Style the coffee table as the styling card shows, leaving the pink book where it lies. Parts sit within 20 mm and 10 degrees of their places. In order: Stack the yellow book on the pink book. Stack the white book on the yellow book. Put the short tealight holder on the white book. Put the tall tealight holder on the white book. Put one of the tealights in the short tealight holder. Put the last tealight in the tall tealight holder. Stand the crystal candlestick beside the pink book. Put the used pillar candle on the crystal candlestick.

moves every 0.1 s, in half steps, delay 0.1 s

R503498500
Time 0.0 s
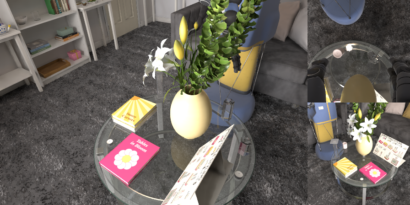C537 R594650538500600500568500427152t500408677i515590678m485590678e535504611

B500498501
B501494504
B501488508
B502481512
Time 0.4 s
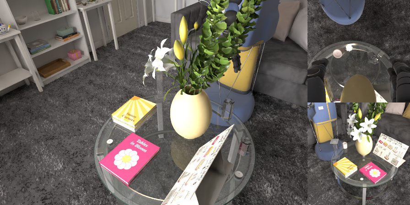C537 R594650538500600500569500428152t500408677i515590678m485590678e534504611

B503475516
B503469520
B504463524
B505457527
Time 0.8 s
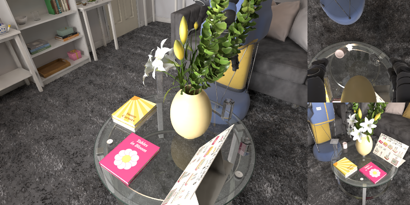C537 R592650543500600501573500431152t500408677i515590678m485590678e529504612

B506453530
B506448534
B507444536
B508440538
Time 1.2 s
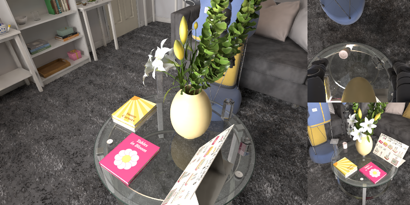C537 R588650551500600501579500439152t500408677i515590678m485590678e519504614

B508437541
B509433543
B509431544
B509429545
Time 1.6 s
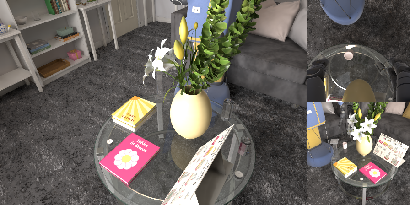C537 R581650562500600501586500449152t500408677i515590678m485590678e506504615

B509429546
B510428547
B510427547
B510428546
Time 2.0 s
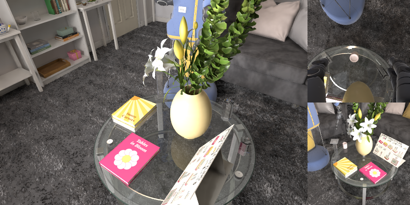C537 R573650572500600500592500462152t500408677i515590678m485590678e490504615

B510429545
B509431544
B509433544
B509435542
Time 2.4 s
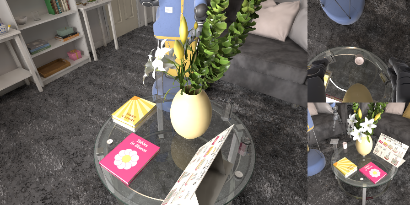C537 R563650580500600501596500473152t500408677i515590678m485590678e475504612

B508438539
B507442537
B506446535
B506450532
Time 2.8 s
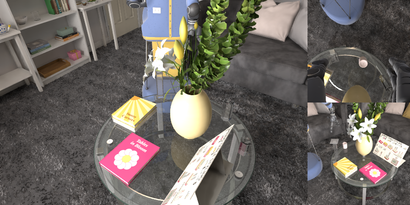C537 R553650587500600500599500486152t500408677i515590678m485590678e462504608

B506456529
B505461525
B504466521
B503472518
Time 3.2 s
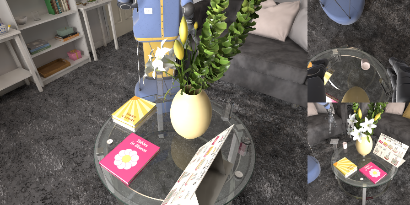C537 R546650591500600501600500494152t500408677i515590678m485590678e453504604

B502479514
B501485510
B501491506
hold
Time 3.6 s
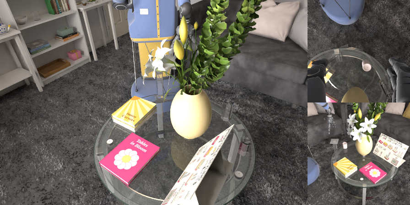C537 R543650593500600500600500498152t500408677i515590678m485590678e449504601

hold
hold
hold
R482486488500498500500t500501500i500499500m500499500
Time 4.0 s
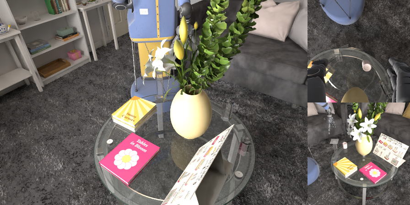C537 R542650593500600501600500498152t500408677i515590678m485590678e448504601

R460476474498496500500t500510500i500490500m500490500
R433470456498492500500t500512500i500488500m500488500e437478508
R413474444498490502500t500511499i500489499m500489499e425478510
R400478436496486501500t500508499i500490499m500490499e417482510
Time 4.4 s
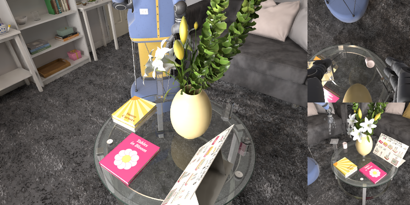C537 R534646587500600500600500502142t500417677i515581679m485581679e440501602

R397486433496482501500t500507500i500489500m500489500e417486510
R395494433496478499500t500506500i500488500m500488500e420490511
R397502433494476501500t500506500i500488500m500488500e423494509
R395510433492472500500t500507500i500488500m500488500e425500508
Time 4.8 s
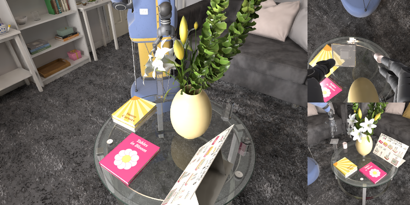C537 R512643573501600497599499515119t500427677i515568678m485568678e421497605

R397520433490468498500t500508500i500488500m500488500e426506506
R399528435490466498500t500508500i500488500m500488500e426514502
R400534438490466498500t500509500i500488500m500488500e427522498
R402544438492466498500t500509500i500488500m500488500e428532492
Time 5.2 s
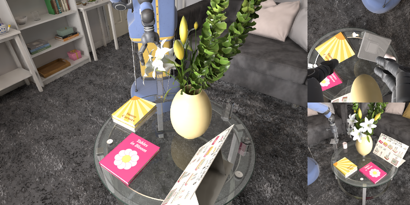C537 R487649556505600491591499541093t500436677i515552678m485552678e404498607

R406554441492468498500t500510500i500488500m500488500e425546485
R413564444493470497500t500510500i500495500m500495500e398586470
R416574449493474497500t500510500i500495500m500495500e369628462
R421582454494480497500t500512500i500497500m500497500e386630466
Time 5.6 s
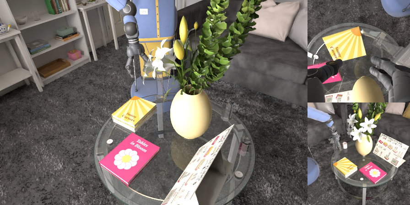C537 R466661543510599489579499561070t500448677i515541678m485541678e386509604

R432584460494484499500t500507500i500499500m500499500e429600476
R448584465494486499500t500505499i500494499m500494499e443598479
R457590471496488499500t500502500i500499500m500499500e435626477
R470578478t500504500i500497500m500497500e443622481
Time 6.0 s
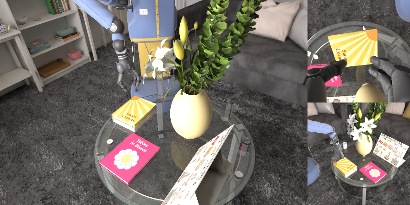C537 R452681534513598487571499571057t500457676i515537678m485537678e367533598

R485556485498496500500t500512498i500493499m500493499e462594486
R497526493t500501500i500501500m500501500e481554492
Rt500499500
R504498503t500496501
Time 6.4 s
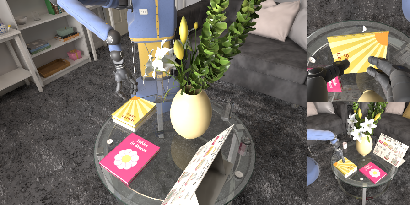C537 R449691531514598487569500573048t500463676i515534677m485534677e358552595

hold
hold
hold
R504494503
hold
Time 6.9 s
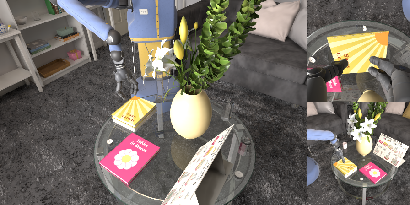C537 R449692531514598487569500573054t500461676i515537678m485537678e358553595

R504494501
R502496500
hold
hold
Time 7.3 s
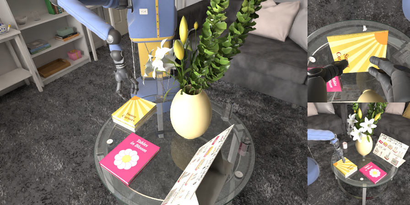C537 R449691531514598487569500573054t500461676i515537678m485537678e358552595

R521508488498500500500
R544520472496500497500
R565534458496500497500
R575540448494500497500e566542456
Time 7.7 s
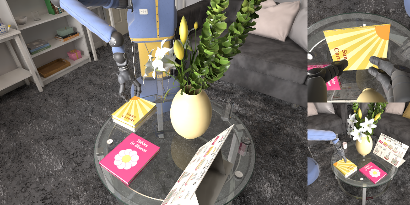C537 R455694527515598486569500573054t500461676i515537678m485537678e362555592

R583542443495500495500e574544455
R584542443495500495500e576548458
R577540448495500495500e570550463
R568540454494500497500
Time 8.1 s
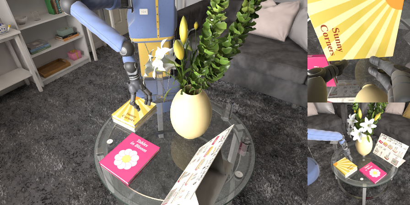C537 R473704515518597484569499573054t500461676i515537678m485537678e377563583

R545540470498500502500
R523540484501500504500
R505540497505500507500
R495536503505500507500
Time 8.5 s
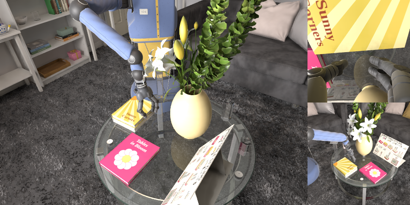C537 R481714509517597484569500573054t500461676i515537678m485537678e390572577

R481522515503500505500
R467506524e474500507
R460496529e463492511
R457498532
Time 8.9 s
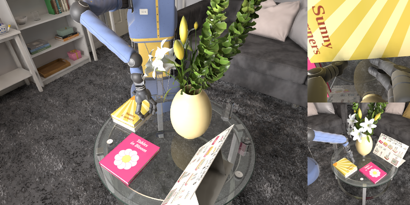C537 R476718512514598486568500573054t500461676i515538678m485537678e390574577

R459498531
R467498524
R488490510
R509482496
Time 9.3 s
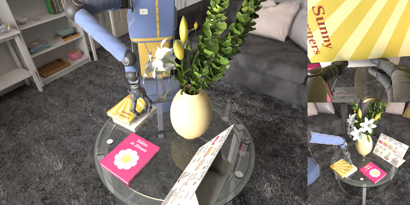C537 R469718517514598486568500573054t500461676i515538678m485537678e382572580

R518470489
R514458492
R492444500497496504500e497462507
R469434510495490507500e480446517
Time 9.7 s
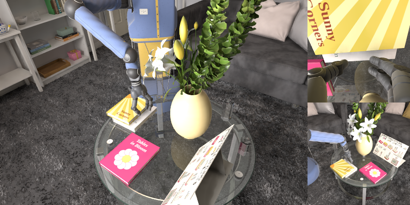C537 R471711515514598486568501573054t500461676i515538678m485537678e383569580

R449438521492484509500e463450523
R436448526489478512500e439478529
R436460526487476514500e425514530
R444470524487476514500e433516528
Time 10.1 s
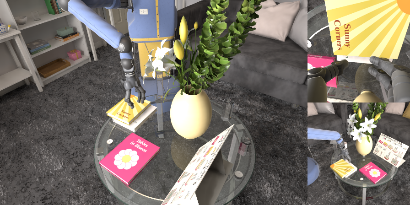C537 R459699519509598481557511581054t500461676i515538678m485537678e374559585

R453476521487474514500
R459478521485474513500
R463480521484476511500e454500526
R463486521484476511500e441520529
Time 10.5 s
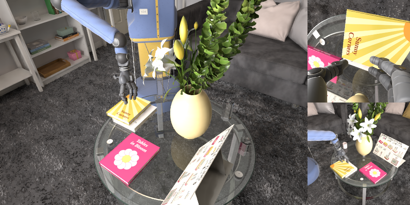C537 R449694524504596471539525588054t500461676i515538678m485537678e362558591

R464488519482474509500e441522531
R468488516482474509500e447508532
R470488519480474506500e450500535
R470492519480474506500e441510541
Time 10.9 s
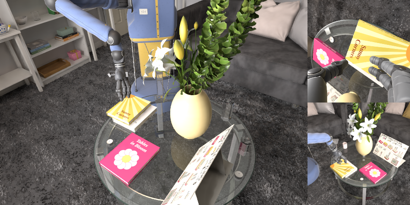C537 R441692527505591459520539590054t500461676i515538678m485537678e350560598

R468492518481474504500e425536551
R468494518481474502500e413556560
R468496518479474502500e414554567
R470498521479472502500
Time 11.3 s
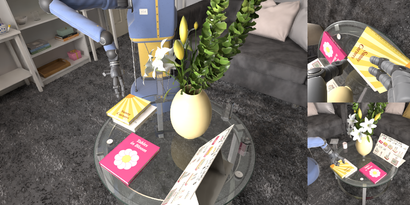C537 R434691531511585448501552585054t500461676i515538678m485537678e335565609

R471498521480472500500
R470500521480472498500e413564591
R470504521480472496500e413578601
R467506522479472494500
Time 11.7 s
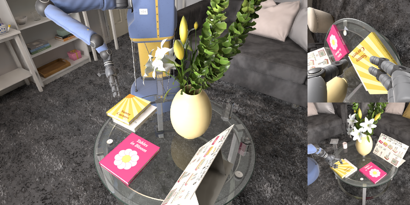C537 R428691534523576440484564575054t500461676i515538678m485537678e318575625

R467510524479472494500
R469510524479470494500
R471516525479470492500
R471522525480470490500
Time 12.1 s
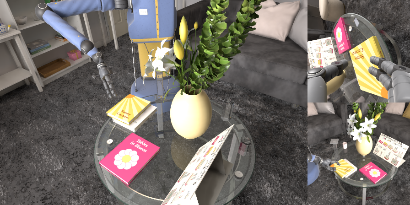C537 R422693538536567436473574562054t500461676i515538678m485537678e304587645

R472530527480470488500
R476536528480470488500e475550564
R482546531482470488500
R488560532482468486500
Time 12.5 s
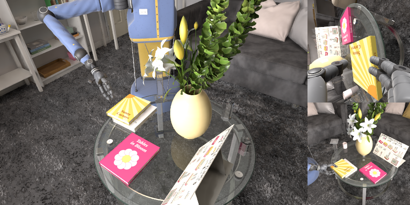C537 R416699544556554437467584542054t500461676i515538678m485537678e297596660

R502576529483470484500
R516580523484472487500
R524566515488478489500
R526542505493486493500e522534460
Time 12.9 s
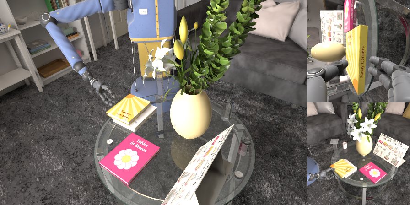C537 R417715550573541445468591524054t500461676i515538678m485537678e298606660

R518520501496494497500e513516474
Re506508489
hold
hold
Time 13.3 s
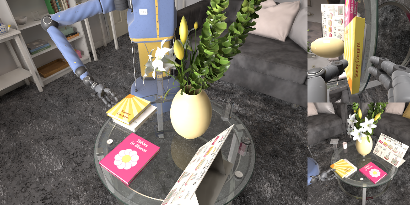C537 R420720550577537448469593521054t500461676i515538678m485537678e301610655

R514498492
R527498485
R535498478
R535496478500502500500
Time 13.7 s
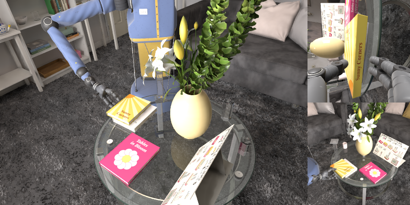C537 R424720548577537448469593521054t500461676i515538678m485537678e302611652

R535496478
R535496478
R532496480500500500500e519504467
R532500480t500504500i500498501m500496500
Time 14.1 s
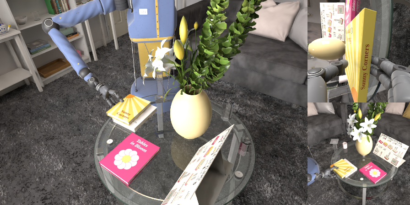C537 R429719544576538447469593522053t500461676i515535677m485537678e305612647

R519502487t500512500i500489500m500489500
Rt500512500i500489500m500489500
Rt500512500i500488500m500489500
Rt500512500i500502500m500502500
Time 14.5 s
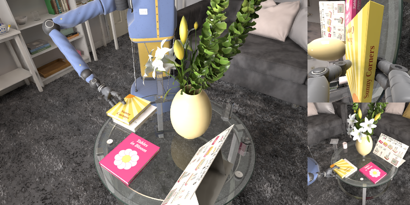C537 R433720541576538447469593522036t500470677i515529678m485529678e308613642

Rt500502500i500499500m500499500
Rt500503498i500494498m500494498
Rt500510494i500483495m500483495
Rt500520490i500478493m500478493
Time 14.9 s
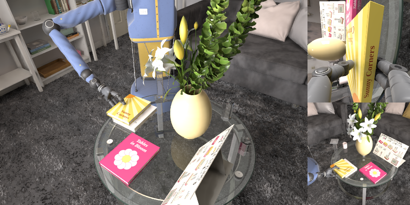C537 R433720541576538447469593521028t500478676i515529679m485529678e308613642

Rt500520491i500479493m500479493
Rt500520491i500479493m500479493
R502494502i500479493
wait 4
R500494502
hold
R500492502
hold
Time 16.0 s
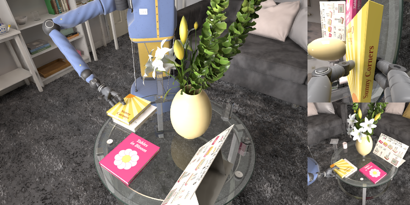C537 R434720541576537447469593521024t500480674i515526678m485526678e308613643

R500494502
hold
R500488502498500498500
R497474504494500491500
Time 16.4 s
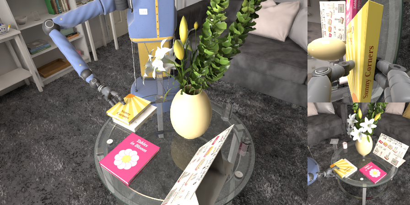C537 R433720541576537447469593521024t500480674i515526678m485526678e308613643

R495462505489500484500
R495456505485500481500
R495454505485500481500
R495446505485500481500
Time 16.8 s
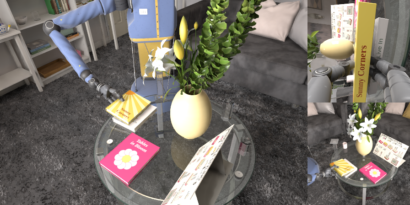C537 R433712542580524445480597514022t500480674i515525677m485525677e306615646

R498434498489500484500
R501418486e493478507
R504420460
R503440423t500522490i500483495m500483495
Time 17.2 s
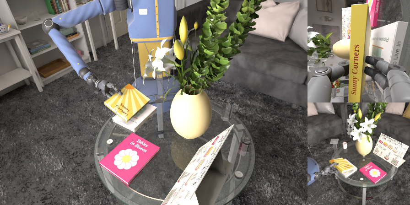C537 R432701541581516444487599509023t500478676i515524677m485524677e304614650

R505466399
R505476389e539510434
R507484389496500497500e546516430
R507486389e551518428
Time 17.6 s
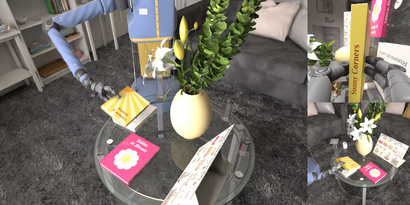C537 R433692518582516444487599509023t500478676i515524677m485524677e309611640

R507488389496500497500
R507494391
R509498392498500498500
R511498390
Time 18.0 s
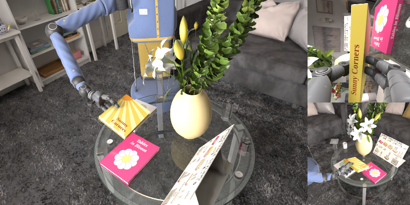C537 R434692494583515446488599509023t500478676i515524677m485524677e320614625

R511500390496500497500
R513504391e585544431
R515508393
R518508396
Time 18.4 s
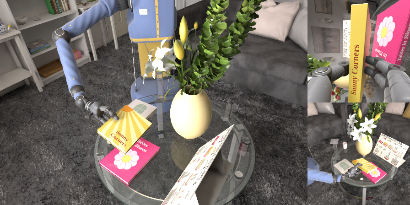C537 R436694472583515447488599508023t500478676i515524677m485524677e335620611

R515512411
R514514438t500523489
R509510465
R504502489
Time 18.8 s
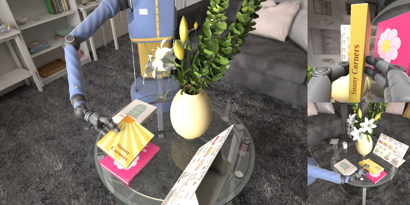C537 R440698452583515447488599508023t500478676i515524677m485524677e353628599

hold
hold
hold
hold
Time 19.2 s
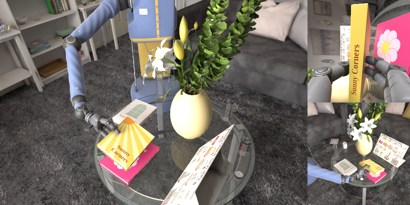C537 R440699451583515446488599508023t500479676i515524677m485524677e355629599

R500506502497500495500
R497518504
R497526506
R497526506498500500500t500518492i500487497m500487497
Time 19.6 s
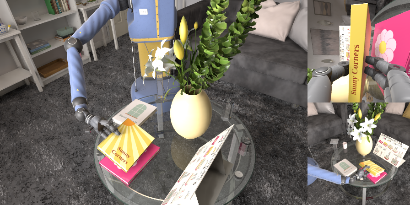C537 R439703452583514446488599508023t500479676i515524677m485524677e356632599

R497526507t500506498i500496499m500496499
R497518506500500500500t500499500i500501500m500501500
R502504502506502509500t500498500i500501500m500501500
R506492499514504523500t500496500i500501499m500501499
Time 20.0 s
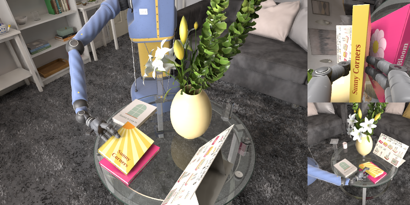C537 R438709452583517446486599509027t500478676i515528678m485528678e358635599

R509482496519502530500t500495500i500501499m500501499
R507484497523500531500t500485500i500509499m500509499
R504486499522500533500t500478501i500519500m500519500
R502486500522500533500t500477501i500524499m500524499
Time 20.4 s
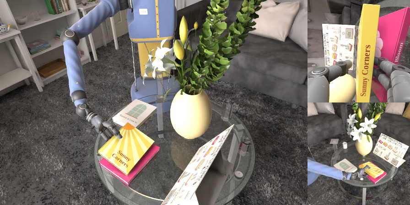C537 R440708452576540449467592523048t500468676i515538678m485539678e356618594

R502486500522500533500i500519498m500519498
R502488500522500533500t500492500i500511498m500511498
R500488500522500535500i500503499m500503499
R502494500522500535500i500498500m500498501e567450462
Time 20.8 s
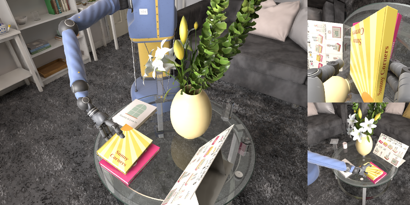C537 R440707452564563457448577536092t500449677i515564676m485564676e361600588

R504498499524500535500i500494501m500494501e581466463
R504502499522500533500i500492501m500492501
R506506499517500526500i500491501m500491501e581492471
R504516501511500516500i500491501m500491501
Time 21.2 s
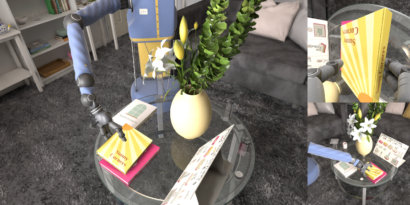C537 R440709451548581468432558545089t500448677i515560677m485560677e374591582

R499526504506500509500i500492501m500492501
R495526505i500493500m500492500
R495522507i500494500m500493500e511532498
R492516511i500494500m500494500e500534500
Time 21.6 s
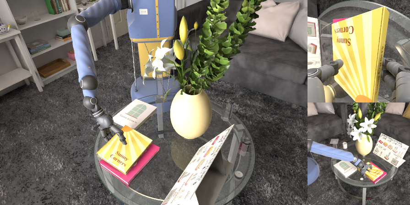C537 R439714452544585471430553548084t500448677i515554678m485555678e381593579

R483506515501498504500m500495500e498518502
R474494517503498507500
R481480515503498505500
R494476509i500498500m500498500
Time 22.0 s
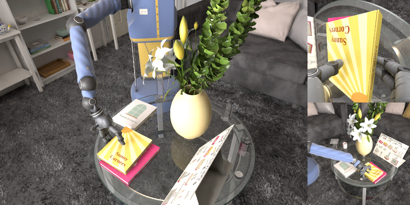C537 R436717454543586472428551547080t500448677i515551678m485551678e378595580

R511482498
R523494488
R530498483i500500499m500500499
R530498483i500499500m500499500
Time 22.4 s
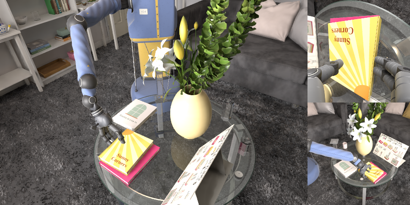C537 R437714453542587473428550547080t500448677i515551678m485551678e379593580

R525498487
R520498492
hold
R506498501
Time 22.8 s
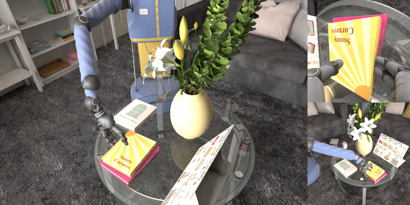C537 R441714450542587473427550547081t500448677i515552678m485552678e385594578

Rm500497500
R504498501
R502496502i500497500
R492480509
R480464517500502500500t500504500i500499500m500499500
R474450530502506500500t500511500i500501500m500501500
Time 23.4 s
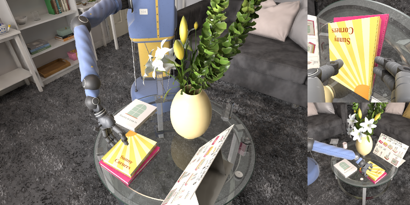C537 R441713451542587473427550547080t500448677i515550678m485550678e384593578

R477446544504512503500t500507500i500495500m500495500
R492454572507526503500t500502500i500496500m500496500
R508466595511538506500t500503500i500490500m500490500
R516478595515546507500t500512498i500493499m500493499
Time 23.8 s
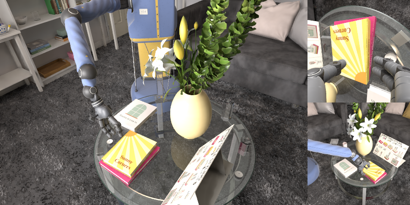C537 R437703461537588471432548556069t500456677i515547678m485547678e370582584

R520488583517550505500t500503500i500497500m500497500
R521494571518550503500t500504500i500496500m500496500
R516498562518550503500t500496501i500498501m500498501e509496496
R516496556518550501500i500498500m500498500e516500491
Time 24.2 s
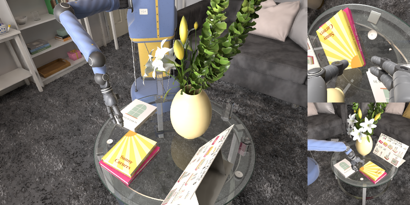C537 R440700479523592469456538581057t500461676i515541678m485541678e361577588

R516496554518550500500e516504491
R516496552519550498500t500499500e516508491
R514498552519550498500e514510492
R514498552517548495500
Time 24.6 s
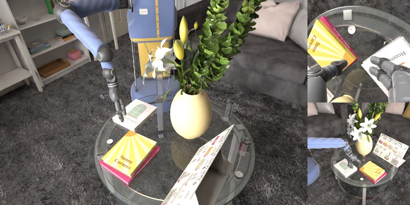C537 R442700491513596474490527596057t500459677i515539678m485539678e362576588

R512498553516548493500
R512498555516548493500
R511498559516548493500
R513496570514548491500
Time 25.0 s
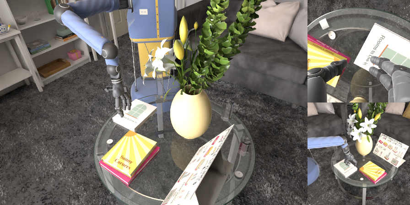C537 R444699501510598480522517596057t500459677i515539678m485539678e361579588

R511494580512546488500e464520519
R511494590511542488500e459514525
R512494594508536489500
R514494576505524493500
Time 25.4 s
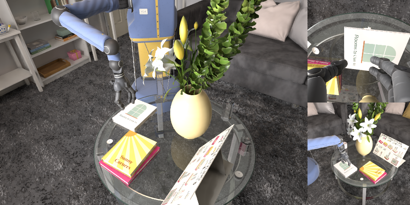C537 R446699519512598486558504581057t500459677i515539678m485539678e353581593

R511492549503514496500
R508496524502506498500
R502498509
hold
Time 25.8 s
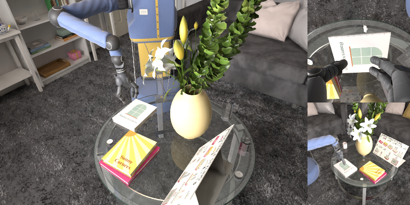C537 R448698531514598486569501573057t500459677i515539678m485539678e348583596

hold
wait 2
R502498502
R502500500
hold
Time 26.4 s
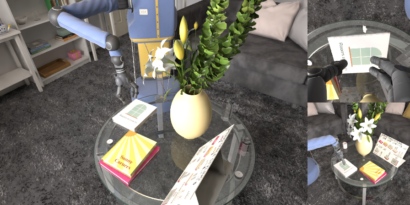C537 R448698531514598487568500573057t500459677i515539678m485539678e348583596

hold
R502496502
hold
R511502494
R530512481498500498500
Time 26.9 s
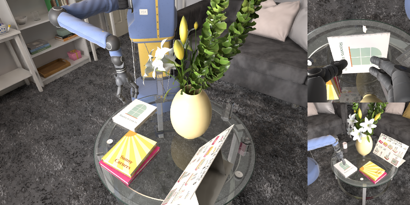C537 R449698531514598487568500573057t500459677i515539678m485539678e348583596

R554526466496500497500
R570534453496500497500e561528461
R580538446495502495500e569532459
R582540445493502495500
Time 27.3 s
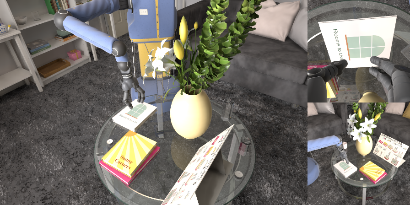C537 R461705522516598486568500573058t500459677i515539678m485539678e357587590

R580540446
R577538448494500497500
R561538459
R538538475500500500500e551526481
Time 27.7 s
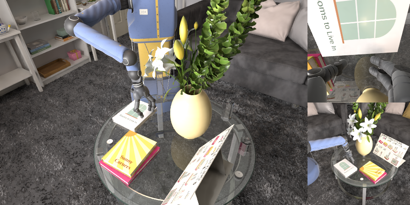C537 R477714511518597483569500573058t500459677i515539678m485539678e374595582

R518538489503500505500
R507538497505500507500
R493532505503502507500
R479518516501502504500
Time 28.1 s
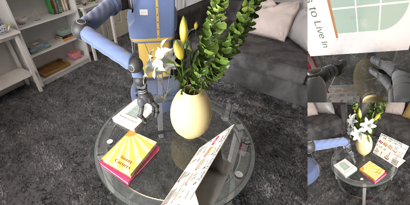C537 R481722508516598486569500573058t500459677i515539678m485539678e384599578

R466506526
R462500529
R459500533
R455500532
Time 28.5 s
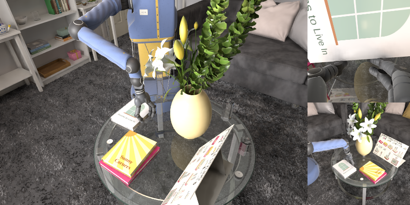C537 R474725513514598486569500572057t500459677i515539678m485539678e379600580

R455500532502500500500e458496518
R457500532
R457498532
R457500532
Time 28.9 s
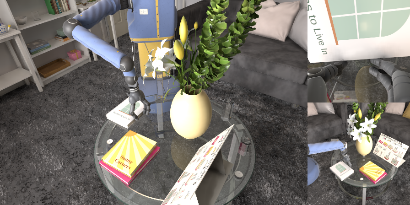C537 R466725518514598486569500572057t500459677i515540678m485539678e369599584

R457500530
R462500529
R471500523
R485498513
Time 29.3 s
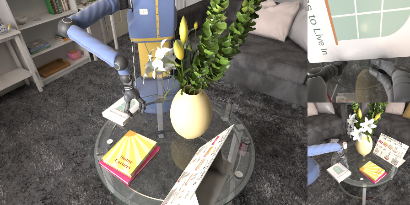C537 R457725525514598486569500572057t500459677i515540678m485539678e360599589

hold
hold
hold
R509492496t500499499
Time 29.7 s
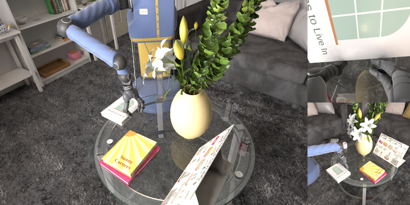C537 R456725525514598487569500572057t500459677i515540678m485539678e359599590

R518484489
R518470489t500499500
R511458494500498500500
R494442501497496504500t500500501e496462499
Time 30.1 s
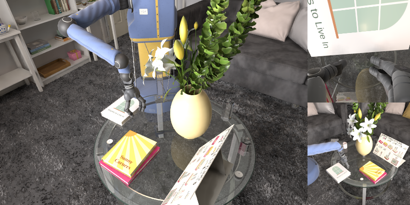C537 R459721524514598487569500572058t500458676i515540678m485539678e361598588

R476430508495492507500t500501500
R456430516492486511500
R443434521487480514500
R442450523487478514500
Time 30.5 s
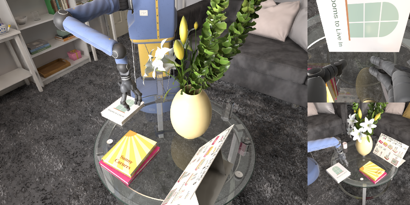C537 R452707526509598482563508577058t500459676i515540678m485539678e356588591

R449460523487476514500
R455468520485476515500e465470524
R461474521483478513500e464476526
R466476520482478511500
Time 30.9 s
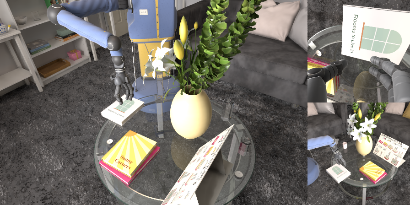C537 R441699530504596472546523586058t500459676i515540678m485539678e347580597

R464482519482478511500
R466480518482476511500
R470484519482476511500
R470486519480476508500
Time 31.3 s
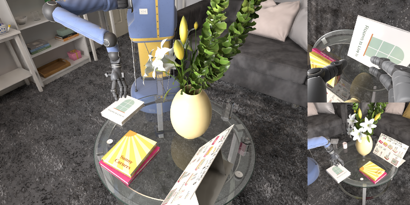C537 R434696533502592461531536588058t500459676i515540678m485539678e338577604

R470488519480476506500
R470490519479476504500
R470492517479476504500e433522571
R470494519479476504500e432526576
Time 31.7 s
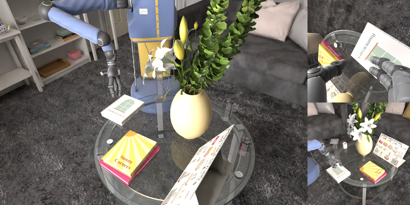C537 R426693537507585447511552585058t500459676i515540678m485539678e326579615

R471496521477474502500e426532587
R471500521478474500500
R470502521478474500500
R470502521478474498500
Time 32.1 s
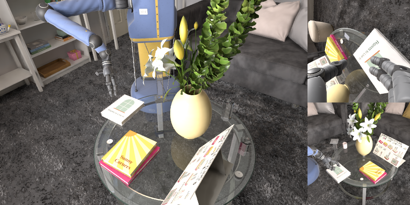C537 R421693540514577437496564577058t500459676i515540678m485539678e312584632

R471506523476474495500
R471510523477474493500
R471512523477472493500
R471516523477472493500
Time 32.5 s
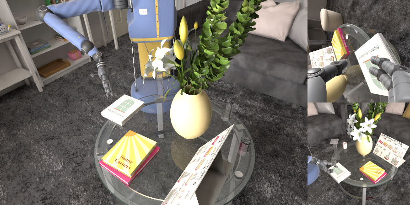C537 R414695545530564430483576562058t500459676i515540678m485539678e300593654

R473522523477472491500
R475526524478472490500
R477530524478472490500
R481538525478472488500
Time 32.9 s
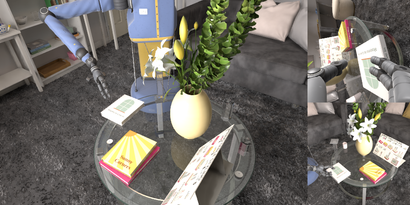C537 R409699549545553428477585547058t500459676i515539678m485539678e294599670

R483546525478472488500
R487554526480472486500e506530491
R493562527482472486500e512532472
R499574528482472486500e521548453
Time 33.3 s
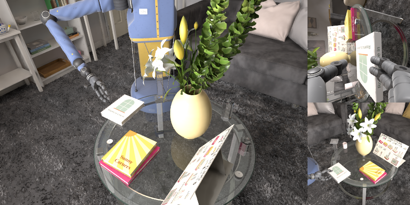C537 R405710555566535433477594527058t500459676i515539678m485539678e294604673

R505582527484474487500
R511570518488480489500e526566458
R514550511491488492500e521560478
R511524506e512538492
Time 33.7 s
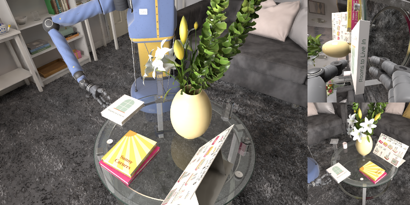C537 R407726559579522443482598513058t500459676i515539678m485539678e298615664

R504506503500498500500
hold
R502496500500500500500
hold
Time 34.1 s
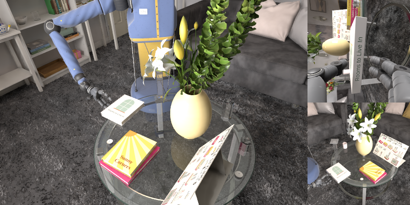C537 R407728560580521444483598512058t500459676i515539678m485539678e300619663

hold
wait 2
R518496489
R535496478
R544496472
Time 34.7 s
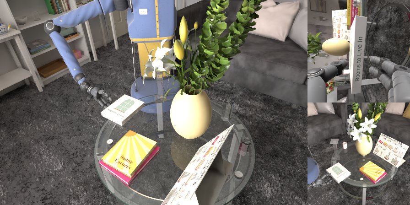C537 R409728559580521444483598512058t500459676i515539678m485539678e300620662

R542496472500502500500
R542498474
R535498478
R521496486
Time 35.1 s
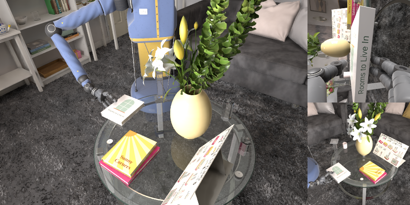C537 R418728553580521443483598512058t500459676i515539678m485539678e304623656

hold
hold
Rt500504500i500496500m500496500
Rt500512500i500488500m500488500
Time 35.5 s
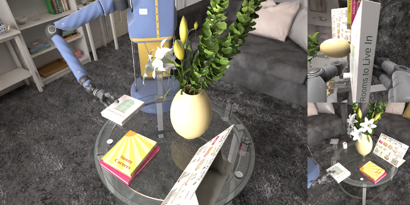C537 R420728551580521443483598512057t500459676i515539678m485539678e305624654

hold
Rt500512500i500488500m500488500
Rt500512500i500497500m500497500
Rt500511500i500501500m500501500
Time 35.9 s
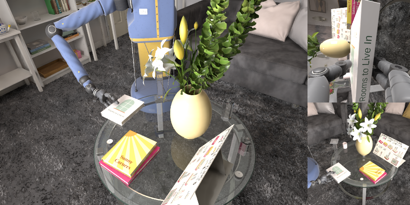C537 R420728551580521443483598512034t500473676i515529678m485529679e305624654

Rt500500499i500497499m500497499
Rt500507496i500488497m500488497
Rt500515492i500479494m500479494
Rt500522490i500478493m500478493
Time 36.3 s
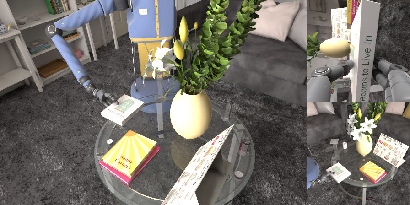C537 R420728551580521443483598512028t500478675i515528678m485528678e305624654

hold
Ri500479493m500478493
Rt500521491
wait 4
R502492500
hold
hold
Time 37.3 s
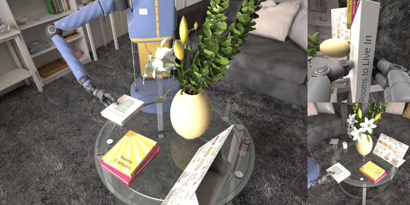C537 R420728551580521443483598512026t500479675i515528678m485528678e305624654

hold
R500472502496500497500
R497448504495500495500e492486511
R495434505495500493500e487476516
R495424505494500491500
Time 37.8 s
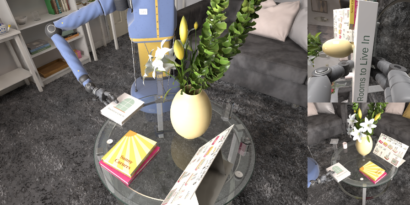C537 R420723551580519443485598511026t500479675i515527678m485527678e304622655

R496418499
R501414486
R507420454
R512432427e513488464
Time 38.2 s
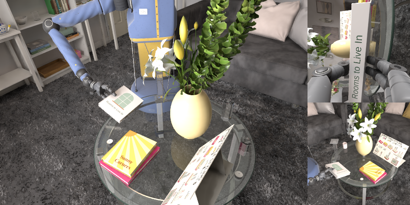C537 R419707550580516442487599509027t500477676i515527677m485527678e300615661

R514442409
R516450405497500495500
R516454405
R518460406e532506439
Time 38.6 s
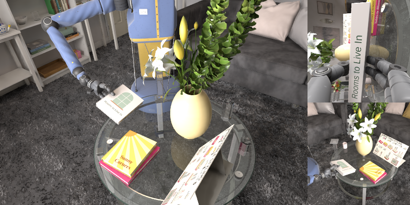C537 R422696532581516443487599509027t500477676i515527677m485527677e303611652

R519464402496502497500t500524489m500480494e537506434
R521466402e541514435
R521472402e543518437
R521474400496504497500e548518434
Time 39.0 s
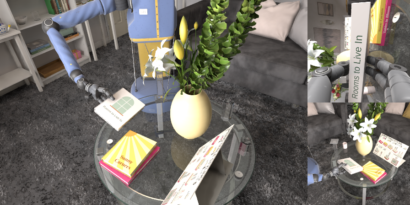C537 R426690511581516443487599509027t500477676i515527677m485527677e310611639

R523478401e552520433
R525480401e556524433
R525486401e562528433
R525492401e568534432
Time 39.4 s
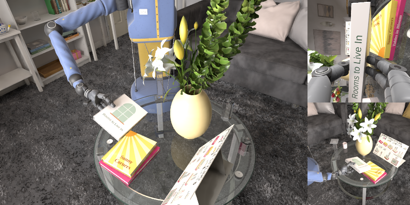C537 R430686489580515442487599509027t500477676i515527677m485527677e320613624

R527496401e571540437
R527500403497504495500e578542436
R529506406e583544439
R527508412
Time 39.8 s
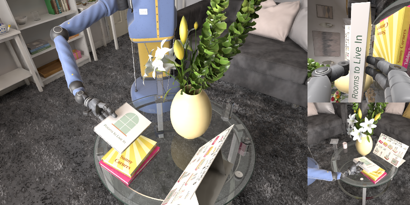C537 R436687467580515442488599509027t500477676i515527677m485527677e335617610

R521510433
R514512458
R506504481
hold
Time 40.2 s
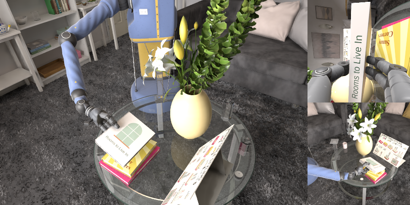C537 R441691452580515442488599510027t500477676i515527677m485527677e349623600

hold
hold
R499506504
R495518505495500495500
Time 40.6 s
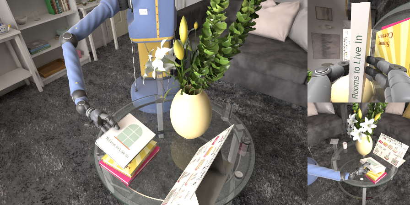C537 R441691451579515441488599509027t500477676i515527677m485527677e350624600

R495526507
R495526507498500500500t500519492i500485496m500485496
R495522507t500506498i500495499m500495499
R497518506500500500500t500499500i500501500m500501500
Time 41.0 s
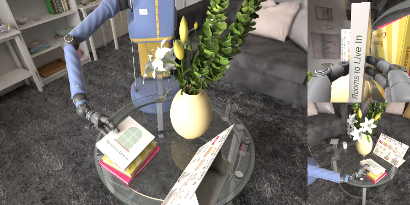C537 R440698452579515441488599509027t500477676i515527677m485527677e351628600

R502506500506500509500t500498500i500501500m500501500
R505494495514500521500t500496500i500501500m500501500
R507484493519498526500t500495500i500501499m500501499
R507484495523500531500t500485500i500508499m500508499
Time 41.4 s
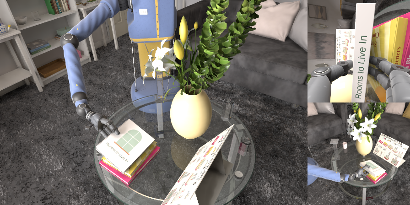C537 R439701451578524442480597514035t500475676i515533678m485533679e351623599

R505484497524500531500t500478500i500518499m500517499
R502484498524500531500t500476500i500523498m500523498
R502488500524500533500i500519498m500519498
R502488500522500533500i500511498m500510498
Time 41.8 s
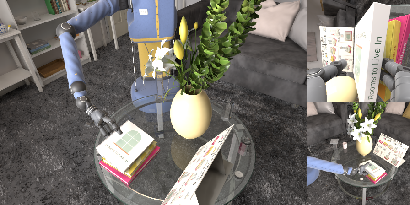C537 R440700451570549449461587530078t500454677i515554678m485554678e354605593

R500490500524500533500i500503499m500502499
R502494498524500533500i500497500m500497500
R505496497524500535500i500494501m500494500
R504500499522500533500i500492501m500491501e590468458
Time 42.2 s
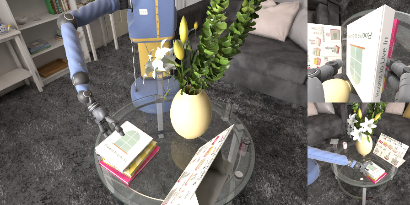C537 R440700450557571458443571542097t500446676i515566676m485566676e365590586

R504506501516500523500i500491501m500490501
R501516504510500512500i500491501m500490501
R497522504i500492501m500491501
R497524506i500493501m500492501
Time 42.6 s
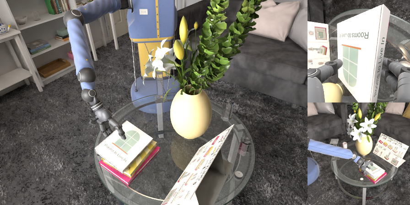C537 R440703450545583467433556549091t500446676i515560677m485559677e377585581

R495524507i500493500m500492500
R492518511501500504500i500494500m500493500
R486508518505502507500i500495500e502518500
R481500523506502509500e498512500
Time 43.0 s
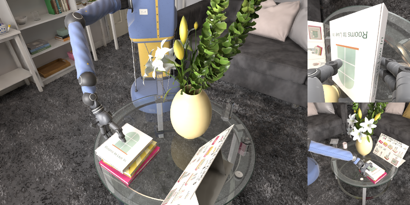C537 R439710451544584468433555549086t500446676i515555678m485554678e377589580

R484486519
R494474509503500505500i500498500
R511480494m500501500
R528488483
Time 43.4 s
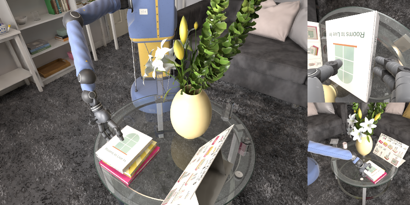C537 R436708455541586469431551551083t500446676i515552678m485551678e374587581

R530496481i500501500
R530496481i500499500
R525498485
R520498490
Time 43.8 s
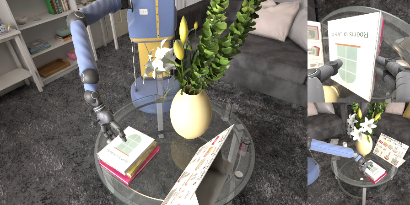C537 R440707451540587471430549552086t500446676i515554678m485554678e382588579

R511498494
R506498499i500497500m500497500
hold
Rm500496501
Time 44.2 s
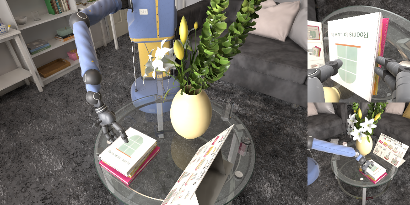C537 R443707449540587471430549552086t500446676i515554678m485554678e385589578

R504494503i500496500
R494478511
R482462521i500498500m500499500
R475448536500502498500t500505500i500497500m500497499
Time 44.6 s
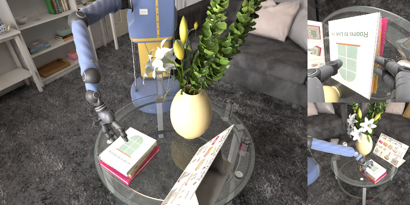C537 R442706450540587470430549552084t500446676i515552678m485553679e383587578

R475446554502504498500t500508500i500496500m500496499
R482444580502506500500t500501500i500499500m500500499
R494446605504508499500m500501500
R503446619508512500500
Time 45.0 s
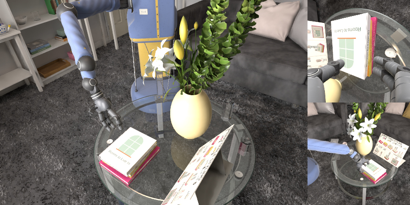C537 R437693464539587469433550555076t500450677i515549678m485550678e367576585

R511450622510514500500i500501500
R517454622511518498500e435462549
R521456620511520496500
R525456621513522496500
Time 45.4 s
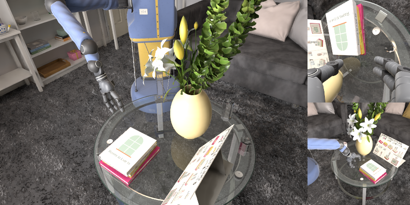C537 R439684487536588469440548564080t500448676i515550678m485551678e349566598

R529458622515526497500
R534458619517528495500e472476529
R538460617517530495500e477476526
R542460618516530493500e481482523
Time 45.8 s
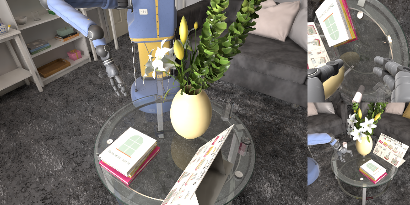C537 R445673515533590470457542580080t500448676i515550678m485551678e339560607

R544460619516528493500e484484519
R547460615514526492500e491482515
R551462614514526492500e496482509
R555462613512524492500e503480505
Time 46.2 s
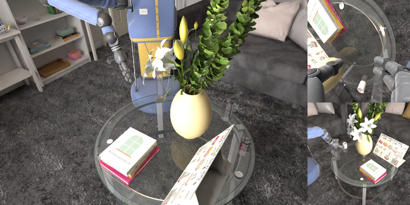C537 R453666537531590471475537589080t500448676i515550678m485551678e335555612

R558460611509520494500e513476498
R562462610509516496500e520472492
R564464608507512495500e529466487
R566464602507510495500e538464483
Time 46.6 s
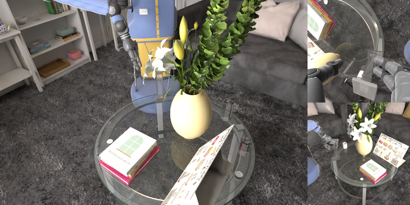C537 R466657564531590471493532594080t500448676i515550678m485551678e338549612

R562468591505508497500e543464480
R550476569504504499500
R536482548504502499500
R520490524
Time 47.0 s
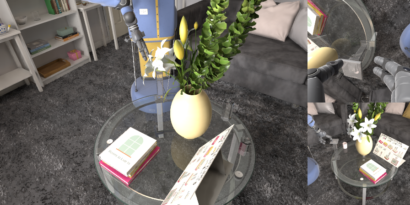C537 R477651581532591472499530595080t500448676i515550678m485551678e347540607

hold
hold
hold
hold
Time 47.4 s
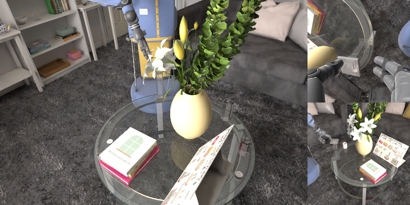C537 R479650583532591472499529596080t500448676i515550678m485551678e349539607

hold
R502500502
hold
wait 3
B500504498
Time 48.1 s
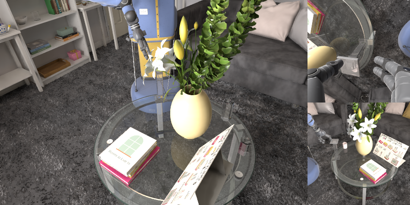C537 R479651583532591473499529596080t500448676i515550678m485551678e349539606

B500509496
R506498501 B500513494
B501517493
B501522491
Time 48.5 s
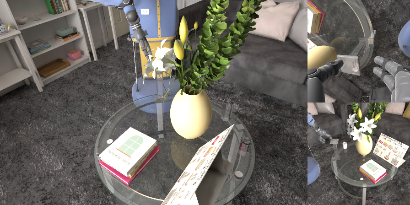C537 R482651583532591472500529596080t500448676i515550678m485551678e352539608

B501527488
B501531486
B501534485
B501538484
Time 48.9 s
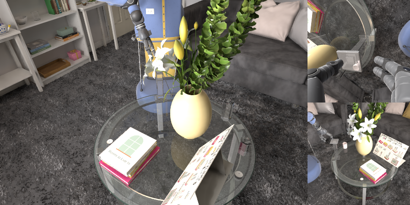C537 R488651583531591471504529596080t500448676i515550678m485551678e359539611

B501543482
B501547480
B502550478
B502553477
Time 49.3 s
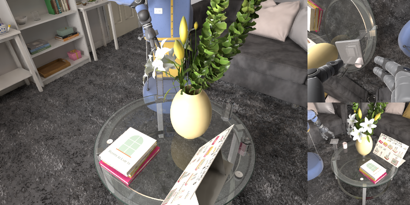C537 R499651582529591469509529595080t500448676i515550678m485551678e371539617

B502556476
B502559474
B503562473
B503564472
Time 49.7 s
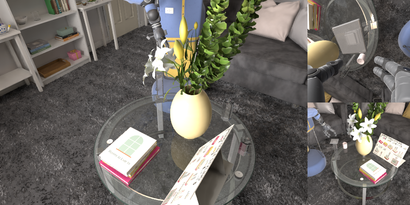C537 R513651579527591467517529594080t500448676i515550678m485551678e387539625

B503567471
B503569470
B503570469
B503572468
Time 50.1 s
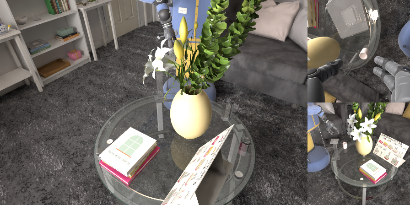C537 R529651575524591465525529592080t500448676i515550678m485551678e407539631

B503573468
B504575468
B504575468
B503576467
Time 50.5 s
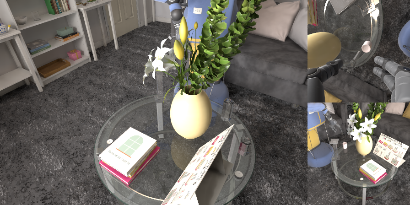C537 R545651569520591463534529589080t500448676i515550678m485551678e430539637

B503576467
B504576467
B504575467
B503574468
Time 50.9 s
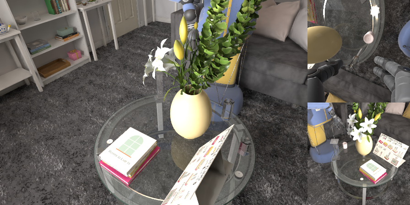C537 R562651561516591461543529586080t500448676i515550678m485551678e454539640

B503574468
B503573468
B503571469
B503569470
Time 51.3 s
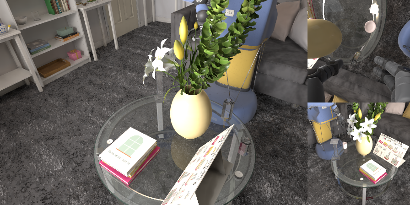C537 R577651552512591460551529581080t500448676i515550678m485551678e477539641

B503567471
B503565471
B503563472
B503561474
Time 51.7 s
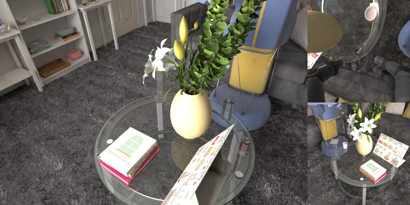C537 R590651542509591459558529576080t500448676i515550678m485551678e499539640

B502558476
B502554476
B502551478
R501498502 B502547479
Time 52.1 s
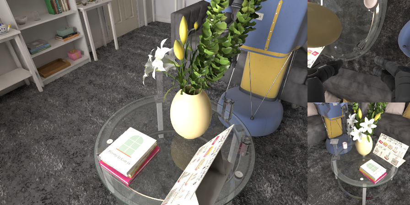C537 R601651533506591458563529572080t500448676i515550678m485551678e517539638

B501543481
B501540483
B501536485
B501532486
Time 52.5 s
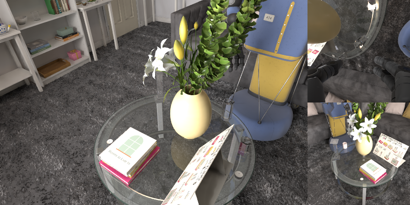C537 R608651526503591458567529568080t500448676i515550678m485551678e531540635

B501528487
B501524489
B501519492
B500514494
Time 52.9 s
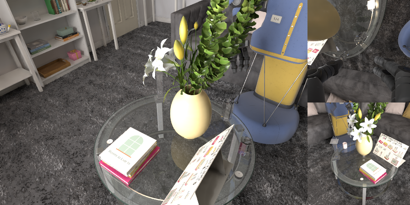C537 R612651521502591458569529566080t500448676i515550678m485551678e540540633

B500510496
B500506498
hold
hold
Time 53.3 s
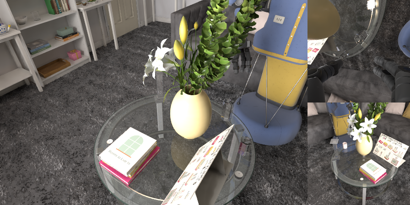C537 R614651520501591458570529565080t500448676i515550678m485551678e543540632

hold
R496512485499504498500
R491530467500508497500
R485554449500514493500
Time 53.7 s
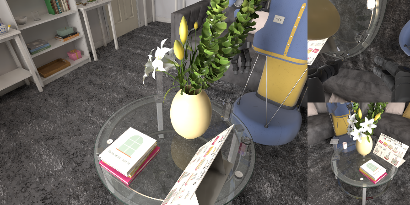C537 R613653518501591458572529564080t500448676i515550678m485551678e543541630

R485570436497522490500e485562454
R486578431495530486500e486570451
R486574428491536484500e490578450
R490564430488540484500e490574460
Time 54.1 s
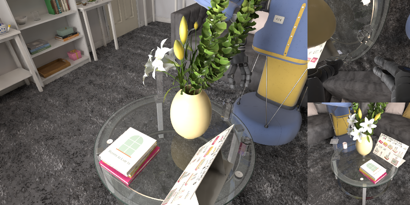C537 R610666506502590457582523552080t500448676i515550678m485551678e541552619

R495554436488542484500
R499546441486540485500
R499542441485540486500
R500538440483540488500
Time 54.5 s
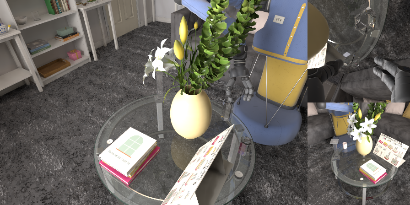C537 R608680489498586449597514520080t500448676i515550678m485551678e540566609

R504536438482538489500e505560459
R507532432481538491500e512554446
R508532427481538491500e517556435
R511532414481536494500e526560424
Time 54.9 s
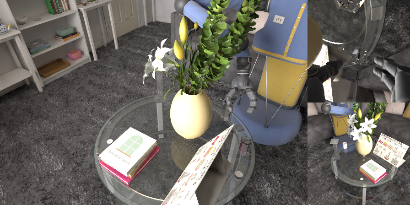C537 R607687477490581442600508494080t500448676i515550678m485551678e542578598

R513532403480534497500e533560411
R518532400483528498500e539558411
R517532408487522500500e542552419
R511532434491514502500e530544443
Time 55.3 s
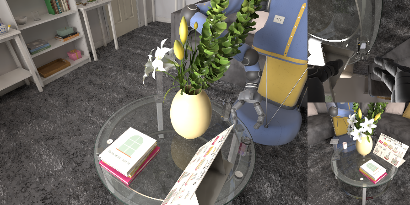C537 R610696455477573436595501467080t500448676i515550678m485551678e549589580

R506526461494508502500e517536470
R501514484e506520491
Re497506500
R503498500
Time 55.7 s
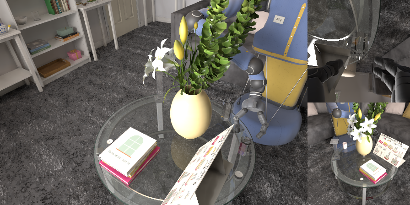C537 R610701447473571435593500462080t500448676i515550678m485551678e554596571

hold
R502500499
R498514494500496500500
R496528488500492500500t500504500i500497500m500496500
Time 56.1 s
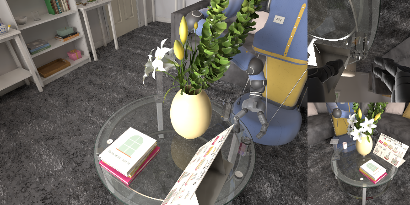C537 R610701447474571435593500463080t500448676i515550678m485551678e554596571

R496534488499492498500t500506500i500496500m500495500
R498532487499494498500t500503500i500497500m500497500e502518503
R496530488t500507500i500494500m500495500
R499530488t500499500i500499500m500499500
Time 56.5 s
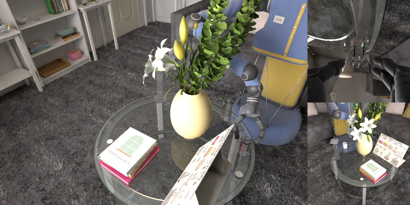C537 R609708444477571434594500467072t500452677i515547678m485547678e554600572

R498528491t500499500
R500524493i500502500
R499514496
hold
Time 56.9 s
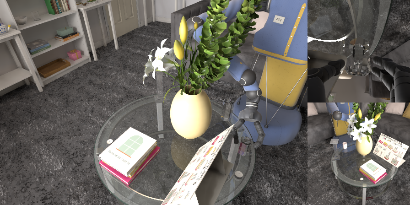C537 R609715442478571433595499467071t500452677i515546678m485546678e555604571

hold
Rt500504500i500496500m500496500
Rt500512500i500488500m500488500
Rt500512500i500488500
Rt500512500i500488500m500488500
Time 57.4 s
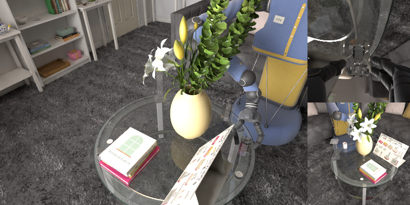C537 R608715442478571433595499468058t500459677i515540678m485540678e555604571

Rt500502500i500499500m500499500
Rt500511497i500494498m500493498
Rt500521493i500486496m500486496
Rt500526491i500481495m500481495
hold
Rt500526492i500479495m500479495
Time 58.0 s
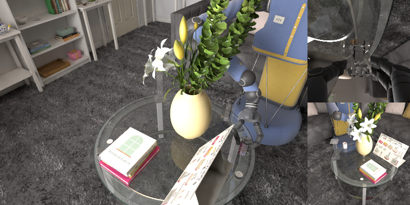C537 R608715442478571433595499468049t500464676i515535678m485535678e555604571

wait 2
R503478500
R501456504e495472504
R500432517501498502500e484454515
R499416536501496502500e477448532
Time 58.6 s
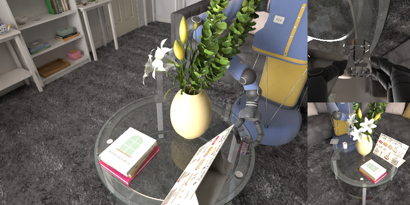C537 R608712442478571433595499468048t500464676i515535678m485535678e554602572

R494416559500496500500e468444554
R488424578500496500500e461448571
R483434588500494500500e460452587
R479444593502492499500e457462599
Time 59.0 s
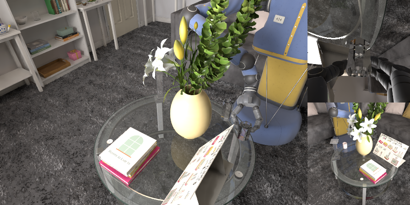C537 R607697452479571433595500470048t500464676i515535678m485535678e548590583

R472448596502492499500e459464613
R467454597500490500500e461470621
R461460596500488500500e463482635
R456460595500488500500e468486645
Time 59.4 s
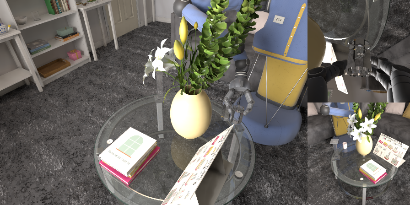C537 R601685475484571431597500477048t500464676i515535678m485535678e539582606

R449464593500486500500e476488652
R443468592500486500500e485492658
R437468586500484500500e495498661
R432470583502484499500e504500656
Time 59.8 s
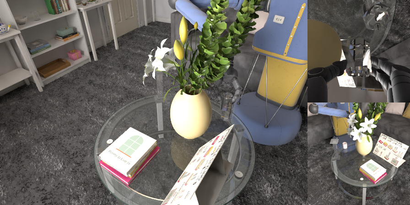C537 R590678495490571430599500486048t500464676i515535678m485535678e534578638

R426470578502484499500e512500648
R420472574500484500500e520500637
R414474569500482500500e525500624
R410474564500482500500e527502607
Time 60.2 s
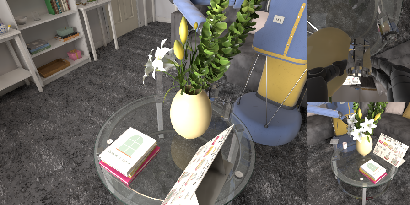C537 R574672512499571430600500498048t500464676i515535678m485535678e537578669

R406476555500484500500e525502591
R403478547500486500500e522500566
R400478539500486500500e517498547
R399480535501488502500e513498530
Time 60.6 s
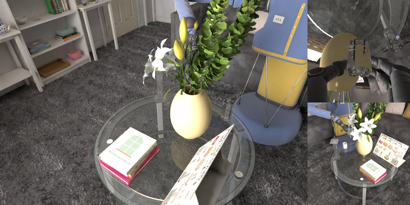C537 R557669523507571430600499510048t500464676i515535678m485535678e542577689

R395480530501490502500e508498517
R394478521498490501500e503494500
R392480515500490500500
R393484510501492502500
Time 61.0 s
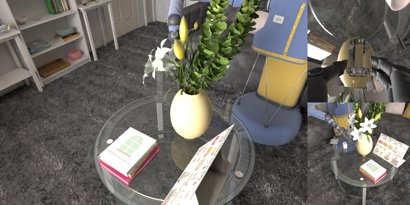C537 R531665531515571431598499520048t500464676i515535678m485535678e544576694

R392484503501494502500
R393484497501496502500
R394484491500496503500e484488445
R402484485500496503500e484486438
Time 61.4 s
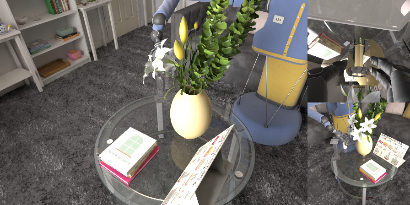C537 R507663532519571432597499526048t500464676i515535678m485535678e541575687

R422486486
R447490489501500502500
R475490493
hold
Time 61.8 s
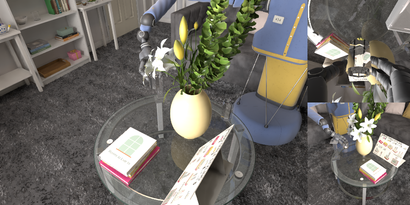C537 R489661529521571433596499529048t500464676i515535678m485535678e539572676

hold
hold
hold
hold
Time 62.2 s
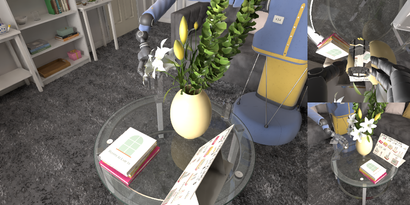C537 R489661529520571433596500528048t500464676i515535678m485535678e538572675

B500499501
R501494502 B500496502
B500491505
B500486508
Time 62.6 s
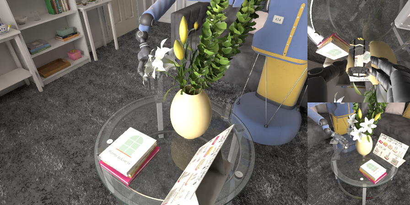C537 R488661528520571433596500529048t500464676i515535678m485535678e538572675

B499481512
B499476514
B500472516
B500468519
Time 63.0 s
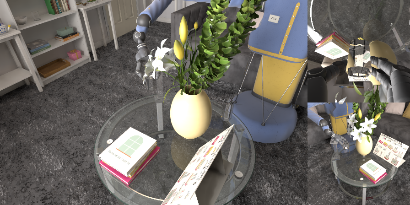C537 R486661526523571434595500532048t500464676i515535678m485535678e531572675

B500464522
B500460524
B500457525
B499455526
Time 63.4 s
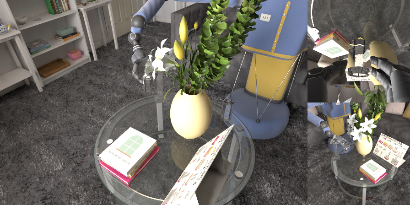C537 R481661522527571435592500538048t500464676i515535678m485535678e517572674

B500453528
B500450529
B500449530
B500448531
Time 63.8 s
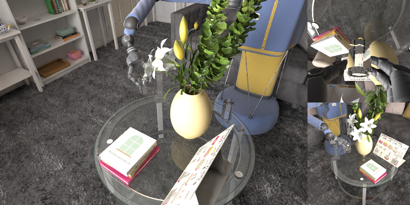C537 R475661517533571438589500546048t500464676i515535678m485535678e499572671

B500448531
B500448531
B500448530
B500449530
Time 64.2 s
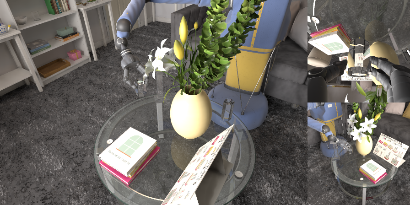C537 R470661511538571441584500554048t500464676i515535678m485535678e479572666

B500451529
B500453528
B500455527
Ri500479494m500478494 B500458525
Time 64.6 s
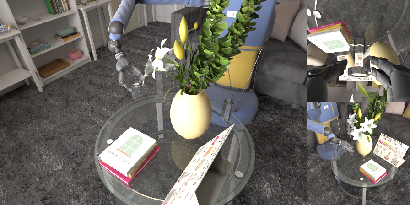C537 R466661505543571445579500562048t500464676i515535678m485535678e460572660

R502494501 B500461523
B500464521
B500468519
B499473516
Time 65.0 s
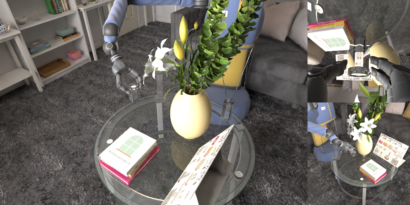C537 R463661500547571448575500566048t500464676i515535678m485535678e446572654

B499478514
B500482511
B500486508
B500491505
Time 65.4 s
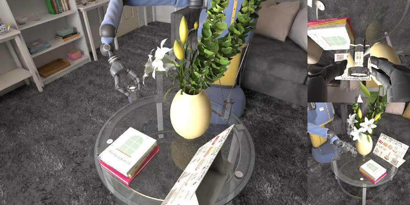C537 R461661496549571450572500570048t500464676i515535678m485535678e438572650

hold
hold
hold
R505500481
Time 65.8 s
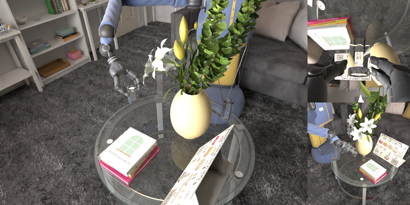C537 R461661496549571450571500570048t500464676i515535678m485535678e436572649

R510510456500498500500
R518526433500494500500
R520538418500492500500
R521546414500490502500
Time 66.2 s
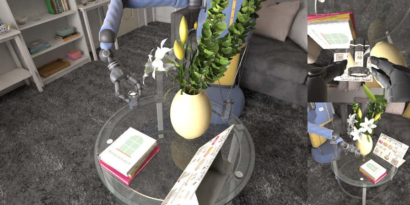C537 R464666485551571452569499572048t500464676i515535678m485535678e439574639

R521548412498490502500
R521548412498488502500
R521550414498488500500
R522548416498492500500
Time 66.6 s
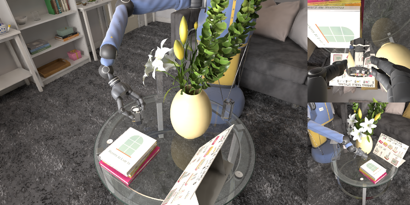C537 R468678465555571457562499578048t500464676i515535678m485535678e450580614

R521546422498494502500
R517534441
R511524464
R502508486
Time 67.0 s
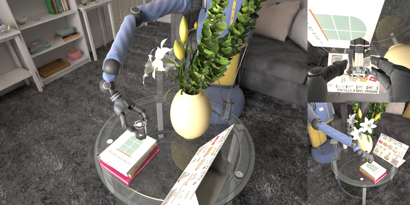C537 R472688450557571459558499581048t500464676i515535678m485535678e465590593

R501498496500500502500
hold
hold
hold
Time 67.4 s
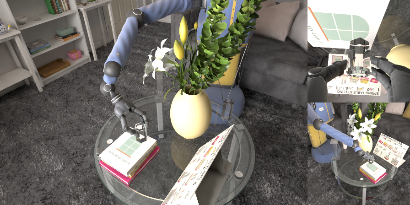C537 R472689449557572460558499581048t500464676i515535678m485535678e468592589

hold
R501492504
R499492504
hold
hold
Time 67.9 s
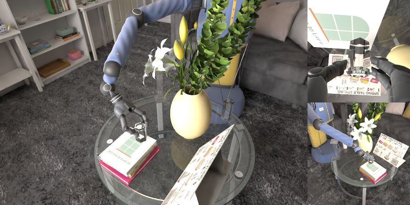C537 R472689449557572460558499581048t500464676i515535678m485535678e467591590

hold
R502496502
R503500504
R503504504
R502504502
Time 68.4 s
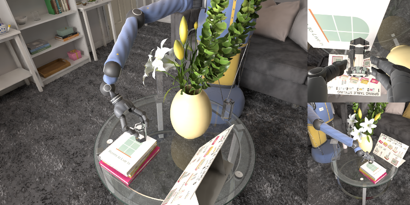C537 R472690449557572460558499581048t500464676i515535678m485535678e467592590

R502504502
R502504502
R500506502
R500504502
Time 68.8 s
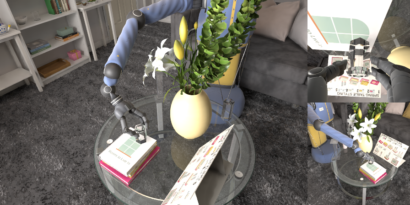C537 R472692449557572460558499581048t500464676i515535678m485535678e468593589

R501504504
R503504504
R502504502
R502494502
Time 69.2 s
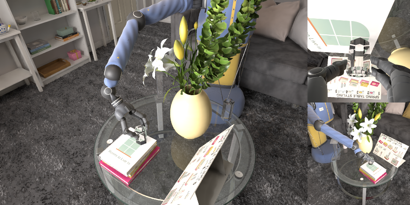C537 R472695449557572460558499581048t500464676i515535678m485535678e468595589

hold
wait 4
Rt500524493m500479494
R502496502t500512498i500490498m500490498
Rt500499500i500500501m500500501
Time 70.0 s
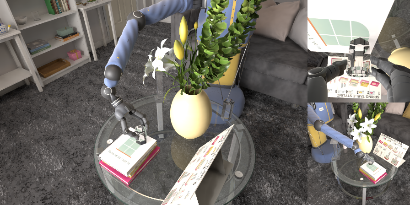C537 R472695449557572460558499581048t500464676i515535678m485535678e468595589

Rt500499500i500502500m500502500
Rt500498500i500503500m500503500
Rt500497499i500504499m500504499
Rt500495500i500505500m500505500
hold
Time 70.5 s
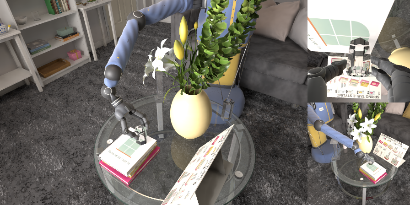C537 R472695449557572460558499581055t500460676i515538678m485538678e468595589

hold
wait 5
R504496501
hold
hold
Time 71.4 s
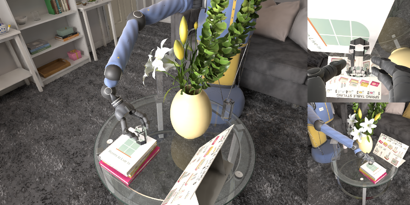C537 R472695449557572460558499581063t500457677i515542678m485542678e468595589

R500492502i500501500m500501500
R495474507t500494500i500506500m500506500
R489454510
R486440514
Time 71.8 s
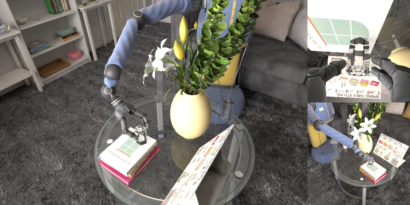C537 R471693450557572460558499581065t500455677i515543678m485543678e468594590

R487436518t500497500i500503500m500503500
R485434533500502500500t500497500i500504500m500504500
R488434552t500497500i500503500m500503500
R494436580500504498500
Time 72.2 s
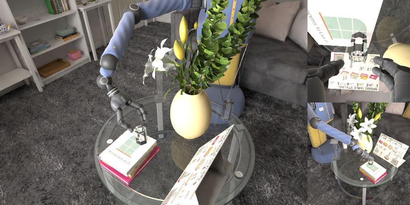C537 R468680454556572459559500581076t500450677i515548678m485548678e462585596

R503440599500504498500
R509448612500504500500
R520454618502506500500
R528462619502506500500e446484625
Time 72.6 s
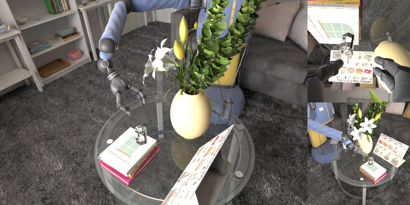C537 R467668473555571456562501578079t500448677i515550678m485550678e446576621

R536466620502506498500e454488626
R548472616502508498500e460498625
R558478615502510498500e469508618
R567480609502512498500e476512611
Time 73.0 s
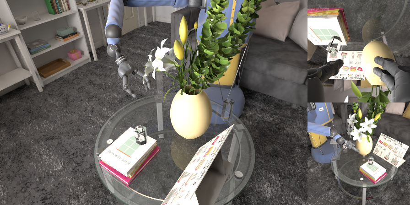C537 R475661499551571453567501574079t500448677i515550678m485550678e436573650

R576486604502512500500e483518600
R587492592502514500500e487518587
R597500583502514498500e492518568
R608506573502514498500e497514545
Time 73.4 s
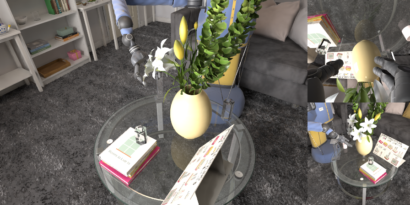C537 R490658521546572447575501566079t500448676i515550678m485550678e431576673

R614512562500516500500e499512522
R620516545500516500500e498510498
R622520534500516498500e503506467
R624524520502516498500e503502441
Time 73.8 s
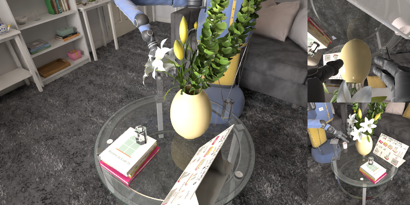C537 R514661534539572442583501556079t500448677i515550678m485550678e431578678

R625526510500516500500e509504412
R625530499500514500500e517502386
R622532492500512500500e527502369
R617532484500510500500e536504361
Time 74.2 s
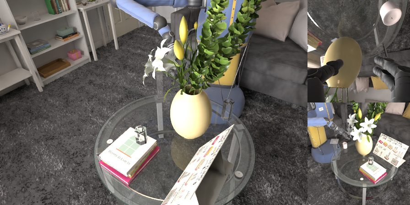C537 R540667536531572438589500545079t500448676i515550678m485550678e433577659

R612530479500510500500e545508358
R608532476500510500500e556508358
R605532470500508500500e564508363
R600532467500506500500e571512368
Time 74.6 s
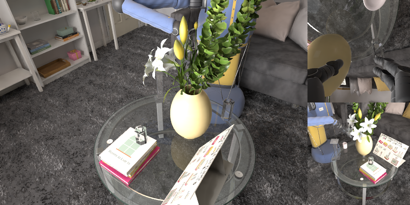C537 R562673532527572436592500539079t500448676i515550678m485550678e444577626

R600532463500506500500e580516371
R599534459500506500500e586522376
R598534455498504500500e588526386
R587532457498504502500
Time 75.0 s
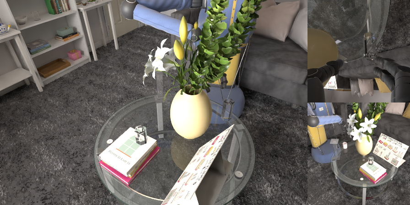C537 R586682523524572435594499533079t500448677i515550678m485550678e462580597

R564526466
R541518478500502500500
R519506489
hold
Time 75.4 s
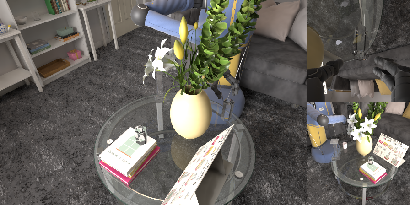C537 R600689515522572434595500531079t500448676i515550678m485550678e477585581

R500496502
hold
R502502500
R505516495e499514496
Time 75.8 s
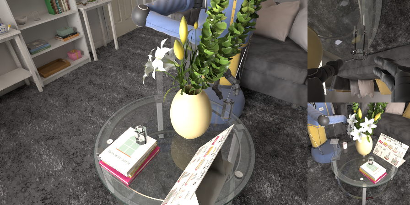C537 R601689515522572434595500531079t500448676i515550678m485550678e477585580

R507530491500502500500t500501500e505524493
R507532491t500507500i500495500m500495500
R505530491t500504500i500496500m500496500
R505530491t500509499i500493499m500493499
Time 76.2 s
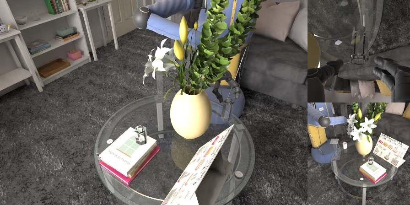C537 R601694513521572434595500530077t500450677i515550678m485550678e479589579

R505528491t500499500i500499500m500499500
R505526491t500499500
R505522493e502514498
Re502504500
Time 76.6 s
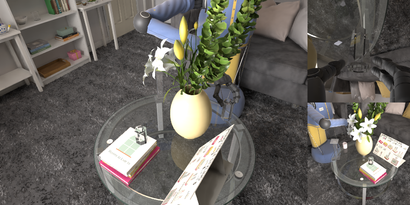C537 R602701511521572434595500530069t500453676i515545678m485545678e479595579

R502500500t500499500
hold
Rt500506500i500494500m500494500
Rt500512500i500488500m500488500
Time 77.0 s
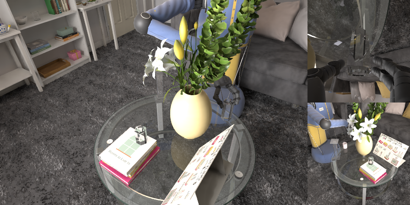C537 R602703511521572434595500530071t500452676i515546678m485546678e480596578

Rt500512500i500488500m500488500
Rt500512500i500488500m500488500
Rt500502499i500498499m500498499
Rt500512496i500491497m500491497
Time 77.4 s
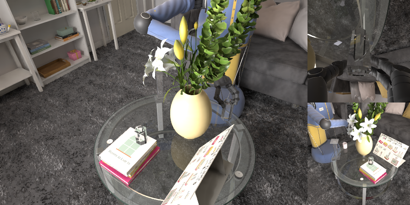C537 R602703511521572434595500530051t500463677i515536679m485536679e480596578

Rt500522493i500483495m500483495
Rt500525492i500480495m500480495
Rt500526492i500478494m500479494
hold
Rm500479495
hold
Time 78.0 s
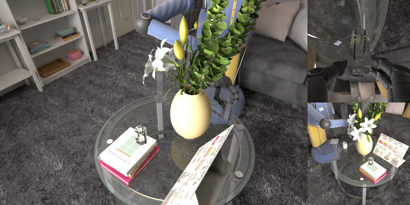C537 R602703510521572434595500530049t500464676i515536678m485536678e480596578

hold
R500478502
R499458504
R490434512
R476418526500498500500e468436529
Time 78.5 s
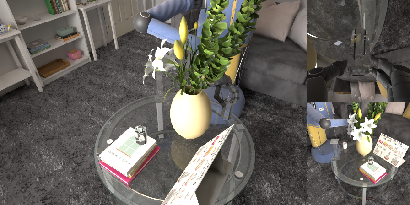C537 R602699511521572434595500530049t500464676i515535678m485535678e479593579

R453418539500496500500
R436426548500496502500
R425440552500496502500
R419446551500494500500e411472608
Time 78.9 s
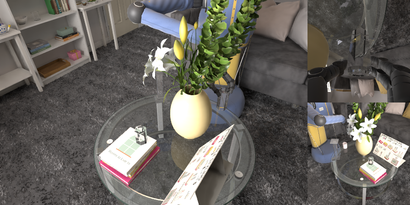C537 R592684518522572434595500532048t500464676i515535678m485535678e469581589

R412454548e410480625
R408458544500494500500e414486630
R407462538500494500500e420494639
R404464533500494500500e428500642
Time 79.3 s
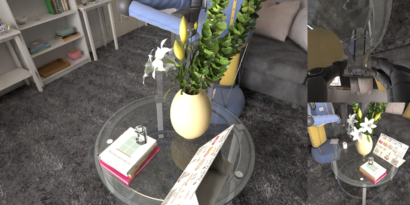C537 R576676527525572435594500535048t500464676i515535678m485535678e451576613

R401468527500494500500e435504649
R398470521500492500500e447506645
R395472514500492500500e460506635
R394472508500494500500e469506628
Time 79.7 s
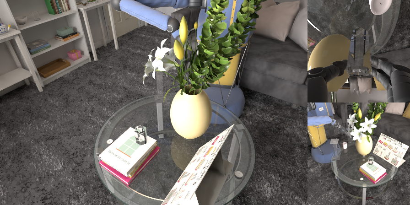C537 R552669535528572437591500541048t500464676i515535678m485535678e437576644

R395474500500494500500e478508610
R396476493500494500500e486508593
R397478485500492502500e489506576
R396480479500492502500e493504562
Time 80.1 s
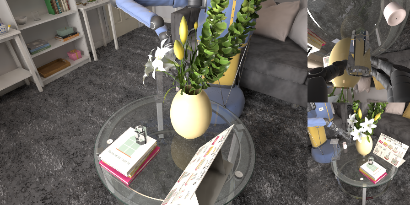C537 R529665534532572438589500546048t500464676i515535678m485535678e432577668

R399478471500494500500e496502543
R400480466500496500500e498502527
R403480460498496502500e500498510
R406482453498496502500e503496491
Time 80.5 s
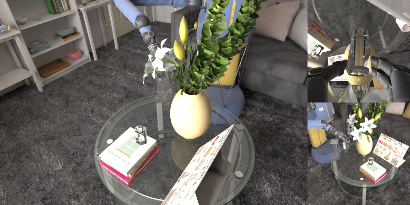C537 R506662528535572440586499551048t500464676i515535678m485535678e431578677

R409482447500496500500e501496482
R412482442500496500500e505494465
R416484438500496502500e505492455
R419484435498498502500e507494450
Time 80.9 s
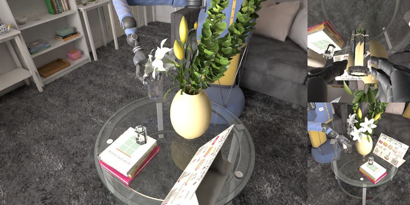C537 R486659517538572442584499554048t500464676i515535678m485535678e431576673

R423482429498498502500e509490440
R426486426498498502500e512494431
R428494426e514496429
R427502428e517500425
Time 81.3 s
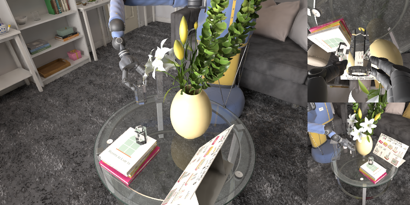C537 R469658501540572443582500557048t500464676i515535678m485535678e433574660

R430506426e522502416
R437510420
R446512413
R458516407500500502500
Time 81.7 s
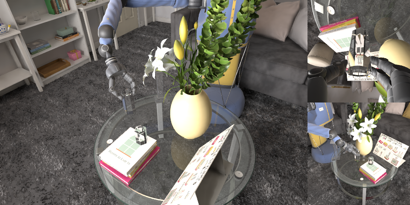C537 R453661484540572443582499557048t500464676i515535678m485535678e438574643

R473516403
R487518401
R503518400
R517520400
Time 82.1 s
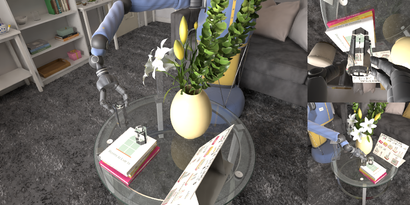C537 R446665466541572444582499558048t500464676i515535678m485535678e448578618

R534520402498502502500
R547520406
R556520415
R559516424
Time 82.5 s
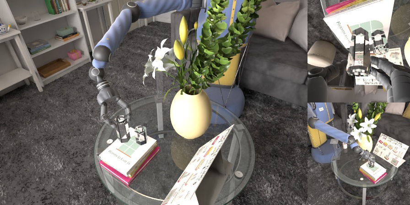C537 R450671444541572444582499558048t500464676i515535678m485535678e463585595

R552514446
R540510468
R520504487
hold
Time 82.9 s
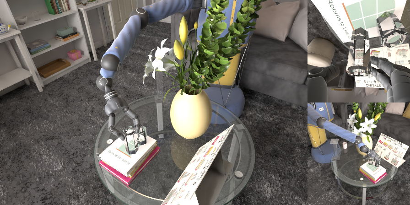C537 R462677429540572444582499557048t500464676i515535678m485535678e475590583

hold
hold
hold
R503492504
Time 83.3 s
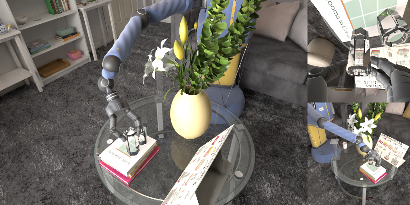C537 R463677428540572443582500557048t500464676i515535678m485535678e475590582

R503494504
R503498504
R503502504
R503504504
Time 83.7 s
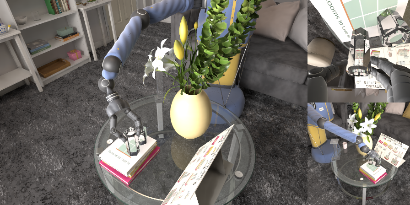C537 R463678428540572443582500557048t500464676i515535678m485535678e475591582

R503504504
R503504506
R503504504
R501504504
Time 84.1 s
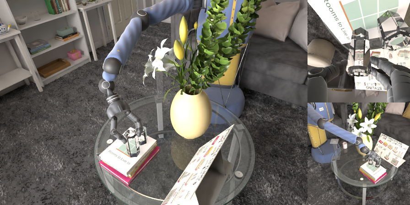C537 R463680428540572443582500557048t500464676i515535678m485535678e475592582

R503502504
R503502504
R503502504
R503490504
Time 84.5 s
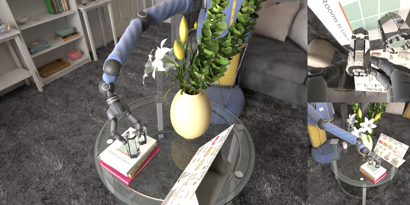C537 R463682428540572443582500557048t500464676i515535678m485535678e476594581

hold
hold
R503492504
hold
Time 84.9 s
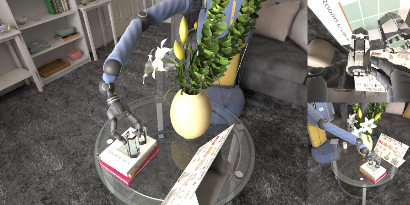C537 R463682428540572443582500557048t500464676i515535678m485535678e476594581

hold
R502496502t500521494i500483496m500483496
Rt500508499i500493499m500493499
Rt500499500i500501500m500501500
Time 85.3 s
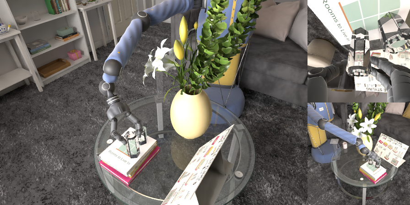C537 R463682428540572443582500557049t500464676i515536678m485535678e476594581

Rt500498500i500502500m500502500
Rt500497500i500503500m500503500
Rt500497500i500504500m500504500
Rt500496500i500504500m500504500
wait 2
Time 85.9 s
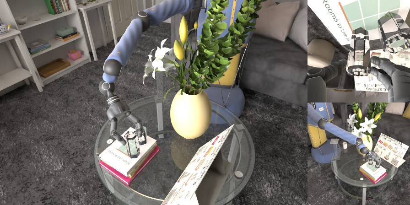C537 R463682428540572443582500557057t500460676i515539678m485539678e476594581

hold
Rt500499500
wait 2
R500472510t500494500i500506500m500506500
R494450517
R489434520
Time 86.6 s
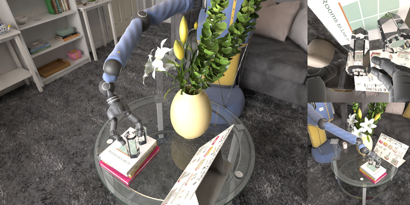C537 R462681429539572443582500557064t500456676i515542678m485542678e475593582

R489436524500500500500t500505500i500495500m500495500
R483446547500502500500t500507500i500495500m500495500
R475460575502504500500t500505500i500495500m500495500
R470474598502504500500t500505500i500495500m500495500
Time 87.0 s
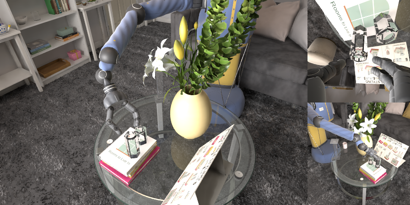C537 R459668435539572442583501556064t500456676i515543678m485543678e466584591

R478484607502504502500t500505500i500495500m500495500
R485494617504506501500t500501500i500499500m500499500
R493496626506508501500t500504499i500496499m500496499e435488617
R503498631506510501500t500501500i500499500m500499500e441486622
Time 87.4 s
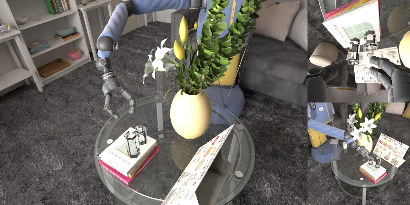C537 R454665457535574442585501552055t500461676i515539678m485539678e449579616

R515500629507512503500t500504500i500497500m500497500
R527504627509514503500t500500501i500500501m500500501
R539502626510516502500i500499500m500499500
R551504622510516502500e476496595
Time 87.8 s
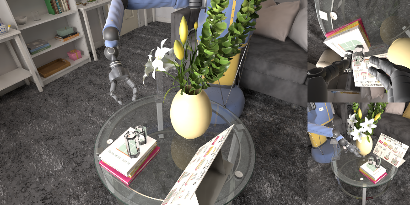C537 R456665485527577442590501543051t500463676i515537678m485537678e437577644

R562506616510516500500
R573506610510516500500
R580508605510514500500
R589508596508510501500e493500550
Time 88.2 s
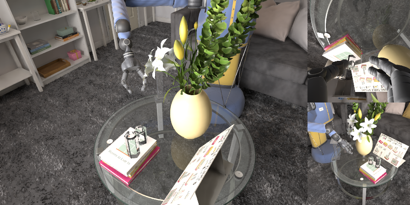C537 R468666510518581443595501531051t500462677i515536678m485536678e432577664

R598508588506508501500e497500533
R603506580506508501500e497502521
R601508570506506499500e499500506
R584506550
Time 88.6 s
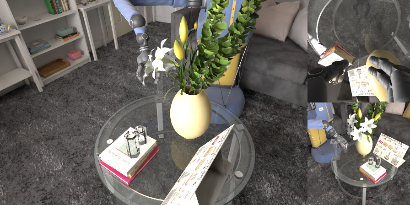C537 R485668528513583445597501524051t500462677i515536678m485536678e431577673

R564504533504502499500
R537500517
R515498506
hold
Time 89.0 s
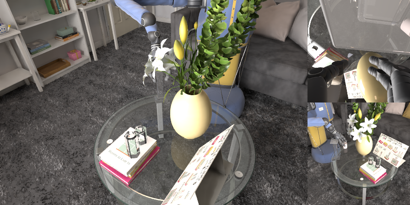C537 R501669538511584447598500521051t500462677i515536678m485536678e432576671

hold
hold
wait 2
R504498499
hold
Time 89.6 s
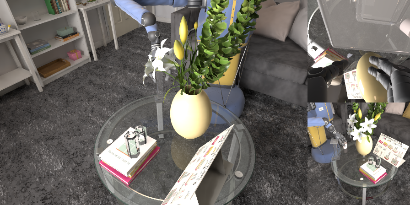C537 R501670538511584447598500521051t500462677i515536678m485536678e432576671

R502496500
hold
hold
hold
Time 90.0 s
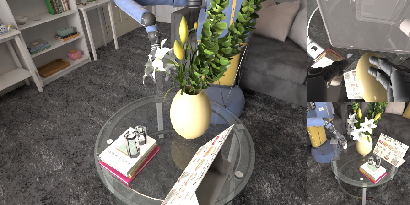C537 R502670537512584447598500521051t500462677i515536678m485536678e432576671

B500504498
B500509496
B500515493
B501521490
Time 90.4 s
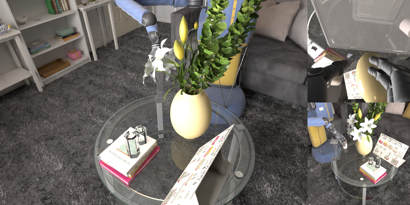C537 R502670538511584447598500521051t500462677i515536678m485536678e433576671

B501527487
B501532485
B501537482
B502543480
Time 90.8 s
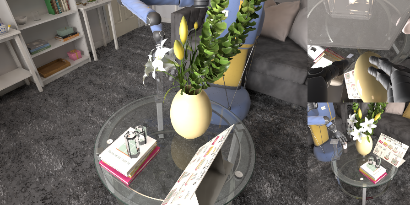C537 R508670538509584447599500516051t500462677i515536678m485536678e443576674

B502547478
B502551476
B502556474
B503560472
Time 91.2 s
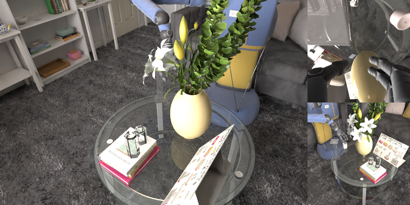C537 R517670538506584446599500511051t500462677i515536678m485536678e462576678

B503563470
B503565469
B503568468
B504571466
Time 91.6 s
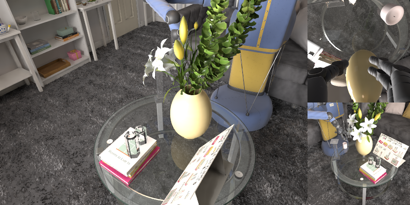C537 R531669538500584446600500500051t500462677i515536678m485536678e487576682

B504572465
B504573465
B504574465
B503574465
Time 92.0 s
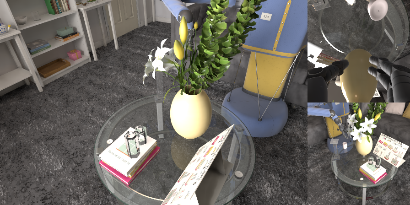C537 R543670537495584446600500491051t500462677i515536678m485536678e516576684

R502498499 B503574465
B504573466
B504572466
B504570467
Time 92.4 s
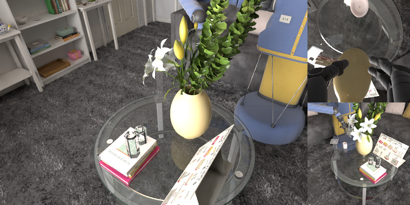C537 R559670532489584447598500480051t500462677i515536678m485536678e546577683

B503569467
B503566469
B503563471
B503560472
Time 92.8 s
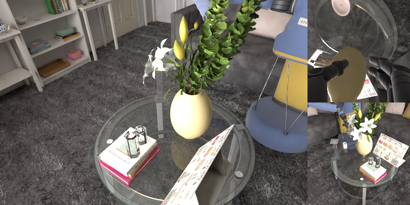C537 R572669528484584448595500470051t500462677i515536678m485536678e574577679

B502556473
B502551475
B502547478
B502543480
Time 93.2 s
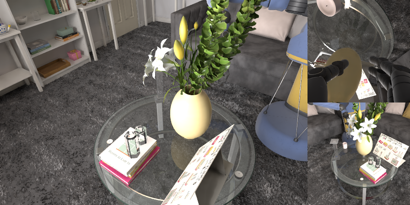C537 R581670524480584450593500463051t500462677i515536678m485536678e597577674

B502538482
B501532485
B501526487
B501521490
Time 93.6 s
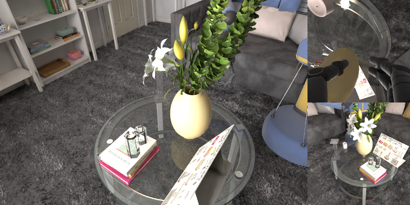C537 R587670520477584451591500458051t500462677i515536678m485536678e611577669

B500516493
B500510495
hold
hold
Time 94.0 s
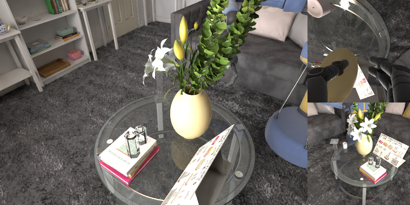C537 R590670519476584451590500456051t500462677i515536678m485536678e618577667

hold
hold
hold
R511496480500502500500
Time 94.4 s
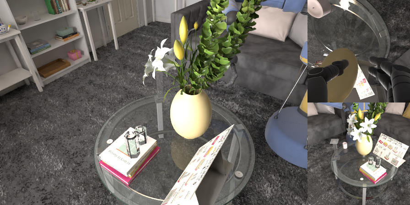C537 R590670519476584451590500456051t500462677i515536678m485536678e618577667

R517498456503504500500
R525512427504508498500
R528530406506512497500e441492379
R525540397506516497500e441490359
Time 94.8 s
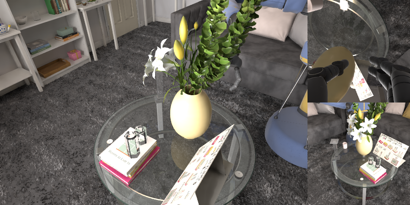C537 R593671510475585453589500453051t500462677i515536678m485536678e612575656

R522542397508518497500e447494354
R520540403508520494500e457496347
R517540406510522493500
R511538406510526493500e474518347
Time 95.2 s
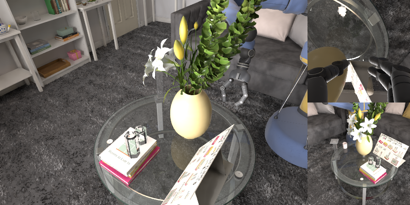C537 R597681488473588462582499442051t500462677i515536678m485536678e600573623

R510538405510528493500e482528346
R507538405511530491500
R504540402512534490500
R502542398511536488500
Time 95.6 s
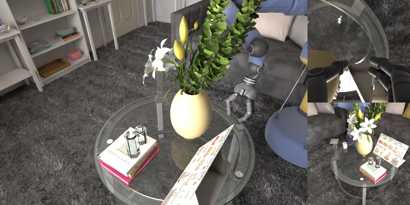C537 R599691466473593476565500424051t500462677i515536678m485536678e596576590

R498542391509536487500
R494544390508536486500e529536352
R491544387507534487500
R487544389505530489500
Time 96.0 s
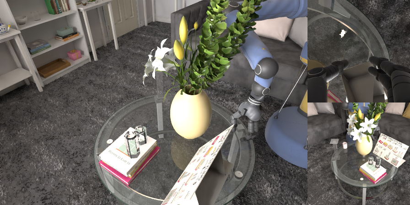C537 R598700445479597489545500411051t500462677i515536678m485536678e600583556

R484544389504524490500
R480548390503520491500
R477546396501516496500
R476544409500512497500
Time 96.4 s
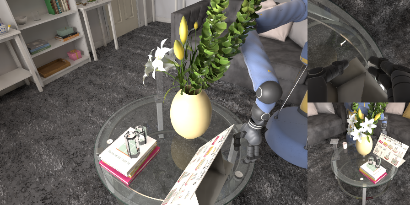C537 R595713418487599497525501403051t500462677i515536678m485536678e611594527

R479538431499508499500
R483532459
R490518482e523516470
R496504496499500501500
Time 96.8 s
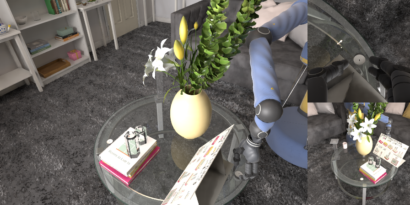C537 R591720406490599499520501402051t500462677i515536678m485536678e624602508

hold
R500500503499500501500
R500498500
hold
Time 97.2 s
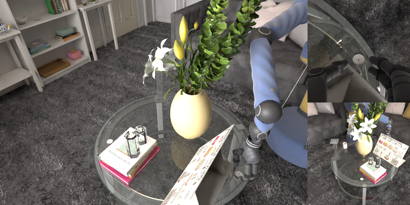C537 R591721405489599498520500402051t500462677i515536678m485536678e624602507

R503500500
R503504500
R504508501
R504508501
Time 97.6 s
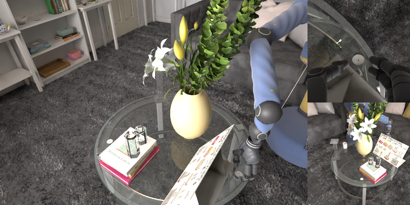C537 R591722405489599498520500402051t500462677i515536678m485536678e625603507

R504508501
R503508500
R501508501
R501508501
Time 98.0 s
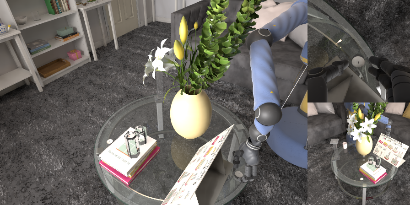C537 R591725405489599498520500402051t500462677i515536678m485536678e625604507

R501508501
R501508499
R501508499
R501508499
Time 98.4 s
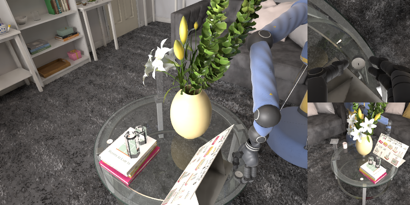C537 R591727405489599498520500402051t500462677i515536678m485536678e625606507

R500508500
R501496501
Ri500502501
hold
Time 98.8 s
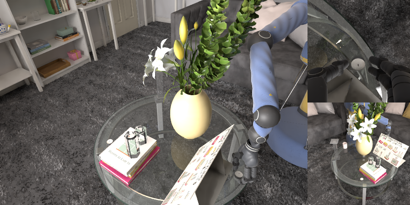C537 R591728405489599497520500402051t500462677i515536678m485536678e626607507

hold
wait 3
R500496500t500505500i500496500m500496500
Rt500513500i500488500m500488500
Ri500488500m500488500
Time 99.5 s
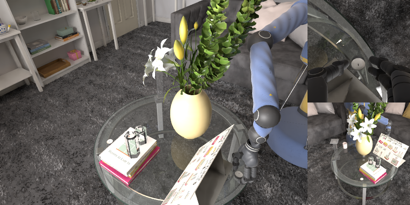C537 R591727405489599498520500402047t500465677i515535678m485534678e626606507

Rt500511500i500488500m500488500
Rt500504499i500498499m500498499
Rt500505498i500497499m500497499
Rt500508497i500496498m500496498
Ri500495498m500495498
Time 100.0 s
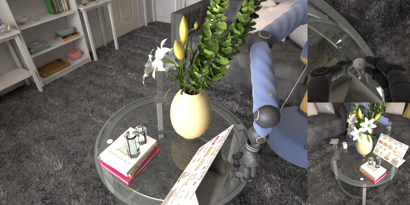C537 R591727405489599498520500402030t500474677i515526678m485526678e626606507

Rt500508497i500493498m500493498
hold
hold
Rt500507498
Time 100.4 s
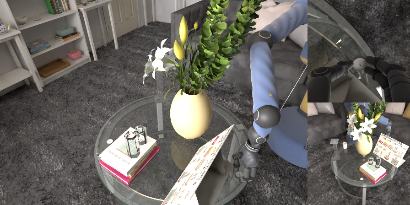C537 R591727405489599498520500402028t500475676i515526678m485526678e626606507

hold
R503496503
hold
hold
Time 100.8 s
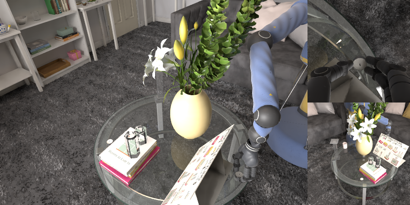C537 R591727405489599498520500402028t500475676i515526678m485526678e625606507

hold
R503480503
R505460510500498500500
R515448533500494500500
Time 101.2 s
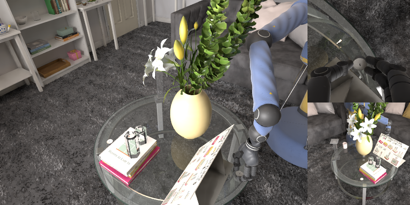C537 R591726405489599498520500402028t500475676i515526678m485525678e625606508

R527446559500492500500
R528442578500488500500
R530440588501484499500e445460594
R530442591501482499500
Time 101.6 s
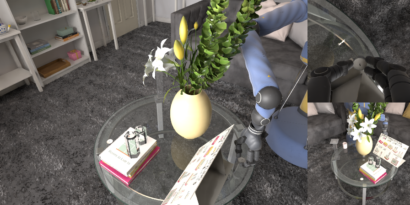C537 R596713419488599496527500404028t500475676i515526678m485525678e614597523

R528444593503480497500
R526446595503476497500e466420586
R523444596503472497500
R520442596503468497500
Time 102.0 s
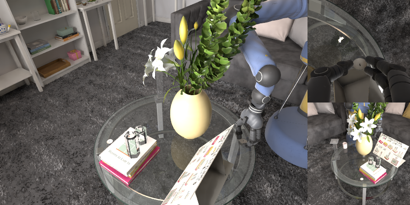C537 R601701439488599494543500410028t500475676i515526678m485525678e604585544

R517448596503464497500
R514450593501462499500
R516450589501462499500e487462592
R513452586503462497500e492462591
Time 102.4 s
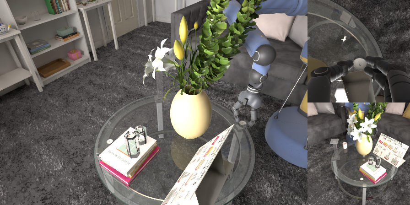C537 R605690459490599491565500424028t500475676i515526678m485525678e599574566

R510452583503462497500e494470591
R507454583501462499500e497474593
R507454586503464500500e501470592
R504452589503464500500e504472597
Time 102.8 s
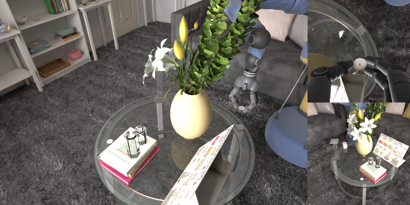C537 R606681478493599489584500445028t500475676i515526678m485525678e598566586

R503448590501462499500e509476604
R502446595501464499500e515476607
R499448598501466499500e520476607
R496448598501470499500e523482610
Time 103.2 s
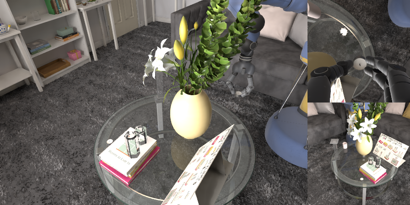C537 R607670498496599488595500470028t500475676i515526678m485525678e600559609

R495446599501474499500
R493446598503478500500
R490448598503482500500
R489448594501484499500e538494596
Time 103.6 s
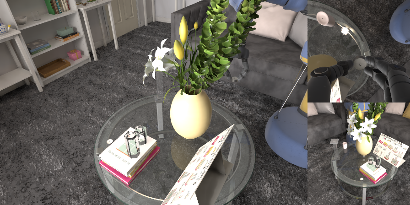C537 R605659519498599488599501488028t500475676i515526678m485525678e606556633

R486450591501486499500e541492591
R487460573503490500500e535486568
R489474550503494500500e527480542
R495486523e515484519
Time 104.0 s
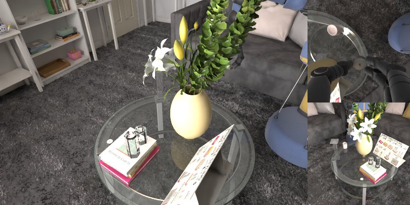C537 R603651535499599487600500496028t500475676i515526678m485525678e614553652

hold
R500496500
hold
R503496500
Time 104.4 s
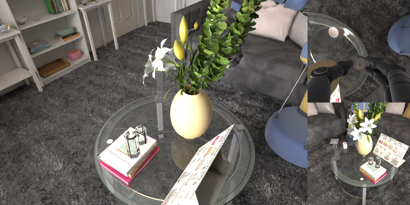C537 R602649539500599488600500497028t500475676i515526678m485525678e616551655

hold
hold
R503496497
hold
hold
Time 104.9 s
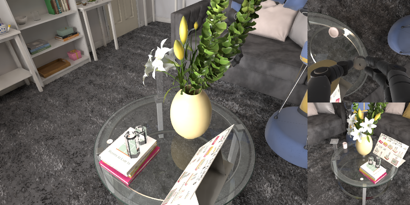C537 R602649539500599488600500497028t500475676i515526678m485525678e616551655

R503498500
hold
hold
B500498501
B500496502
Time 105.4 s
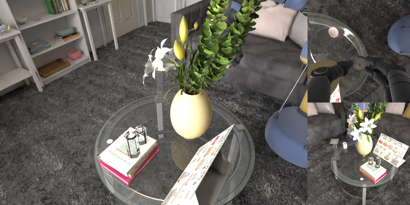C537 R602649538500599488600500497028t500475676i515526678m485525678e616551654

B500494503
B500493504
B500491505
B500488505
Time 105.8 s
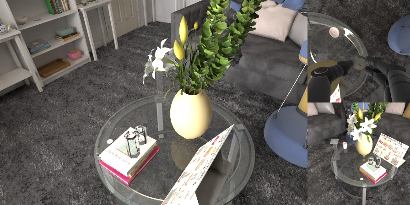C537 R601649539500599488600500498028t500475676i515526678m485525678e614551655

B500486506
B500485508
B500483509
B499481509
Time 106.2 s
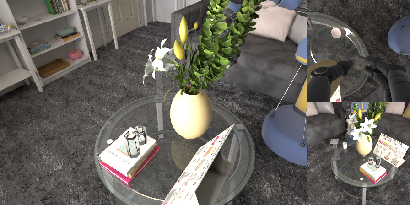C537 R598649540500599488600500501028t500475676i515526678m485525678e609551657

B499479510
B500478511
B500476512
B500474513
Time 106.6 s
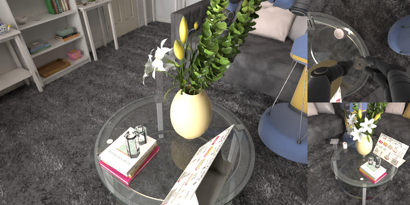C537 R593649543500599488600500504028t500475676i515526678m485525678e601551659

B500472514
B500470515
B500468515
B500467516
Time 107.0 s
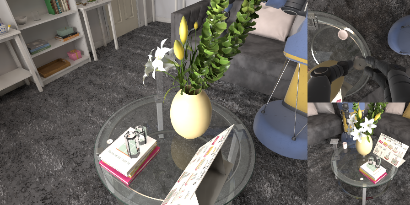C537 R588649545501599488600500508028t500475676i515526678m485525678e591551662

B500466517
B500464518
B500462519
B500461520
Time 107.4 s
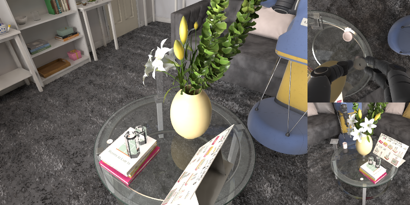C537 R580649548502599489599500513028t500475676i515526678m485525678e578551664

B500460520
B500458520
B500457521
B500456522
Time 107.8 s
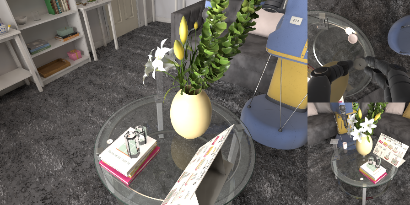C537 R571649551502599489598500519028t500475676i515526678m485525678e562551667

B500454523
B501453523
B501452524
B500451524
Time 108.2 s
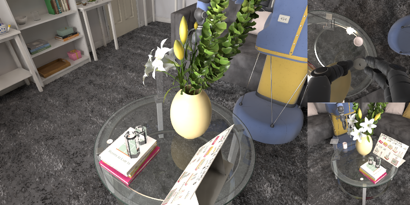C537 R561649553503599489597500526028t500475676i515526678m485525678e544551668

B500450525
B500449525
B500448526
B501447526
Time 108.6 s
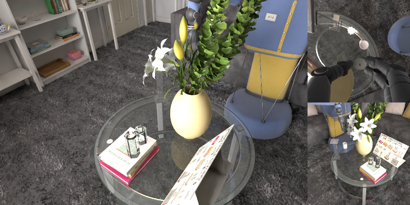C537 R550649555504599489594500533028t500475676i515526678m485525678e524551668

B501446526
B500446527
B500445528
B501445527
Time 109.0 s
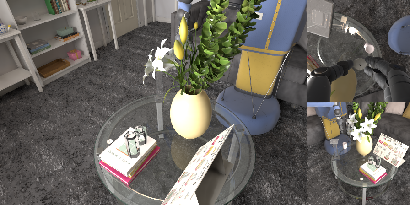C537 R538649556505599489591500541028t500475676i515526678m485525678e503551667

B501444527
B500444528
B500443529
B501443528
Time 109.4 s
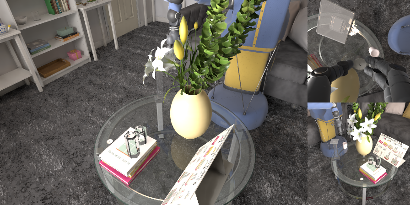C537 R525649556506599490588500548028t500475676i515526678m485525678e481551664

B501442528
B501442529
B500442529
B500442529
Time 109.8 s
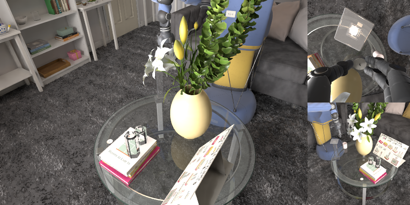C537 R512649555507599490583500556028t500475676i515526678m485525678e459551658

B501442528
B501443528
B501443529
B500443529
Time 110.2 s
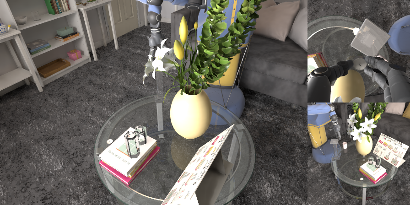C537 R499649553507599491578500563028t500475676i515526678m485525678e438551651

B500442528
B501443528
B501443528
B500444528
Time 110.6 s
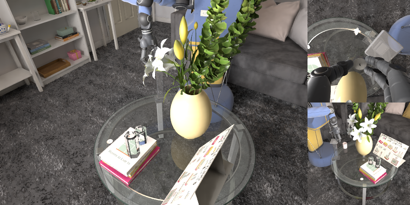C537 R487649549508599492572500569028t500475676i515526678m485525678e417551642

B500445527
B501446527
B501446527
B500446527
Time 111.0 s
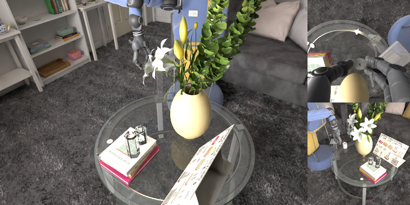C537 R476649546509599492567500574028t500475676i515526678m485525678e397551632

B500447526
B501448525
B501449525
B500450525
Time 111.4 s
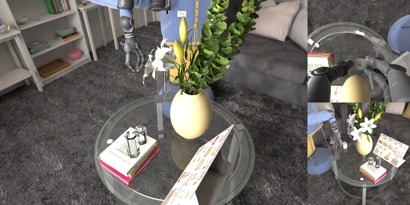C537 R464649540509599493560500580028t500475676i515526678m485525678e380551620

B500451525
B500452524
B500453523
B500454522
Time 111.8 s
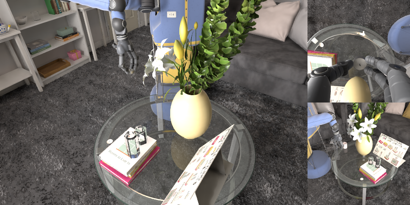C537 R456649536510599494555500584028t500475676i515526678m485525678e364551608

B500456522
B500457522
B501458521
B501459520
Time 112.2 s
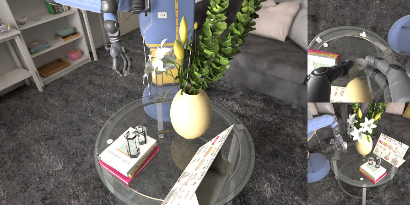C537 R446649530510599494548500588028t500475676i515526678m485525678e351551597

B500461519
B500462519
B500464518
B500466517
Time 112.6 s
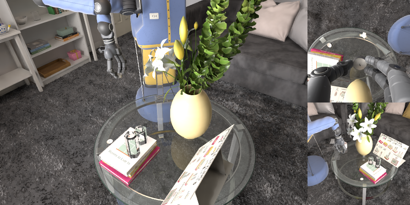C537 R440649525510599495544500590028t500475676i515526678m485525678e340551586

B500467516
B500468516
B500470515
B500472514
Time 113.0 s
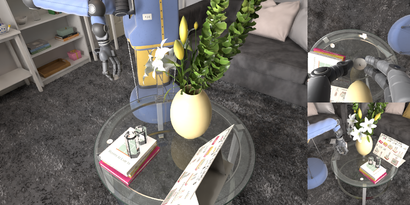C537 R434649520511599495539500592028t500475676i515526678m485525678e331551576

B500474513
B500475512
B499477511
B499479511
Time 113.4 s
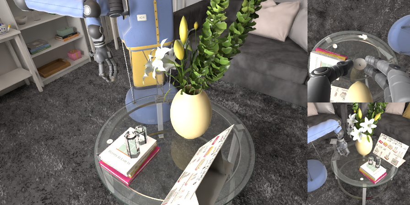C537 R429649516511599496535500594028t500475676i515526678m485525678e325551568

B500481510
B500483508
B500484507
B500486507
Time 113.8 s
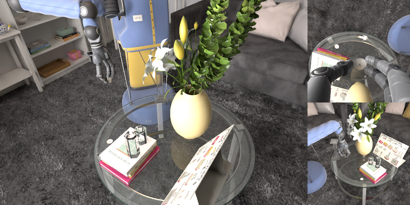C537 R426649513511599496532500595028t500475676i515526678m485525678e320551562

B500488506
B500491505
B500492504
B500494503
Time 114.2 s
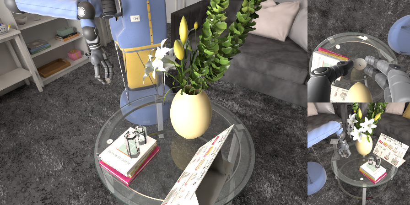C537 R424649511511599496531500595028t500475676i515526678m485525678e317551558

B500496502
hold
hold
R504498500
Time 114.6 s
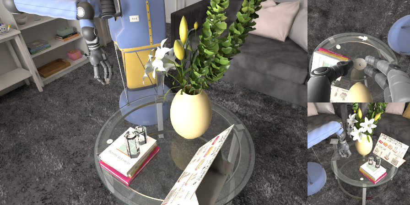C537 R423649510511599497530500595028t500475676i515526678m485525678e316551556

R515498483500498500500e513488491
R528502463500494500500e535468480
R543510443500490500500e554472465
R553520431500486500500e565488452
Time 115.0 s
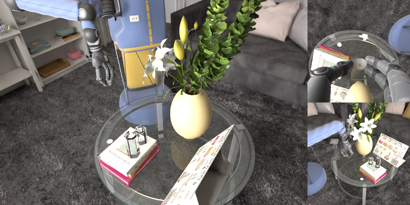C537 R428650505511599497527500596028t500475676i515526678m485525678e320547554

R559526424498480499500
R560528423497476501500
R557530424497470501500
R558530426498466499500
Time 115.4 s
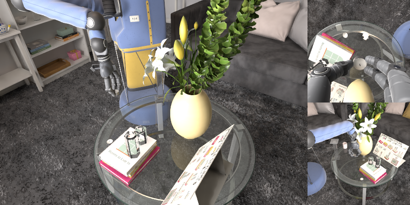C537 R440656488511599500512499599028t500475676i515526678m485525678e336545542

R556528430498466499500
R552528432496466498500
R555530432496466498500
R557532428498466499500
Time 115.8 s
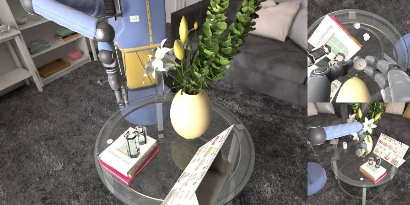C537 R452663472512599503486499599028t500475676i515526678m485525678e354548532

R560534427497470501500
R560536427497474501500
R560536430498480499500
R557536437496484498500
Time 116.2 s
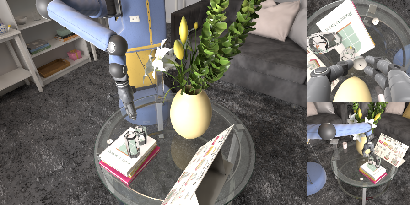C537 R465672456510599506465498594028t500475676i515526678m485525678e374552523

R543532455496490500500
R526526475497494501500
R513512491
hold
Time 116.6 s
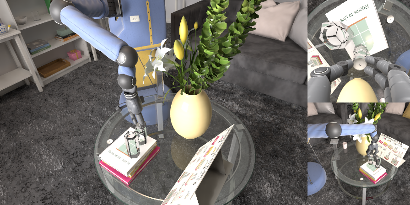C537 R473679447510599506458499591028t500475676i515526678m485525678e390557519

hold
hold
R501498503
R500502504
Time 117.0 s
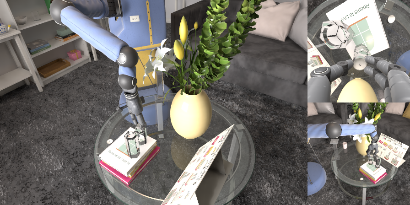C537 R473679447510599505458500591028t500475676i515526678m485525678e390558519

R497506505
R497506505
R499506506
R498506508
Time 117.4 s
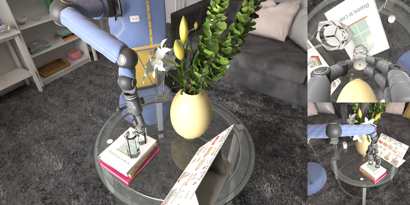C537 R472681448510599505458500591028t500475676i515526678m485525678e390559518

R497508505e501508498
R498508504e503504499
R501506503e505508498
R502502501
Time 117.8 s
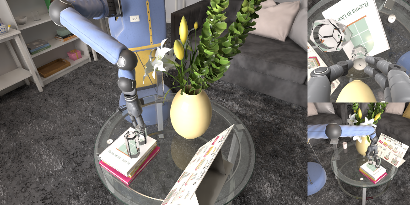C537 R472683449510599505458500591028t500475676i515526678m485525678e389559518

R502502501
R501496503
R501496503
hold
hold
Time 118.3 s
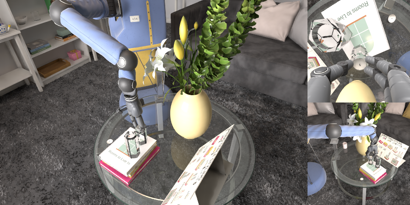C537 R472683449510599505458500591028t500475676i515526678m485525678e389559518

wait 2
Rt500505499i500495499m500495499
Rt500502500i500498500m500498500
Rt500499500i500501500m500501500
Rt500498500i500502500m500502500
Rt500497500i500504500m500504500
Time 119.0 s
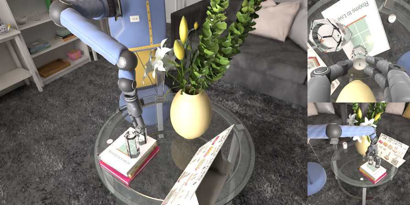C537 R472683449510599505458500591029t500474677i515526678m485526678e389559518

Rt500496500i500505500m500505500
Rt500495500i500506500
Ri500503500
hold
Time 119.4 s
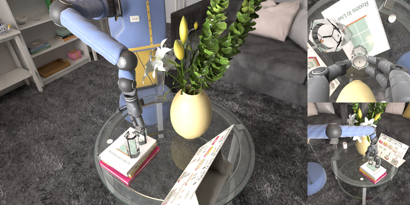C537 R472683449510599505458500591039t500469677i515531678m485531678e389559518

Rm500501500
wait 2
R499474502t500497500i500502500m500502500
R494454504t500496500i500503500m500504500
R471456517500504500500t500495500i500504500m500504500
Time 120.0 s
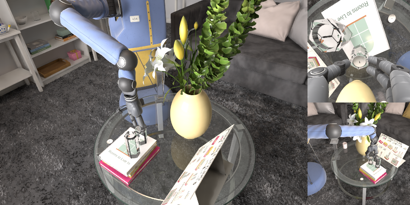C537 R472683449510599505458500591043t500467677i515532678m485532678e389559519

R443480536499508502500
R417504548499514502500
R404524557499520502500
R399540556500526504500e404520525
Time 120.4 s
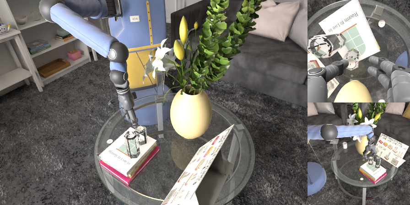C537 R460677455510599503464501593052t500462677i515536678m485536678e374555522

R402550551501532507500
R407562545500538509500
R413576539500538509500
R422586525501536507500
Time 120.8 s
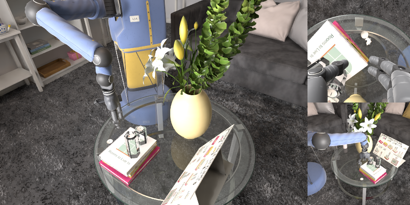C537 R439688466506600501487500599052t500462677i515536678m485536678e354561528

R432596515499532506500e474558502
R449600503499524506500e494556495
R467594494500516504500e508558488
R483574489499510502500e515548488
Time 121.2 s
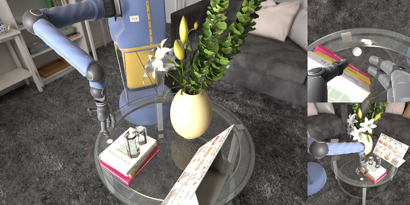C537 R424709469501600500511500599052t500462677i515536678m485536678e347572529

R494548490
R500520496
R502504501500500500500
R502496501
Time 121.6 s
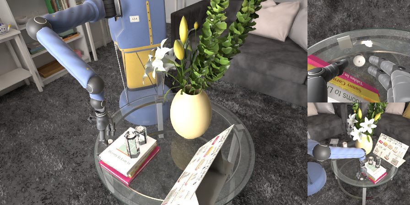C537 R421721467501600500515500599052t500462677i515536678m485536678e349579528

hold
hold
hold
R501496498
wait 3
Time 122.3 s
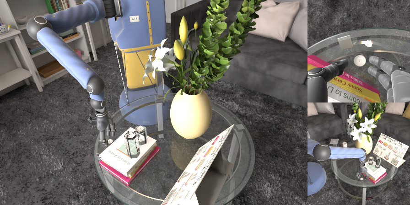C537 R422722466501600500515500599052t500462677i515536678m485536678e350579527

R501498503
R501502503
R501506503
R501508503499500502500
R501508503
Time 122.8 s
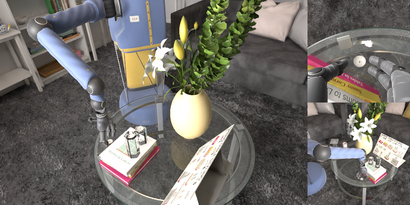C537 R422723467501600500515500599052t500462677i515536678m485536678e350580527

R501506503
R501506503
R501508503
R501508503
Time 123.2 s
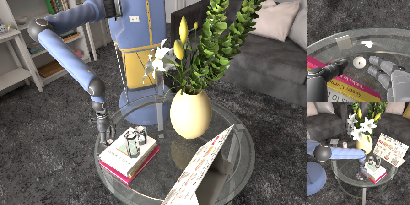C537 R422725467500600500515500599052t500462677i515536678m485536678e351581527

R501506503
R501506503
R502506501
R500506500
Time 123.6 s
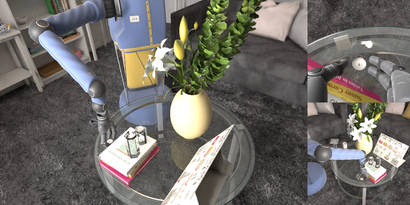C537 R422728467500600500515500599052t500462677i515536678m485536678e351582527

R499508502
R501496503
hold
hold
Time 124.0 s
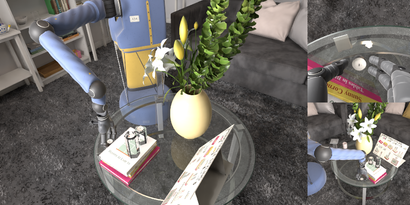C537 R422728467500600500515500599052t500461677i515537678m485536678e351583527

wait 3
R499494502
R499490502t500505500i500496500m500496500
Rt500513500i500488500m500488500
Rt500513500m500488500
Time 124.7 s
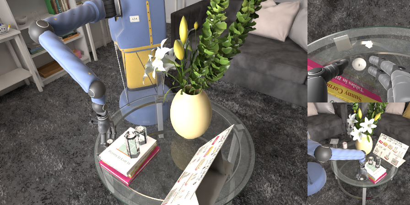C537 R422727467500600500515500599051t500462677i515536678m485536678e351583527

Rt500512499i500488500m500488500
Ri500495500m500495500
Rt500503499i500499500m500499499
Rt500505498i500498499m500497498
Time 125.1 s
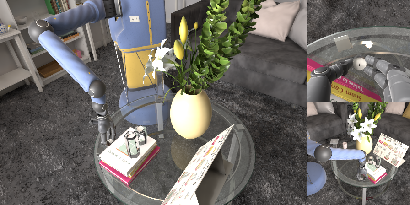C537 R422727467500600500515500599029t500474677i515525678m485525679e351582527

Rt500508497i500495498m500494498
Rt500509497i500494498m500493498
hold
hold
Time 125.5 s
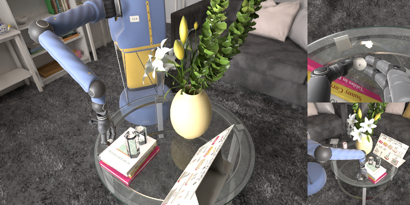C537 R422727467500600500515500599028t500475676i515526678m485526678e351582527

R500478500
R500458500
R501436498
R502422496500498500500
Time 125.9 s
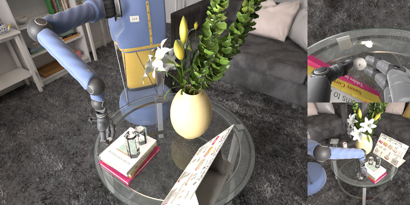C537 R421722467500600500515500599028t500475676i515526678m485526678e350580527

R507408486e503454504
R515402476500496500500e517452497
R528404467e531456491
R537410463502496501500
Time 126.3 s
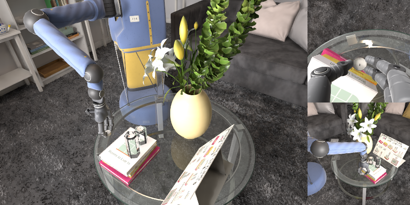C537 R424702462501600499513501599028t500475676i515526678m485526678e349570529

R544414457502494501500
R545414456499492502500
R548416455499492502500
R549420453500490500500e569464484
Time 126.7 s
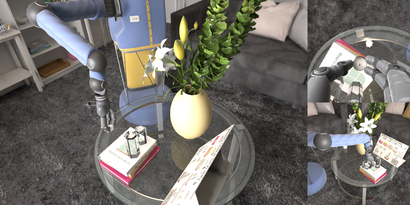C537 R433684453500600500508500600028t500475676i515526678m485526678e358561526

R552426450500488500500
R558430449499488502500
R564440445499488502500
R568450441497488501500
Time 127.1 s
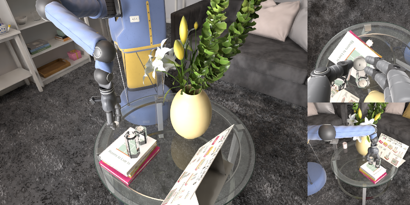C537 R444669442500600500500500600028t500475676i515526678m485526678e374553523

R573470441497490501500
R572490447500492500500
R556506461
R535516475497496501500
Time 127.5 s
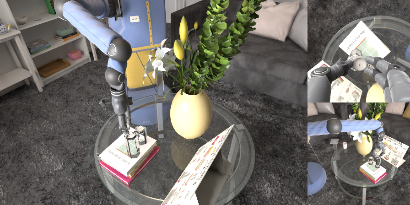C537 R460665429500600501493499600028t500475676i515526678m485526678e397553519

R514510489
R504502500
hold
hold
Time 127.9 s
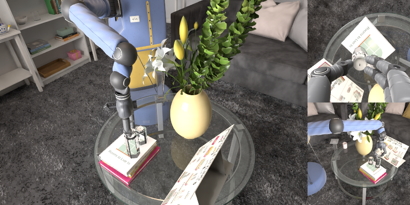C537 R463667427500600500491500600028t500475676i515526678m485526678e404556518

hold
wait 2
R500498504
hold
hold
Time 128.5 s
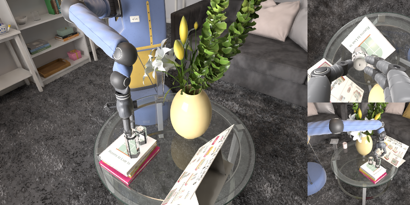C537 R463667427500600500491500600028t500475676i515526678m485526678e404556518

hold
R501498503
R501504503
R501508503t500507498i500493498
R502508505
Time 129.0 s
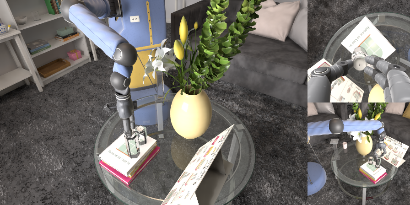C537 R463668427500600500491500600028t500475676i515526678m485526678e403556518

R502508505
R503506504
R501506503
R501504503
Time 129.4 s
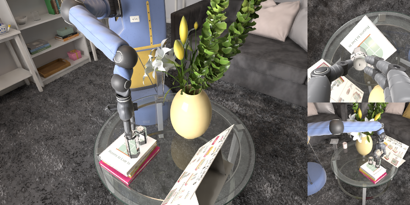C537 R463671427500600500491500600028t500475677i515525678m485525678e403558517

R501504503
R502502501
R502502501
R501496503
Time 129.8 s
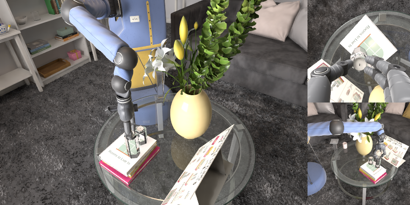C537 R463672427500600500491500600028t500475677i515525678m485525678e403559517

hold
hold
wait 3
Rt500505499i500496499m500496499
Rt500501500i500499500m500499500
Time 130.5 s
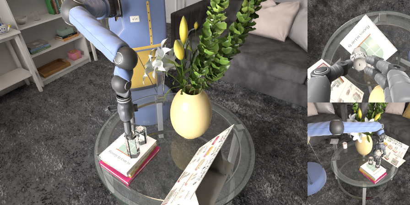C537 R463672427500600500491500600028t500474677i515525678m485525678e403559517

Rt500499500i500501500m500501500
Rt500498500i500503500m500503500
Rt500497500i500504500m500504500
Rt500494500i500506500m500506500
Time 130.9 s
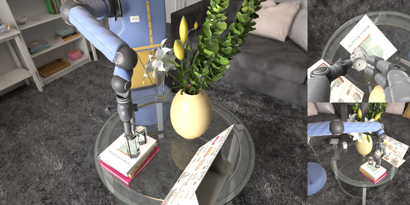C537 R463672427500600500491500600031t500472677i515527678m485527678e403559517

Ri500504500m500504500
hold
hold
hold
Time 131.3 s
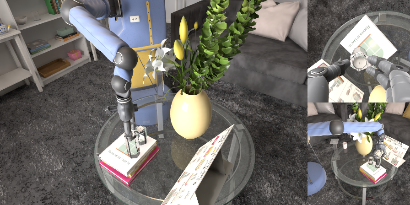C537 R463672427500600500491500600042t500467677i515532678m485532678e403559517

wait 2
R501474503t500498499i500502500m500502500
R498452508t500497499i500504500m500504500
R483450529500496500500t500489500i500512500m500512500
R466464559501492498500t500481500i500519500m500519500
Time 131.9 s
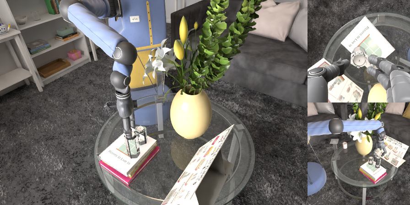C537 R462666428500600499491501600047t500464676i515534678m485534678e402556518

R454476586501486498500t500475500i500525500m500525500
R452486608502482496500t500473500i500527500m500527500
R459492620502478496500e382480534
R468494625502474496500e397482535
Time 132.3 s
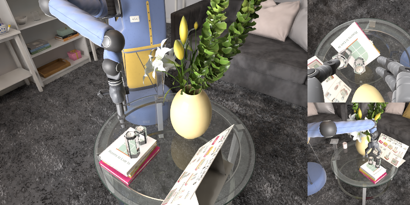C537 R453662448502600499480501598104t500436677i515563679m485563679e379549523

R478492626502466496500e408488534
R486492628505462496500e420492533
R495492628505456494500i500501500m500501500
R507490627505452494500
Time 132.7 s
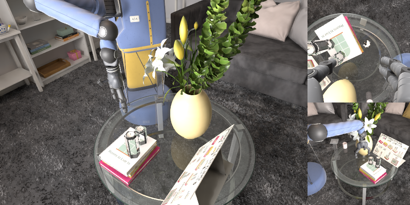C537 R448660475505600500456502590116t500430677i515569678m485569678e358545531

R517488625506448492500
R525486623508444493500e476490517
R533486620507442495500e493484510
R543484618509442496500e506486501
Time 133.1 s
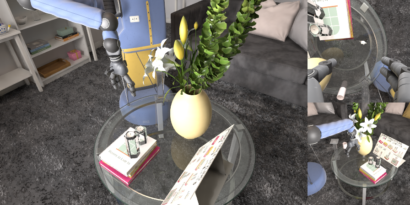C537 R451658498509600504428503570117t500430677i515569678m485569678e348543537

R551484616509444496500e522490493
R557484612509446496500e532486490
R564484609509448496500e546482485
R571482608509452496500e564482481
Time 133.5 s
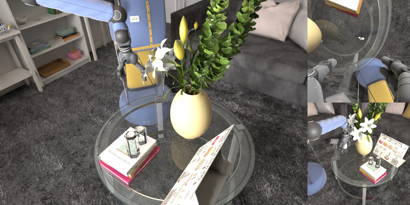C537 R462655526508599513405504531117t500430677i515569678m485569678e352538537

R577482604508458497500e574482477
R581484602507464499500e584484476
R587486598507470499500e593486476
R591488594507474499500e600492475
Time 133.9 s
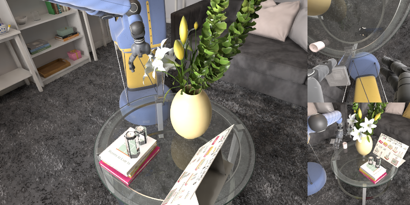C537 R478652548504598519400504502117t500430677i515569678m485569678e368533532

R591494587505478498500e601496478
R584502577505484498500e597500482
R564510555503490499500e573510484
R541516534503494499500e548516486
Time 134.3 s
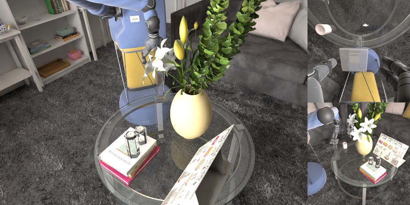C537 R494651563501598522401504488117t500430677i515569678m485569678e390530528

R520512517501496498500
R508504506501498498500
hold
hold
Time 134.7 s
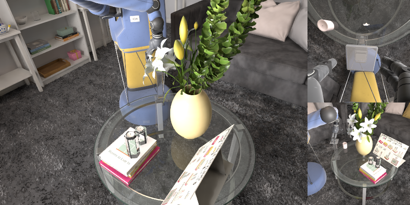C537 R499654568501597523401504485117t500430677i515569678m485569678e398532527

hold
hold
hold
R502498501
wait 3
R498518504
R495538504t500503500i500497500m500497500
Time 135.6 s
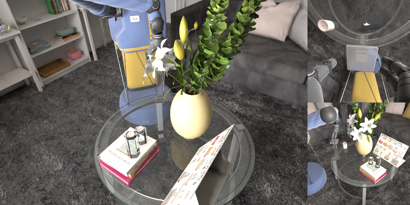C537 R499654567501597523401505485117t500430677i515569678m485569678e398532526

R495546504500498500500t500504500i500498500m500498500
R499540506t500512501i500492501m500492501
R499536506t500501500i500499500m500499500
R500532504t500508500i500493500m500493500
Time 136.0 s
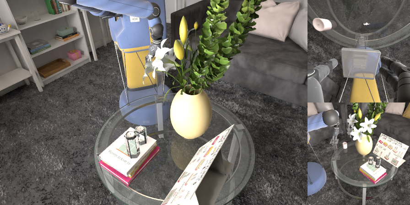C537 R499663568501597524401505484109t500434677i515566679m485566679e399538524

R500520504t500496499i500501499m500501499
Rt500502500i500496500m500496500
Rt500495500i500503500m500503500
Rt500502500i500496500m500496500
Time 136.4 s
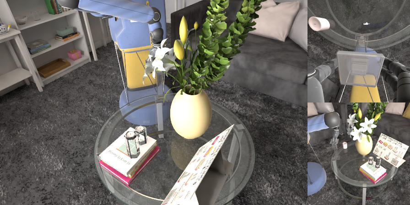C537 R498668569501597523401505484103t500437677i515562678m485562678e400542522

Rt500511500i500489500m500489500
hold
Rt500509500i500489500m500489500
Rt500505500i500489500m500488500
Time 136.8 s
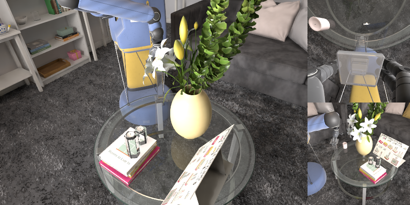C537 R498667569501597523401505484085t500446677i515553678m485553678e400542522

Rt500492500i500488500m500488500
Ri500488500m500501500
Rt500505499i500498499m500497499
Rt500519498i500494498m500490498
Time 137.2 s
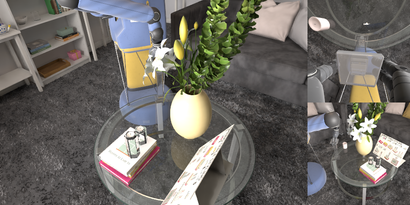C537 R498667569501597523401505484082t500440677i515541679m485548679e400542522

Rt500530496i500486497m500481497
Rt500527495i500482496m500478496
Rt500528495i500479496m500474496
hold
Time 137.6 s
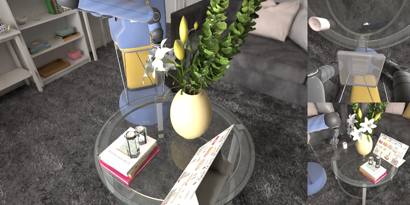C537 R498668569501597523401505484071t500450676i515540677m485547677e400542522

hold
R500476500499502502500t500528495i500481497e492480507
R496458495499504502500
R474442480500510500500i500482497m500477496
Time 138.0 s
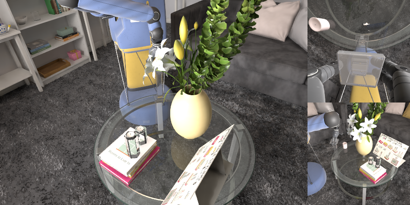C537 R498667569501597523401505485071t500449676i515539676m485546677e400541523

R450426461500518500500
R430432444500524500500
R425444435500526500500e387486532
R423456427501528503500e389494533
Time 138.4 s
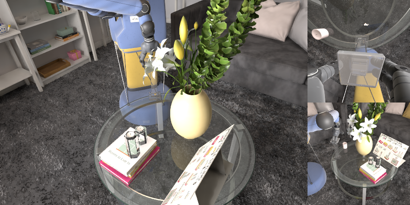C537 R486655559505597523400506499071t500449676i515539676m485546677e382536527

R425458426501530503500e399498536
R429462423499532502500e403502536
R431464420499534502500e412504536
R434466419499536502500e424506535
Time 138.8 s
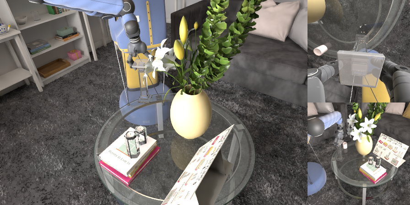C537 R472649545509597522402505519071t500449676i515539676m485546677e359536535

R438466419499538502500e429508533
R444466420499538502500e441510528
R448468422499536502500e451506526
R451470424497536501500e459506524
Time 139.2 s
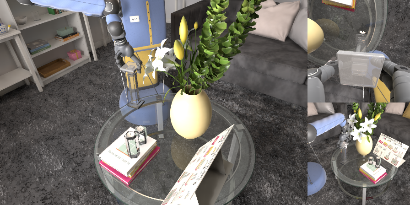C537 R459645527515597519411505546071t500449676i515539676m485546677e343538542

R455470425497538501500e465508520
R458472425499538502500e472508515
R462472425499536502500e478506511
R465472424497536501500e484506510
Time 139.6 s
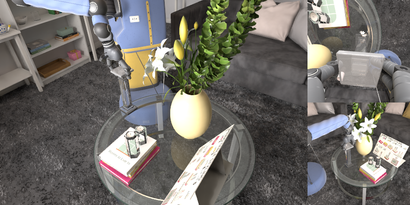C537 R447641508519597513430504571071t500449676i515539676m485546677e335540546

R467472425497536501500e487506507
R467472425500538500500e491504504
R470472422500538500500e498502499
R472472418497536501500e505502496
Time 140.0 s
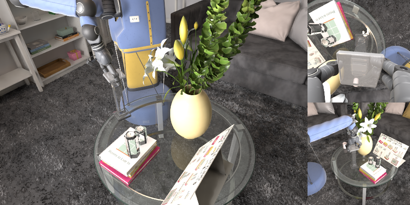C537 R440638491522597508452504588071t500449676i515539676m485546677e332541548

R475472418497536501500e511502492
R476472416497538501500e517500489
R477470409497538501500e524498483
R479470404497536501500e531498480
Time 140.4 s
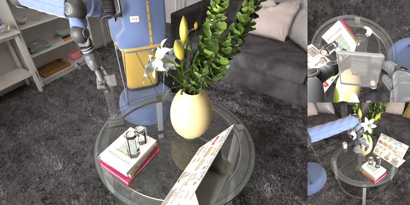C537 R434635472523597501478504598071t500449676i515539676m485546677e333542546

R483472401497536501500e540500473
R487472397497536501500e549500469
R489472393497534501500e560496466
R494472394497532501500e569498461
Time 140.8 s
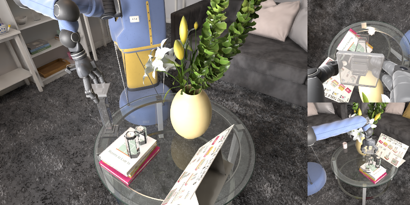C537 R430632449522597495505504600071t500449676i515539676m485546677e341542541

R499474396497530501500e577504459
R506474395497528501500e590506456
R513476395497526501500e604510454
R528484397497524501500e621514452
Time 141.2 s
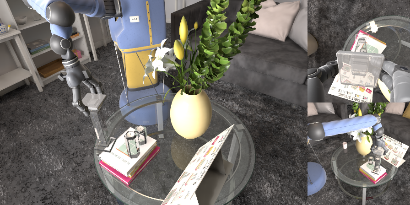C537 R429630428521597491524503597071t500449676i515539676m485546677e357542533

R543492403496520500500e633524451
R561496419496516500500e641532453
R575498433497512501500e652540461
R591500450497510501500e658542468
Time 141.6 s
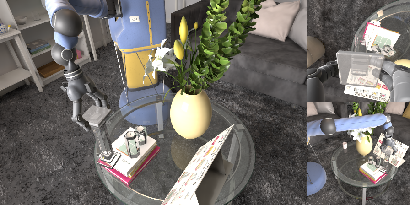C537 R438632405519597488540503592071t500449676i515539676m485546677e383546523

R602502462497512501500e655548478
R608506481497514501500e632546487
R610512500497514501500e605538493
R604520521497516501500e556530495
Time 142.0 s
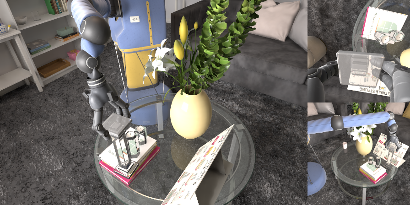C537 R459636397518597486549504587071t500449676i515539676m485546677e412553518

R598526537498516499500e521526495
R586536551500514500500e500522496
R580544559500514500500e492524494
R567556559501512498500e483530494
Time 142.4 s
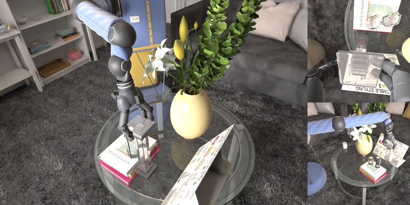C537 R480645405515597483558505581071t500449676i515539676m485546677e416557518

R551564553501510498500e487542491
R530558538501506498500e493540492
R514542521501504498500e498534495
R503516511e505526496
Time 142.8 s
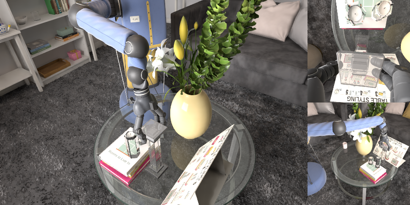C537 R489661413514597482564505577071t500449676i515539676m485546677e411563516

R503494508e510512498
R502484505498500499500e510504498
Re512504499
hold
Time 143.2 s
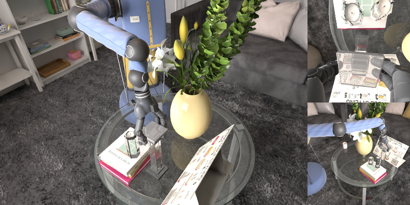C537 R490663414514597482565505576071t500449676i515539676m485546677e410565516

hold
hold
R498484504
R497482505
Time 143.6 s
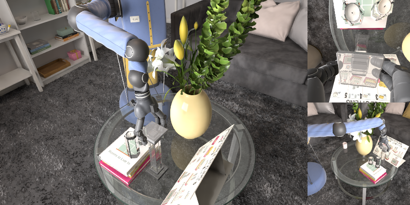C537 R490663414514597482565505576071t500449676i515539676m485546677e409565516

hold
hold
hold
R501488503
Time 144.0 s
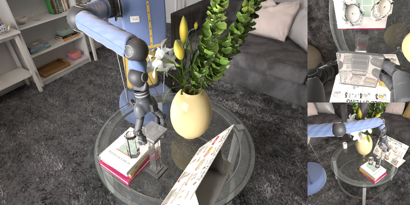C537 R489663414514597482565505576071t500449676i515539676m485546677e409565516

R498492504
R495494504
R495496504
R495496504
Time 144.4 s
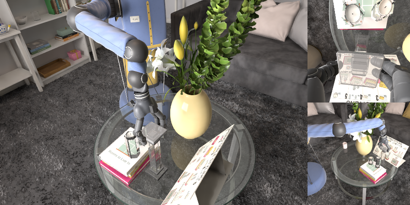C537 R489664414514597482565505576071t500449676i515539676m485546677e408566516

R495496504500498500500
R498496504
R500496504
R500496504
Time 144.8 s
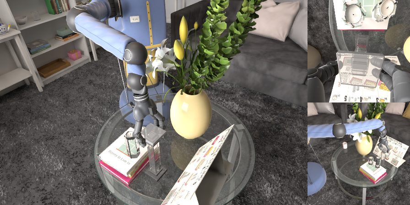C537 R488667414514597482564505577071t500449676i515539676m485546677e408567515

R500496504
R501496503
R500486504
hold
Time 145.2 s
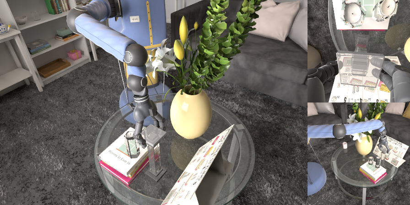C537 R488668414514597482564505577071t500449676i515539676m485546677e408568515

hold
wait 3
R501496503t500526496i500484498m500479497
Rt500512499i500493499m500490499
Rt500499500i500500501m500500501
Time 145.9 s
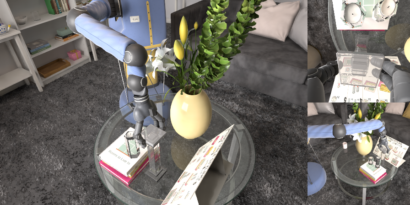C537 R488668414514597482564505577071t500449676i515539676m485546677e408568515

Rt500498500i500501500m500501500
Rt500498500i500502500m500502500
Rt500497500i500502500m500503500
Rt500491500i500515500m500509500
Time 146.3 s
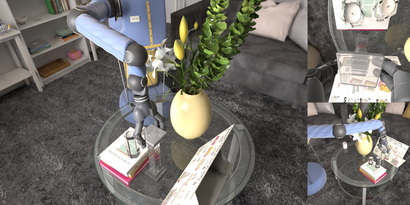C537 R488668414514597482564505577077t500446676i515542677m485549678e408568515

Rt500492500i500518500m500510500
Rt500497500i500518500m500508500
Rt500502500i500506500m500503500
Rt500501500i500501501m500501500
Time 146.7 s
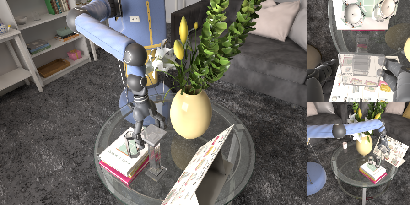C537 R488668414514597482564505577098t500439676i515559677m485559678e408568515

R505498503t500494500i500504501m500505500
R510496503
R510496503
hold
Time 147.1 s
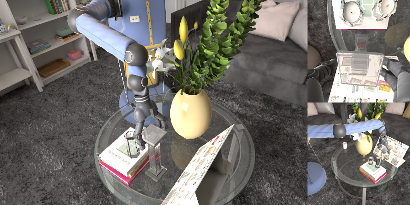C537 R489668414515597482564505577107t500435676i515564679m485564678e409569515

hold
R498472504
R497448505t500496500i500504500m500504500
R496432507
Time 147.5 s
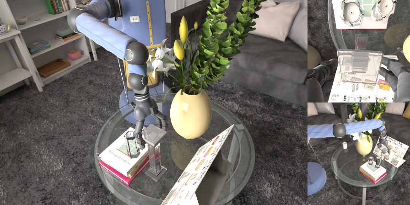C537 R489665414515597482564505577108t500434676i515565679m485564678e409568515

R492436512t500509500i500496500m500496500
R469450529500498500500t500508500i500490499m500488500
R445472555499496497500t500512500i500490500
R432502576498494495500t500498500i500501500m500501500e367498515
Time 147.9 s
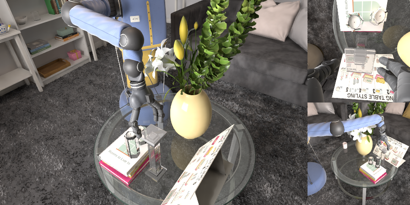C537 R484653419515597481563505577099t500439677i515561678m485559678e403561517

R435524588498492495500t500495500i500498500m500499500
R445542600498490495500t500498500i500496500m500497500
R453552606498490495500t500504500i500496500m500496500
R465556612497488492500t500507500i500496500m500497500
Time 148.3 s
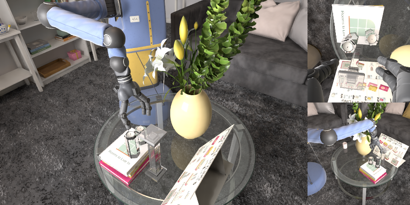C537 R471659438520596479559505581097t500437677i515557678m485556678e373562521

R478556617497484489500t500502500i500499500m500499500e396544532
R491556619497482487500t500506500i500495500m500495500e407544533
R504556619497480487500t500502500i500499500m500499500e418546532
R518556619497478485500t500504500i500496500m500496500e431550530
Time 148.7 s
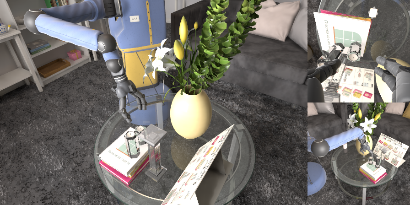C537 R467670459527594478551505586090t500442677i515555678m485554678e350570529

R529554618497478485500t500499500i500501500m500502500
R541548613496476482500
R551546611497474480500t500499500m500502500
R560542607497474480500e479552510
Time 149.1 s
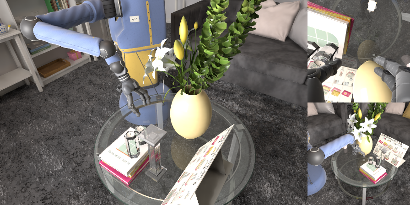C537 R474683487543588481535503594087t500444677i515554678m485554678e338580534

R568538604497474480500e489550503
R576536602499474479500
R581536597499474479500
R585528593499474479500e526552489
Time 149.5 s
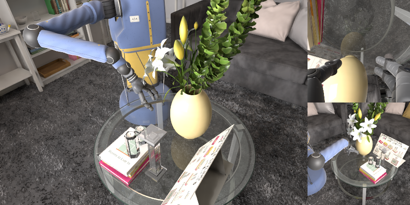C537 R489691509557581488518502598088t500444677i515554678m485554678e336590535

R589528590500476482500e536550482
R595524587501480485500e548554477
R599524584501482485500e557556475
R603520580501482485500e567552474
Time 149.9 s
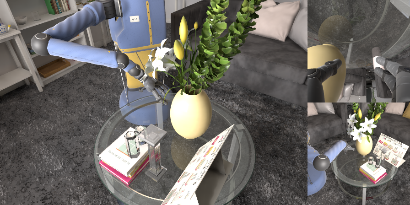C537 R506696526566575497503501600088t500444677i515554678m485554678e345601530

R604520578502484487500e577548472
R606518574501488489500e588548473
R608516571500490491500
R606516565501492494500
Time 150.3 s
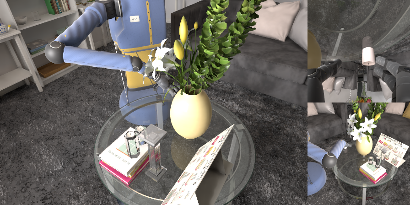C537 R531701544573568506491500600088t500444677i515554678m485554678e362610524

R601516558501494494500e594542483
R580516545500494496500
R555516528499496497500
R529510515
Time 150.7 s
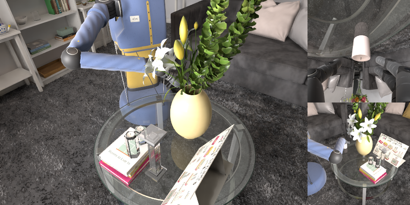C537 R549704554574566510487500599088t500444677i515554678m485554678e383619520

hold
hold
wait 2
R502500501
R503502499
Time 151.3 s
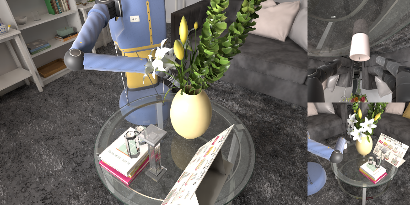C537 R553705556575565510486500599088t500444677i515554678m485554678e386621519

hold
hold
R499498502
hold
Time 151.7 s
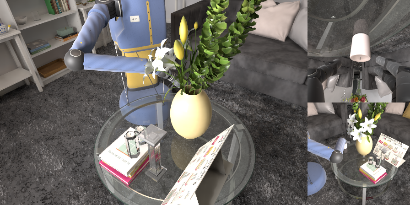C537 R553706556575565510486500599088t500444677i515554678m485554678e386621519

R503502504
R509516505
R512528506t500501500
R512530506t500505500i500496500m500496500
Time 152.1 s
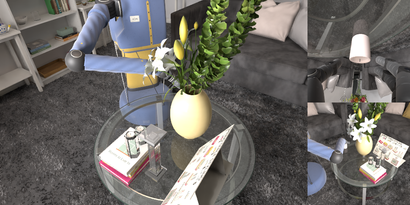C537 R554708556575565510486500599088t500444677i515554678m485554678e387622520

R513528505t500501500i500500499m500500499
R513528505t500506500i500495500m500495500
R512528504t500501500i500498500m500498500e512518504
R510526503t500504500i500497500m500497500e510516503
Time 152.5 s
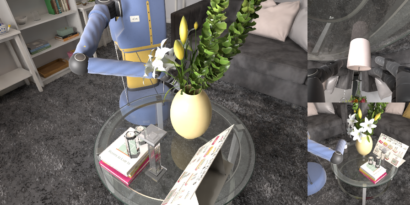C537 R556714557575565511486500599083t500447677i515552678m485552678e390628521

R510518503t500499500i500499500m500499500e508514502
R505508503m500501500e504510502
Rt500499500m500501500e499502502
Rt500503500i500497500m500497500
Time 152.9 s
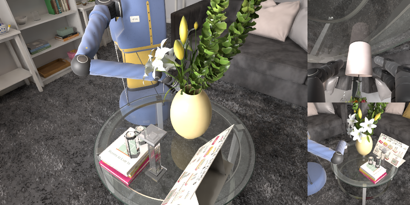C537 R558719557575565511486500599079t500448677i515550678m485550678e392630521

Rt500511500i500489500m500489500
Rt500512500i500488500m500488500
Rt500512500i500488500m500488500
Rt500508500i500499500m500498500
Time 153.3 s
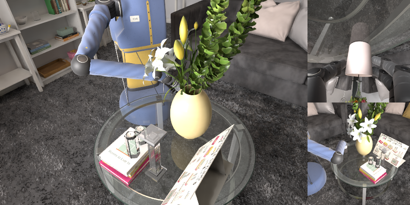C537 R558719557575565510486500599061t500458677i515541678m485542678e392630521

Rt500504499i500498499m500498499
Rt500509498i500493499m500494499
Rt500513497i500488498m500488498
hold
Rt500515497i500487498m500487498
Rm500488498
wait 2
R500480500
R492464498
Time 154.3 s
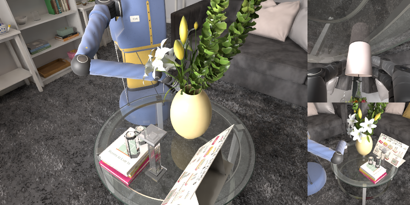C537 R558719557575565510486500599059t500459677i515541678m485541678e392630521

R467456485
R439456474e430462500
R421458462e411458506
R415462455e404458512
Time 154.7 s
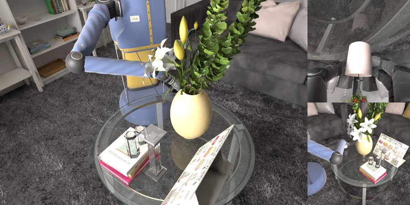C537 R551711554575565510486500599059t500459677i515541678m485541678e384624521

R413464451e403460518
R415464447500500500500e406460522
R415462446e409460525
R416464444500502500500e414460528
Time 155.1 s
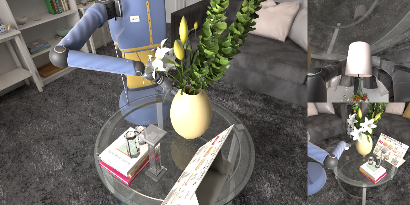C537 R532703543575565510486500599059t500459677i515541678m485541678e364615524

R420462441e420460529
R424462439e426462530
R425460435e430466532
R428458434502502501500e437466531
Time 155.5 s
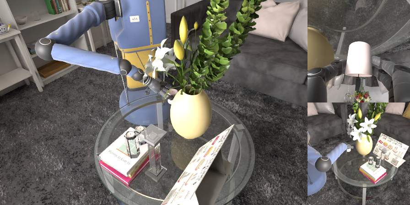C537 R514695530575565509487500599059t500459677i515541678m485541678e346606530

R429458432e442468531
R434456431500502500500e450470528
R436456427e459468524
R440454424
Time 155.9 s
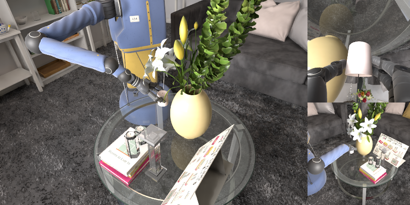C537 R499687515576565509489500599059t500459677i515541678m485541678e333599537

R445452423499502502500
R448452422
R454450418500502500500
R458450416e495474504
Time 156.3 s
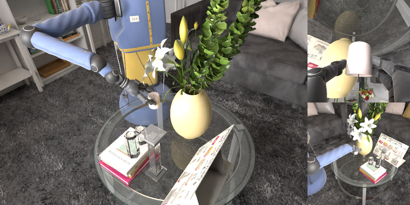C537 R486677498575565508490500599059t500459677i515541678m485541678e327592541

R462448416500502500500e503472499
R469446412499504502500e508476493
R476446411e516478486
R481448410e526476480
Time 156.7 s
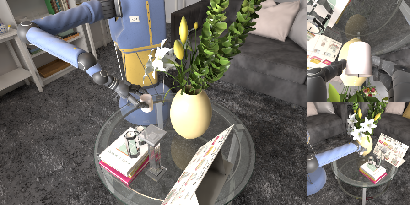C537 R478667479576565507491499600059t500459677i515541678m485541678e327586541

R486448408498502499500e531474478
R493450409
R500448408499502502500
R509448408499502502500
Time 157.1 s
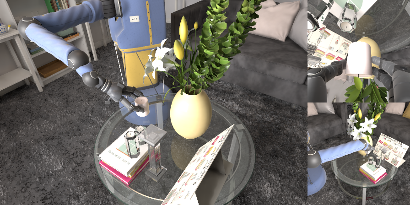C537 R474657459576565506492500600059t500459677i515541678m485541678e334581536

R516448407
R520454407
R529456407
R537462409497504501500e603476461
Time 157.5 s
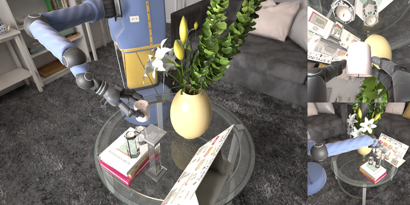C537 R477647438576565506492499600059t500459677i515541678m485541678e349575528

R545474411
R548488419
R539510446
R523522472
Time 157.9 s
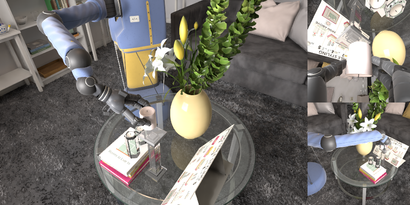C537 R485642418576565506493499600059t500459677i515541678m485541678e372571520

R507518490
R503504499
hold
hold
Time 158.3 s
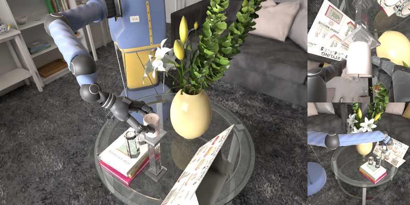C537 R488646414576565505494500600059t500459677i515540678m485541678e378573518

hold
hold
hold
R500494504
hold
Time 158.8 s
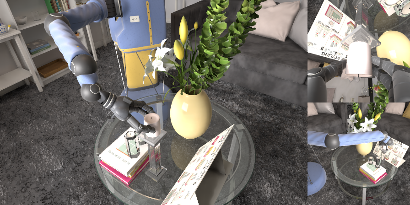C537 R488646414576565504494500600059t500459677i515540678m485541678e378573518

hold
hold
hold
R503500504
R503506504
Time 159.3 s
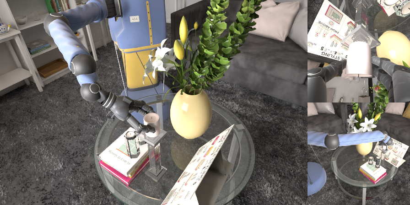C537 R488646414576565504494500600059t500459677i515540678m485541678e377573518

R503508504
R501506503
R501506503
R501506503
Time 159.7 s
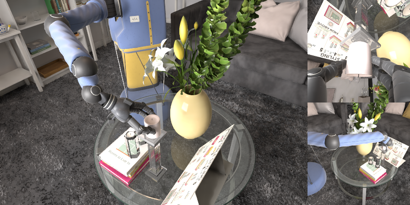C537 R488648414576565504494500600059t500459677i515540678m485541678e378575518

R501494503
hold
hold
hold
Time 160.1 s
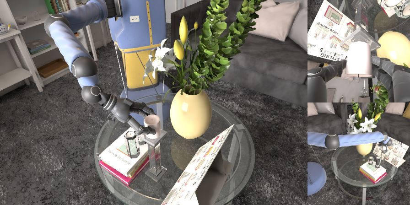C537 R488648414576565504494500600058t500459677i515540678m485540678e378575518

hold
hold
R501498503t500512497i500490498m500491498
Rt500505499i500496499m500496499
R501496503t500499500i500501500m500501500
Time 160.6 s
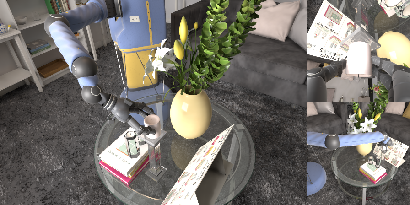C537 R488648414576565504494500600059t500459677i515540678m485540678e378575518

Rt500498500i500502500m500502500
Rt500497500i500503500m500503500
Rt500496500i500504500m500504500
Rt500494500i500505500m500505500
Rt500496500
Ri500502500m500502500
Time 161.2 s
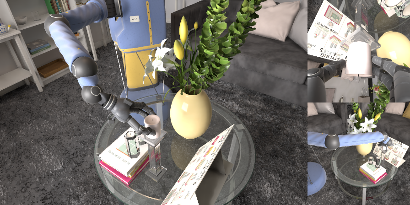C537 R488648414576565504494500600069t500454677i515545678m485545678e378575518

hold
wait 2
R494478504t500494500i500506500m500506500
R486458502
R479442501
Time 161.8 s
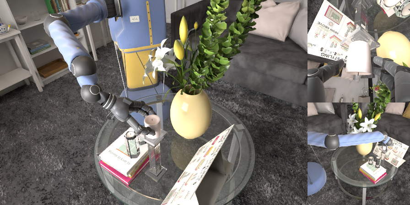C537 R487646414576565504494500600078t500449677i515549678m485549678e377574518

R479440503m500502500
R470442505501500503500
R459448506501500507500
R436462515500500513500
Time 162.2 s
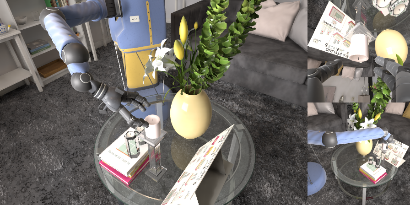C537 R481634415575566504494500600084t500446677i515552678m485552678e374567520

R418476523499500520500
R415490526499498529500
R424498526499498533500
R428500526498500535500
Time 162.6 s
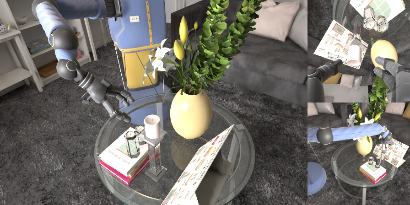C537 R466630418566575504494500600084t500446677i515552678m485552678e368556524

R424504526500500536500
R419506526499498533500
R422508525500498527500
R435506523500500518500e490494506
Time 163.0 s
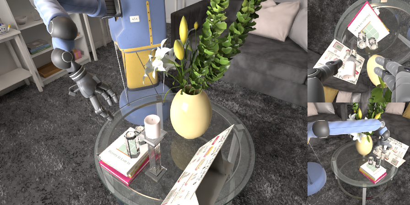C537 R449632423546589503494500600084t500446677i515552678m485552678e367543528

R455506518499500511500e488508501
R478504509
hold
R503496504
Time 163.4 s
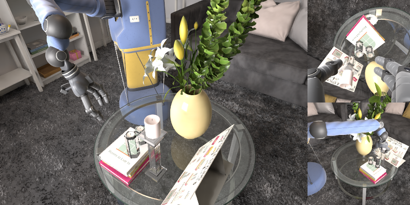C537 R438634426539592502494500600084t500446677i515552678m485552678e363542530

hold
hold
hold
hold
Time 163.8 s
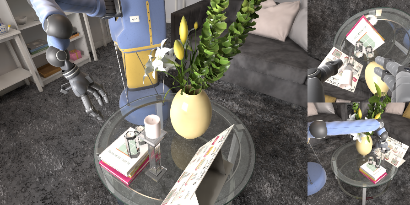C537 R438634426539592502494500600084t500446677i515552678m485552678e363542530

hold
hold
hold
hold
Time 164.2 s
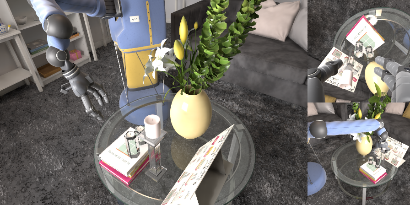C537 R438634426539592502494500600084t500446677i515552678m485552678e363542530

done
